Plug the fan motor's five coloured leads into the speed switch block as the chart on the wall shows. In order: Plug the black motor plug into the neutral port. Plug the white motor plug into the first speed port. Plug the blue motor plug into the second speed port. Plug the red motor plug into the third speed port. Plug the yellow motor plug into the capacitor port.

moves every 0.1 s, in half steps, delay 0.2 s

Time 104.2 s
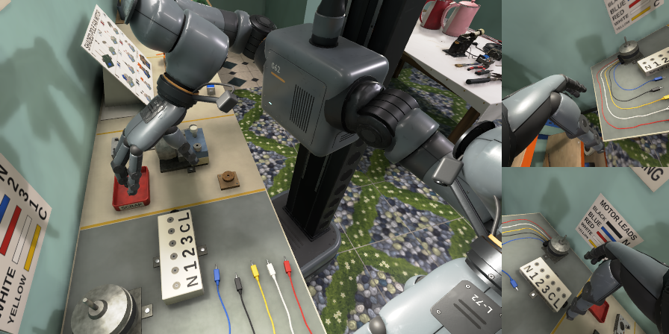C547 R460588324499600500416500445096t517487622i529606624m506607625r482607621e440549417 L535584259501600500584499554096t517513622i529394623m506393625r482393621e615595301

hold
B496500498
B485500493
B471500485
B458501477
R508494508 L506494508 B449501472
B442502471
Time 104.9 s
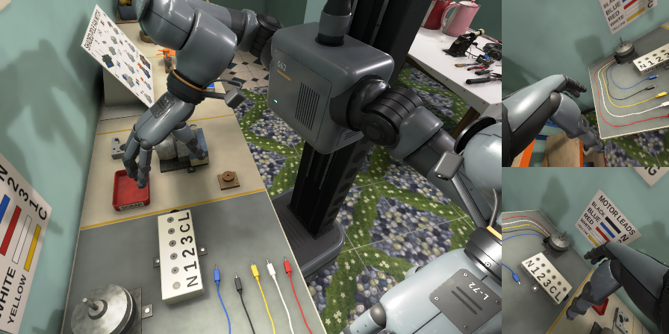C547 R464588330500600501415500448096t517487622i529606623m506607625r482607621e445549422 L538584263501600500586499552096t517513622i529394623m506393625r482393621e618595303

B440502471
R500500500 B442502471
B449501475
B458501480
B469501486
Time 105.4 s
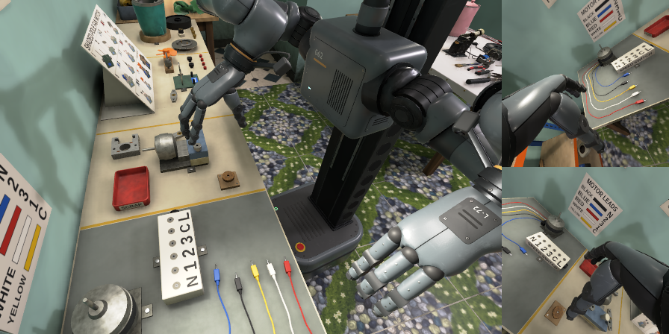C547 R484588357499600500409499458096t517487622i529606623m506607625r482607621e474549450 L549583282501600500591499542096t517513622i529394623m506393625r482393621e632595312

R495504495 L497504497 B483500492
L497502497
hold
L495502497
hold
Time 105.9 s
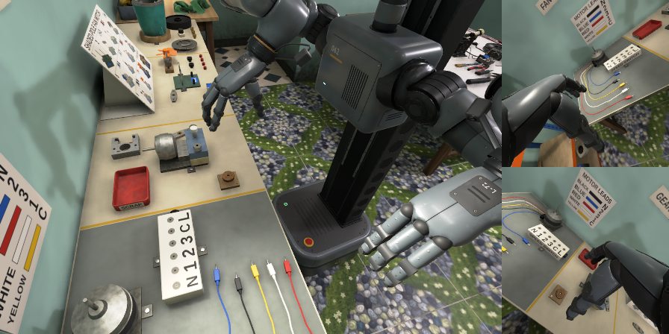C547 R492588365499600500408499461096t517487622i529606623m506607625r482607621e488549460 L554583288501600500592499538096t517513622i529394623m506393625r482393621e640596316

hold
hold
hold
hold
Lm500501500
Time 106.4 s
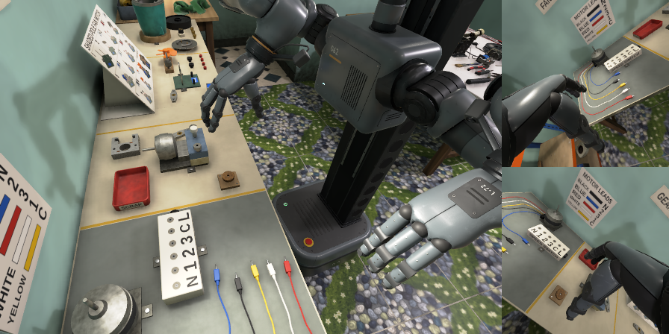C547 R491588365499600500408500461096t517487622i529606623m506607625r482607621e488549460 L554583288501600500592499538096t517513622i529394623m506393625r482393621e640595316

Lm500515500r501508501
Lm500547486r503537497
Li500501500m500554466r505562472
Lm500540455r504553453
Lm500517466r501525453
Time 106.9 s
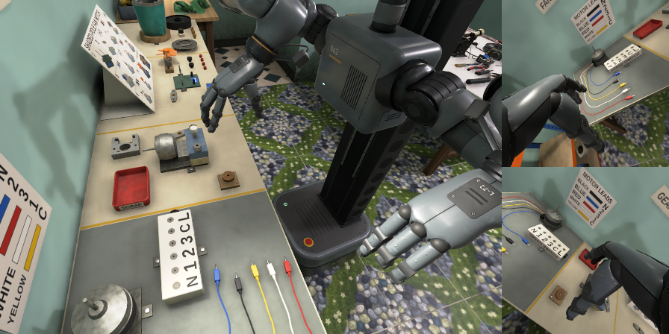C547 R491588365499600500408500461096t517487622i529606623m506607625r482607621e488549460 L554583288501600500592499538085t517513622i529394624m506429617r484420620e640595316

hold
hold
Lr500500497
R498498508 L494500500502500500500t500495502i499510502
R496496524 L482500499506498501500t500489502i498516502
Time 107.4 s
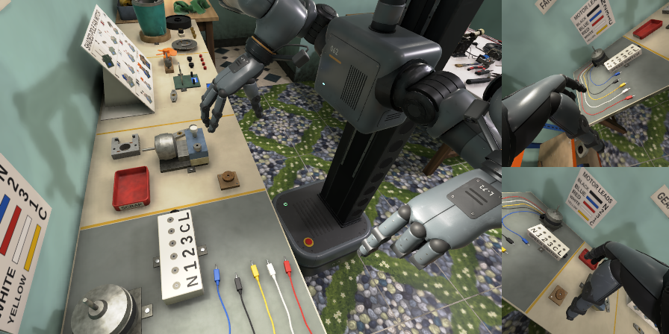C547 R491588365499600500408500461096t517487622i529606623m506607625r482607621e488549460 L554583288501600500592499538071t517513622i529395623m506456575r487460568e639595316

R493492544 L468502498510498502500i499515501
R489488561 L455508497512496503500t500490500i499511499
R487486567 L447514499515496506500t500489500i499510500
R489486567 L443520498517496506500t500489500i499512500
R492490556 L443528496519494505500t500489500i499512500
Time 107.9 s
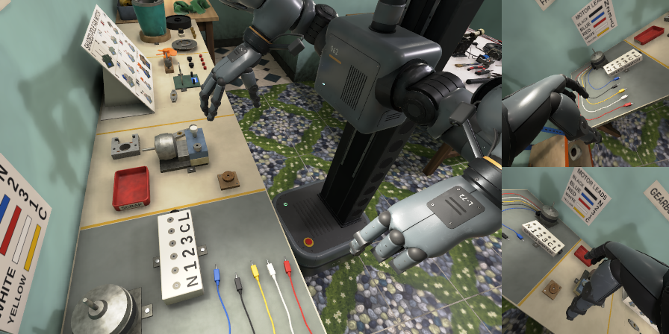C547 R489586375499600500408499461096t517487622i529606623m506607625r482607621e487548469 L545585288499600508591498541048t517499624i527415625m506456575r487460567e637592313

R494492540 L445532496519494507500t500490500i499512500
R494494523 L447538497519494507500t500491500i499512500
R498498510 L450542496519494507500t500492500i500505500
L452544496517494506500t500491500i500504500e487490493
L455548499517494506500t500490500
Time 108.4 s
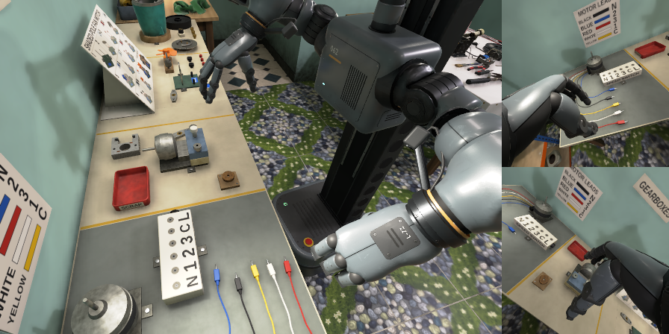C547 R488584387499600500408500461096t517487622i529606623m506607625r482607621e487548482 L530593288494597525589494544022t517483624i525433625m506456575r487460567e632588310

R500498500 L457550497519494507500t500496499i499507498m500500499r500500499
L459550498519496507500t501483495i498520493m500500497r500500497
L461554498519494507500t500497500i500499500m500500499r500499500
L464556497519494507500t501491498i500504498m500500499r500500499
L466556498519494507500t499505502i501489503m500500502r500500501
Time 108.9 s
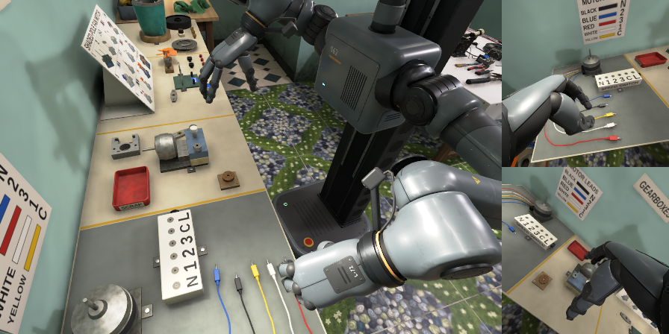C547 R488584386500600500408500461096t517487622i529606623m506607625r482607621e487549482 L518607287488590541588490547000t517468622i524447621m506456573r487460565e628587308

L468556498517494506500
L470558497517494506500m500500501r500500501
L470560495517494506500
L474558496515496506500
L478550497510496502500
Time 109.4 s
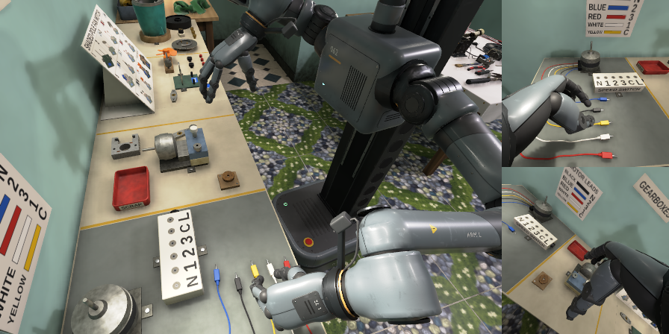C547 R488584386500600500408500461096t517487622i529606623m506607625r482607621e487548482 L509622287481581556585486550009t517471624i525436625m506456575r487460566e622594307

L484540498506498501500
L488528499
L494518499
hold
L500502500
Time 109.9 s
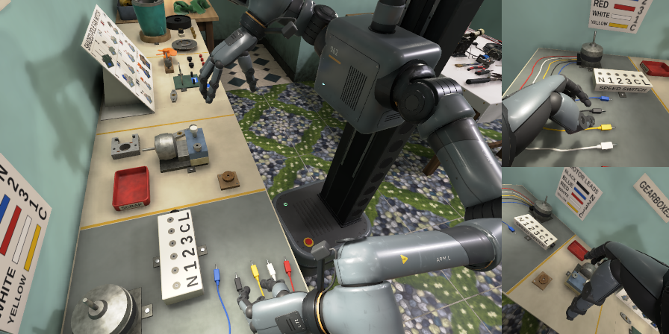C547 R488584386500600500408500461096t517487622i529606623m506607625r482607621e487549482 L504633287478576561585484550009t517472624i525436625m506456575r487460566e617602308

L500500500
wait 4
L502498500
hold
hold
L500500500
hold
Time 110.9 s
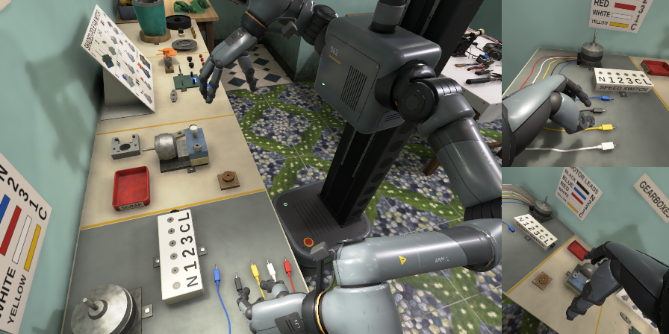C547 R488584386500600500408500461096t517487622i529606623m506607625r482607621e487549482 L504634286478576561585484551009t517472624i525436625m506456575r487460566e617602308

L498500500
L490504506
L481508512
L476516515
L473520516498498500500
L476528515
L481530512
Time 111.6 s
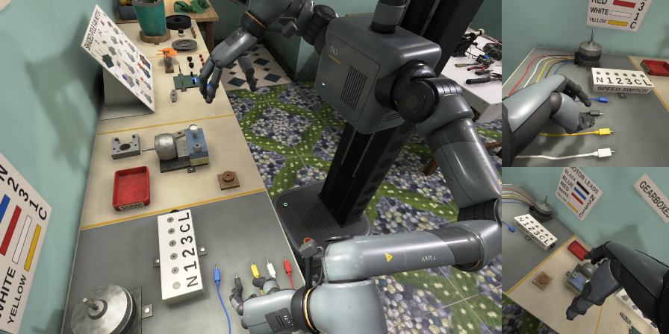C547 R488584386500600500408500461096t517487622i529606623m506607625r482607621e487549482 L500637289478577560585484551009t517472624i525436625m506456575r487460566e615603308

L488530505
L496524501
L500518502
L500512502
L500506500
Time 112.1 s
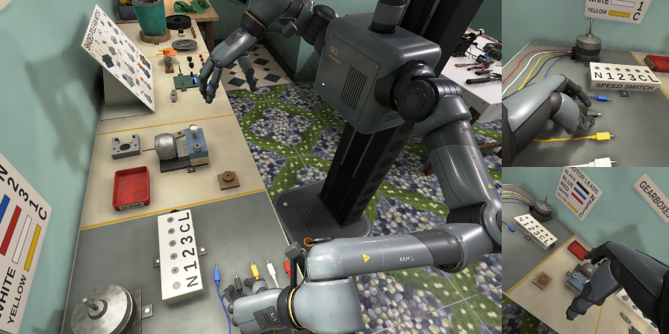C547 R488584386500600500408500461096t517487622i529606623m506607625r482607621e487549482 L496644291478577560584484551009t517472624i525436625m506456575r487460566e612607309

hold
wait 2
L500500500
L500504500
hold
L500504500
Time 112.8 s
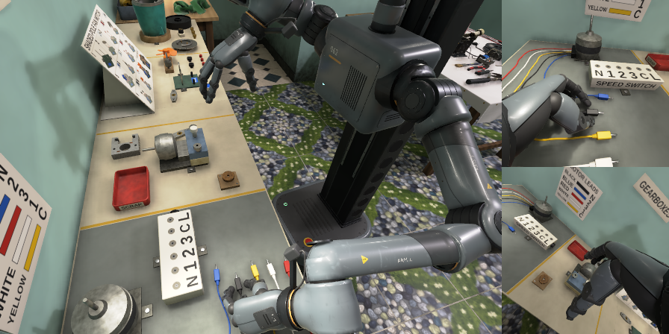C547 R488584386500600500408500461096t517487622i529606623m506607625r482607621e487549482 L496645291478577560584484551009t517472624i525436625m506456575r487460566e612608309

L500506500
L502506500
L502500500
hold
L500500500
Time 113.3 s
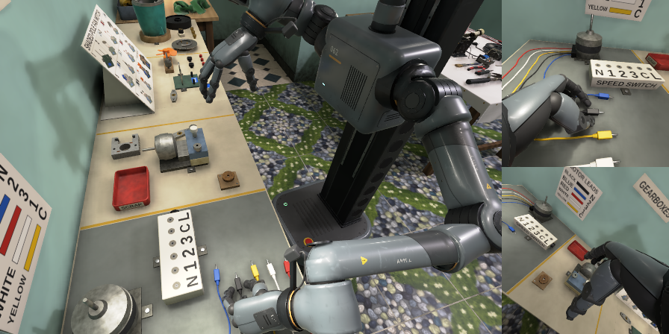C547 R488584387500600500408500461096t517487622i529606623m506607625r482607621e487548482 L497646291477577560584485551009t517471624i525436625m506456575r487460566e611608309

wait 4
L500502500
L500504500
L500506500
L500500500i500500501
hold
hold
hold
Li500499500
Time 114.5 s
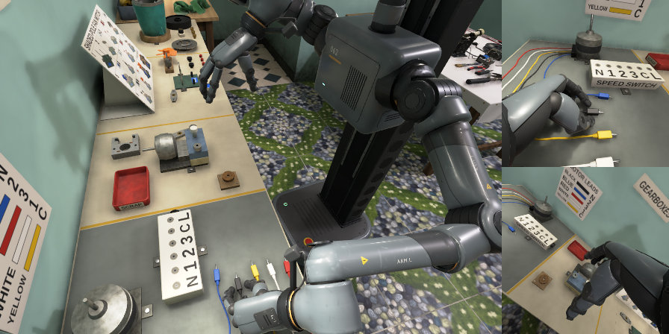C547 R488584386500600500408500461096t517487622i529606623m506607625r482607621e487549482 L497646291478577560584485551009t517472624i525437625m506456575r487460566e611608309

hold
Lt500498500i500503500
Lt500495500i499506500
L500500502t500495500i499507500
Lt500495500i499507499
Lt500495500i499507500
L500502500t500497499i500504499
Lt501490496i499511495m500500498r500500498
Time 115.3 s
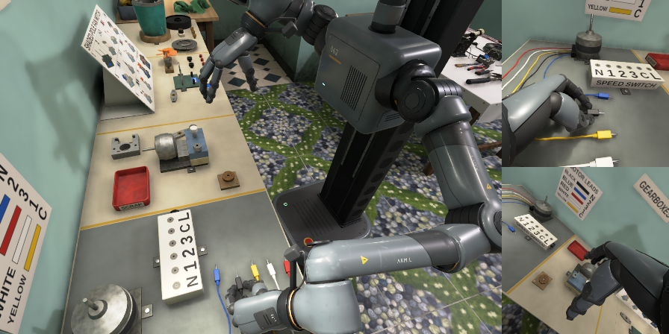C547 R488584387500600500408500461096t517487622i529606623m506607625r482607621e487549482 L497646291478577560584484551002t517468624i524443625m506456575r487460566e612608309

Lt502483494i499518491m500500497r500500497
Lt502479493i498519490m500500497r500500497
Lt502478493m500500497r500500497
Lt503479493m500500497r500500497
Lm500500497r500500497
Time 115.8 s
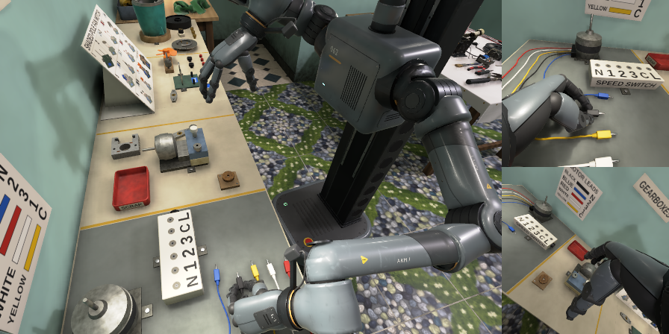C547 R488584387500600500408500461096t517487622i529606623m506607625r482607621e487549482 L497646291478577560584484551000t516467623i524446625m506456572r487460564e612608309

Lm500500497r500500497
hold
Lm500500497r500499497
L500502498
L499490498498500500500m500500497
L498476500496502499500m500499498r500499499
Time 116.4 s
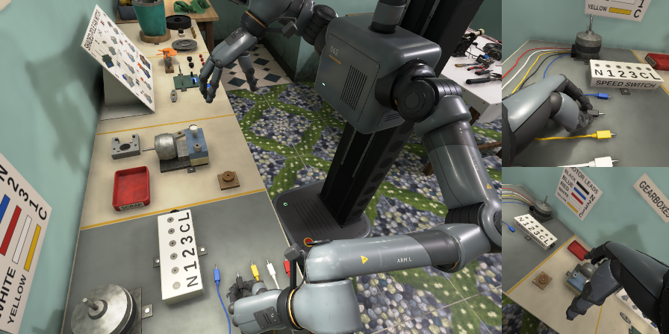C547 R488584387500600500408500461096t517487622i529606623m506607625r482607621e487549482 L497645291478577560584484551000t516467623i524446625m506456566r487459558e612608309

L497462503485506500500t505484495i499515494m500499498
L495456505470510503500t505490498i499509497r500499499
L490452508456516503500t506491498
L485446509448518503500i499510496
L479444509444518502500
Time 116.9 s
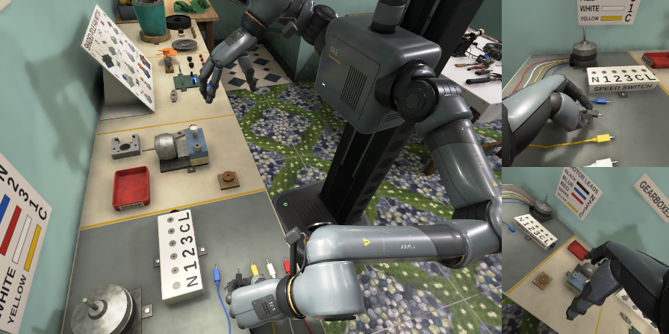C547 R488584386500600500408500461096t517487622i529606623m506607625r482607621e487549482 L496638291480585548587493548000t515466623i524444626m506455563r486457556e612604308

L474450512444520502500
L468456513445520505500
L462462513445520505500
L453472513444520502500
L450482512444518502500t502490497i499511496
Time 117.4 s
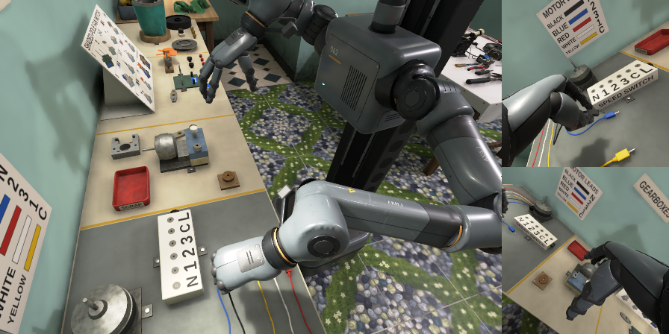C547 R488584387500600500408500461096t517487622i529606623m506607625r482607621e487549482 L489625292482598502594517528000t517466624i524444625m506455563r486457556e610597305

L448492512445518505500t502488496i499513494
L448500510445520505500t503485495i499515493
L451510508443520504500t504483495i499517493
L451516506443520504500t504482494i498518492
L458520504450518504500t504480493i498520491
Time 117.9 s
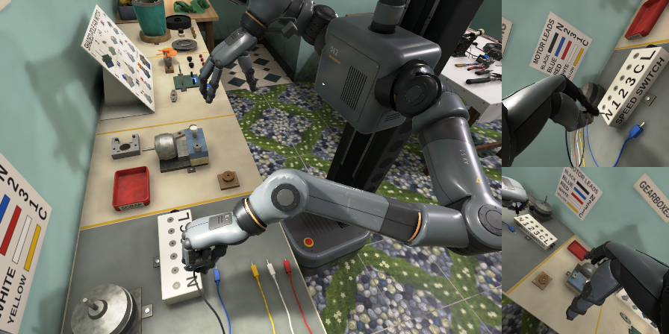C547 R488584387500600500408500461096t517487622i529606623m506607625r482607621e487548482 L475621294475586456596527498000t516466623i524445625m506455563r486457556e599599305

L467520502460514502500i498521490
L475518500475508502500t505481493
L482514498489504501500t506485495i499516493
L490508498496502501500t505491498i499510496
hold
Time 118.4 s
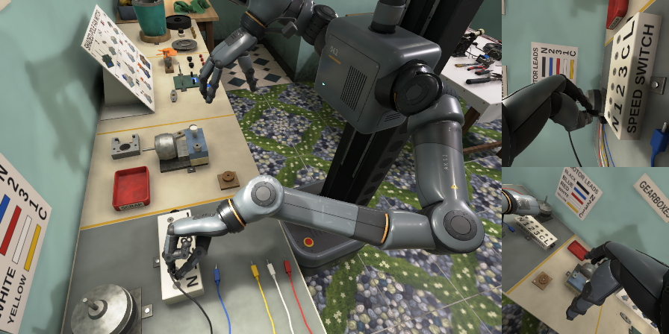C547 R488584386500600500408500461096t517487622i529606623m506607625r482607621e487548482 L465626294466565432594524476000t515465623i524445625m506455563r486457556e592606308

L500500500
hold
hold
L501502494
L502504490
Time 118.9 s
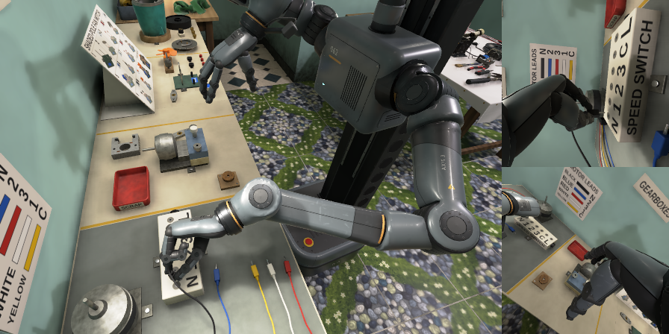C547 R488584386500600500408500461096t517487622i529606623m506607625r482607621e487549482 L464626293465564432594524475000t517467624i524444625m506455563r486457556e591607309

L502504490
L501504494
L500504498
L500506500
L500508500
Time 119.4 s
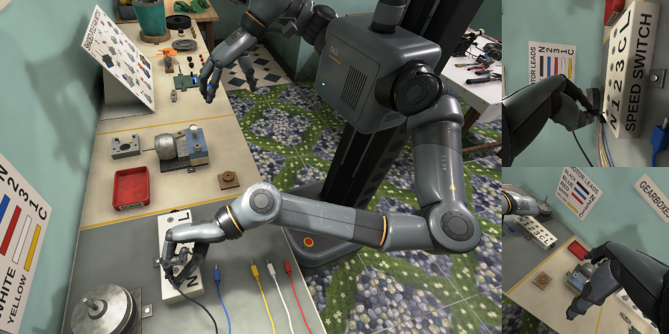C547 R488584386500600500408500461096t517487622i529606623m506607625r482607621e487549482 L464627292465564432594524475000t517467624i524444625m506455563r486457556e592607309

L500508498
L500508498
L500506500
hold
hold
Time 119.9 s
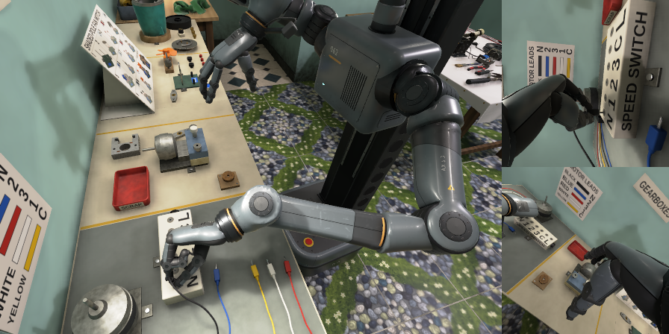C547 R488584386500600500408500461096t517487622i529606623m506607625r482607621e487549482 L464629291465564432594525475000t517467624i524444625m506455563r486457556e592608309

hold
L502508500500504500500t503487496i499512495
L504514499500510502500t504484495i499515494
L504516499500516502500t504482493i498518492
L503516497500516502500t504480493i498520491
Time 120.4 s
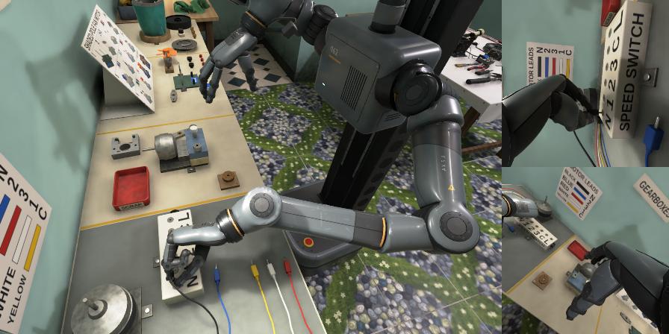C547 R488584387500600500408500461096t517487622i529606623m506607625r482607621e487549482 L464630292463564433593525473000t516466624i524444625m506455563r486457556e592609309

L501522496500504500500t505478492i498523489
L499522496500488500500t506476491i498526487
L497522495500476498500t507476490i498527486
L497520495500470498500
L497518495500468498500t508476490
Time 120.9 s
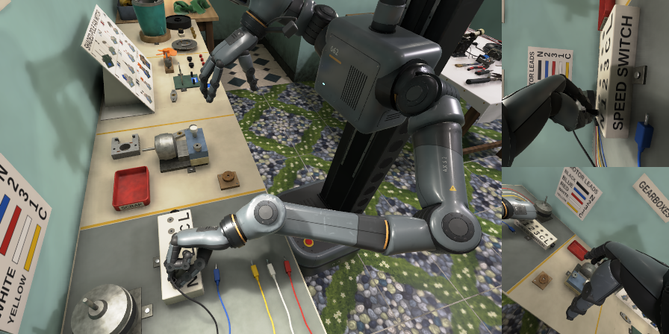C547 R488583387500600500408500461096t517487622i529606623m506607625r482607621e487549482 L464632292461563433592526471000t515464623i524444625m506455563r486457556e594610310

L497520495500472498500
L500520494500482498500
hold
hold
L499506496t509478491i498524488
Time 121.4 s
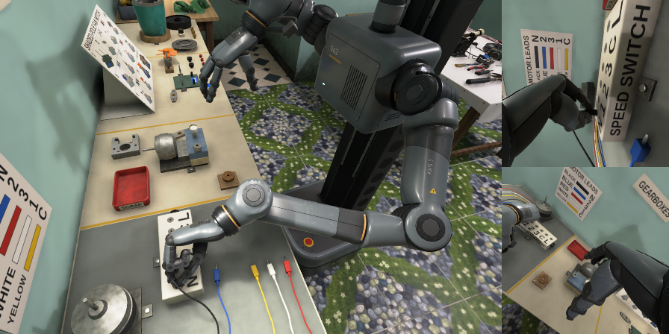C547 R488583387500600500408500461096t517487622i529606623m506607625r482607621e487549482 L464633292475562426596527491000t514464623i524445625m506455563r486457556e587617314

L499496498t509482494i498520491
L500492498t509485495i499517492
L500490500t508487496i499515494
Lt506492498i499510496
Li499511496
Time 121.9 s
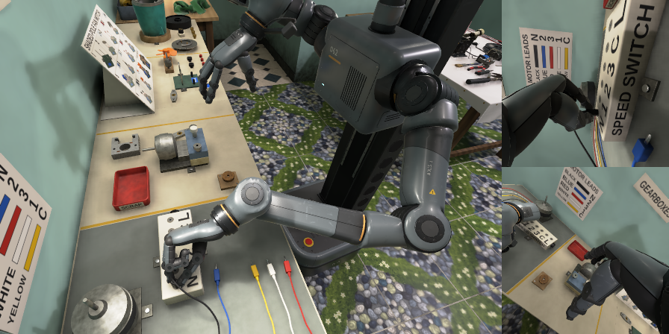C547 R487584386500600500408500461096t517487622i529606623m506607625r482607621e487549482 L464632292476563426596526491000t516465623i524444625m506455563r486457556e587617314

Lt504490497
hold
Lt502492498i499508497
L502500500t501497499i500503499
L502504500t500501500i500499500
Lt500501500i500499500
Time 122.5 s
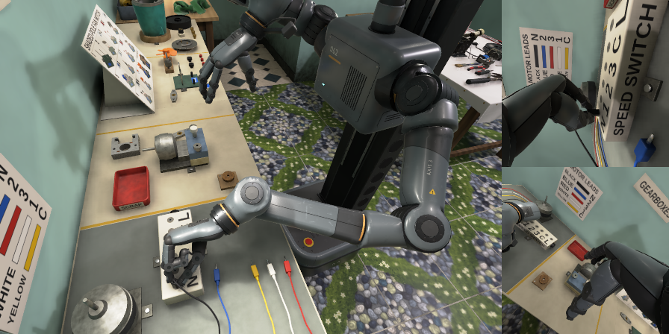C547 R488584386500600500408500461096t517487622i529606623m506607625r482607621e487548482 L464632292477563426596526491001t518467624i524444625m506455563r486457556e587616314

L501504502t500502500i500498500
L502496507t500502500i500498500
L505486512t501505500i501493500m500500502r500501502
L515470520504498499500t500503500m500501506r500501505e507486489
L525462525512496501500i500496500m500502507r500503506
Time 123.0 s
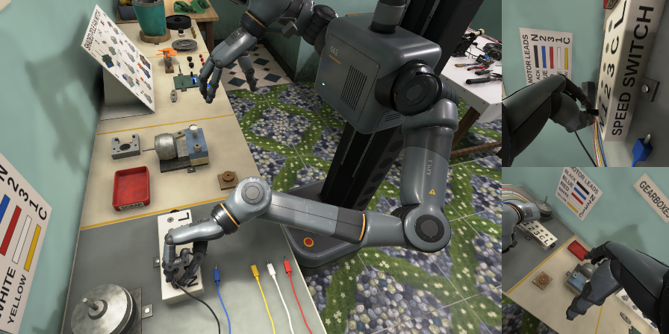C547 R488584386500600500408500461096t517487622i529606623m506607625r482607621e487549482 L464632293476563426596526491005t517469624i525441626m506455563r486457556e587617314

L536462519526492502500t499500500m500501507r500502506
L548466514541488502500m500500505r500501505
L558470508551486503500m500499504r500500504
L565478504555484504500t500499500
L568486499555484504500
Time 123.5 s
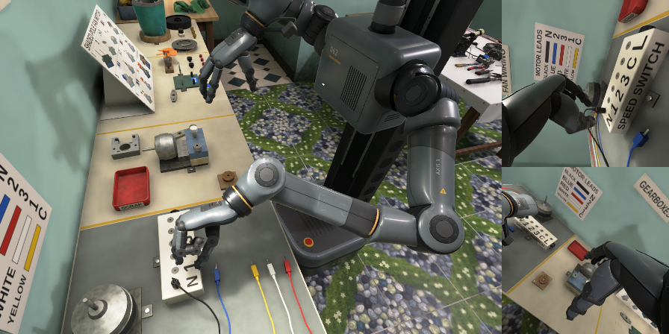C547 R488584387500600500408500461096t517487622i529606623m506607625r482607621e487549482 L472623298480575438596528502010t517472624i525435626m506457572r487460564e591614312

L571492495555484504500
L572500491555482504500
L573506489555482502500
L573512489555484502500
L570518491555484504500
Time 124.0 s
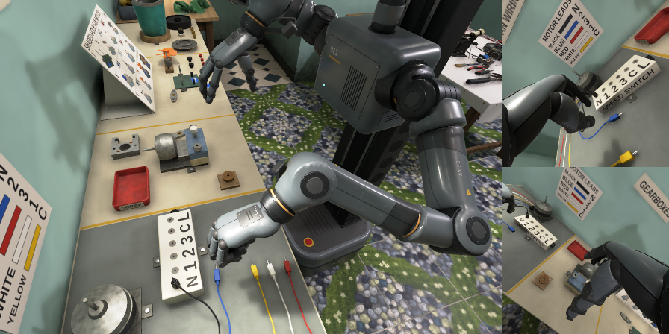C547 R488584386500600500408500461096t517487622i529606623m506607625r482607621e487549482 L491621299483597480593523530009t517471624i525435626m506456574r487460566e605615312

L570524491555484504500
L568530490555484504500
L566536490555484502500
L560542490553484503500
L547544493545486503500
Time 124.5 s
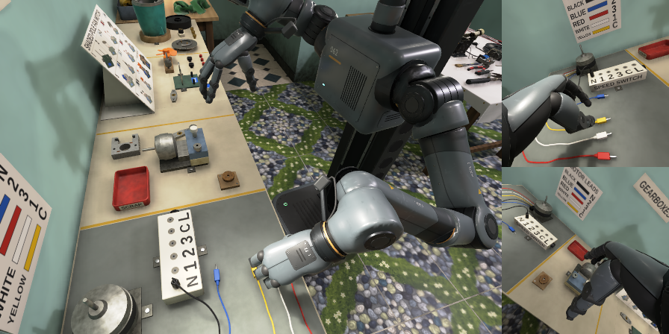C547 R488584386500600500408500461096t517487622i529606623m506607625r482607621e487549482 L511626298479593529586503551009t517471624i525435626m506456574r487460566e619623320

L534544496535490501500
L519536499519494499500
L507526498
L500514500500500500500
hold
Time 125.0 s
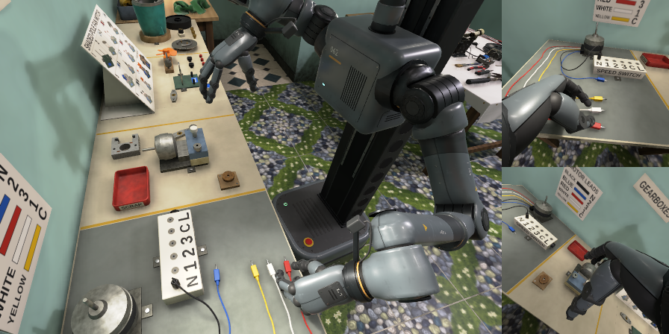C547 R488584386500600500408500461096t517487622i529606623m506607625r482607621e487549482 L522636297473577558579484559009t517471624i525435626m506456574r487460566e626629329

L500500500
hold
hold
L489504503500502500500
L475508508
L467514510498502500500
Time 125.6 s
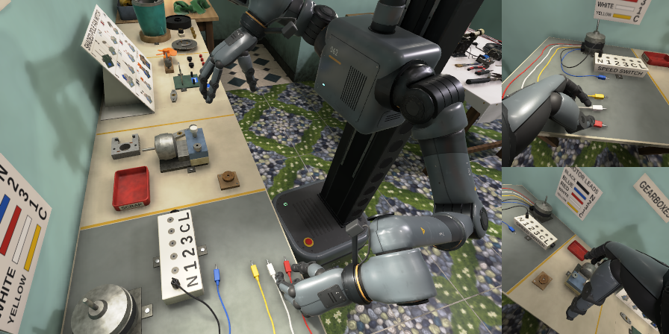C547 R488584386500600500408500461096t517487622i529606623m506607625r482607621e487549482 L522638297473577558579484559009t517471624i525435626m506456574r487460566e626630329

L468520511498504500500
L477524509
L488524505
L495520503
L500514502
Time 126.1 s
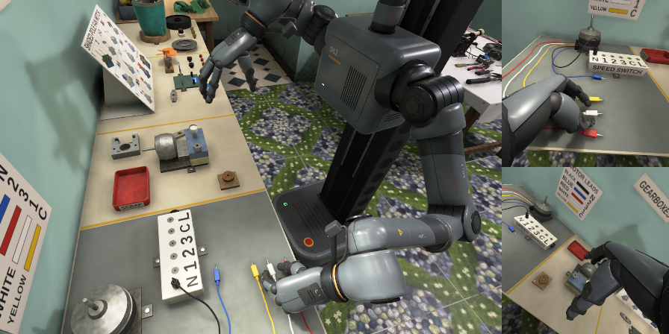C547 R488584386500600500408500461096t517487622i529606623m506607625r482607621e487549482 L515643300475577558581484557009t517471624i525435626m506456574r487460566e621631328

L500506500
hold
Li500500499
hold
Lt500496500i500504500
Lt500494500
L500500500i500505500
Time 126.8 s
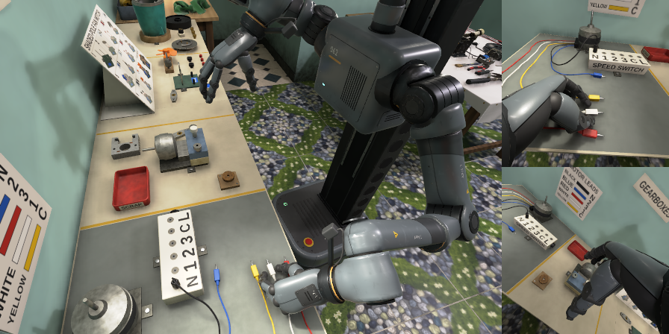C547 R488584387500600500408500461096t517487622i529606623m506607625r482607621e487549482 L514646300474577558581484557009t517471624i525436625m506456574r487460566e621632329

Lt499494500i499506500
L500502500t499493500i499506500
Lt499495499i500502500
Lt500491497i499508497m500500499
Lt501484494i499515493m500500497r500500497
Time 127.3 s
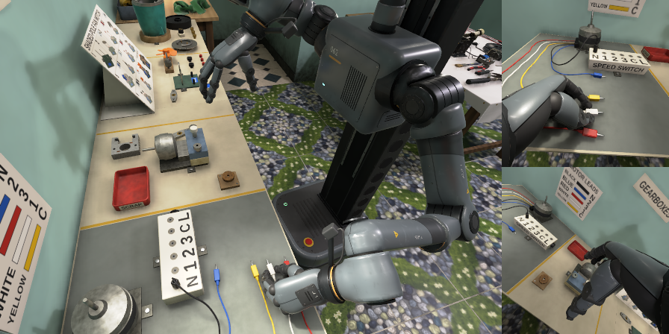C547 R488584387500600500408500461096t517487622i529606623m506607625r482607621e487549482 L514645300474577558581484557001t517467625i524442626m506456574r487460566e621631329

Lt502478491i499520490
Li499518492m500500497r500500497
Lt502478492m500500497r500500497
Li499518492m500500497r500500497
Lm500500497r500500497
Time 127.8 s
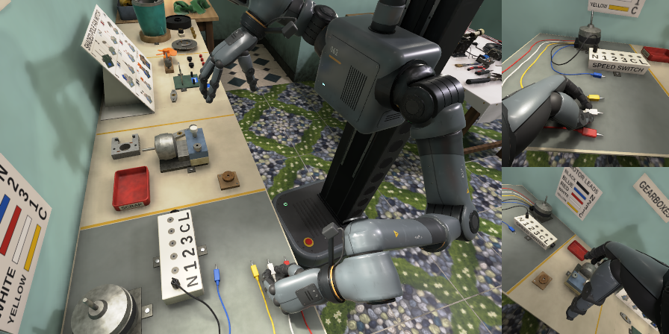C547 R488584387500600500408500461096t517487622i529606623m506607625r482607621e487549482 L514645300475577558581484557000t517465624i524444624m506456571r487460563e621631329

hold
Lt504479492m500500497r500499497
L499502498
L499490498m500500497
L496474499498500501500r500499499
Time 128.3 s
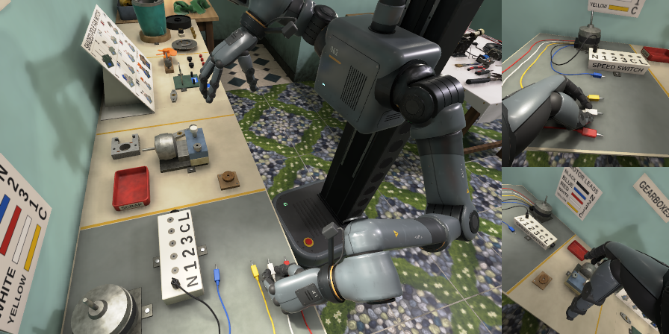C547 R488584387500600500408500461096t517487622i529606623m506607625r482607621e487549482 L514645300475577558581484557000t516465624i524444625m506456566r487459558e621631329

L491458502485506500500t505482494i499516493m500499498
L486452505471510501500t505488497i499511496r500499499
L476448506461514500500t505490498i499509497r500499499
L465446508452518500500
L455452507450520502500r500499500
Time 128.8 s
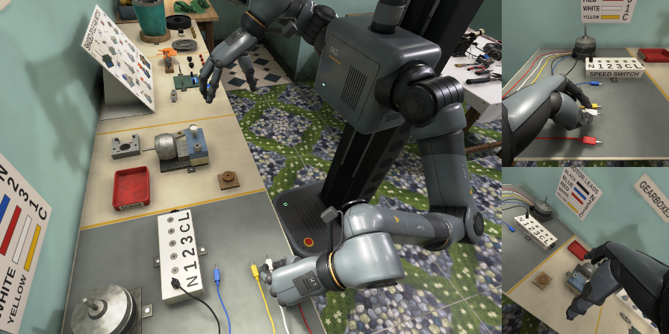C547 R488584386500600500408500461096t517487622i529606623m506607625r482607621e487549482 L512637300477585547584493554000t515465624i524443625m506455563r487458557e620629326

L449460508450520502500
L444466509450518502500
L442474510448518501500t503489496i499511496
L440480510448520501500t503486496i499513495
L438486507450520502500t503489496i499511496
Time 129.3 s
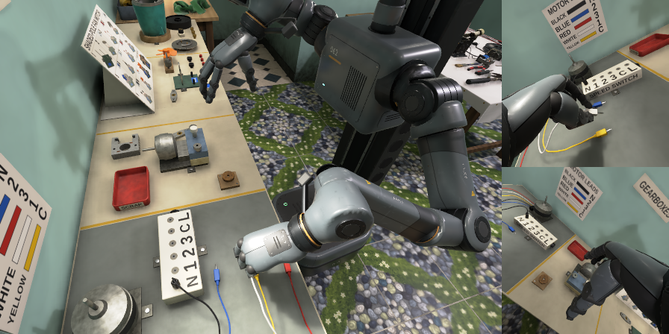C547 R488584386500600500408500461096t517487622i529606623m506607625r482607621e487549482 L499626301481598507592516535000t517465624i524442625m506455563r486457556e613621317

L439492505450518502500t503487496i499513495
L438498507450518502500t504485495i499515494
L438502507450520502500t504483494i499517493
L439506505450520502500t504481493i498519492
L440512501450520504500t504479492i498520491
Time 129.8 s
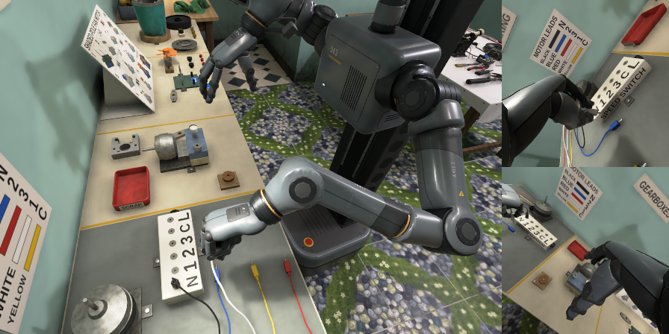C547 R488584386500600500408500461096t517487622i529606623m506607625r482607621e487549482 L482623301477591465596527507000t517464624i524443625m506455563r486457556e601616313

L442516500450518504500t505480492
L453518498456516501500
L461516498467514502500
L472514497481508501500t506483494i499518492
L480510497t505489497i499512496
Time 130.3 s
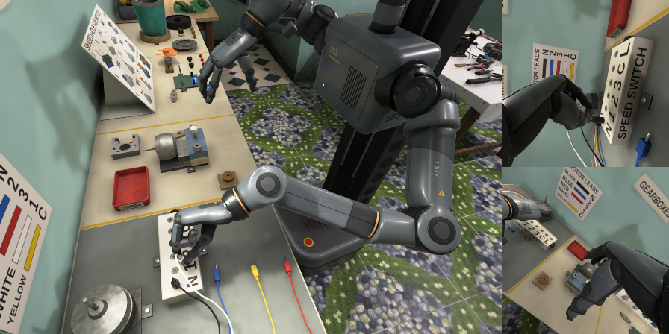C547 R488584386500600500408500461096t517487622i529606623m506607625r482607621e487549482 L466626300467567434594525479000t516464623i524443625m506455563r486457556e591617314

L488506497t505491497i499510496
hold
hold
hold
hold
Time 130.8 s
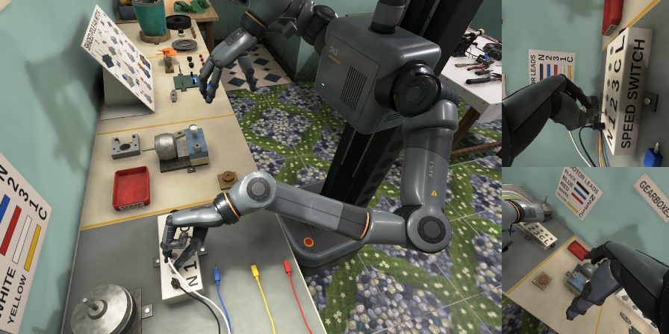C547 R488584386500600500408500461096t517487622i529606623m506607625r482607621e487549482 L462628300465564431594524475000t518465624i524443625m506455563r486457556e588618315

hold
L498500501
L498504501
L500506500
L502508500
L500506500
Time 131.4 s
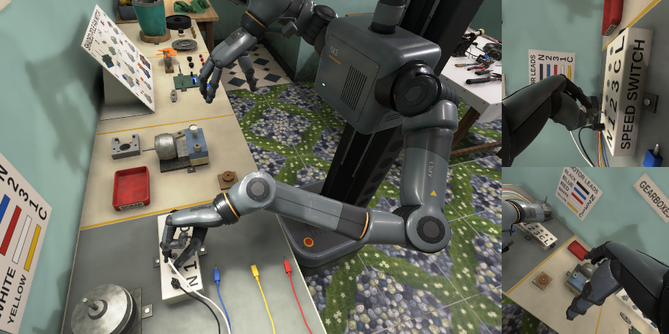C547 R488584386500600500408500461096t517487622i529606623m506607625r482607621e487549482 L462628300465564431594525475000t518465624i524443625m506455563r486457556e588618315

L500506500
L500504500
hold
L500502500t502489497
hold
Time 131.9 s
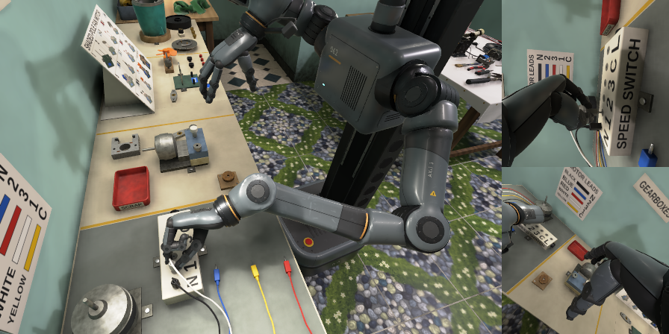C547 R488584387500600500408500461096t517487622i529606623m506607625r482607621e487549482 L462630300465564431594525475000t518465624i524443625m506455563r486457556e588619315

L500502500
hold
hold
L503506497501504502500t503487496i499512495
L505512495504510507500i499513495
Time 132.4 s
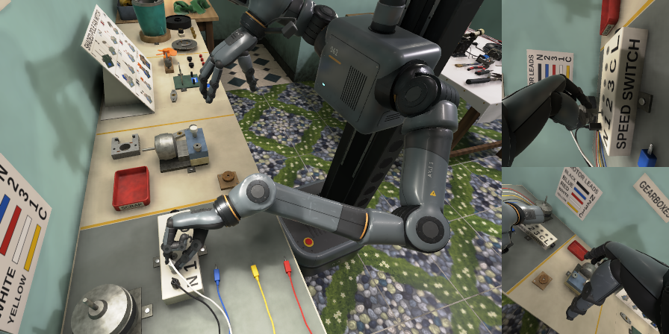C547 R488584387500600500408500461096t517487622i529606623m506607625r482607621e487549482 L462630300465564431594525475000t517465624i524443625m506455563r486457556e588619316

L506516493506516508500t503484495i499516494
L506518491507516506500t504481494i499518493
L504518493503504503500t504479493i498521491
L499522496502488500500t505478492i498524489
L497524497500476498500t506477490i498527486
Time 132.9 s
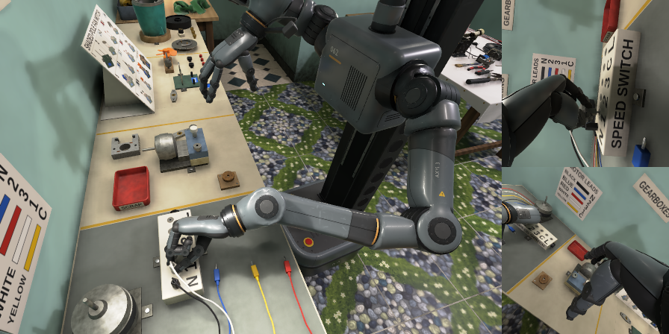C547 R488583387500600500408500461096t517487622i529606623m506607625r482607621e487549482 L463632299455564438589531467000t517463623i524442625m506455563r486457556e593619315

L497524495500470498500t507476490i498528486
L497518495500468498500i498527486
L499514496500472498500
L500514494500482498500
hold
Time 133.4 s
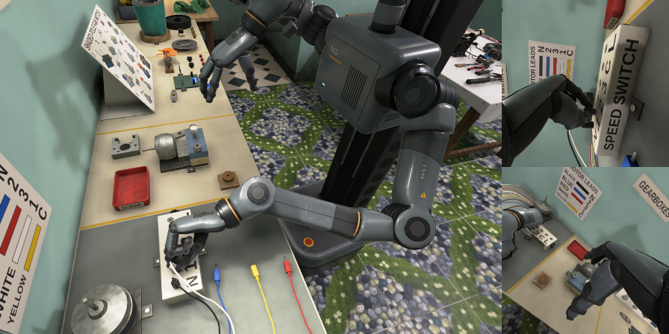C547 R488583387500600500408500461096t517487622i529606623m506607625r482607621e487549482 L463633300469564429594532487000t514462623i524442625m506455563r486457556e588626321

hold
L501504496t509479492i498525488
L500494498t509483494i498521491
L500492500t509486495i499518492
L500490500t508487496i499516493
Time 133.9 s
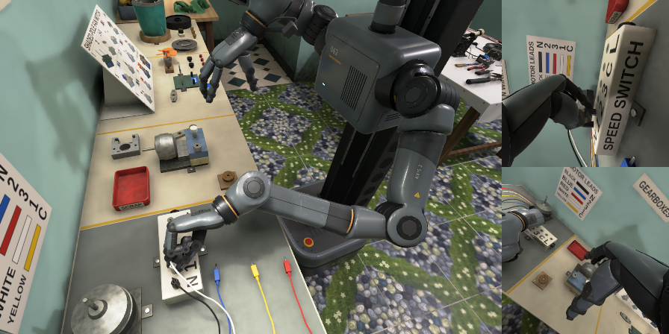C547 R488584387500600500408500461096t517487622i529606623m506607625r482607621e487549482 L462633300472564428595532492000t515462623i524443625m506455563r486457556e585628323

Lt507489496i499515494
Lt506489497i499513495
L502492500t505489497i499512495
Lt504489497i499512496
Lt503492498i499509497
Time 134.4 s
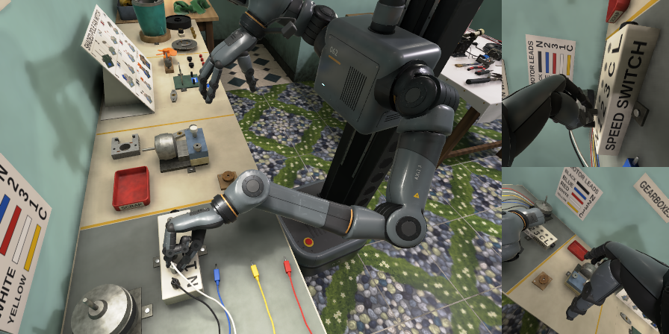C547 R487584386500600500408500461096t517487622i529606623m506607625r482607621e487549482 L462632300473564428595531492000t517465624i524443625m506455563r486457556e585627323

L502500500t501497499i500503499
L502504500t499500500i500499500
Lt500501500
L501502502t500502500i500499500
L502496507t501503500i500498500
L505486512t500506499i500495499m500501502r500501502
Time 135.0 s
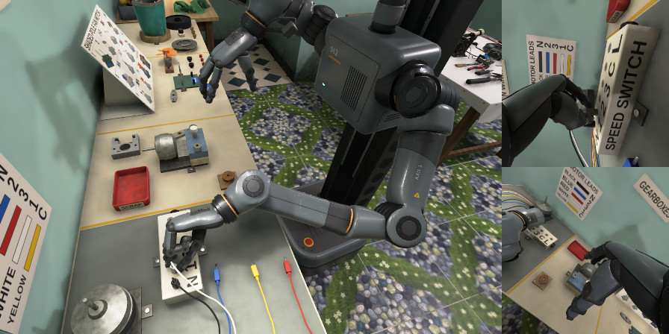C547 R488584387500600500408500461096t517487622i529606623m506607625r482607621e487549482 L463632300473564428595531492002t517466624i525440626m506455563r486457556e585627323

L509476515508496500500m500501505r500501505
L513470516520492503500t499503500m500500506r500501505
L517468513532488506500i500499500m500500506r500501505
L522468510540484506500m500500506r500501505e493500502
L530470505548482508500m500501505r500501504
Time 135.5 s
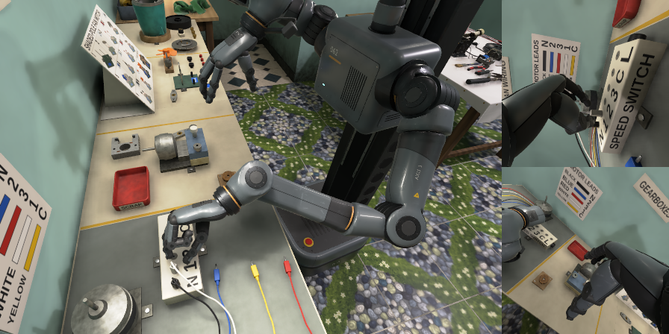C547 R488584386500600500408500461096t517487622i529606623m506607625r482607621e487549482 L464628303475569432595532497010t517472623i525436625m506456568r487458561e584627323

L535472499551480509500r500501503
L542480490552480507500
L545488487552480507500
L546498483552478507500
L545506478551478509500
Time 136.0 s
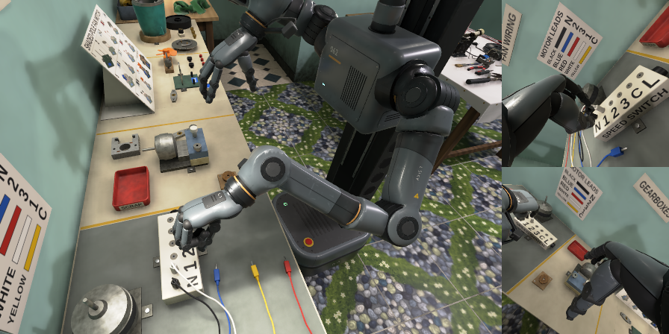C547 R488584387500600500408500461096t517487622i529606623m506607625r482607621e487549482 L473621304478591464590533528010t517472624i525435625m506457574r487460566e584629325

L543514476551480509500
L541520475552480507500
L537528476552480507500
L533534477551480509500
L528540480551480509500
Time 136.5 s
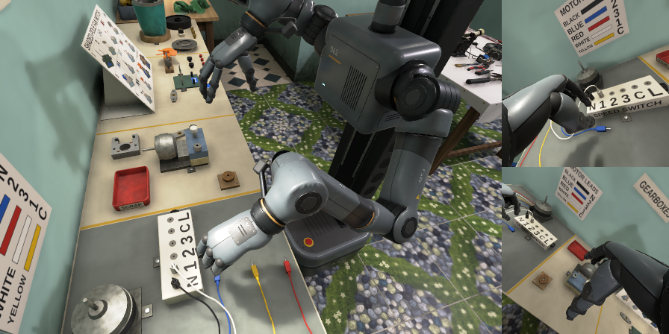C547 R488584386500600500408500461096t517487622i529606623m506607625r482607621e487549482 L485624300474596507579517558010t517472624i525435625m506457575r487460567e587635330

L523542481550480506500
L516540485544482507500
L509534490533486506500
L503528495520492503500
L499522498
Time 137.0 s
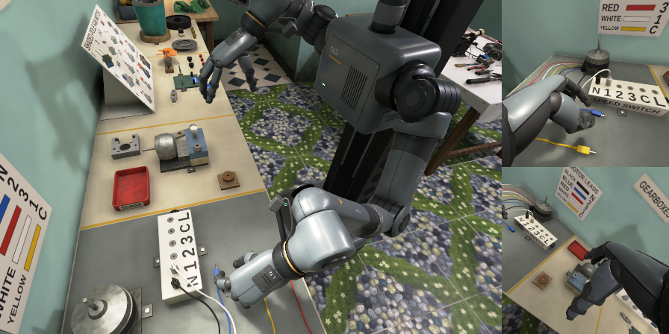C547 R488584386500600500408500461096t517487622i529606623m506607625r482607621e487549482 L491634296463582544566490574010t517472624i525435625m506457575r487460567e588640338

L498512500
L500504500
hold
hold
hold
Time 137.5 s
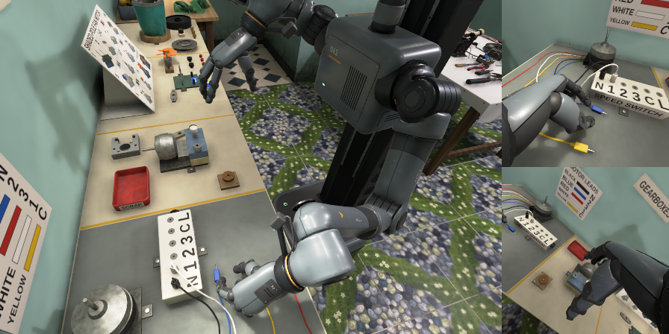C547 R488584386500600500408500461096t517487622i529606623m506607625r482607621e487549482 L491639295460577550564485575010t517472624i525435625m506457575r487460567e588641340

L489502501
L476508504
L470516505500500498500
L470520505
L481522503
L491522502
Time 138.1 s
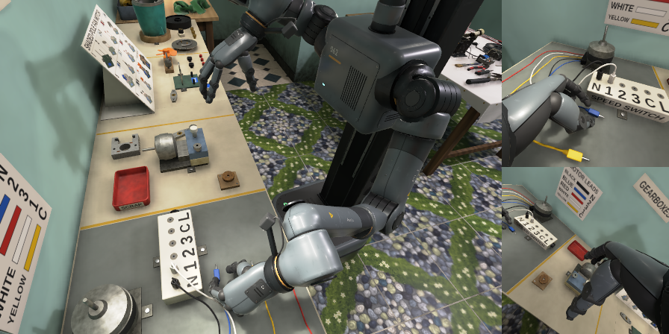C547 R488584386500600500408500461096t517487622i529606623m506607625r482607621e487549482 L487641296461577550564484575010t517472624i525435625m506457575r487460567e586641340

L498518500
L500512500
L500506500
L500502500
hold
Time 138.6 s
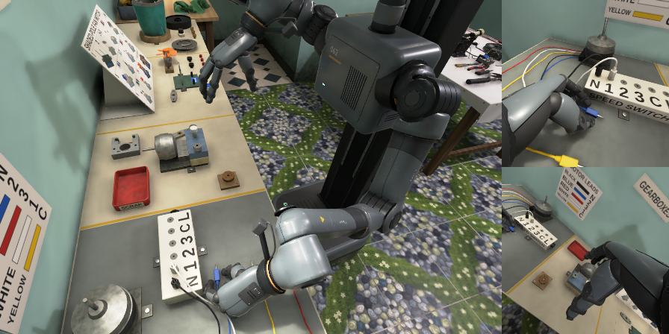C547 R488584386500600500408500461096t517487622i529606623m506607625r482607621e487549482 L484646296461577550564484575010t517472624i525436625m506457575r487460567e585641341

hold
Lt500494499i499504500
L500500500
Lt500494500i499505500
Lt500496500i500505500
Lt500495500i500505500
Lt500494498i499506498
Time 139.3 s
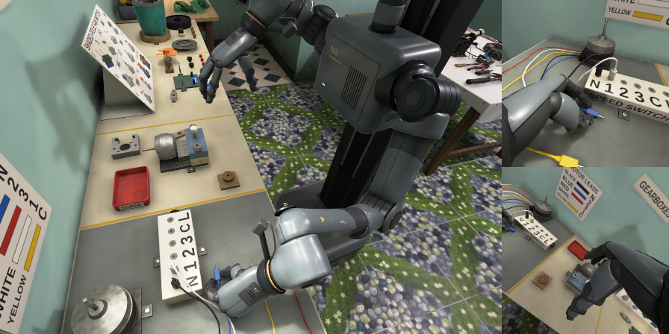C547 R488584387500600500408500461096t517487622i529606623m506607625r482607621e487549482 L485645297461577550564484575003t517468624i525440625m506457575r487460567e585641341

Lt501486496i499513495m500500498r500500498
Lt502479493i498520492m500500497r500500497
Li499518493m500500497r500500497
Lt502479493i498519492m500500497r500500497
Lt503479492m500500497r500500497
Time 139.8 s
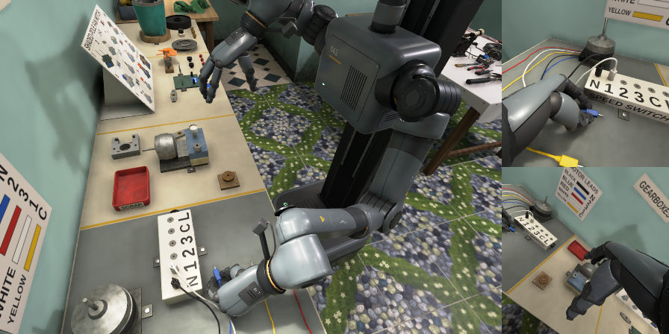C547 R488584387500600500408500461096t517487622i529606623m506607625r482607621e487549482 L485645297461577550564484575000t516466624i524444625m506457572r487460564e585641341

Lm500500497r500500497
Lt503478492m500500497r500500497
hold
L500502500m500500497r500499497
L500490500498502500500
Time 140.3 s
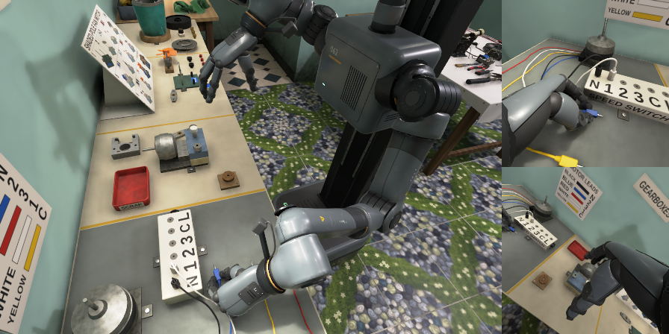C547 R488584387500600500408500461096t517487622i529606623m506607625r482607621e487549482 L484645297461577550564484575000t516465624i524444625m506456568r487460560e585641341

L500478500494504499500
L498466501484508500500t505482494i499517493m500499498r500499499
L497462505471512499500t505488497i499511496
L494458509459518498500t504490498i499509497r500499499
L492454508453520498500
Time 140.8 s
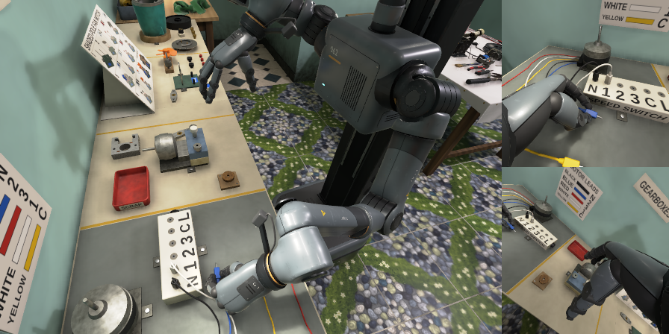C547 R488584386500600500408500461096t517487622i529606623m506607625r482607621e487549482 L484640297463582544567490574000t513464623i524444625m506456564r487458557e585640339

L489454512451522498500r500499500
L488456514451522498500i499510496
L484456515451522498500
L481460518451522498500
L476466521449522497500
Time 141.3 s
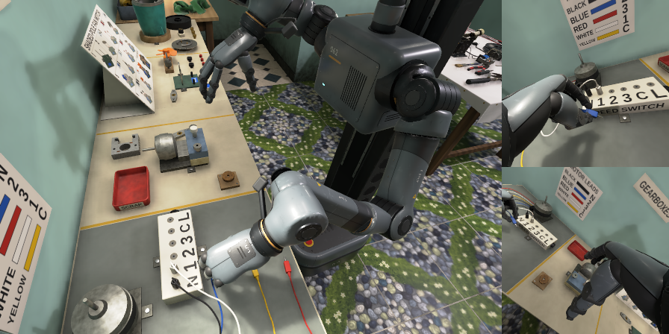C547 R488584386500600500408500461096t517487622i529606623m506607625r482607621e487549482 L482629298470595511580519557000t514465624i524443625m506455564r486457556e587637333

L471472524451522498500
L465480524451522498500
L463488526451522498500
L463500524451522498500t503488496i499511496
L462510521451522498500
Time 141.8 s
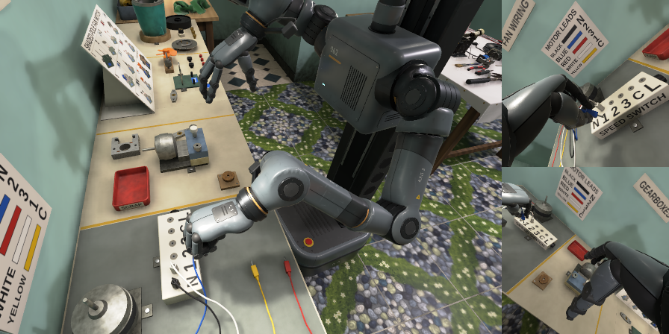C547 R488584386500600500408500461096t517487622i529606623m506607625r482607621e487549482 L474621303470591472590537525000t514465624i524443625m506455564r486457557e586632328

L462516519451522498500t504486495i499513495
L465520518453522498500t504485495i499515494
L470522511457520499500t504483494i499516493
L478522507465516499500t503489497i499511496
L483520502482510499500t503490497i499509496
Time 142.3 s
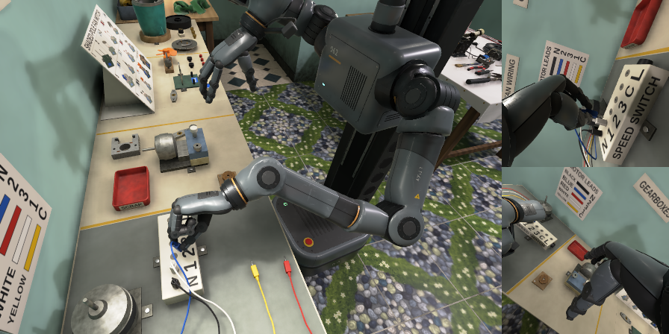C547 R488584386500600500408500461096t517487622i529606623m506607625r482607621e487549482 L464624307463571441592538488000t514464624i524443625m506455564r486457557e586630326

L488516499494504500500t504490497i499509497
L492506498
hold
L500500500500500500500
L502500500
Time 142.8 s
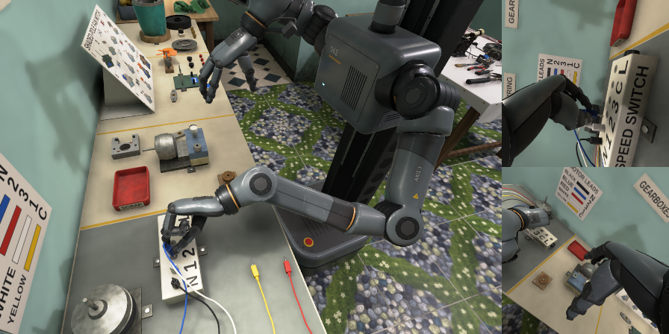C547 R488584386500600500408500461096t517487622i529606623m506607625r482607621e487549482 L460627307459563435591536477000t515465624i524443625m506455564r486457557e586631326

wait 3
L498500501
L495502503
L495502505
L495502503
L498504501
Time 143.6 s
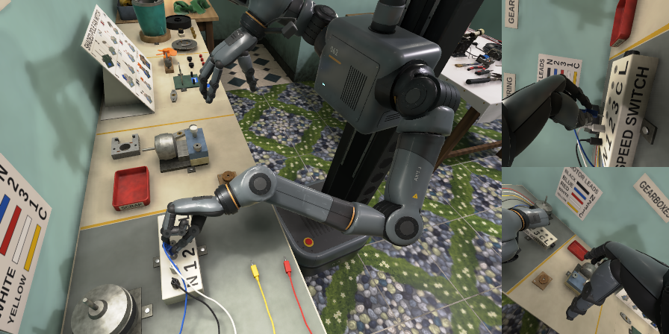C547 R488584386500600500408500461096t517487622i529606623m506607625r482607621e487549482 L460627308459563435591536477000t515465624i524443625m506455564r486457557e585631326

L500506500t501490497i499511496
L502508500
L500508500
L500506500
L500506500
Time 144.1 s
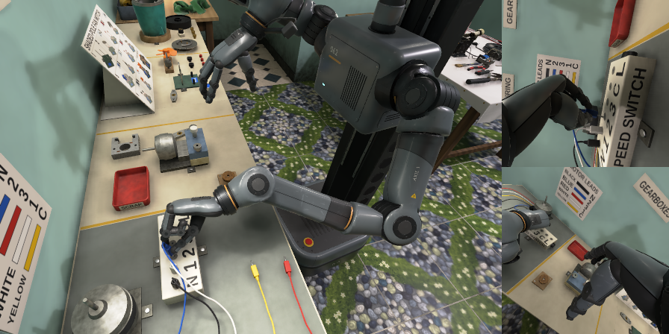C547 R488584386500600500408500461096t517487622i529606623m506607625r482607621e487549482 L459629308459563434591536477000t514464623i524443625m506455564r486457557e585631327

hold
Lt504489497i499512495
Lt505487496i499514494
Lt505485495i499516493
Lt506483495i499517493
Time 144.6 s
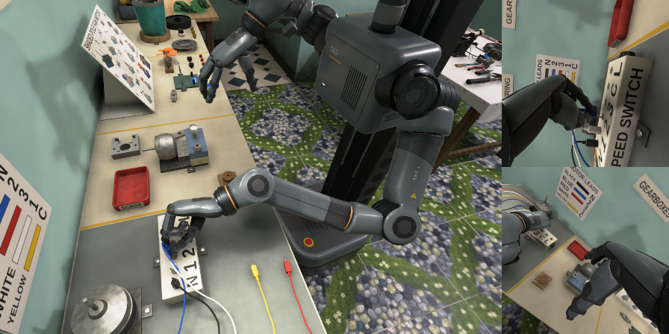C547 R488584387500600500408500461096t517487622i529606623m506607625r482607621e487549482 L459630308459563434591536477000t513464623i524443625m506455564r486457557e585631327

Lt506481494i499519492
Lt506481493i498520491
L500498500
L500492500
L496490499t506484495i498518493
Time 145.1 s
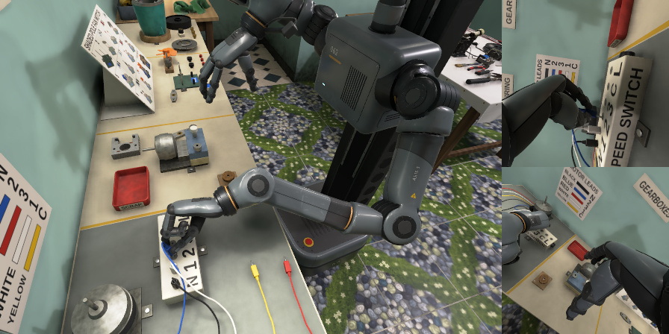C547 R488584387500600500408500461096t517487622i529606623m506607625r482607621e487549482 L459630308459563434591536477000t513463623i524443625m506455564r486457557e585631327

L494494500t506490497i499512495
L496500501t505492498i499510496
L498504500
L500506500t504490497
L502508500i499509497
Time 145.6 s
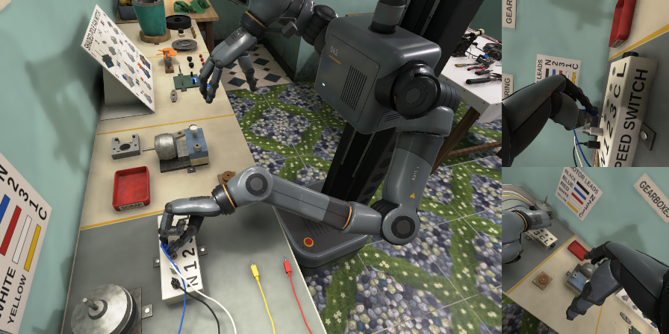C547 R488584386500600500408500461096t517487622i529606623m506607625r482607621e487549482 L458629308459563434591536478000t514465624i524444625m506455564r486457557e584631327

L502508500
L500508500t503489497i499511496
Lt504488497i499513495
L499508498t504486496i499515494
Lt505484495i499517493
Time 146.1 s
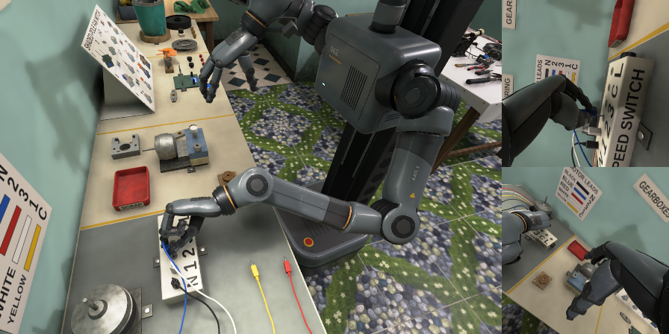C547 R488584387500600500408500461096t517487622i529606623m506607625r482607621e487549482 L458629308459563434591536477000t514464623i524443625m506455564r486457557e585631327

Lt505483494i498519492
Lt506481493i498521490
hold
hold
L500498498i498520491
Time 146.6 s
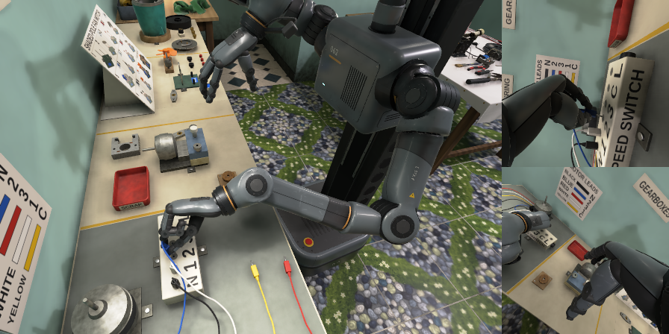C547 R488584387500600500408500461096t517487622i529606623m506607625r482607621e487549482 L458630309458563434591536477000t513463623i524443625m506455564r486457557e585632328

L500492498
L501490496t506484495i498517493
L503494497t506490497i499512496
L502500499t505492498i499510496
L500504498
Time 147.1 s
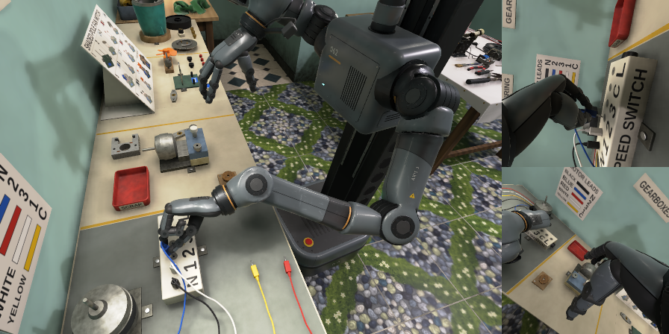C547 R488584386500600500408500461096t517487622i529606623m506607625r482607621e487549482 L458629308459563435591536478000t513463623i524444625m506455564r486457557e584631327

L500508500
L500508500
L500508500
Lt504488496i499512495
L500508498t504486496i499514495
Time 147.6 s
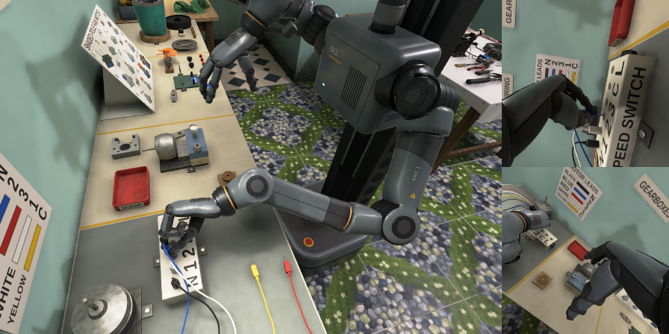C547 R488584386500600500408500461096t517487622i529606623m506607625r482607621e487549482 L458629308459563434591536477000t515465624i524443625m506455564r486457557e585631327

Lt504484495i499516494
L500508498t505483494i499518492
Lt505482493i498520491
Lt505481493i498521490
Lt506481493
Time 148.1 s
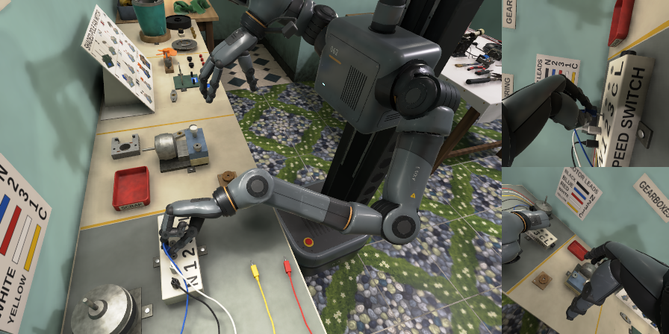C547 R488584387500600500408500461096t517487622i529606623m506607625r482607621e487549482 L459629308458563434590536477000t514463623i524443625m506455564r486457557e585631327

L500506498i498520491
L500498498
L500492498
L500492498t506484495i499517493
L500494498t505490497i499511495
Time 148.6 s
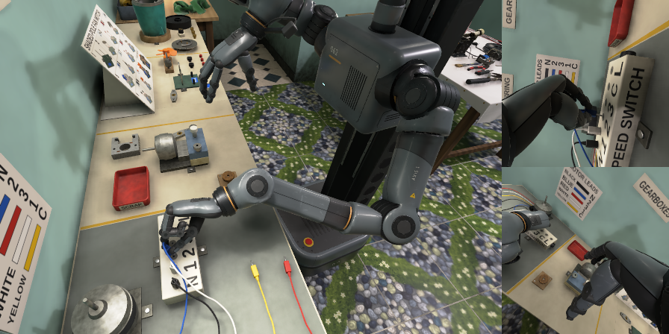C547 R488584387500600500408500461096t517487622i529606623m506607625r482607621e487549482 L459629308459563435591536477000t513463623i524444625m506455564r486457557e585631327

L500498498t505491498i499510496
L500504498
L500508498
L500508500
L502506500
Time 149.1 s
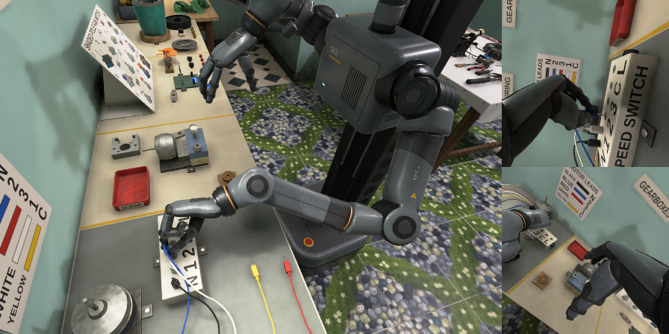C547 R488584386500600500408500461096t517487622i529606623m506607625r482607621e487549482 L459629307459563435591536477000t515465624i524444625m506455564r486457557e585631327

L502508500t503489496
Lt504487496i499513495
Lt504485495i499515494
Lt505484495i499517493
Lt505482494i499518492
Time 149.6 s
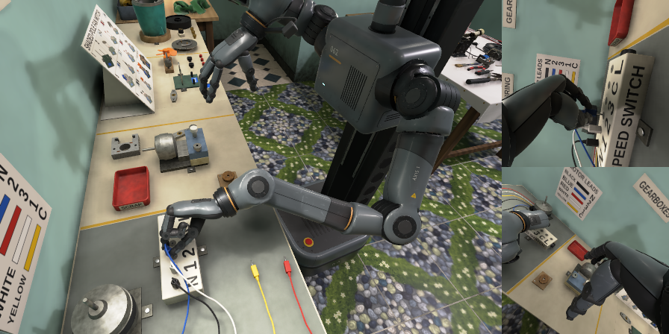C547 R488584387500600500408500461096t517487622i529606623m506607625r482607621e487549482 L459629307459563434591536477000t514464623i524443625m506455564r486457557e585631327

Lt505480493i498520491
hold
hold
L499498498
L500492498
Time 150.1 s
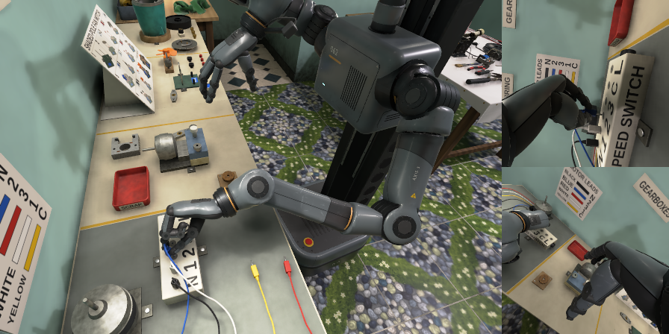C547 R488584387500600500408500461096t517487622i529606623m506607625r482607621e487549482 L459630307458563434591536477000t514463623i524444625m506455564r486457557e585631327

L500492498t506484495i499517493
L500494498t506489497i499511496
L500498498t506491498i499509497
L500504498
L500508498t504490497i499510496
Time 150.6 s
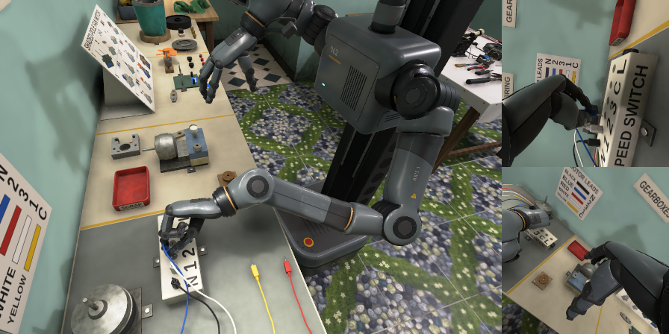C547 R488584386500600500408500461096t517487622i529606623m506607625r482607621e487549482 L459628307459563435591536477000t514464623i524444625m506455564r486457557e585631327

L500508500t503490497
hold
L500508500t503489497i499511496
Lt503487496i499513495
Lt504486495i499515494
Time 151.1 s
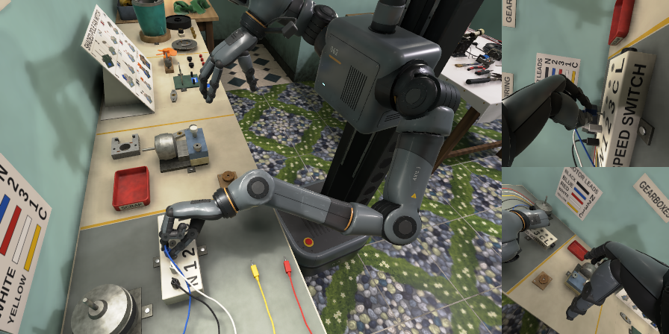C547 R488584387500600500408500461096t517487622i529606623m506607625r482607621e487549482 L459629307459563434591536477000t515464624i524443625m506455564r486457557e585631327

Lt504484495i498517493
Lt504483494i498519492
Lt505481493i498521491
hold
L500504498
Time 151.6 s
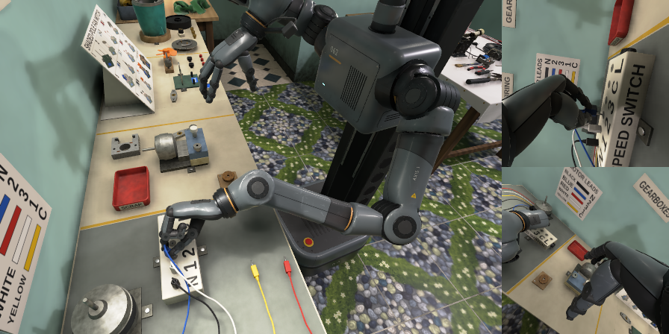C547 R488584387500600500408500461096t517487622i529606623m506607625r482607621e487549482 L459630307458563434591536477000t514463623i524443625m506455564r486457557e585631327

L500498498
L500492498
L504490501t506484494i498517492e502492492
L505492505t506490497i499511495e504494493
L505500505t506491498i499509496
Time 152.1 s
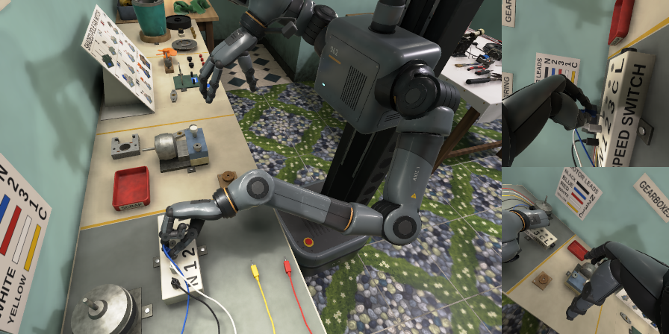C547 R488584386500600500408500461096t517487622i529606623m506607625r482607621e487549482 L459629307459564435591536478000t513463623i524444625m506455564r486457557e585631327

L501506502
L500508500
L500508500
L500506500
L500506500t503488496i499512495
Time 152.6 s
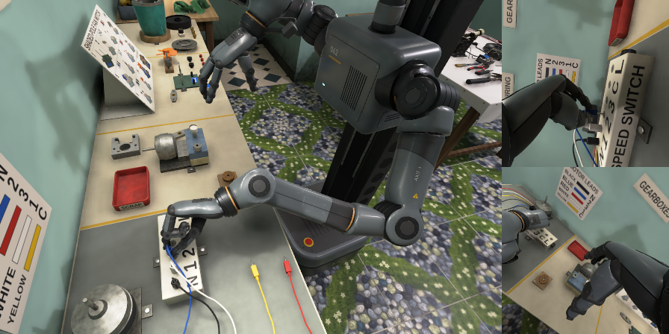C547 R488584386500600500408500461096t517487622i529606623m506607625r482607621e487549482 L460629307459563434591536477000t515465624i524444625m506455564r486457557e586631326

Lt504486496i499514495
Lt504484495i499516494
L500506498t505483494i499518493
Lt505481493i498520491
hold
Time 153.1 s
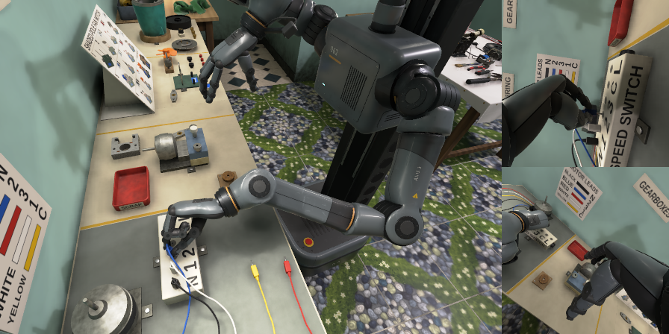C547 R488584387500600500408500461096t517487622i529606623m506607625r482607621e487549482 L460630308459563434591536477000t514464623i524443625m506455564r486457557e586631326

Li498521490
Li498520491
L500500498
L500494498
L499490496
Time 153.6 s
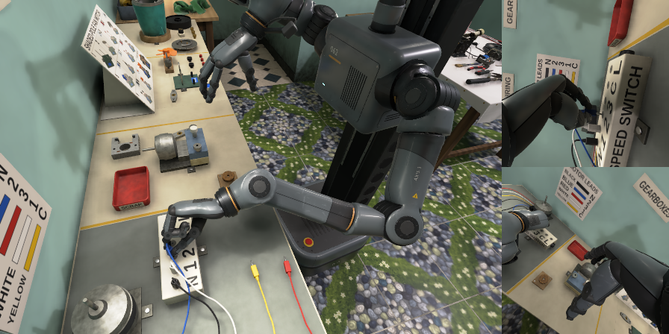C547 R488584387500600500408500461096t517487622i529606623m506607625r482607621e487549482 L460630308458563435590536477000t513463623i524444625m506455564r486457557e586631326

L499490498t506487496i499515494
L500494500t506492498i499510496
hold
hold
Lt504490497i499510496
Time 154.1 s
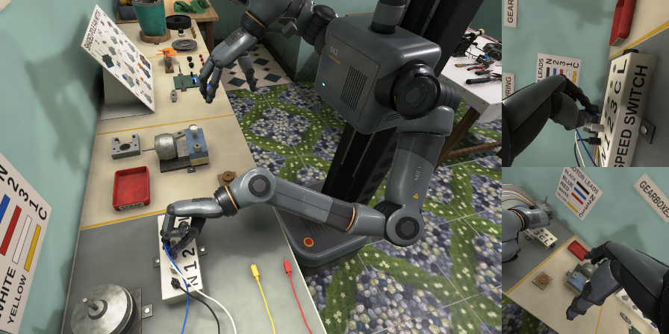C547 R488584386500600500408500461096t517487622i529606623m506607625r482607621e487549482 L460628307459563435591536477000t514464623i524444625m506455564r486457557e586630326

hold
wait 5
L500502502
L501504502
L501504502
L500504502
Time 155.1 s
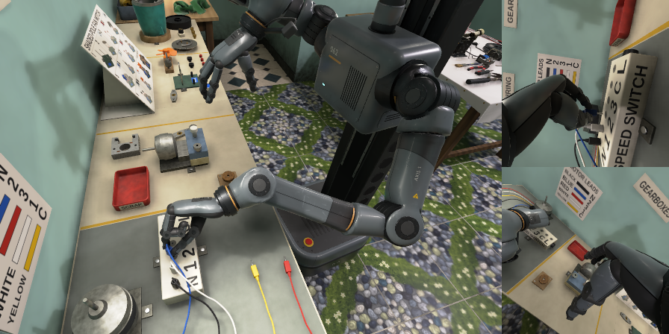C547 R488584386500600500408500461096t517487622i529606623m506607625r482607621e487549482 L460628307459563435591536477000t515465624i524444625m506455564r486457557e586630326

L500508500
L500508500
L500506500t502490497
L500508500t503488497i499512496
L500508498t503486496i499514495
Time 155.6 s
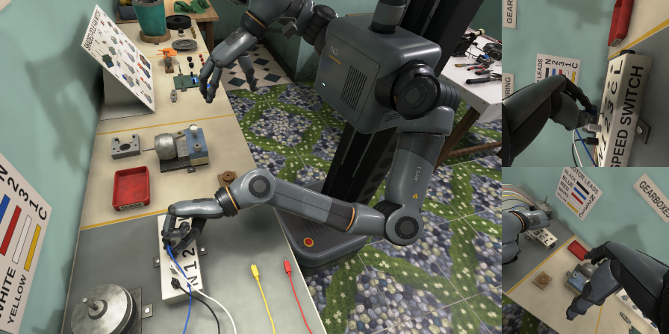C547 R488584387500600500408500461096t517487622i529606623m506607625r482607621e487549482 L460629308459563434591536477000t515465624i524443625m506455564r486457557e586631326

Lt504485495i499516493
Lt505484494i499518492
Lt505482494i498520491
Lt505481493
hold
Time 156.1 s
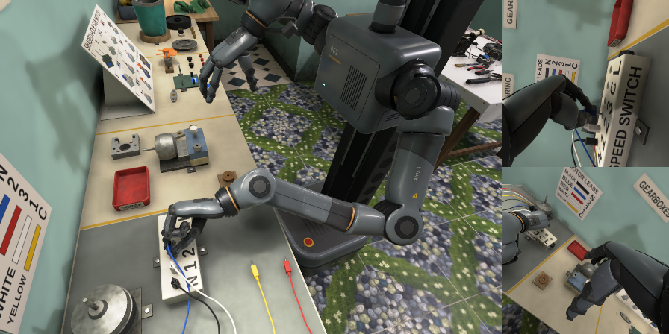C547 R488584387500600500408500461096t517487622i529606623m506607625r482607621e487549482 L460630308458563435590536477000t513463623i524444625m506455564r486457557e586631327

Li498520491
hold
L500500498
L500496498
L500494498t508482494
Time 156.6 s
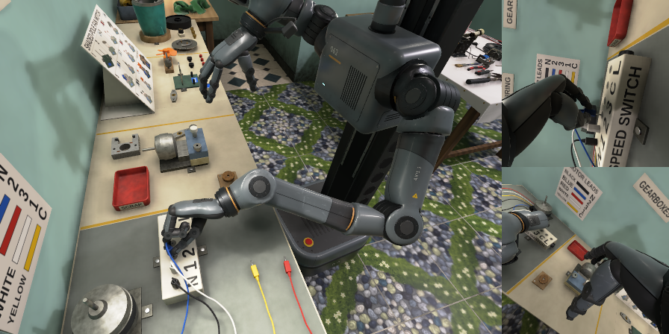C547 R488584387500600500408500461096t517487622i529606623m506607625r482607621e487549482 L460630308458563435591536477000t512463623i524444625m506455564r486457557e586631327

L500492498t508487496i499514494
Lt507492498i499509496
hold
Li499510496
hold
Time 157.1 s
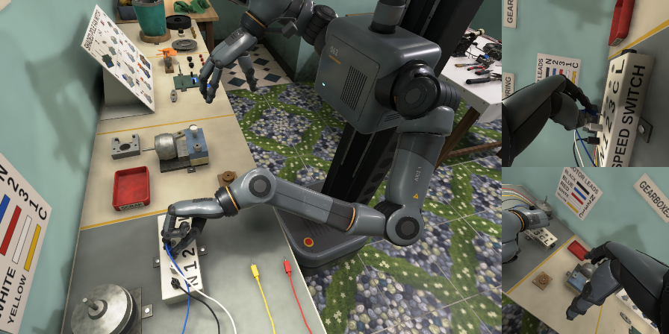C547 R488584386500600500408500461096t517487622i529606623m506607625r482607621e487549482 L460629307459563435591536477000t514464623i524443625m506455564r486457557e586631326

hold
L501500504
hold
hold
L500502502
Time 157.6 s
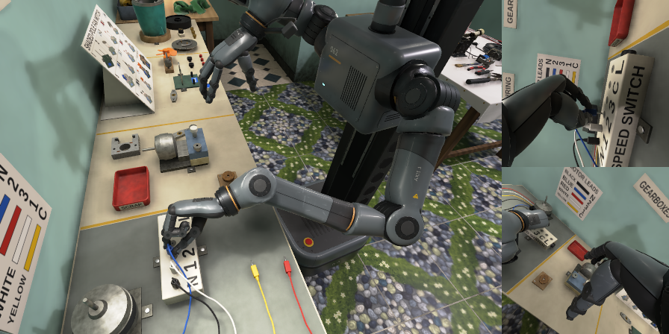C547 R488584386500600500408500461096t517487622i529606623m506607625r482607621e487549482 L460629308459563435591536477000t515465624i524443625m506455564r486457557e586631326

hold
L500502500
hold
L500502500
L500504500
Lt502490497
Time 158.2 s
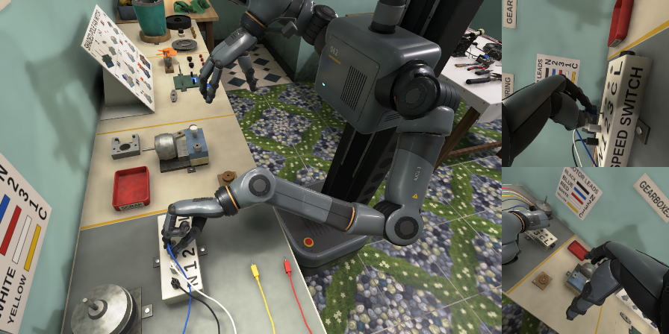C547 R488584386500600500408500461096t517487622i529606623m506607625r482607621e487549482 L460629308459563435591536477000t515465624i524443625m506455564r486457557e586631326

L500504500
L500506500t503489497i499512496
Lt504490497i499511496
Lt504488497i499513495
Lt505486496i499515494
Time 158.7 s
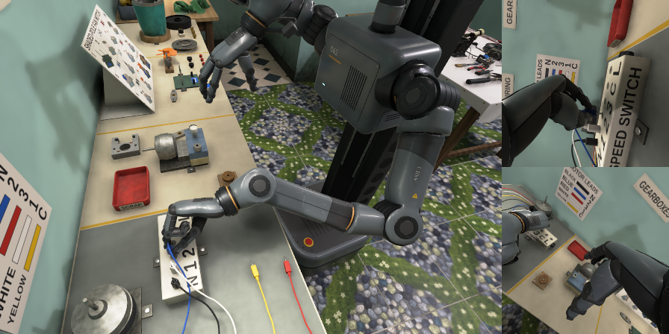C547 R488584387500600500408500461096t517487622i529606623m506607625r482607621e487549482 L460630308459563435591536477000t514464623i524443625m506455564r486457557e586631327

Lt505484495i499517493
Lt505483494i499519492
Lt505481493i498521490
R496500499
R482504499500496502500 L500500498
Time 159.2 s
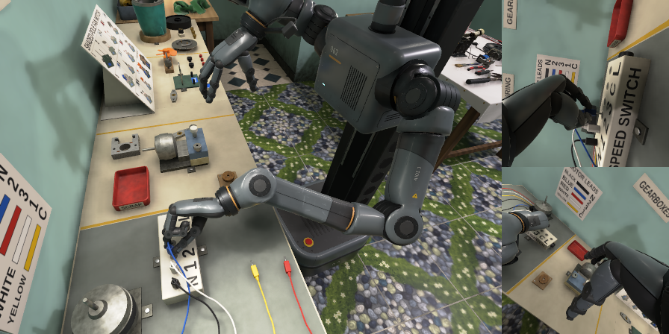C547 R488584387500600500408500461096t517487622i529606623m506607625r482607621e487549482 L460630308459563435591536477000t514463623i524443625m506455564r486457557e586631327

R463510501498494501500 L500494498
R441518506497490503500 L500488500t507487496i499514494
R426524506497486505500 Lt506492498i499509497
R416530506495486505500 L498496500
R410534504495486505500 L499498496
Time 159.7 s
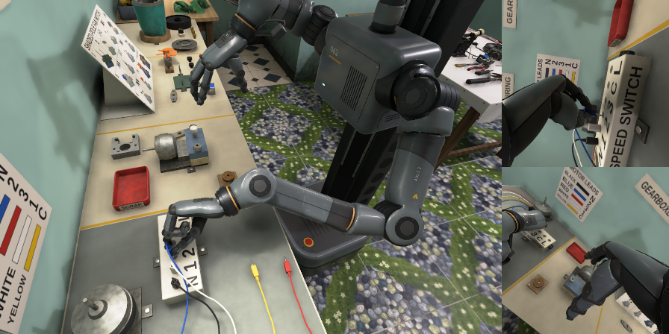C547 R480586387498600499410498456096t517487622i529606623m506607625r482607621e486551486 L460629308459563435591536477000t512463623i524444625m506455564r486457557e586631326

R410538504495484505500 Li499511496
R410540506494484507500
R412544507494484507500
R414546505494484507500
R417548504495484505500
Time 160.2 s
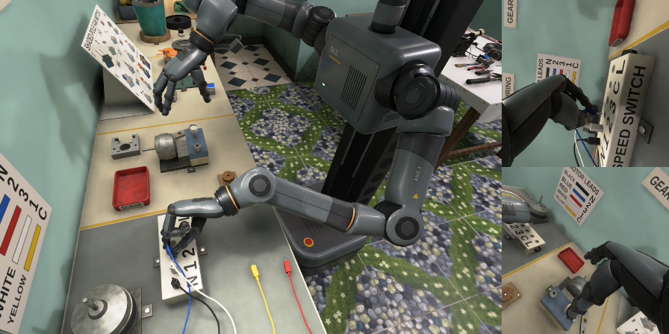C547 R456595388494600494418492444096t517487622i529606623m506607625r482607621e486560494 L460629307459563435591536477000t515464624i524443625m506455564r486457557e586631326

R418550504495484505500
R427548504495484505500
R437542505495488505500
R454530503495492505500
R469520500497494503500 L500500500
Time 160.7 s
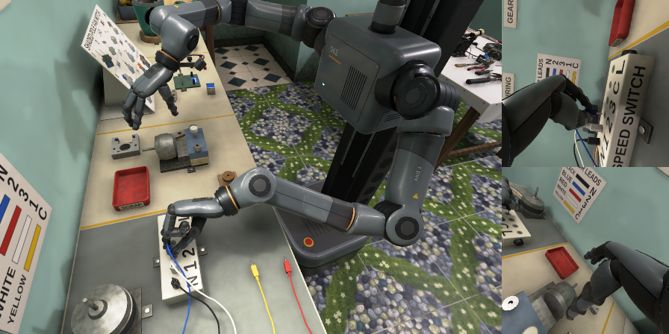C547 R434608389491599489428486432096t517487622i529606623m506607625r482607621e485570495 L460629307459563435591536477000t515464624i524443625m506455564r486457557e586631326

R485512500498496501500
R496504499
hold
hold
hold
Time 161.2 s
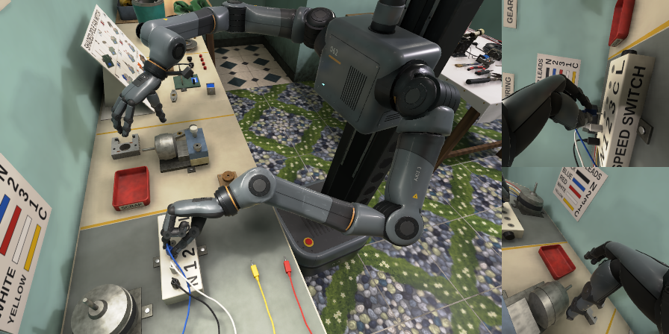C547 R426613390490598486432483429096t517487622i529606623m506607625r482607621e485575495 L460629308459563435591536477000t515464624i524443625m506455564r486457557e586631326

L500498500505500497500
L502498499509500496500
L502496499511500497500
L502498499509500496500
L502498499505500497500
hold
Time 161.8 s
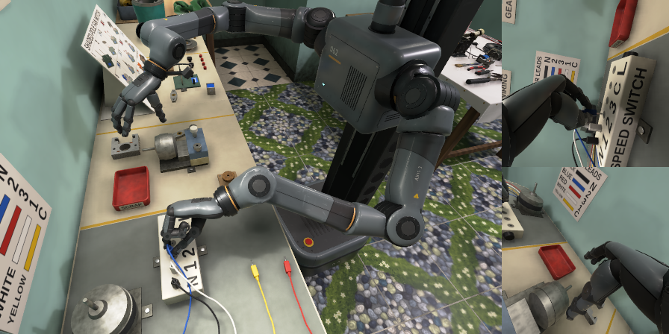C547 R426613389490598486432483429096t517487622i529606623m506607625r482607621e484575495 L460629307460568438592535479000t515464624i524443625m506455564r486457557e585630325

L500502500
L500504500
L500504500
L500504500
L500504500
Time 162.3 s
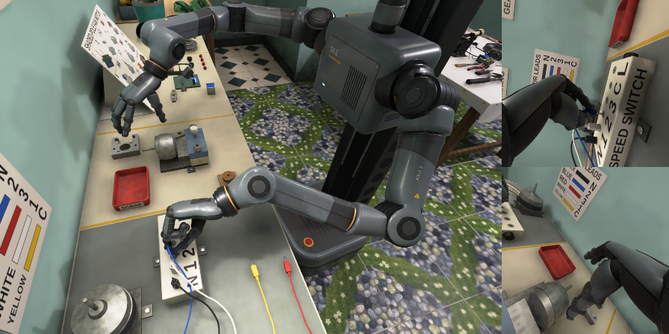C547 R426613389490598486432483429096t517487622i529606623m506607625r482607621e484575495 L460629307461570440592534480000t515464624i524443625m506455564r486457557e585629325

L500504500t502491498
hold
L500502500
hold
hold
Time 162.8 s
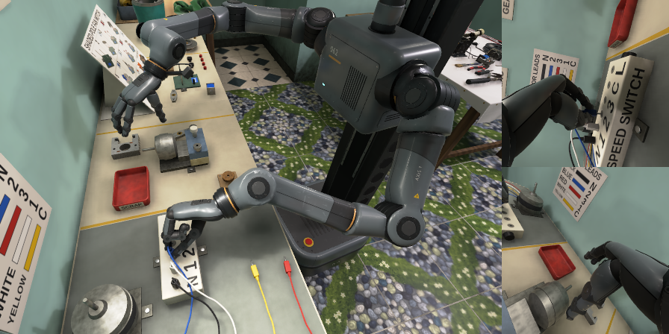C547 R426613389490598486432483429096t517487622i529606623m506607625r482607621e484575495 L460630307461570440592534480000t514465624i524444625m506455564r486457557e585629325

L500506498502504499500t504489497i499511496
L501512496505510497500t504488496i499512495
L501514494505514495500t504487496i499513495
L501518494505516495500t505485495i499515493
L500520494503504497500t505483494i498518492
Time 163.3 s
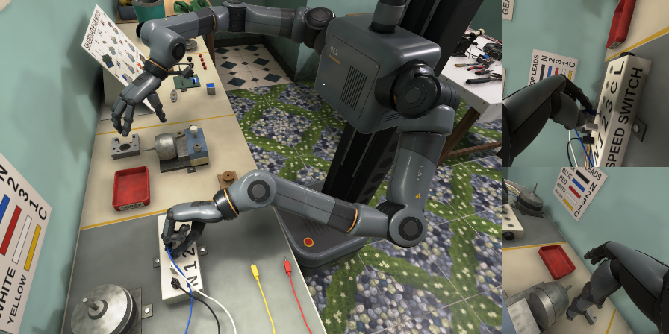C547 R426613390490598486432483429096t517487622i529606623m506607625r482607621e484575495 L460631307460571442592533478000t513464624i524444625m506455564r486457557e586628324

L499522496502488499500t506481493i498520490
L497524495500476498500t507479492i498523489
L497524495500470498500t508478491i498525487
L498524493500468498500t508477491i498526487
L498520493500472498500
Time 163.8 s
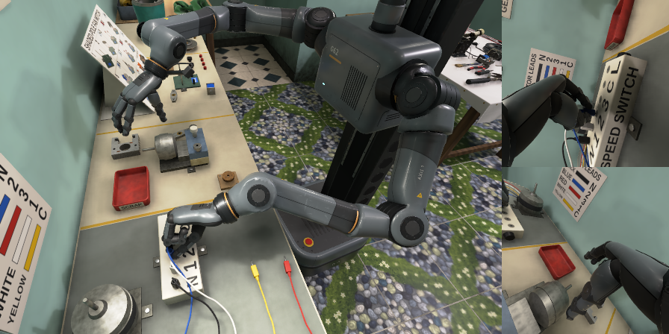C547 R426613390490598486432483429096t517487622i529606623m506607625r482607621e485575495 L460633307462572443592533480000t512462623i524444625m506455564r486457557e586629325

L500518492501482496500t509477491
L500518492
hold
hold
L500506494t509481493i498521490
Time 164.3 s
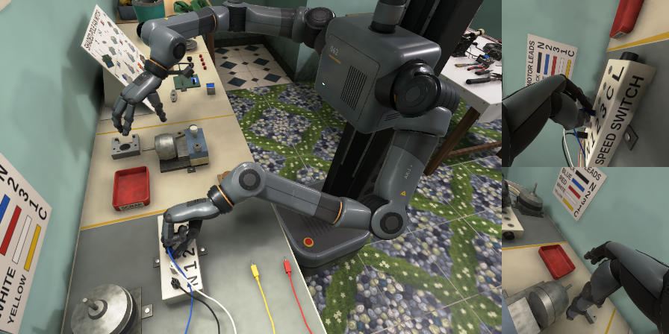C547 R426613390490598486432483429096t517487622i529606623m506607625r482607621e485575495 L460633308472572437594534497000t511462623i524444625m506455564r486457557e580633331

L500496498t509485495i498518492
L500492500t509487496i499516493
L500490500t508488497i499514495
Lt507490498i499511496
Lt506489497
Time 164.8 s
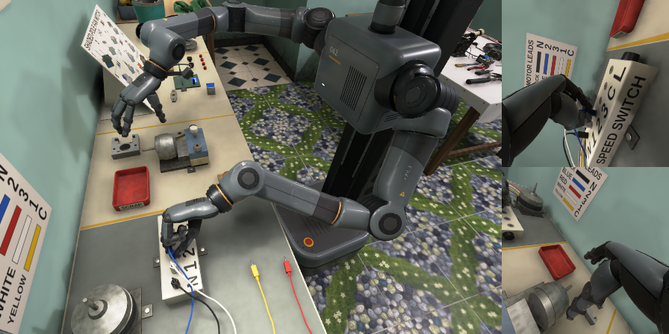C547 R426614389490598486432483429096t517487622i529606623m506607625r482607621e484575495 L460633307474573437595532498000t514464623i524444625m506455564r486457557e579633331

Lt505489497
Lt504490497i499511496
Lt503492498i499508497
L502500500t501497499i500503499
L502504500t500501500i500499500
Lt500501500i500499500
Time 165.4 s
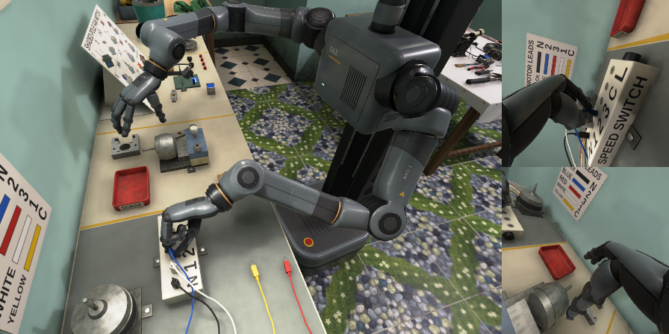C547 R426613389490598486432483429096t517487622i529606623m506607625r482607621e484575495 L460632307474573437595532498000t515465624i524444625m506455564r486457557e579632331

L501502502t500502500i500498500
R500500500 L503494505t500502500i500498500
L508484510t501505500i501495500m500500502r500501502
L521468516502500500500i501495500m500500506r500501505
L535458517509498498500t501503500r500502506
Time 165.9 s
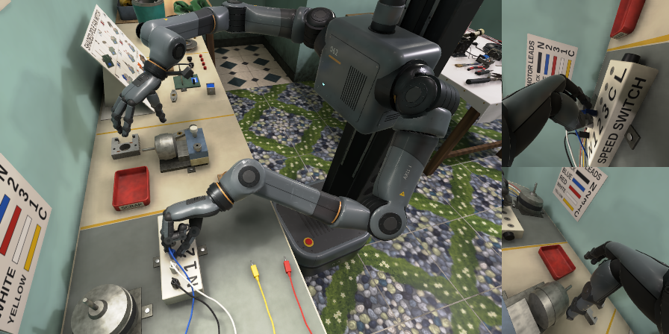C547 R426613389490598486432483429096t517487622i529606623m506607625r482607621e484575495 L460632308474573437595532498004t515468624i525440625m506455564r486457557e579633331

L553456509525494498500t501501500m500500506r500502506
L568462501542492496500m500500505r500501505
L582472492553492495500m500501505
L591482484557492496500r500500502
L597492477559490494500
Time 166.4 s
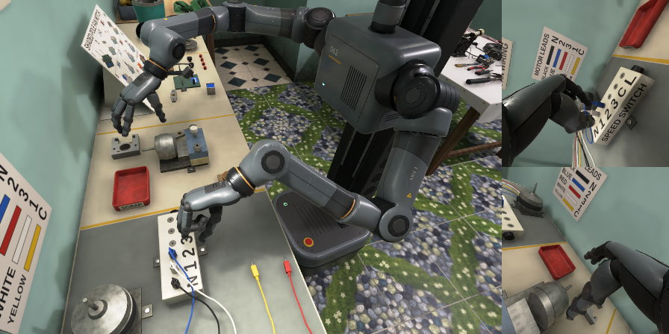C547 R426613390490598486432483429096t517487622i529606623m506607625r482607621e485575495 L474622311478586454595530509010t516472624i525436625m506456573r487460565e583633330

L597500475559490494500
L596508473559490494500
L596516471559490494500
L594522470559490494500
L593528468559490494500e532512514
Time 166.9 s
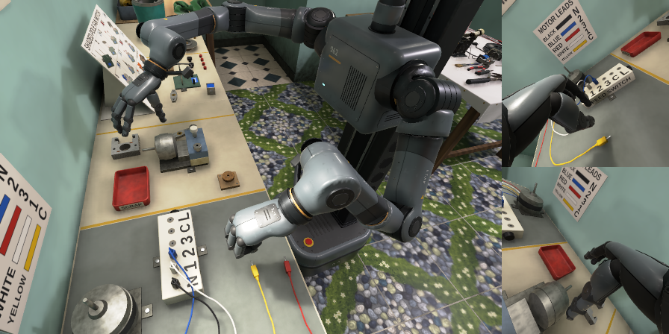C547 R426613390490598486432483429096t517487622i529606623m506607625r482607621e485575495 L499622306484599504594514530009t516472624i525436625m506457575r487460566e592637332

L590538469559490494500e553502501
L588544471557490494500e577492490
L572544475547492495500e579486489
L552544480534494496500e558490498
L528538488519496499500e530498505
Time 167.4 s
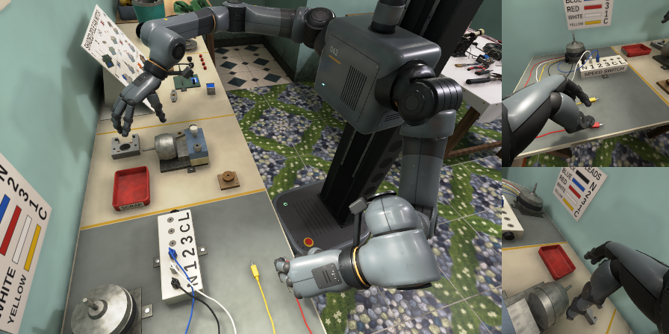C547 R426613389490598486432483429096t517487622i529606623m506607625r482607621e485575495 L524630299486584552591490540009t516472624i525436625m506457575r487460567e605639334

L510528494e510504509
L502514499
L500504500
hold
hold
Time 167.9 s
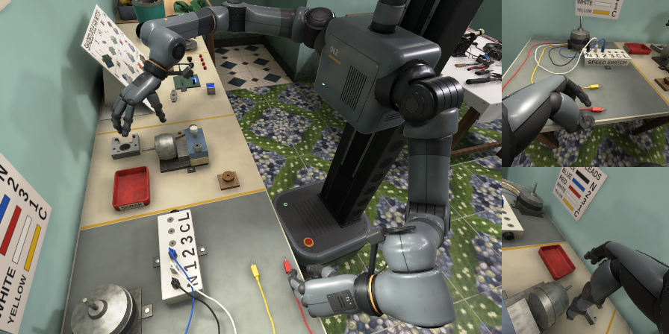C547 R426613390490598486432483429096t517487622i529606623m506607625r482607621e485575495 L529638297486577562590484541009t516472624i525436625m506457575r487460567e613638335

hold
L490504508
L480510514
L475516516
L478522515502500500500
L485526511
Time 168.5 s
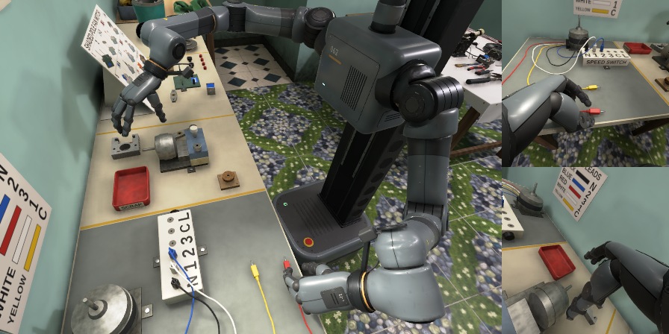C547 R426613390490598486432483429096t517487622i529606623m506607625r482607621e485574495 L526639299486577562590484541009t516472624i525436625m506457575r487460567e613638335

L492524506
L497520503
L500514500
hold
hold
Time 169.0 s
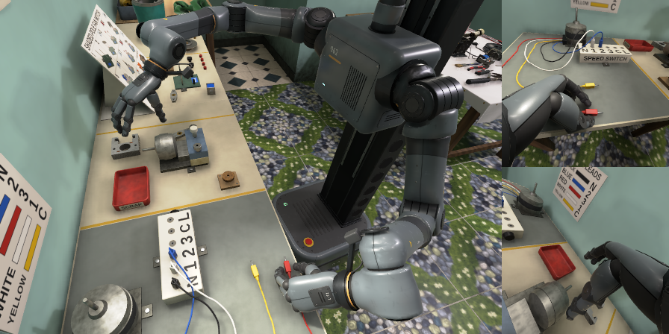C547 R426613390490598486432483429096t517487622i529606623m506607625r482607621e485574495 L523645302486577562590484541009t516472624i525436625m506457575r487460567e612640338

Lt501495500i500504500
Lt500493500i499506500
Lt500493499i499507499
L500502500t500493499i500507499
Lt499493499i499506499
Lt500494498i500505498
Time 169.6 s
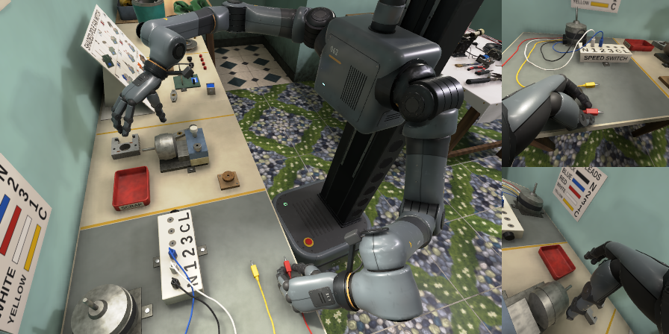C547 R426613390490598486432483429096t517487622i529606623m506607625r482607621e485574495 L524645301486577562590484541003t517468624i525441625m506457575r487460567e612640338

Lt501486495i499511495m500500497r500500498
Lt502479492i499517492r500500497
Lt502479492i499518492m500500497r500500497
Lm500500497r500500497
Lm500500497r500500497
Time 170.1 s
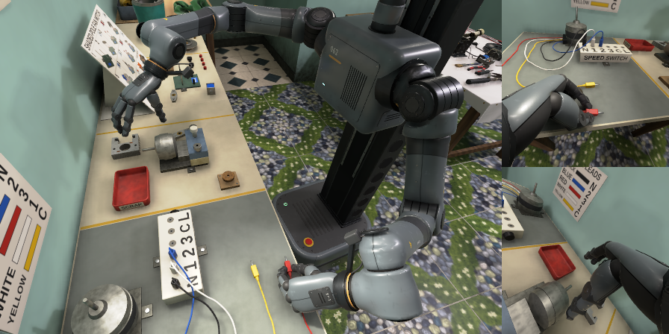C547 R426613390490598486432483429096t517487622i529606623m506607625r482607621e484575495 L523645301486577562590484541000t517465624i524444624m506457573r487460565e612640338

Lm500500497r500500497
Lm500500497r500500497
hold
L500500500m500500497r500499497
L498488500
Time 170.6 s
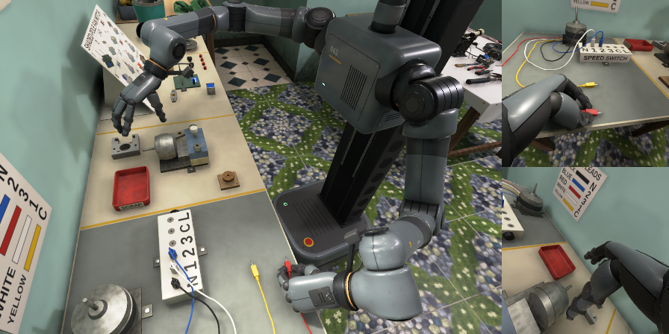C547 R426613390490598486432483429096t517487622i529606623m506607625r482607621e485574495 L523645302486577562590484541000t516465623i524444624m506457568r487460560e612640338

L494474500498500500500
L484458504487504501500t505487496i499513495m500499498r500499499
L475448510475508502500t505493498i499508497
L460444519462510505500r500499499
L447448524453514507500
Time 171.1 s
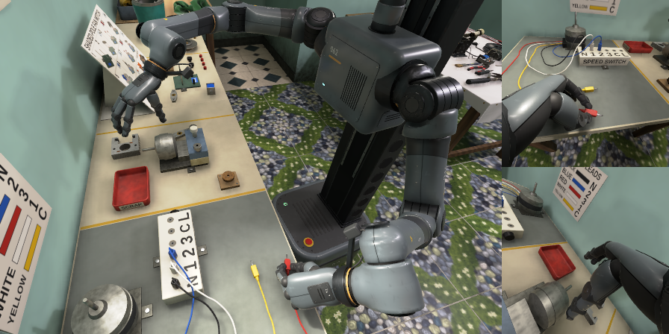C547 R426613389490598486432483429096t517487622i529606623m506607625r482607621e485575495 L522640302486579560590485540000t514464623i524443625m506456565r487458557e611639336

L436456525451516506500r500499500
L432462524449514506500
L430470526449514506500t503490497i499509496
L429478528449514506500
L427482527451516506500t503488497i499511496
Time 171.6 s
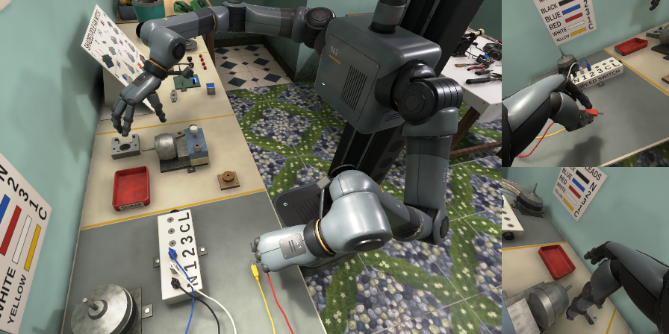C547 R426613390490598486432483429096t517487622i529606623m506607625r482607621e485574495 L507628306487596523595505530000t516465623i524443625m506455564r486457556e605634328

L428488525451516508500t504486496i499513495
L426492525449514508500t504484495i499515494
L426496525449514508500t504483494i499517493
L426500523451514506500t504481493i498519491
L427506519451514506500
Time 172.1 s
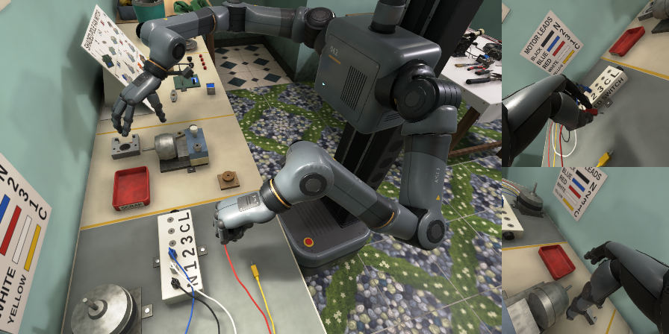C547 R426613390490598486432483429096t517487622i529606623m506607625r482607621e484574495 L487624312482596478597521510000t516464623i524443625m506455564r486457556e596629323

L428510517449516506500t505481493
L429514513451516506500
L436516507459512506500
L450518504467510506500
L465516499483506504500
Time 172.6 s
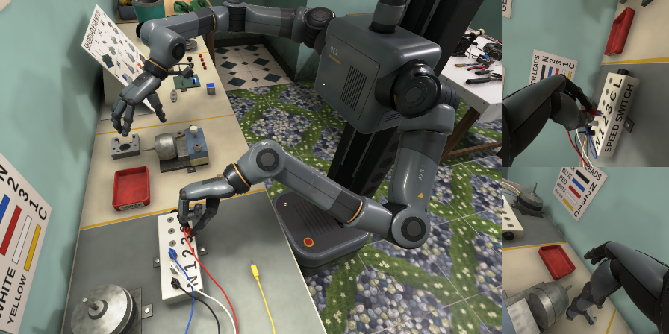C547 R426613390490598486432483429096t517487622i529606623m506607625r482607621e485574495 L467624316471575441596525484000t516464623i524443624m506455564r486457556e584626322

L478512497
L488506497t506487496i499513495
Lt505492498i499508497
hold
hold
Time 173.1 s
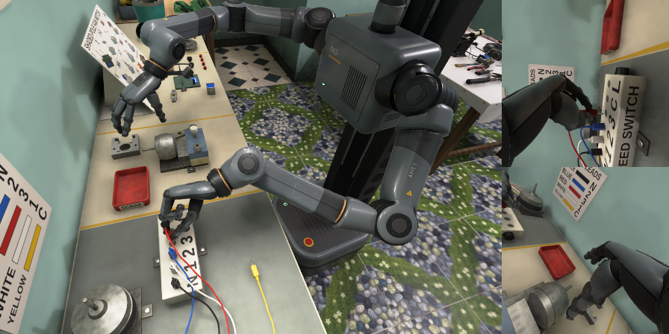C547 R426613390490598486432483429096t517487622i529606623m506607625r482607621e485574495 L458628316466564431594524476000t516465623i524443624m506455564r486457556e579626324

hold
hold
L500500498
L501502496
L501504496
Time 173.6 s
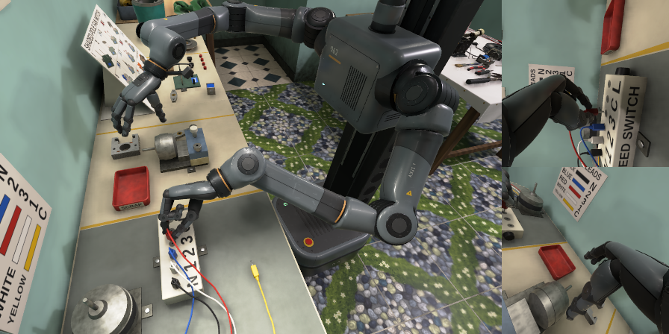C547 R426613390490598486432483429096t517487622i529606623m506607625r482607621e485574495 L457628316466564432594524476000t518465624i524443625m506455564r486457556e579626324

L500506498
L500508500
L500508500
L500506500
L502506500
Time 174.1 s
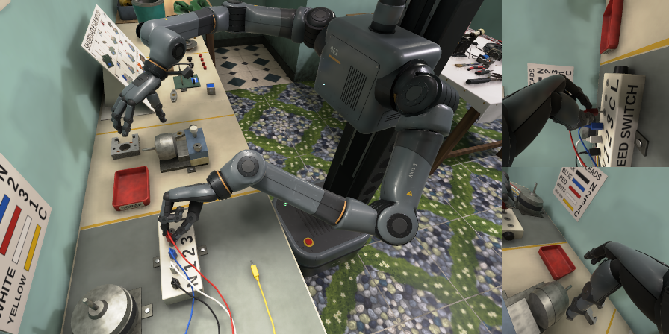C547 R426613390490598486432483429096t517487622i529606623m506607625r482607621e485575495 L457629315466564432594524476000t518465624i524443625m506455564r486457556e580627324

L500504500
L500504500t501491497
Lt501489497i499511496
Lt502487496i499513495
Lt503485495i499515494
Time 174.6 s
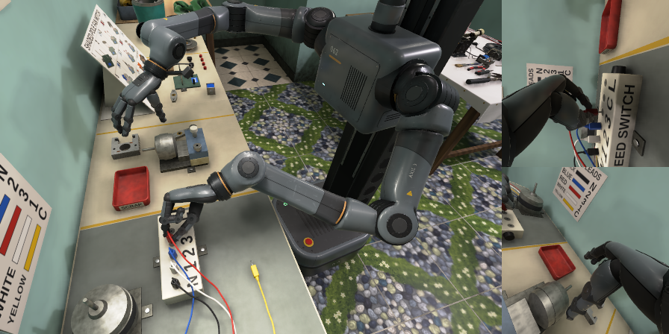C547 R426613390490598486432483429096t517487622i529606623m506607625r482607621e485574495 L458630315466564432594524476000t518465624i524443625m506455564r486457556e580627324

Lt504484494i499517493
Lt504479492i498521490
L500506498500506500500t505476490i498524488
L503512497501510502500t504479492i498522490
L506514493503514503500t506477491i498524488
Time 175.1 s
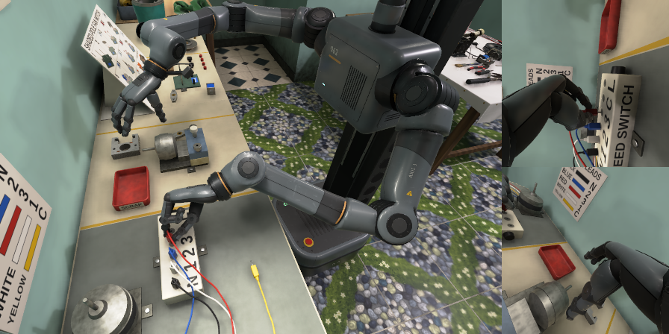C547 R426613390490598486432483429096t517487622i529606623m506607625r482607621e485575495 L458630315466564432594525476000t517464623i524443624m506455564r486457556e580627324

L504516493501516502500t506476490i498525487
L502518492500504500500t507476490
L500522494500488498500
L497522495500476498500
L497520495500470498500
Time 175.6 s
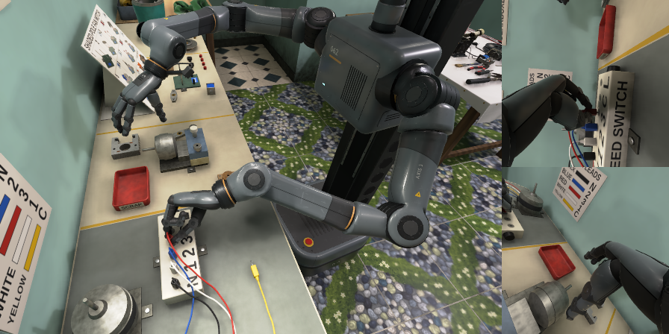C547 R426613390490598486432483429096t517487622i529606623m506607625r482607621e485574495 L458632315458564436590527467000t515463623i524443624m506455564r486457556e585627323

L497518495500470498500
L498518493500472498500
L500518494500482498500
hold
hold
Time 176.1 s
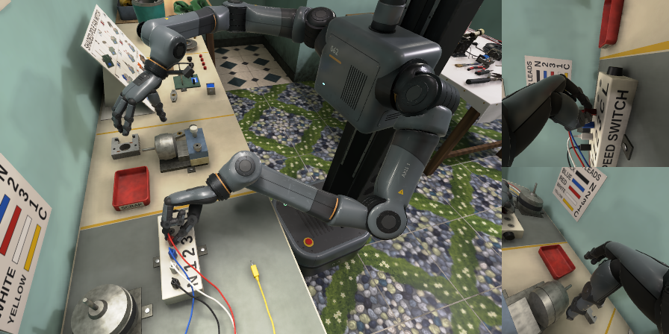C547 R426613390490598486432483429096t517487622i529606623m506607625r482607621e485574495 L458633315473564428595528489000t514463623i524444624m506455564r486457556e577631330

L501506496t510479492i498522490
L500496498t510483494i499518492
L500492498t509486496i499515494
L500490500t507488496i499514494
Lt506488496i499512495
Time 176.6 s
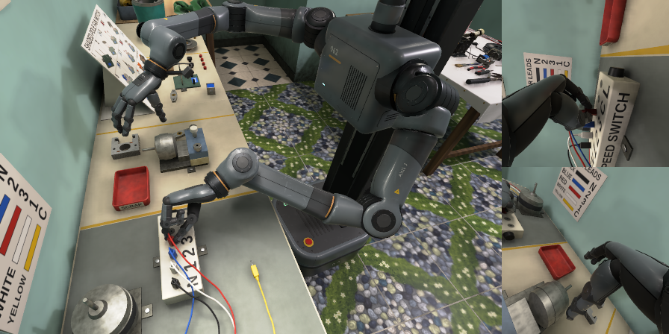C547 R426613390490598486432483429096t517487622i529606623m506607625r482607621e485575495 L458633315475564427596528492000t516464623i524443624m506455564r486457556e576632331

Lt505489497i499511496
Lt505490497i499510496
hold
Lt503493498i499507498
L502500500t501497499i500503499
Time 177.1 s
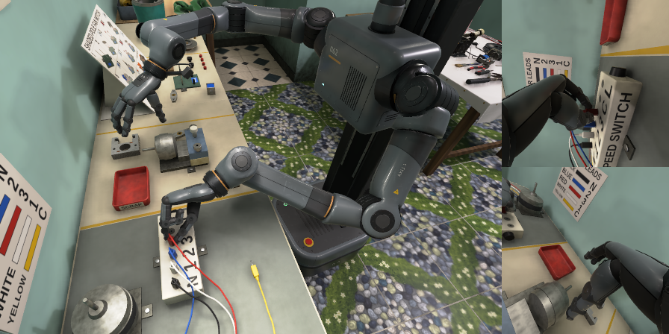C547 R426613389490598486432483429096t517487622i529606623m506607625r482607621e484574495 L458632315476565427596527492000t518466624i524443625m506455564r486457556e576631331

L502504500t499500500i500499500
L501506502t499501500
L501504502t500502500i500499500
L503496505t500503500i500498500
L508484510t500505500i500495500m500500502r500501502
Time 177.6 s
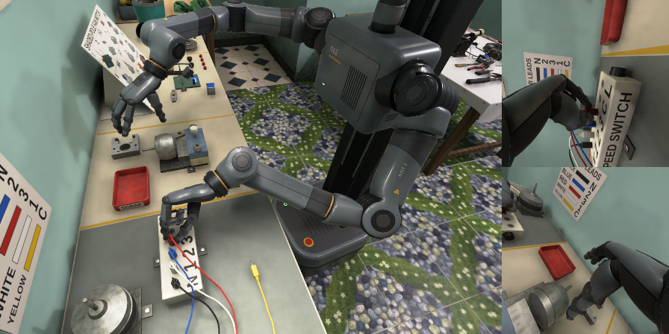C547 R426613390490598486432483429096t517487622i529606623m506607625r482607621e484574495 L458632315476564427596527492002t517467624i525441625m506455564r486457556e576631331

L516470517504498499500m500500506r500501505
L527462517513496499500r500501505
L539460510527492501500m500500506r500501505
L550464496539488502500m500500505r500501505
L560470484549486502500m500501505r500501504
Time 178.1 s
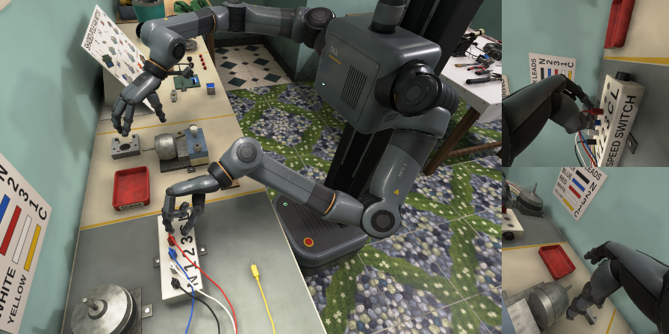C547 R426613390490598486432483429096t517487622i529606623m506607625r482607621e485574495 L461627318477567430596527495010t517472624i525436625m506456569r487458561e576632331

L564478477553486503500r500501503
L567488472553484503500
L568494466553484501500
L569502464555486502500
L567508461555484502500
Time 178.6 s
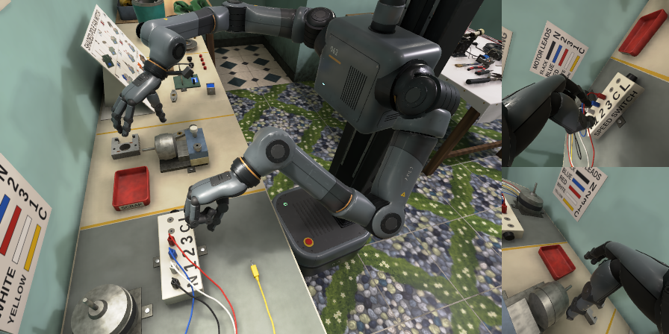C547 R426613390490598486432483429096t517487622i529606623m506607625r482607621e485575495 L477621315482591463595526519009t517472624i525436625m506457575r487460566e580635333

L566512461553484501500
L564516460553484503500
L564524460553484503500
L562530460553486501500
L559536461553486501500
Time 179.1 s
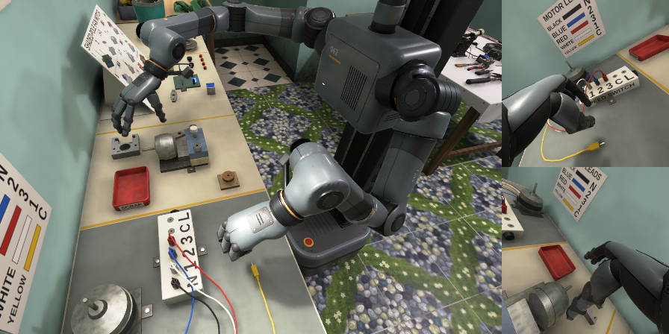C547 R426613390490598486432483429096t517487622i529606623m506607625r482607621e485575495 L495623306482598511590511543009t517472624i525436625m506457575r487460567e585639338

L555540462553486503500
L543542470545488501500
L531542477533490500500
L516534485516494500500
L506526493
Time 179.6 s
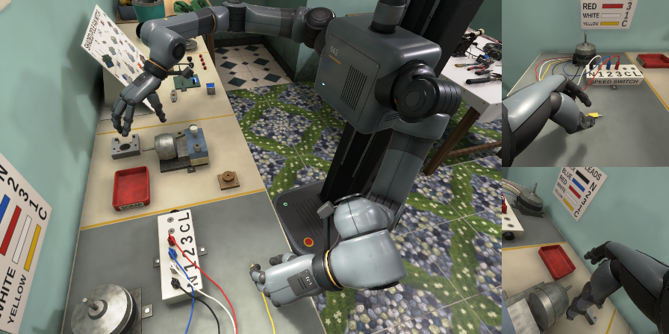C547 R426613389490598486432483429096t517487622i529606623m506607625r482607621e485575495 L510633298477581553583488554009t517472624i525436625m506457575r487460567e588642342

L500514498
hold
hold
hold
hold
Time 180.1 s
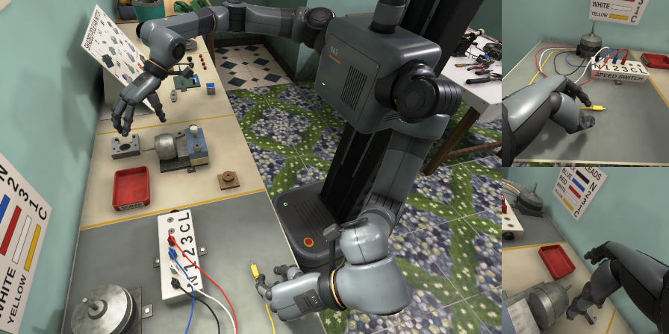C547 R426613390490598486432483429096t517487622i529606623m506607625r482607621e485574495 L512638296475577558582484555009t517472624i525436625m506457575r487460567e589643343

L490502506
L479506511
L472514512
L472520512
L479522509
L490522506
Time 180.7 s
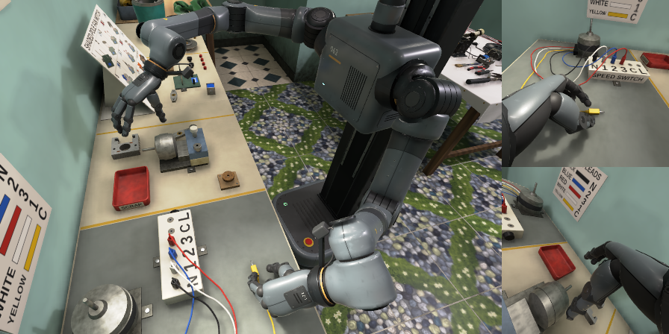C547 R426613390490598486432483429096t517487622i529606623m506607625r482607621e485574495 L507641298475577558582484555009t517472624i525436625m506457575r487460567e588643344

L497518503
L500514500
hold
L500502500
L500502500500500498500
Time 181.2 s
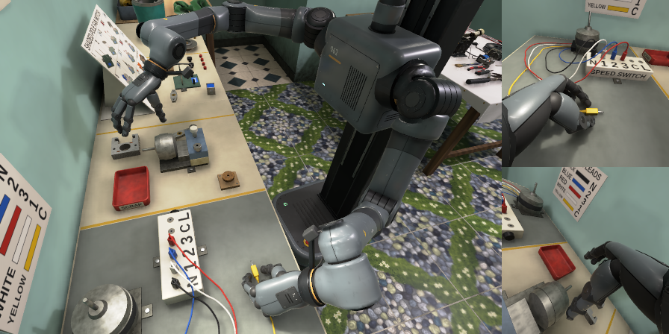C547 R426613390490598486432483429096t517487622i529606623m506607625r482607621e485574495 L505645299475577558582484555009t517472624i525436625m506457575r487460567e588644346

hold
Lt500496500i500503500
L500500500t500494500i500505500
Li500505500
Lt499495500i499506500
Lt499494500i499506500
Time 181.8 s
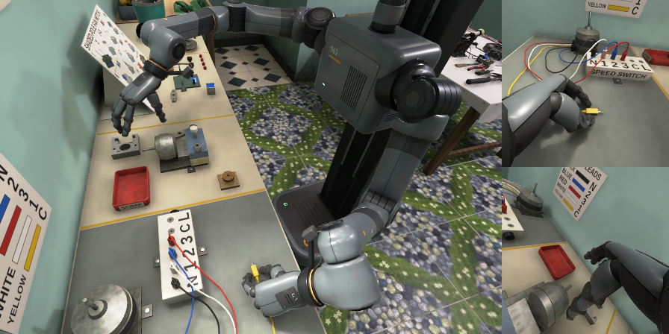C547 R426613390490598486432483429096t517487622i529606623m506607625r482607621e485575495 L505645299476577558582484555005t517469624i525438625m506457575r487460567e588644346

Lt500496500i500503500
Lt500492497i499508497m500500499r500500499
Lt501484494i499514493m500500497r500500497
Lt502479491i498519490
Li499518492m500500497r500500497
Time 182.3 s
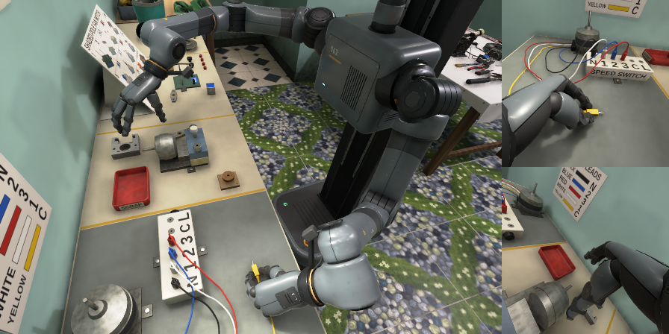C547 R426613390490598486432483429096t517487622i529606623m506607625r482607621e485574495 L505645299476577558582484555000t517466625i524443626m506457575r487460566e588644346

Lm500500497r500500497
Lt504480493m500500497r500500497
Li498519491m500500497r500500497
hold
Lt505481493m500500497r500499497
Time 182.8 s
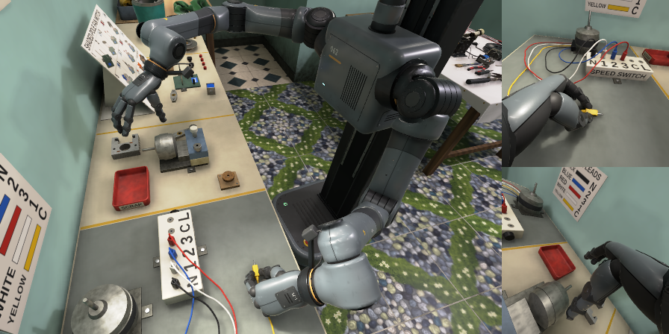C547 R426613390490598486432483429096t517487622i529606623m506607625r482607621e485574495 L505645299476577559582484555000t515464623i524444625m506457570r487460561e588644346

L500500500
L500488500m500500497
L498472501498502501500t505483494i499516493m500499498r500499499
L494458507487504503500t505489497i499510496m500499498r500499499
L487450511475508502500t504491498i499509497r500499499
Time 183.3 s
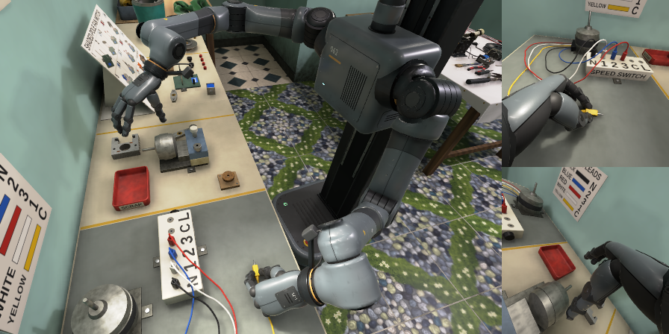C547 R426613390490598486432483429096t517487622i529606623m506607625r482607621e485575495 L505644299476577559582483555000t515464623i524444624m506457565r487459558e587644346

L477446519462512503500t504491498m500499499r500499499
L467444525454516503500
L459450531450516504500
L452458535449516506500
L449466539450516504500
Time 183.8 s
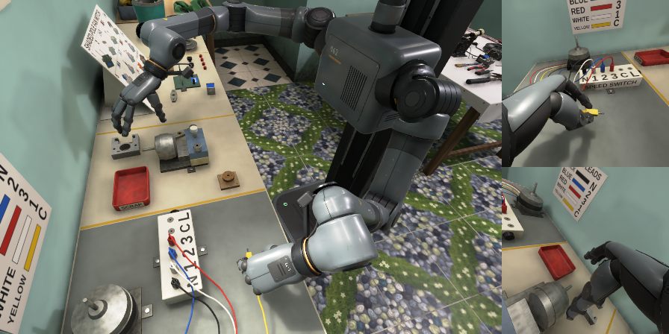C547 R426613389490598486432483429096t517487622i529606623m506607625r482607621e484574495 L500631302478590538587500550000t517465624i524443625m506455563r486457556e586642342

L447474538450516504500
L445482538450516504500
L443486537450518504500t503489497i499510496
L441492537451518506500t503490497
L441498537451516506500t503489497
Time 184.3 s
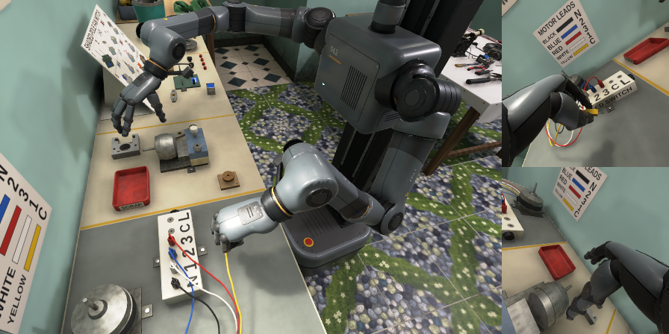C547 R426613390490598486432483429096t517487622i529606623m506607625r482607621e484574495 L486623311477597495593523530000t517465624i524443625m506455563r486457556e585640339

L442502535450516504500t504487496i499512495
L442506533450516504500t504485495i499514494
L441512530451516506500t504483494i499516493
L442518527451516504500t504481493i499517492
L450518518458514504500t504480492i498519491
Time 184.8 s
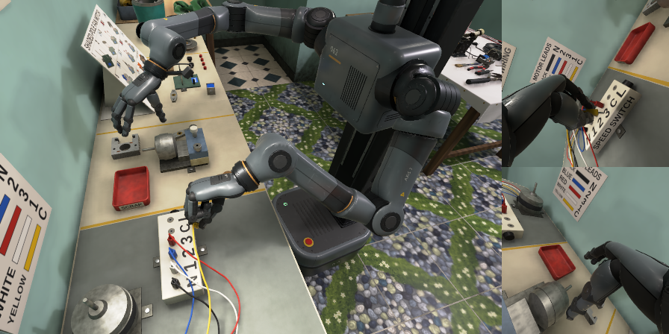C547 R426613390490598486432483429096t517487622i529606623m506607625r482607621e485574495 L470622319469584455594535500000t517465624i524443625m506455563r486457556e582638337

L458518510468512504500
L470516505483506504500t505480493
L479512501494502500500t505486496i499514495
L490506499t504491498i499509497
hold
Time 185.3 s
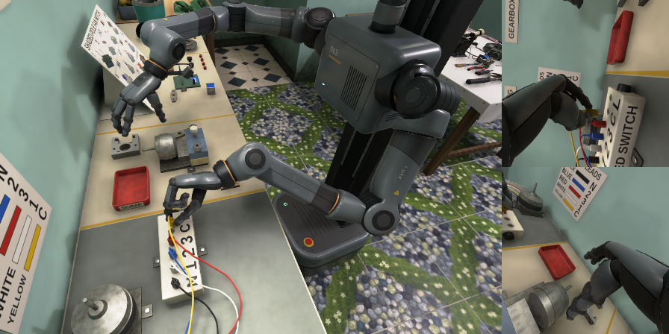C547 R426613390490598486432483429096t517487622i529606623m506607625r482607621e485574495 L457626323460563434591534478000t516464623i524444625m506455563r486457556e579637336

hold
hold
hold
L499500498
L499502496
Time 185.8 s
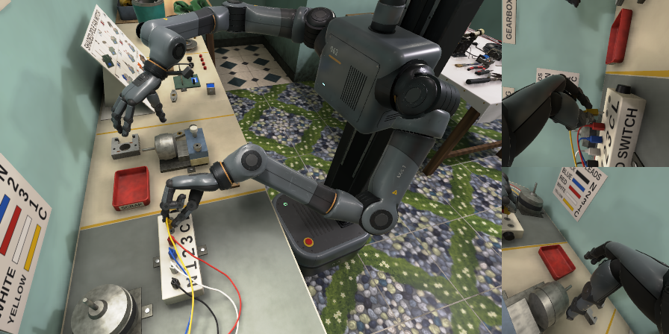C547 R426613390490598486432483429096t517487622i529606623m506607625r482607621e485574495 L456627323460563434591534477000t517465624i524443625m506455563r486457556e578636337

L500504498
L500508498
L500508500
L500508500
hold
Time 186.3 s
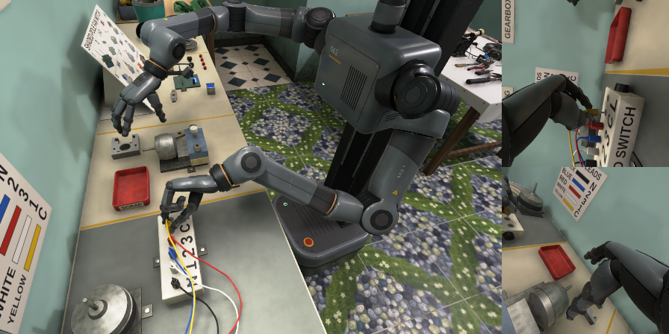C547 R426613390490598486432483429096t517487622i529606623m506607625r482607621e485574495 L456628322460563434591534477000t517465624i524443625m506455563r486457556e578636337

L500504500
hold
hold
L500502500t503488496i499512496
Lt503489496i499511496
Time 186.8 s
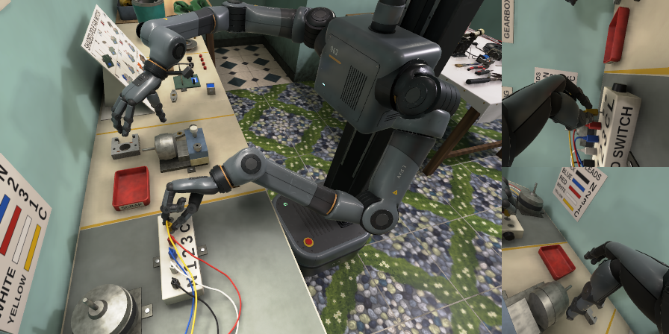C547 R426613390490598486432483429096t517487622i529606623m506607625r482607621e485574495 L456629322460563434591534477000t517465624i524443625m506455563r486457556e579637337

Lt504487496i499513495
Lt504486495i499515494
L500502500t504481493i498519491
L500508500497504497500t505476490i498524488
L500514500495510495500t505474489i498525487
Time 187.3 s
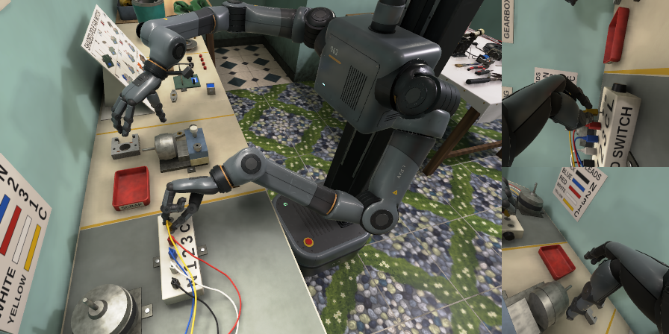C547 R426613390490598486432483429096t517487622i529606623m506607625r482607621e485575495 L456629322460563434591534477000t517465623i524443625m506455563r486457556e579637337

L500516498495516495500i498525487
L501520496495516495500
L500524494497504495500
L500524494499488496500
L497524495501476496500
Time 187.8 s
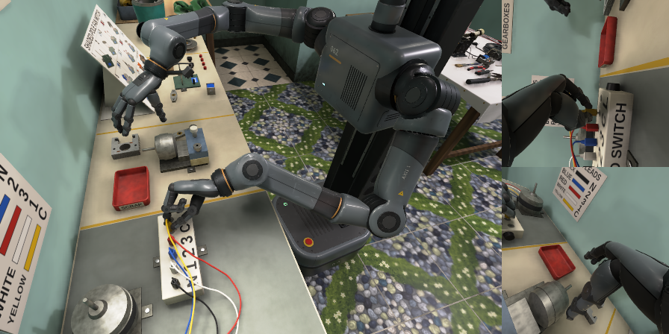C547 R426613390490598486432483429096t517487622i529606623m506607625r482607621e485574495 L456631323455562435589530467000t515463623i524443625m506455563r486457556e581635334

L495522497500470498500t510477491
L495520495500468498500
L498520493501472496500
L500520494501482496500
hold
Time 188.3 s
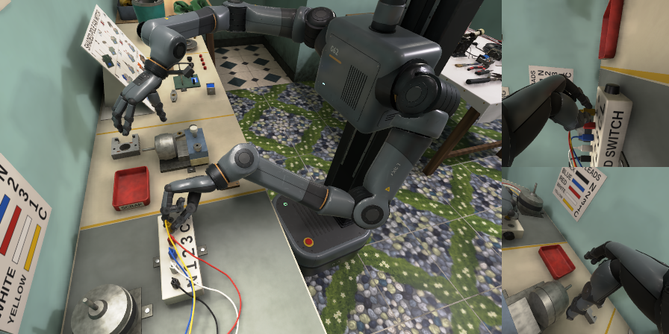C547 R426613390490598486432483429096t517487622i529606623m506607625r482607621e485574495 L455633323470561427594530487000t513462622i524443625m506455563r486457556e575638341

L500518492
Lt512478491i498526487
L500514494t512480492i498524488
L499506496t511484495i498520491
L499496498t511487496i499518493
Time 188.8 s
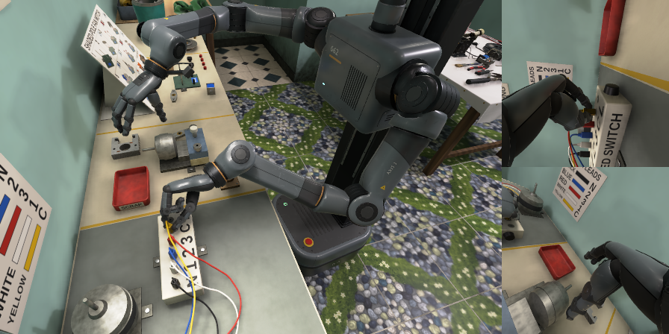C547 R426613390490598486432483429096t517487622i529606623m506607625r482607621e485575495 L455633323474562426595530492000t514462622i524443625m506455563r486457556e573638343

L499492498t509488497i498516494
L500492500t508489496i499514494
L500492500t506489497i499513495
Lt505490497i499512495
Li499511496
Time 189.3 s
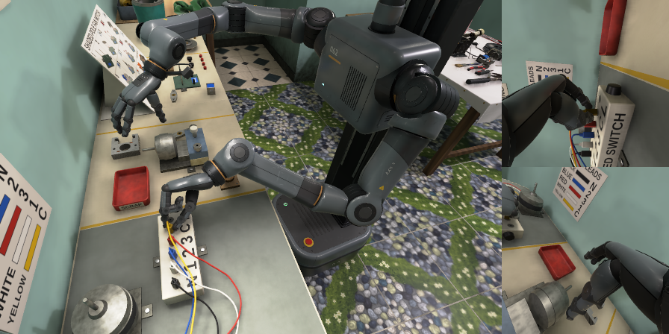C547 R426613389490598486432483429096t517487622i529606623m506607625r482607621e484575495 L455632323476562426596528493000t517465624i524443625m506455563r486457556e572638343

Lt504490497i499510496
Lt503493498i499508497
L502502500t501497499i500503499
L502506500t500501500i500499500
Lt500501500i500499500
R500498500 L500504502t500502500i500498500
R504490501 L502496507t500502500i500498500
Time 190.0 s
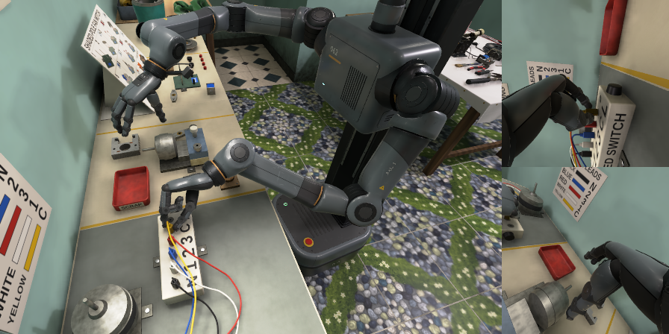C547 R426613390490598486432483429096t517487622i529606623m506607625r482607621e484574495 L455632323475562426595529492002t517467624i525441625m506455563r486457556e572638343

R510480502 L505484514t500505500i500495500m500501502r500501502
R517468504 L511468523t500504500m500501505r500501505
R523460506 L517454529m500500506r500501505
R529456509 L530440534m500500506r500501505
R534458511 L540430539m500500506r500501505
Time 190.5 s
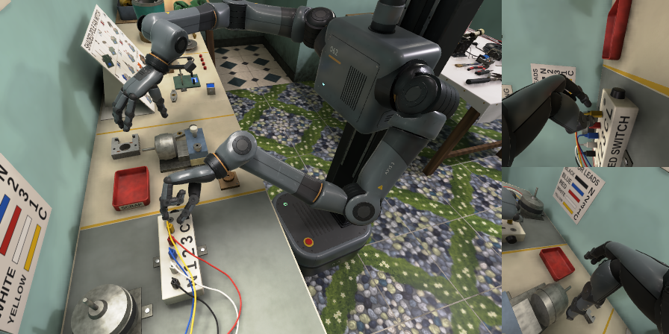C547 R429608390490598486432483429096t517487622i529606623m506607625r482607621e485573496 L457627327475562426595529492009t517472624i525436625m506456567r487458560e572638344

R540460512 L549426535m500501505r500501505
R542464513 L554428530t499500500
R540470512 L550440521
R535476509 L540456512
R527482507 L527472507
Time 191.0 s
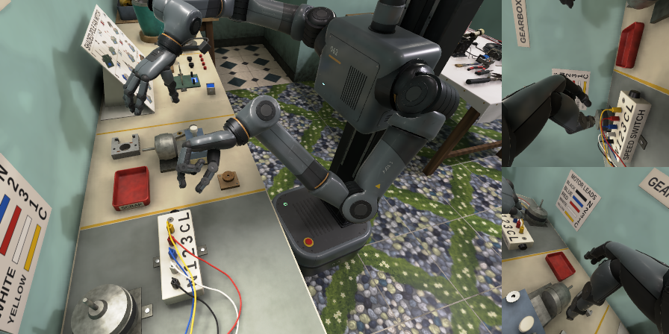C547 R439598393489598486432482429096t517487622i529606623m506607625r482607621e487567501 L469609336475562426595529492010t517472624i525436625m506457574r487460566e570638346

R519488505 L517484504
L508492502
hold
R500500500
hold
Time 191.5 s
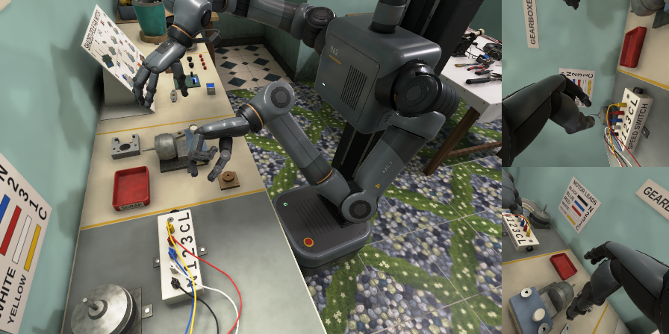C547 R444594395490598486432483429096t517487622i529606623m506607625r482607621e489565504 L475603337475562426595529492010t516472624i525436625m506457574r487460567e569638346

hold
hold
hold
hold
hold
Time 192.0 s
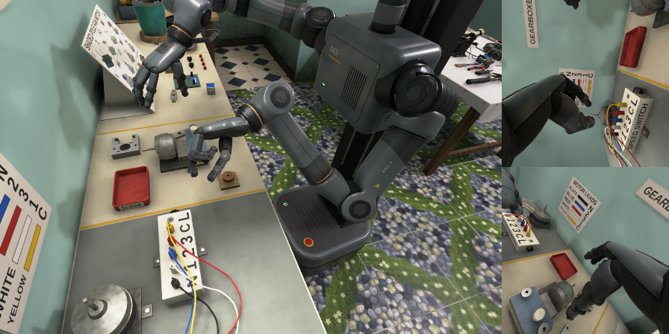C547 R444594395490598486432483429096t517487622i529606623m506607625r482607621e489565504 L474603337475562426595529493010t516472624i525436625m506457574r487460567e569638346

hold
hold
hold
hold
hold
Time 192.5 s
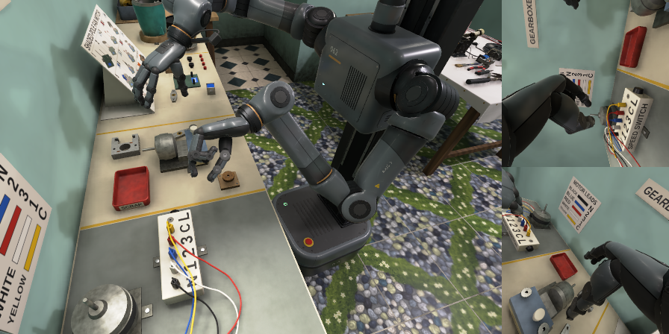C547 R444594395490598486432483429096t517487622i529606623m506607625r482607621e489565504 L474603337475562426595529493010t516472624i525436625m506457574r487460567e569638346

done
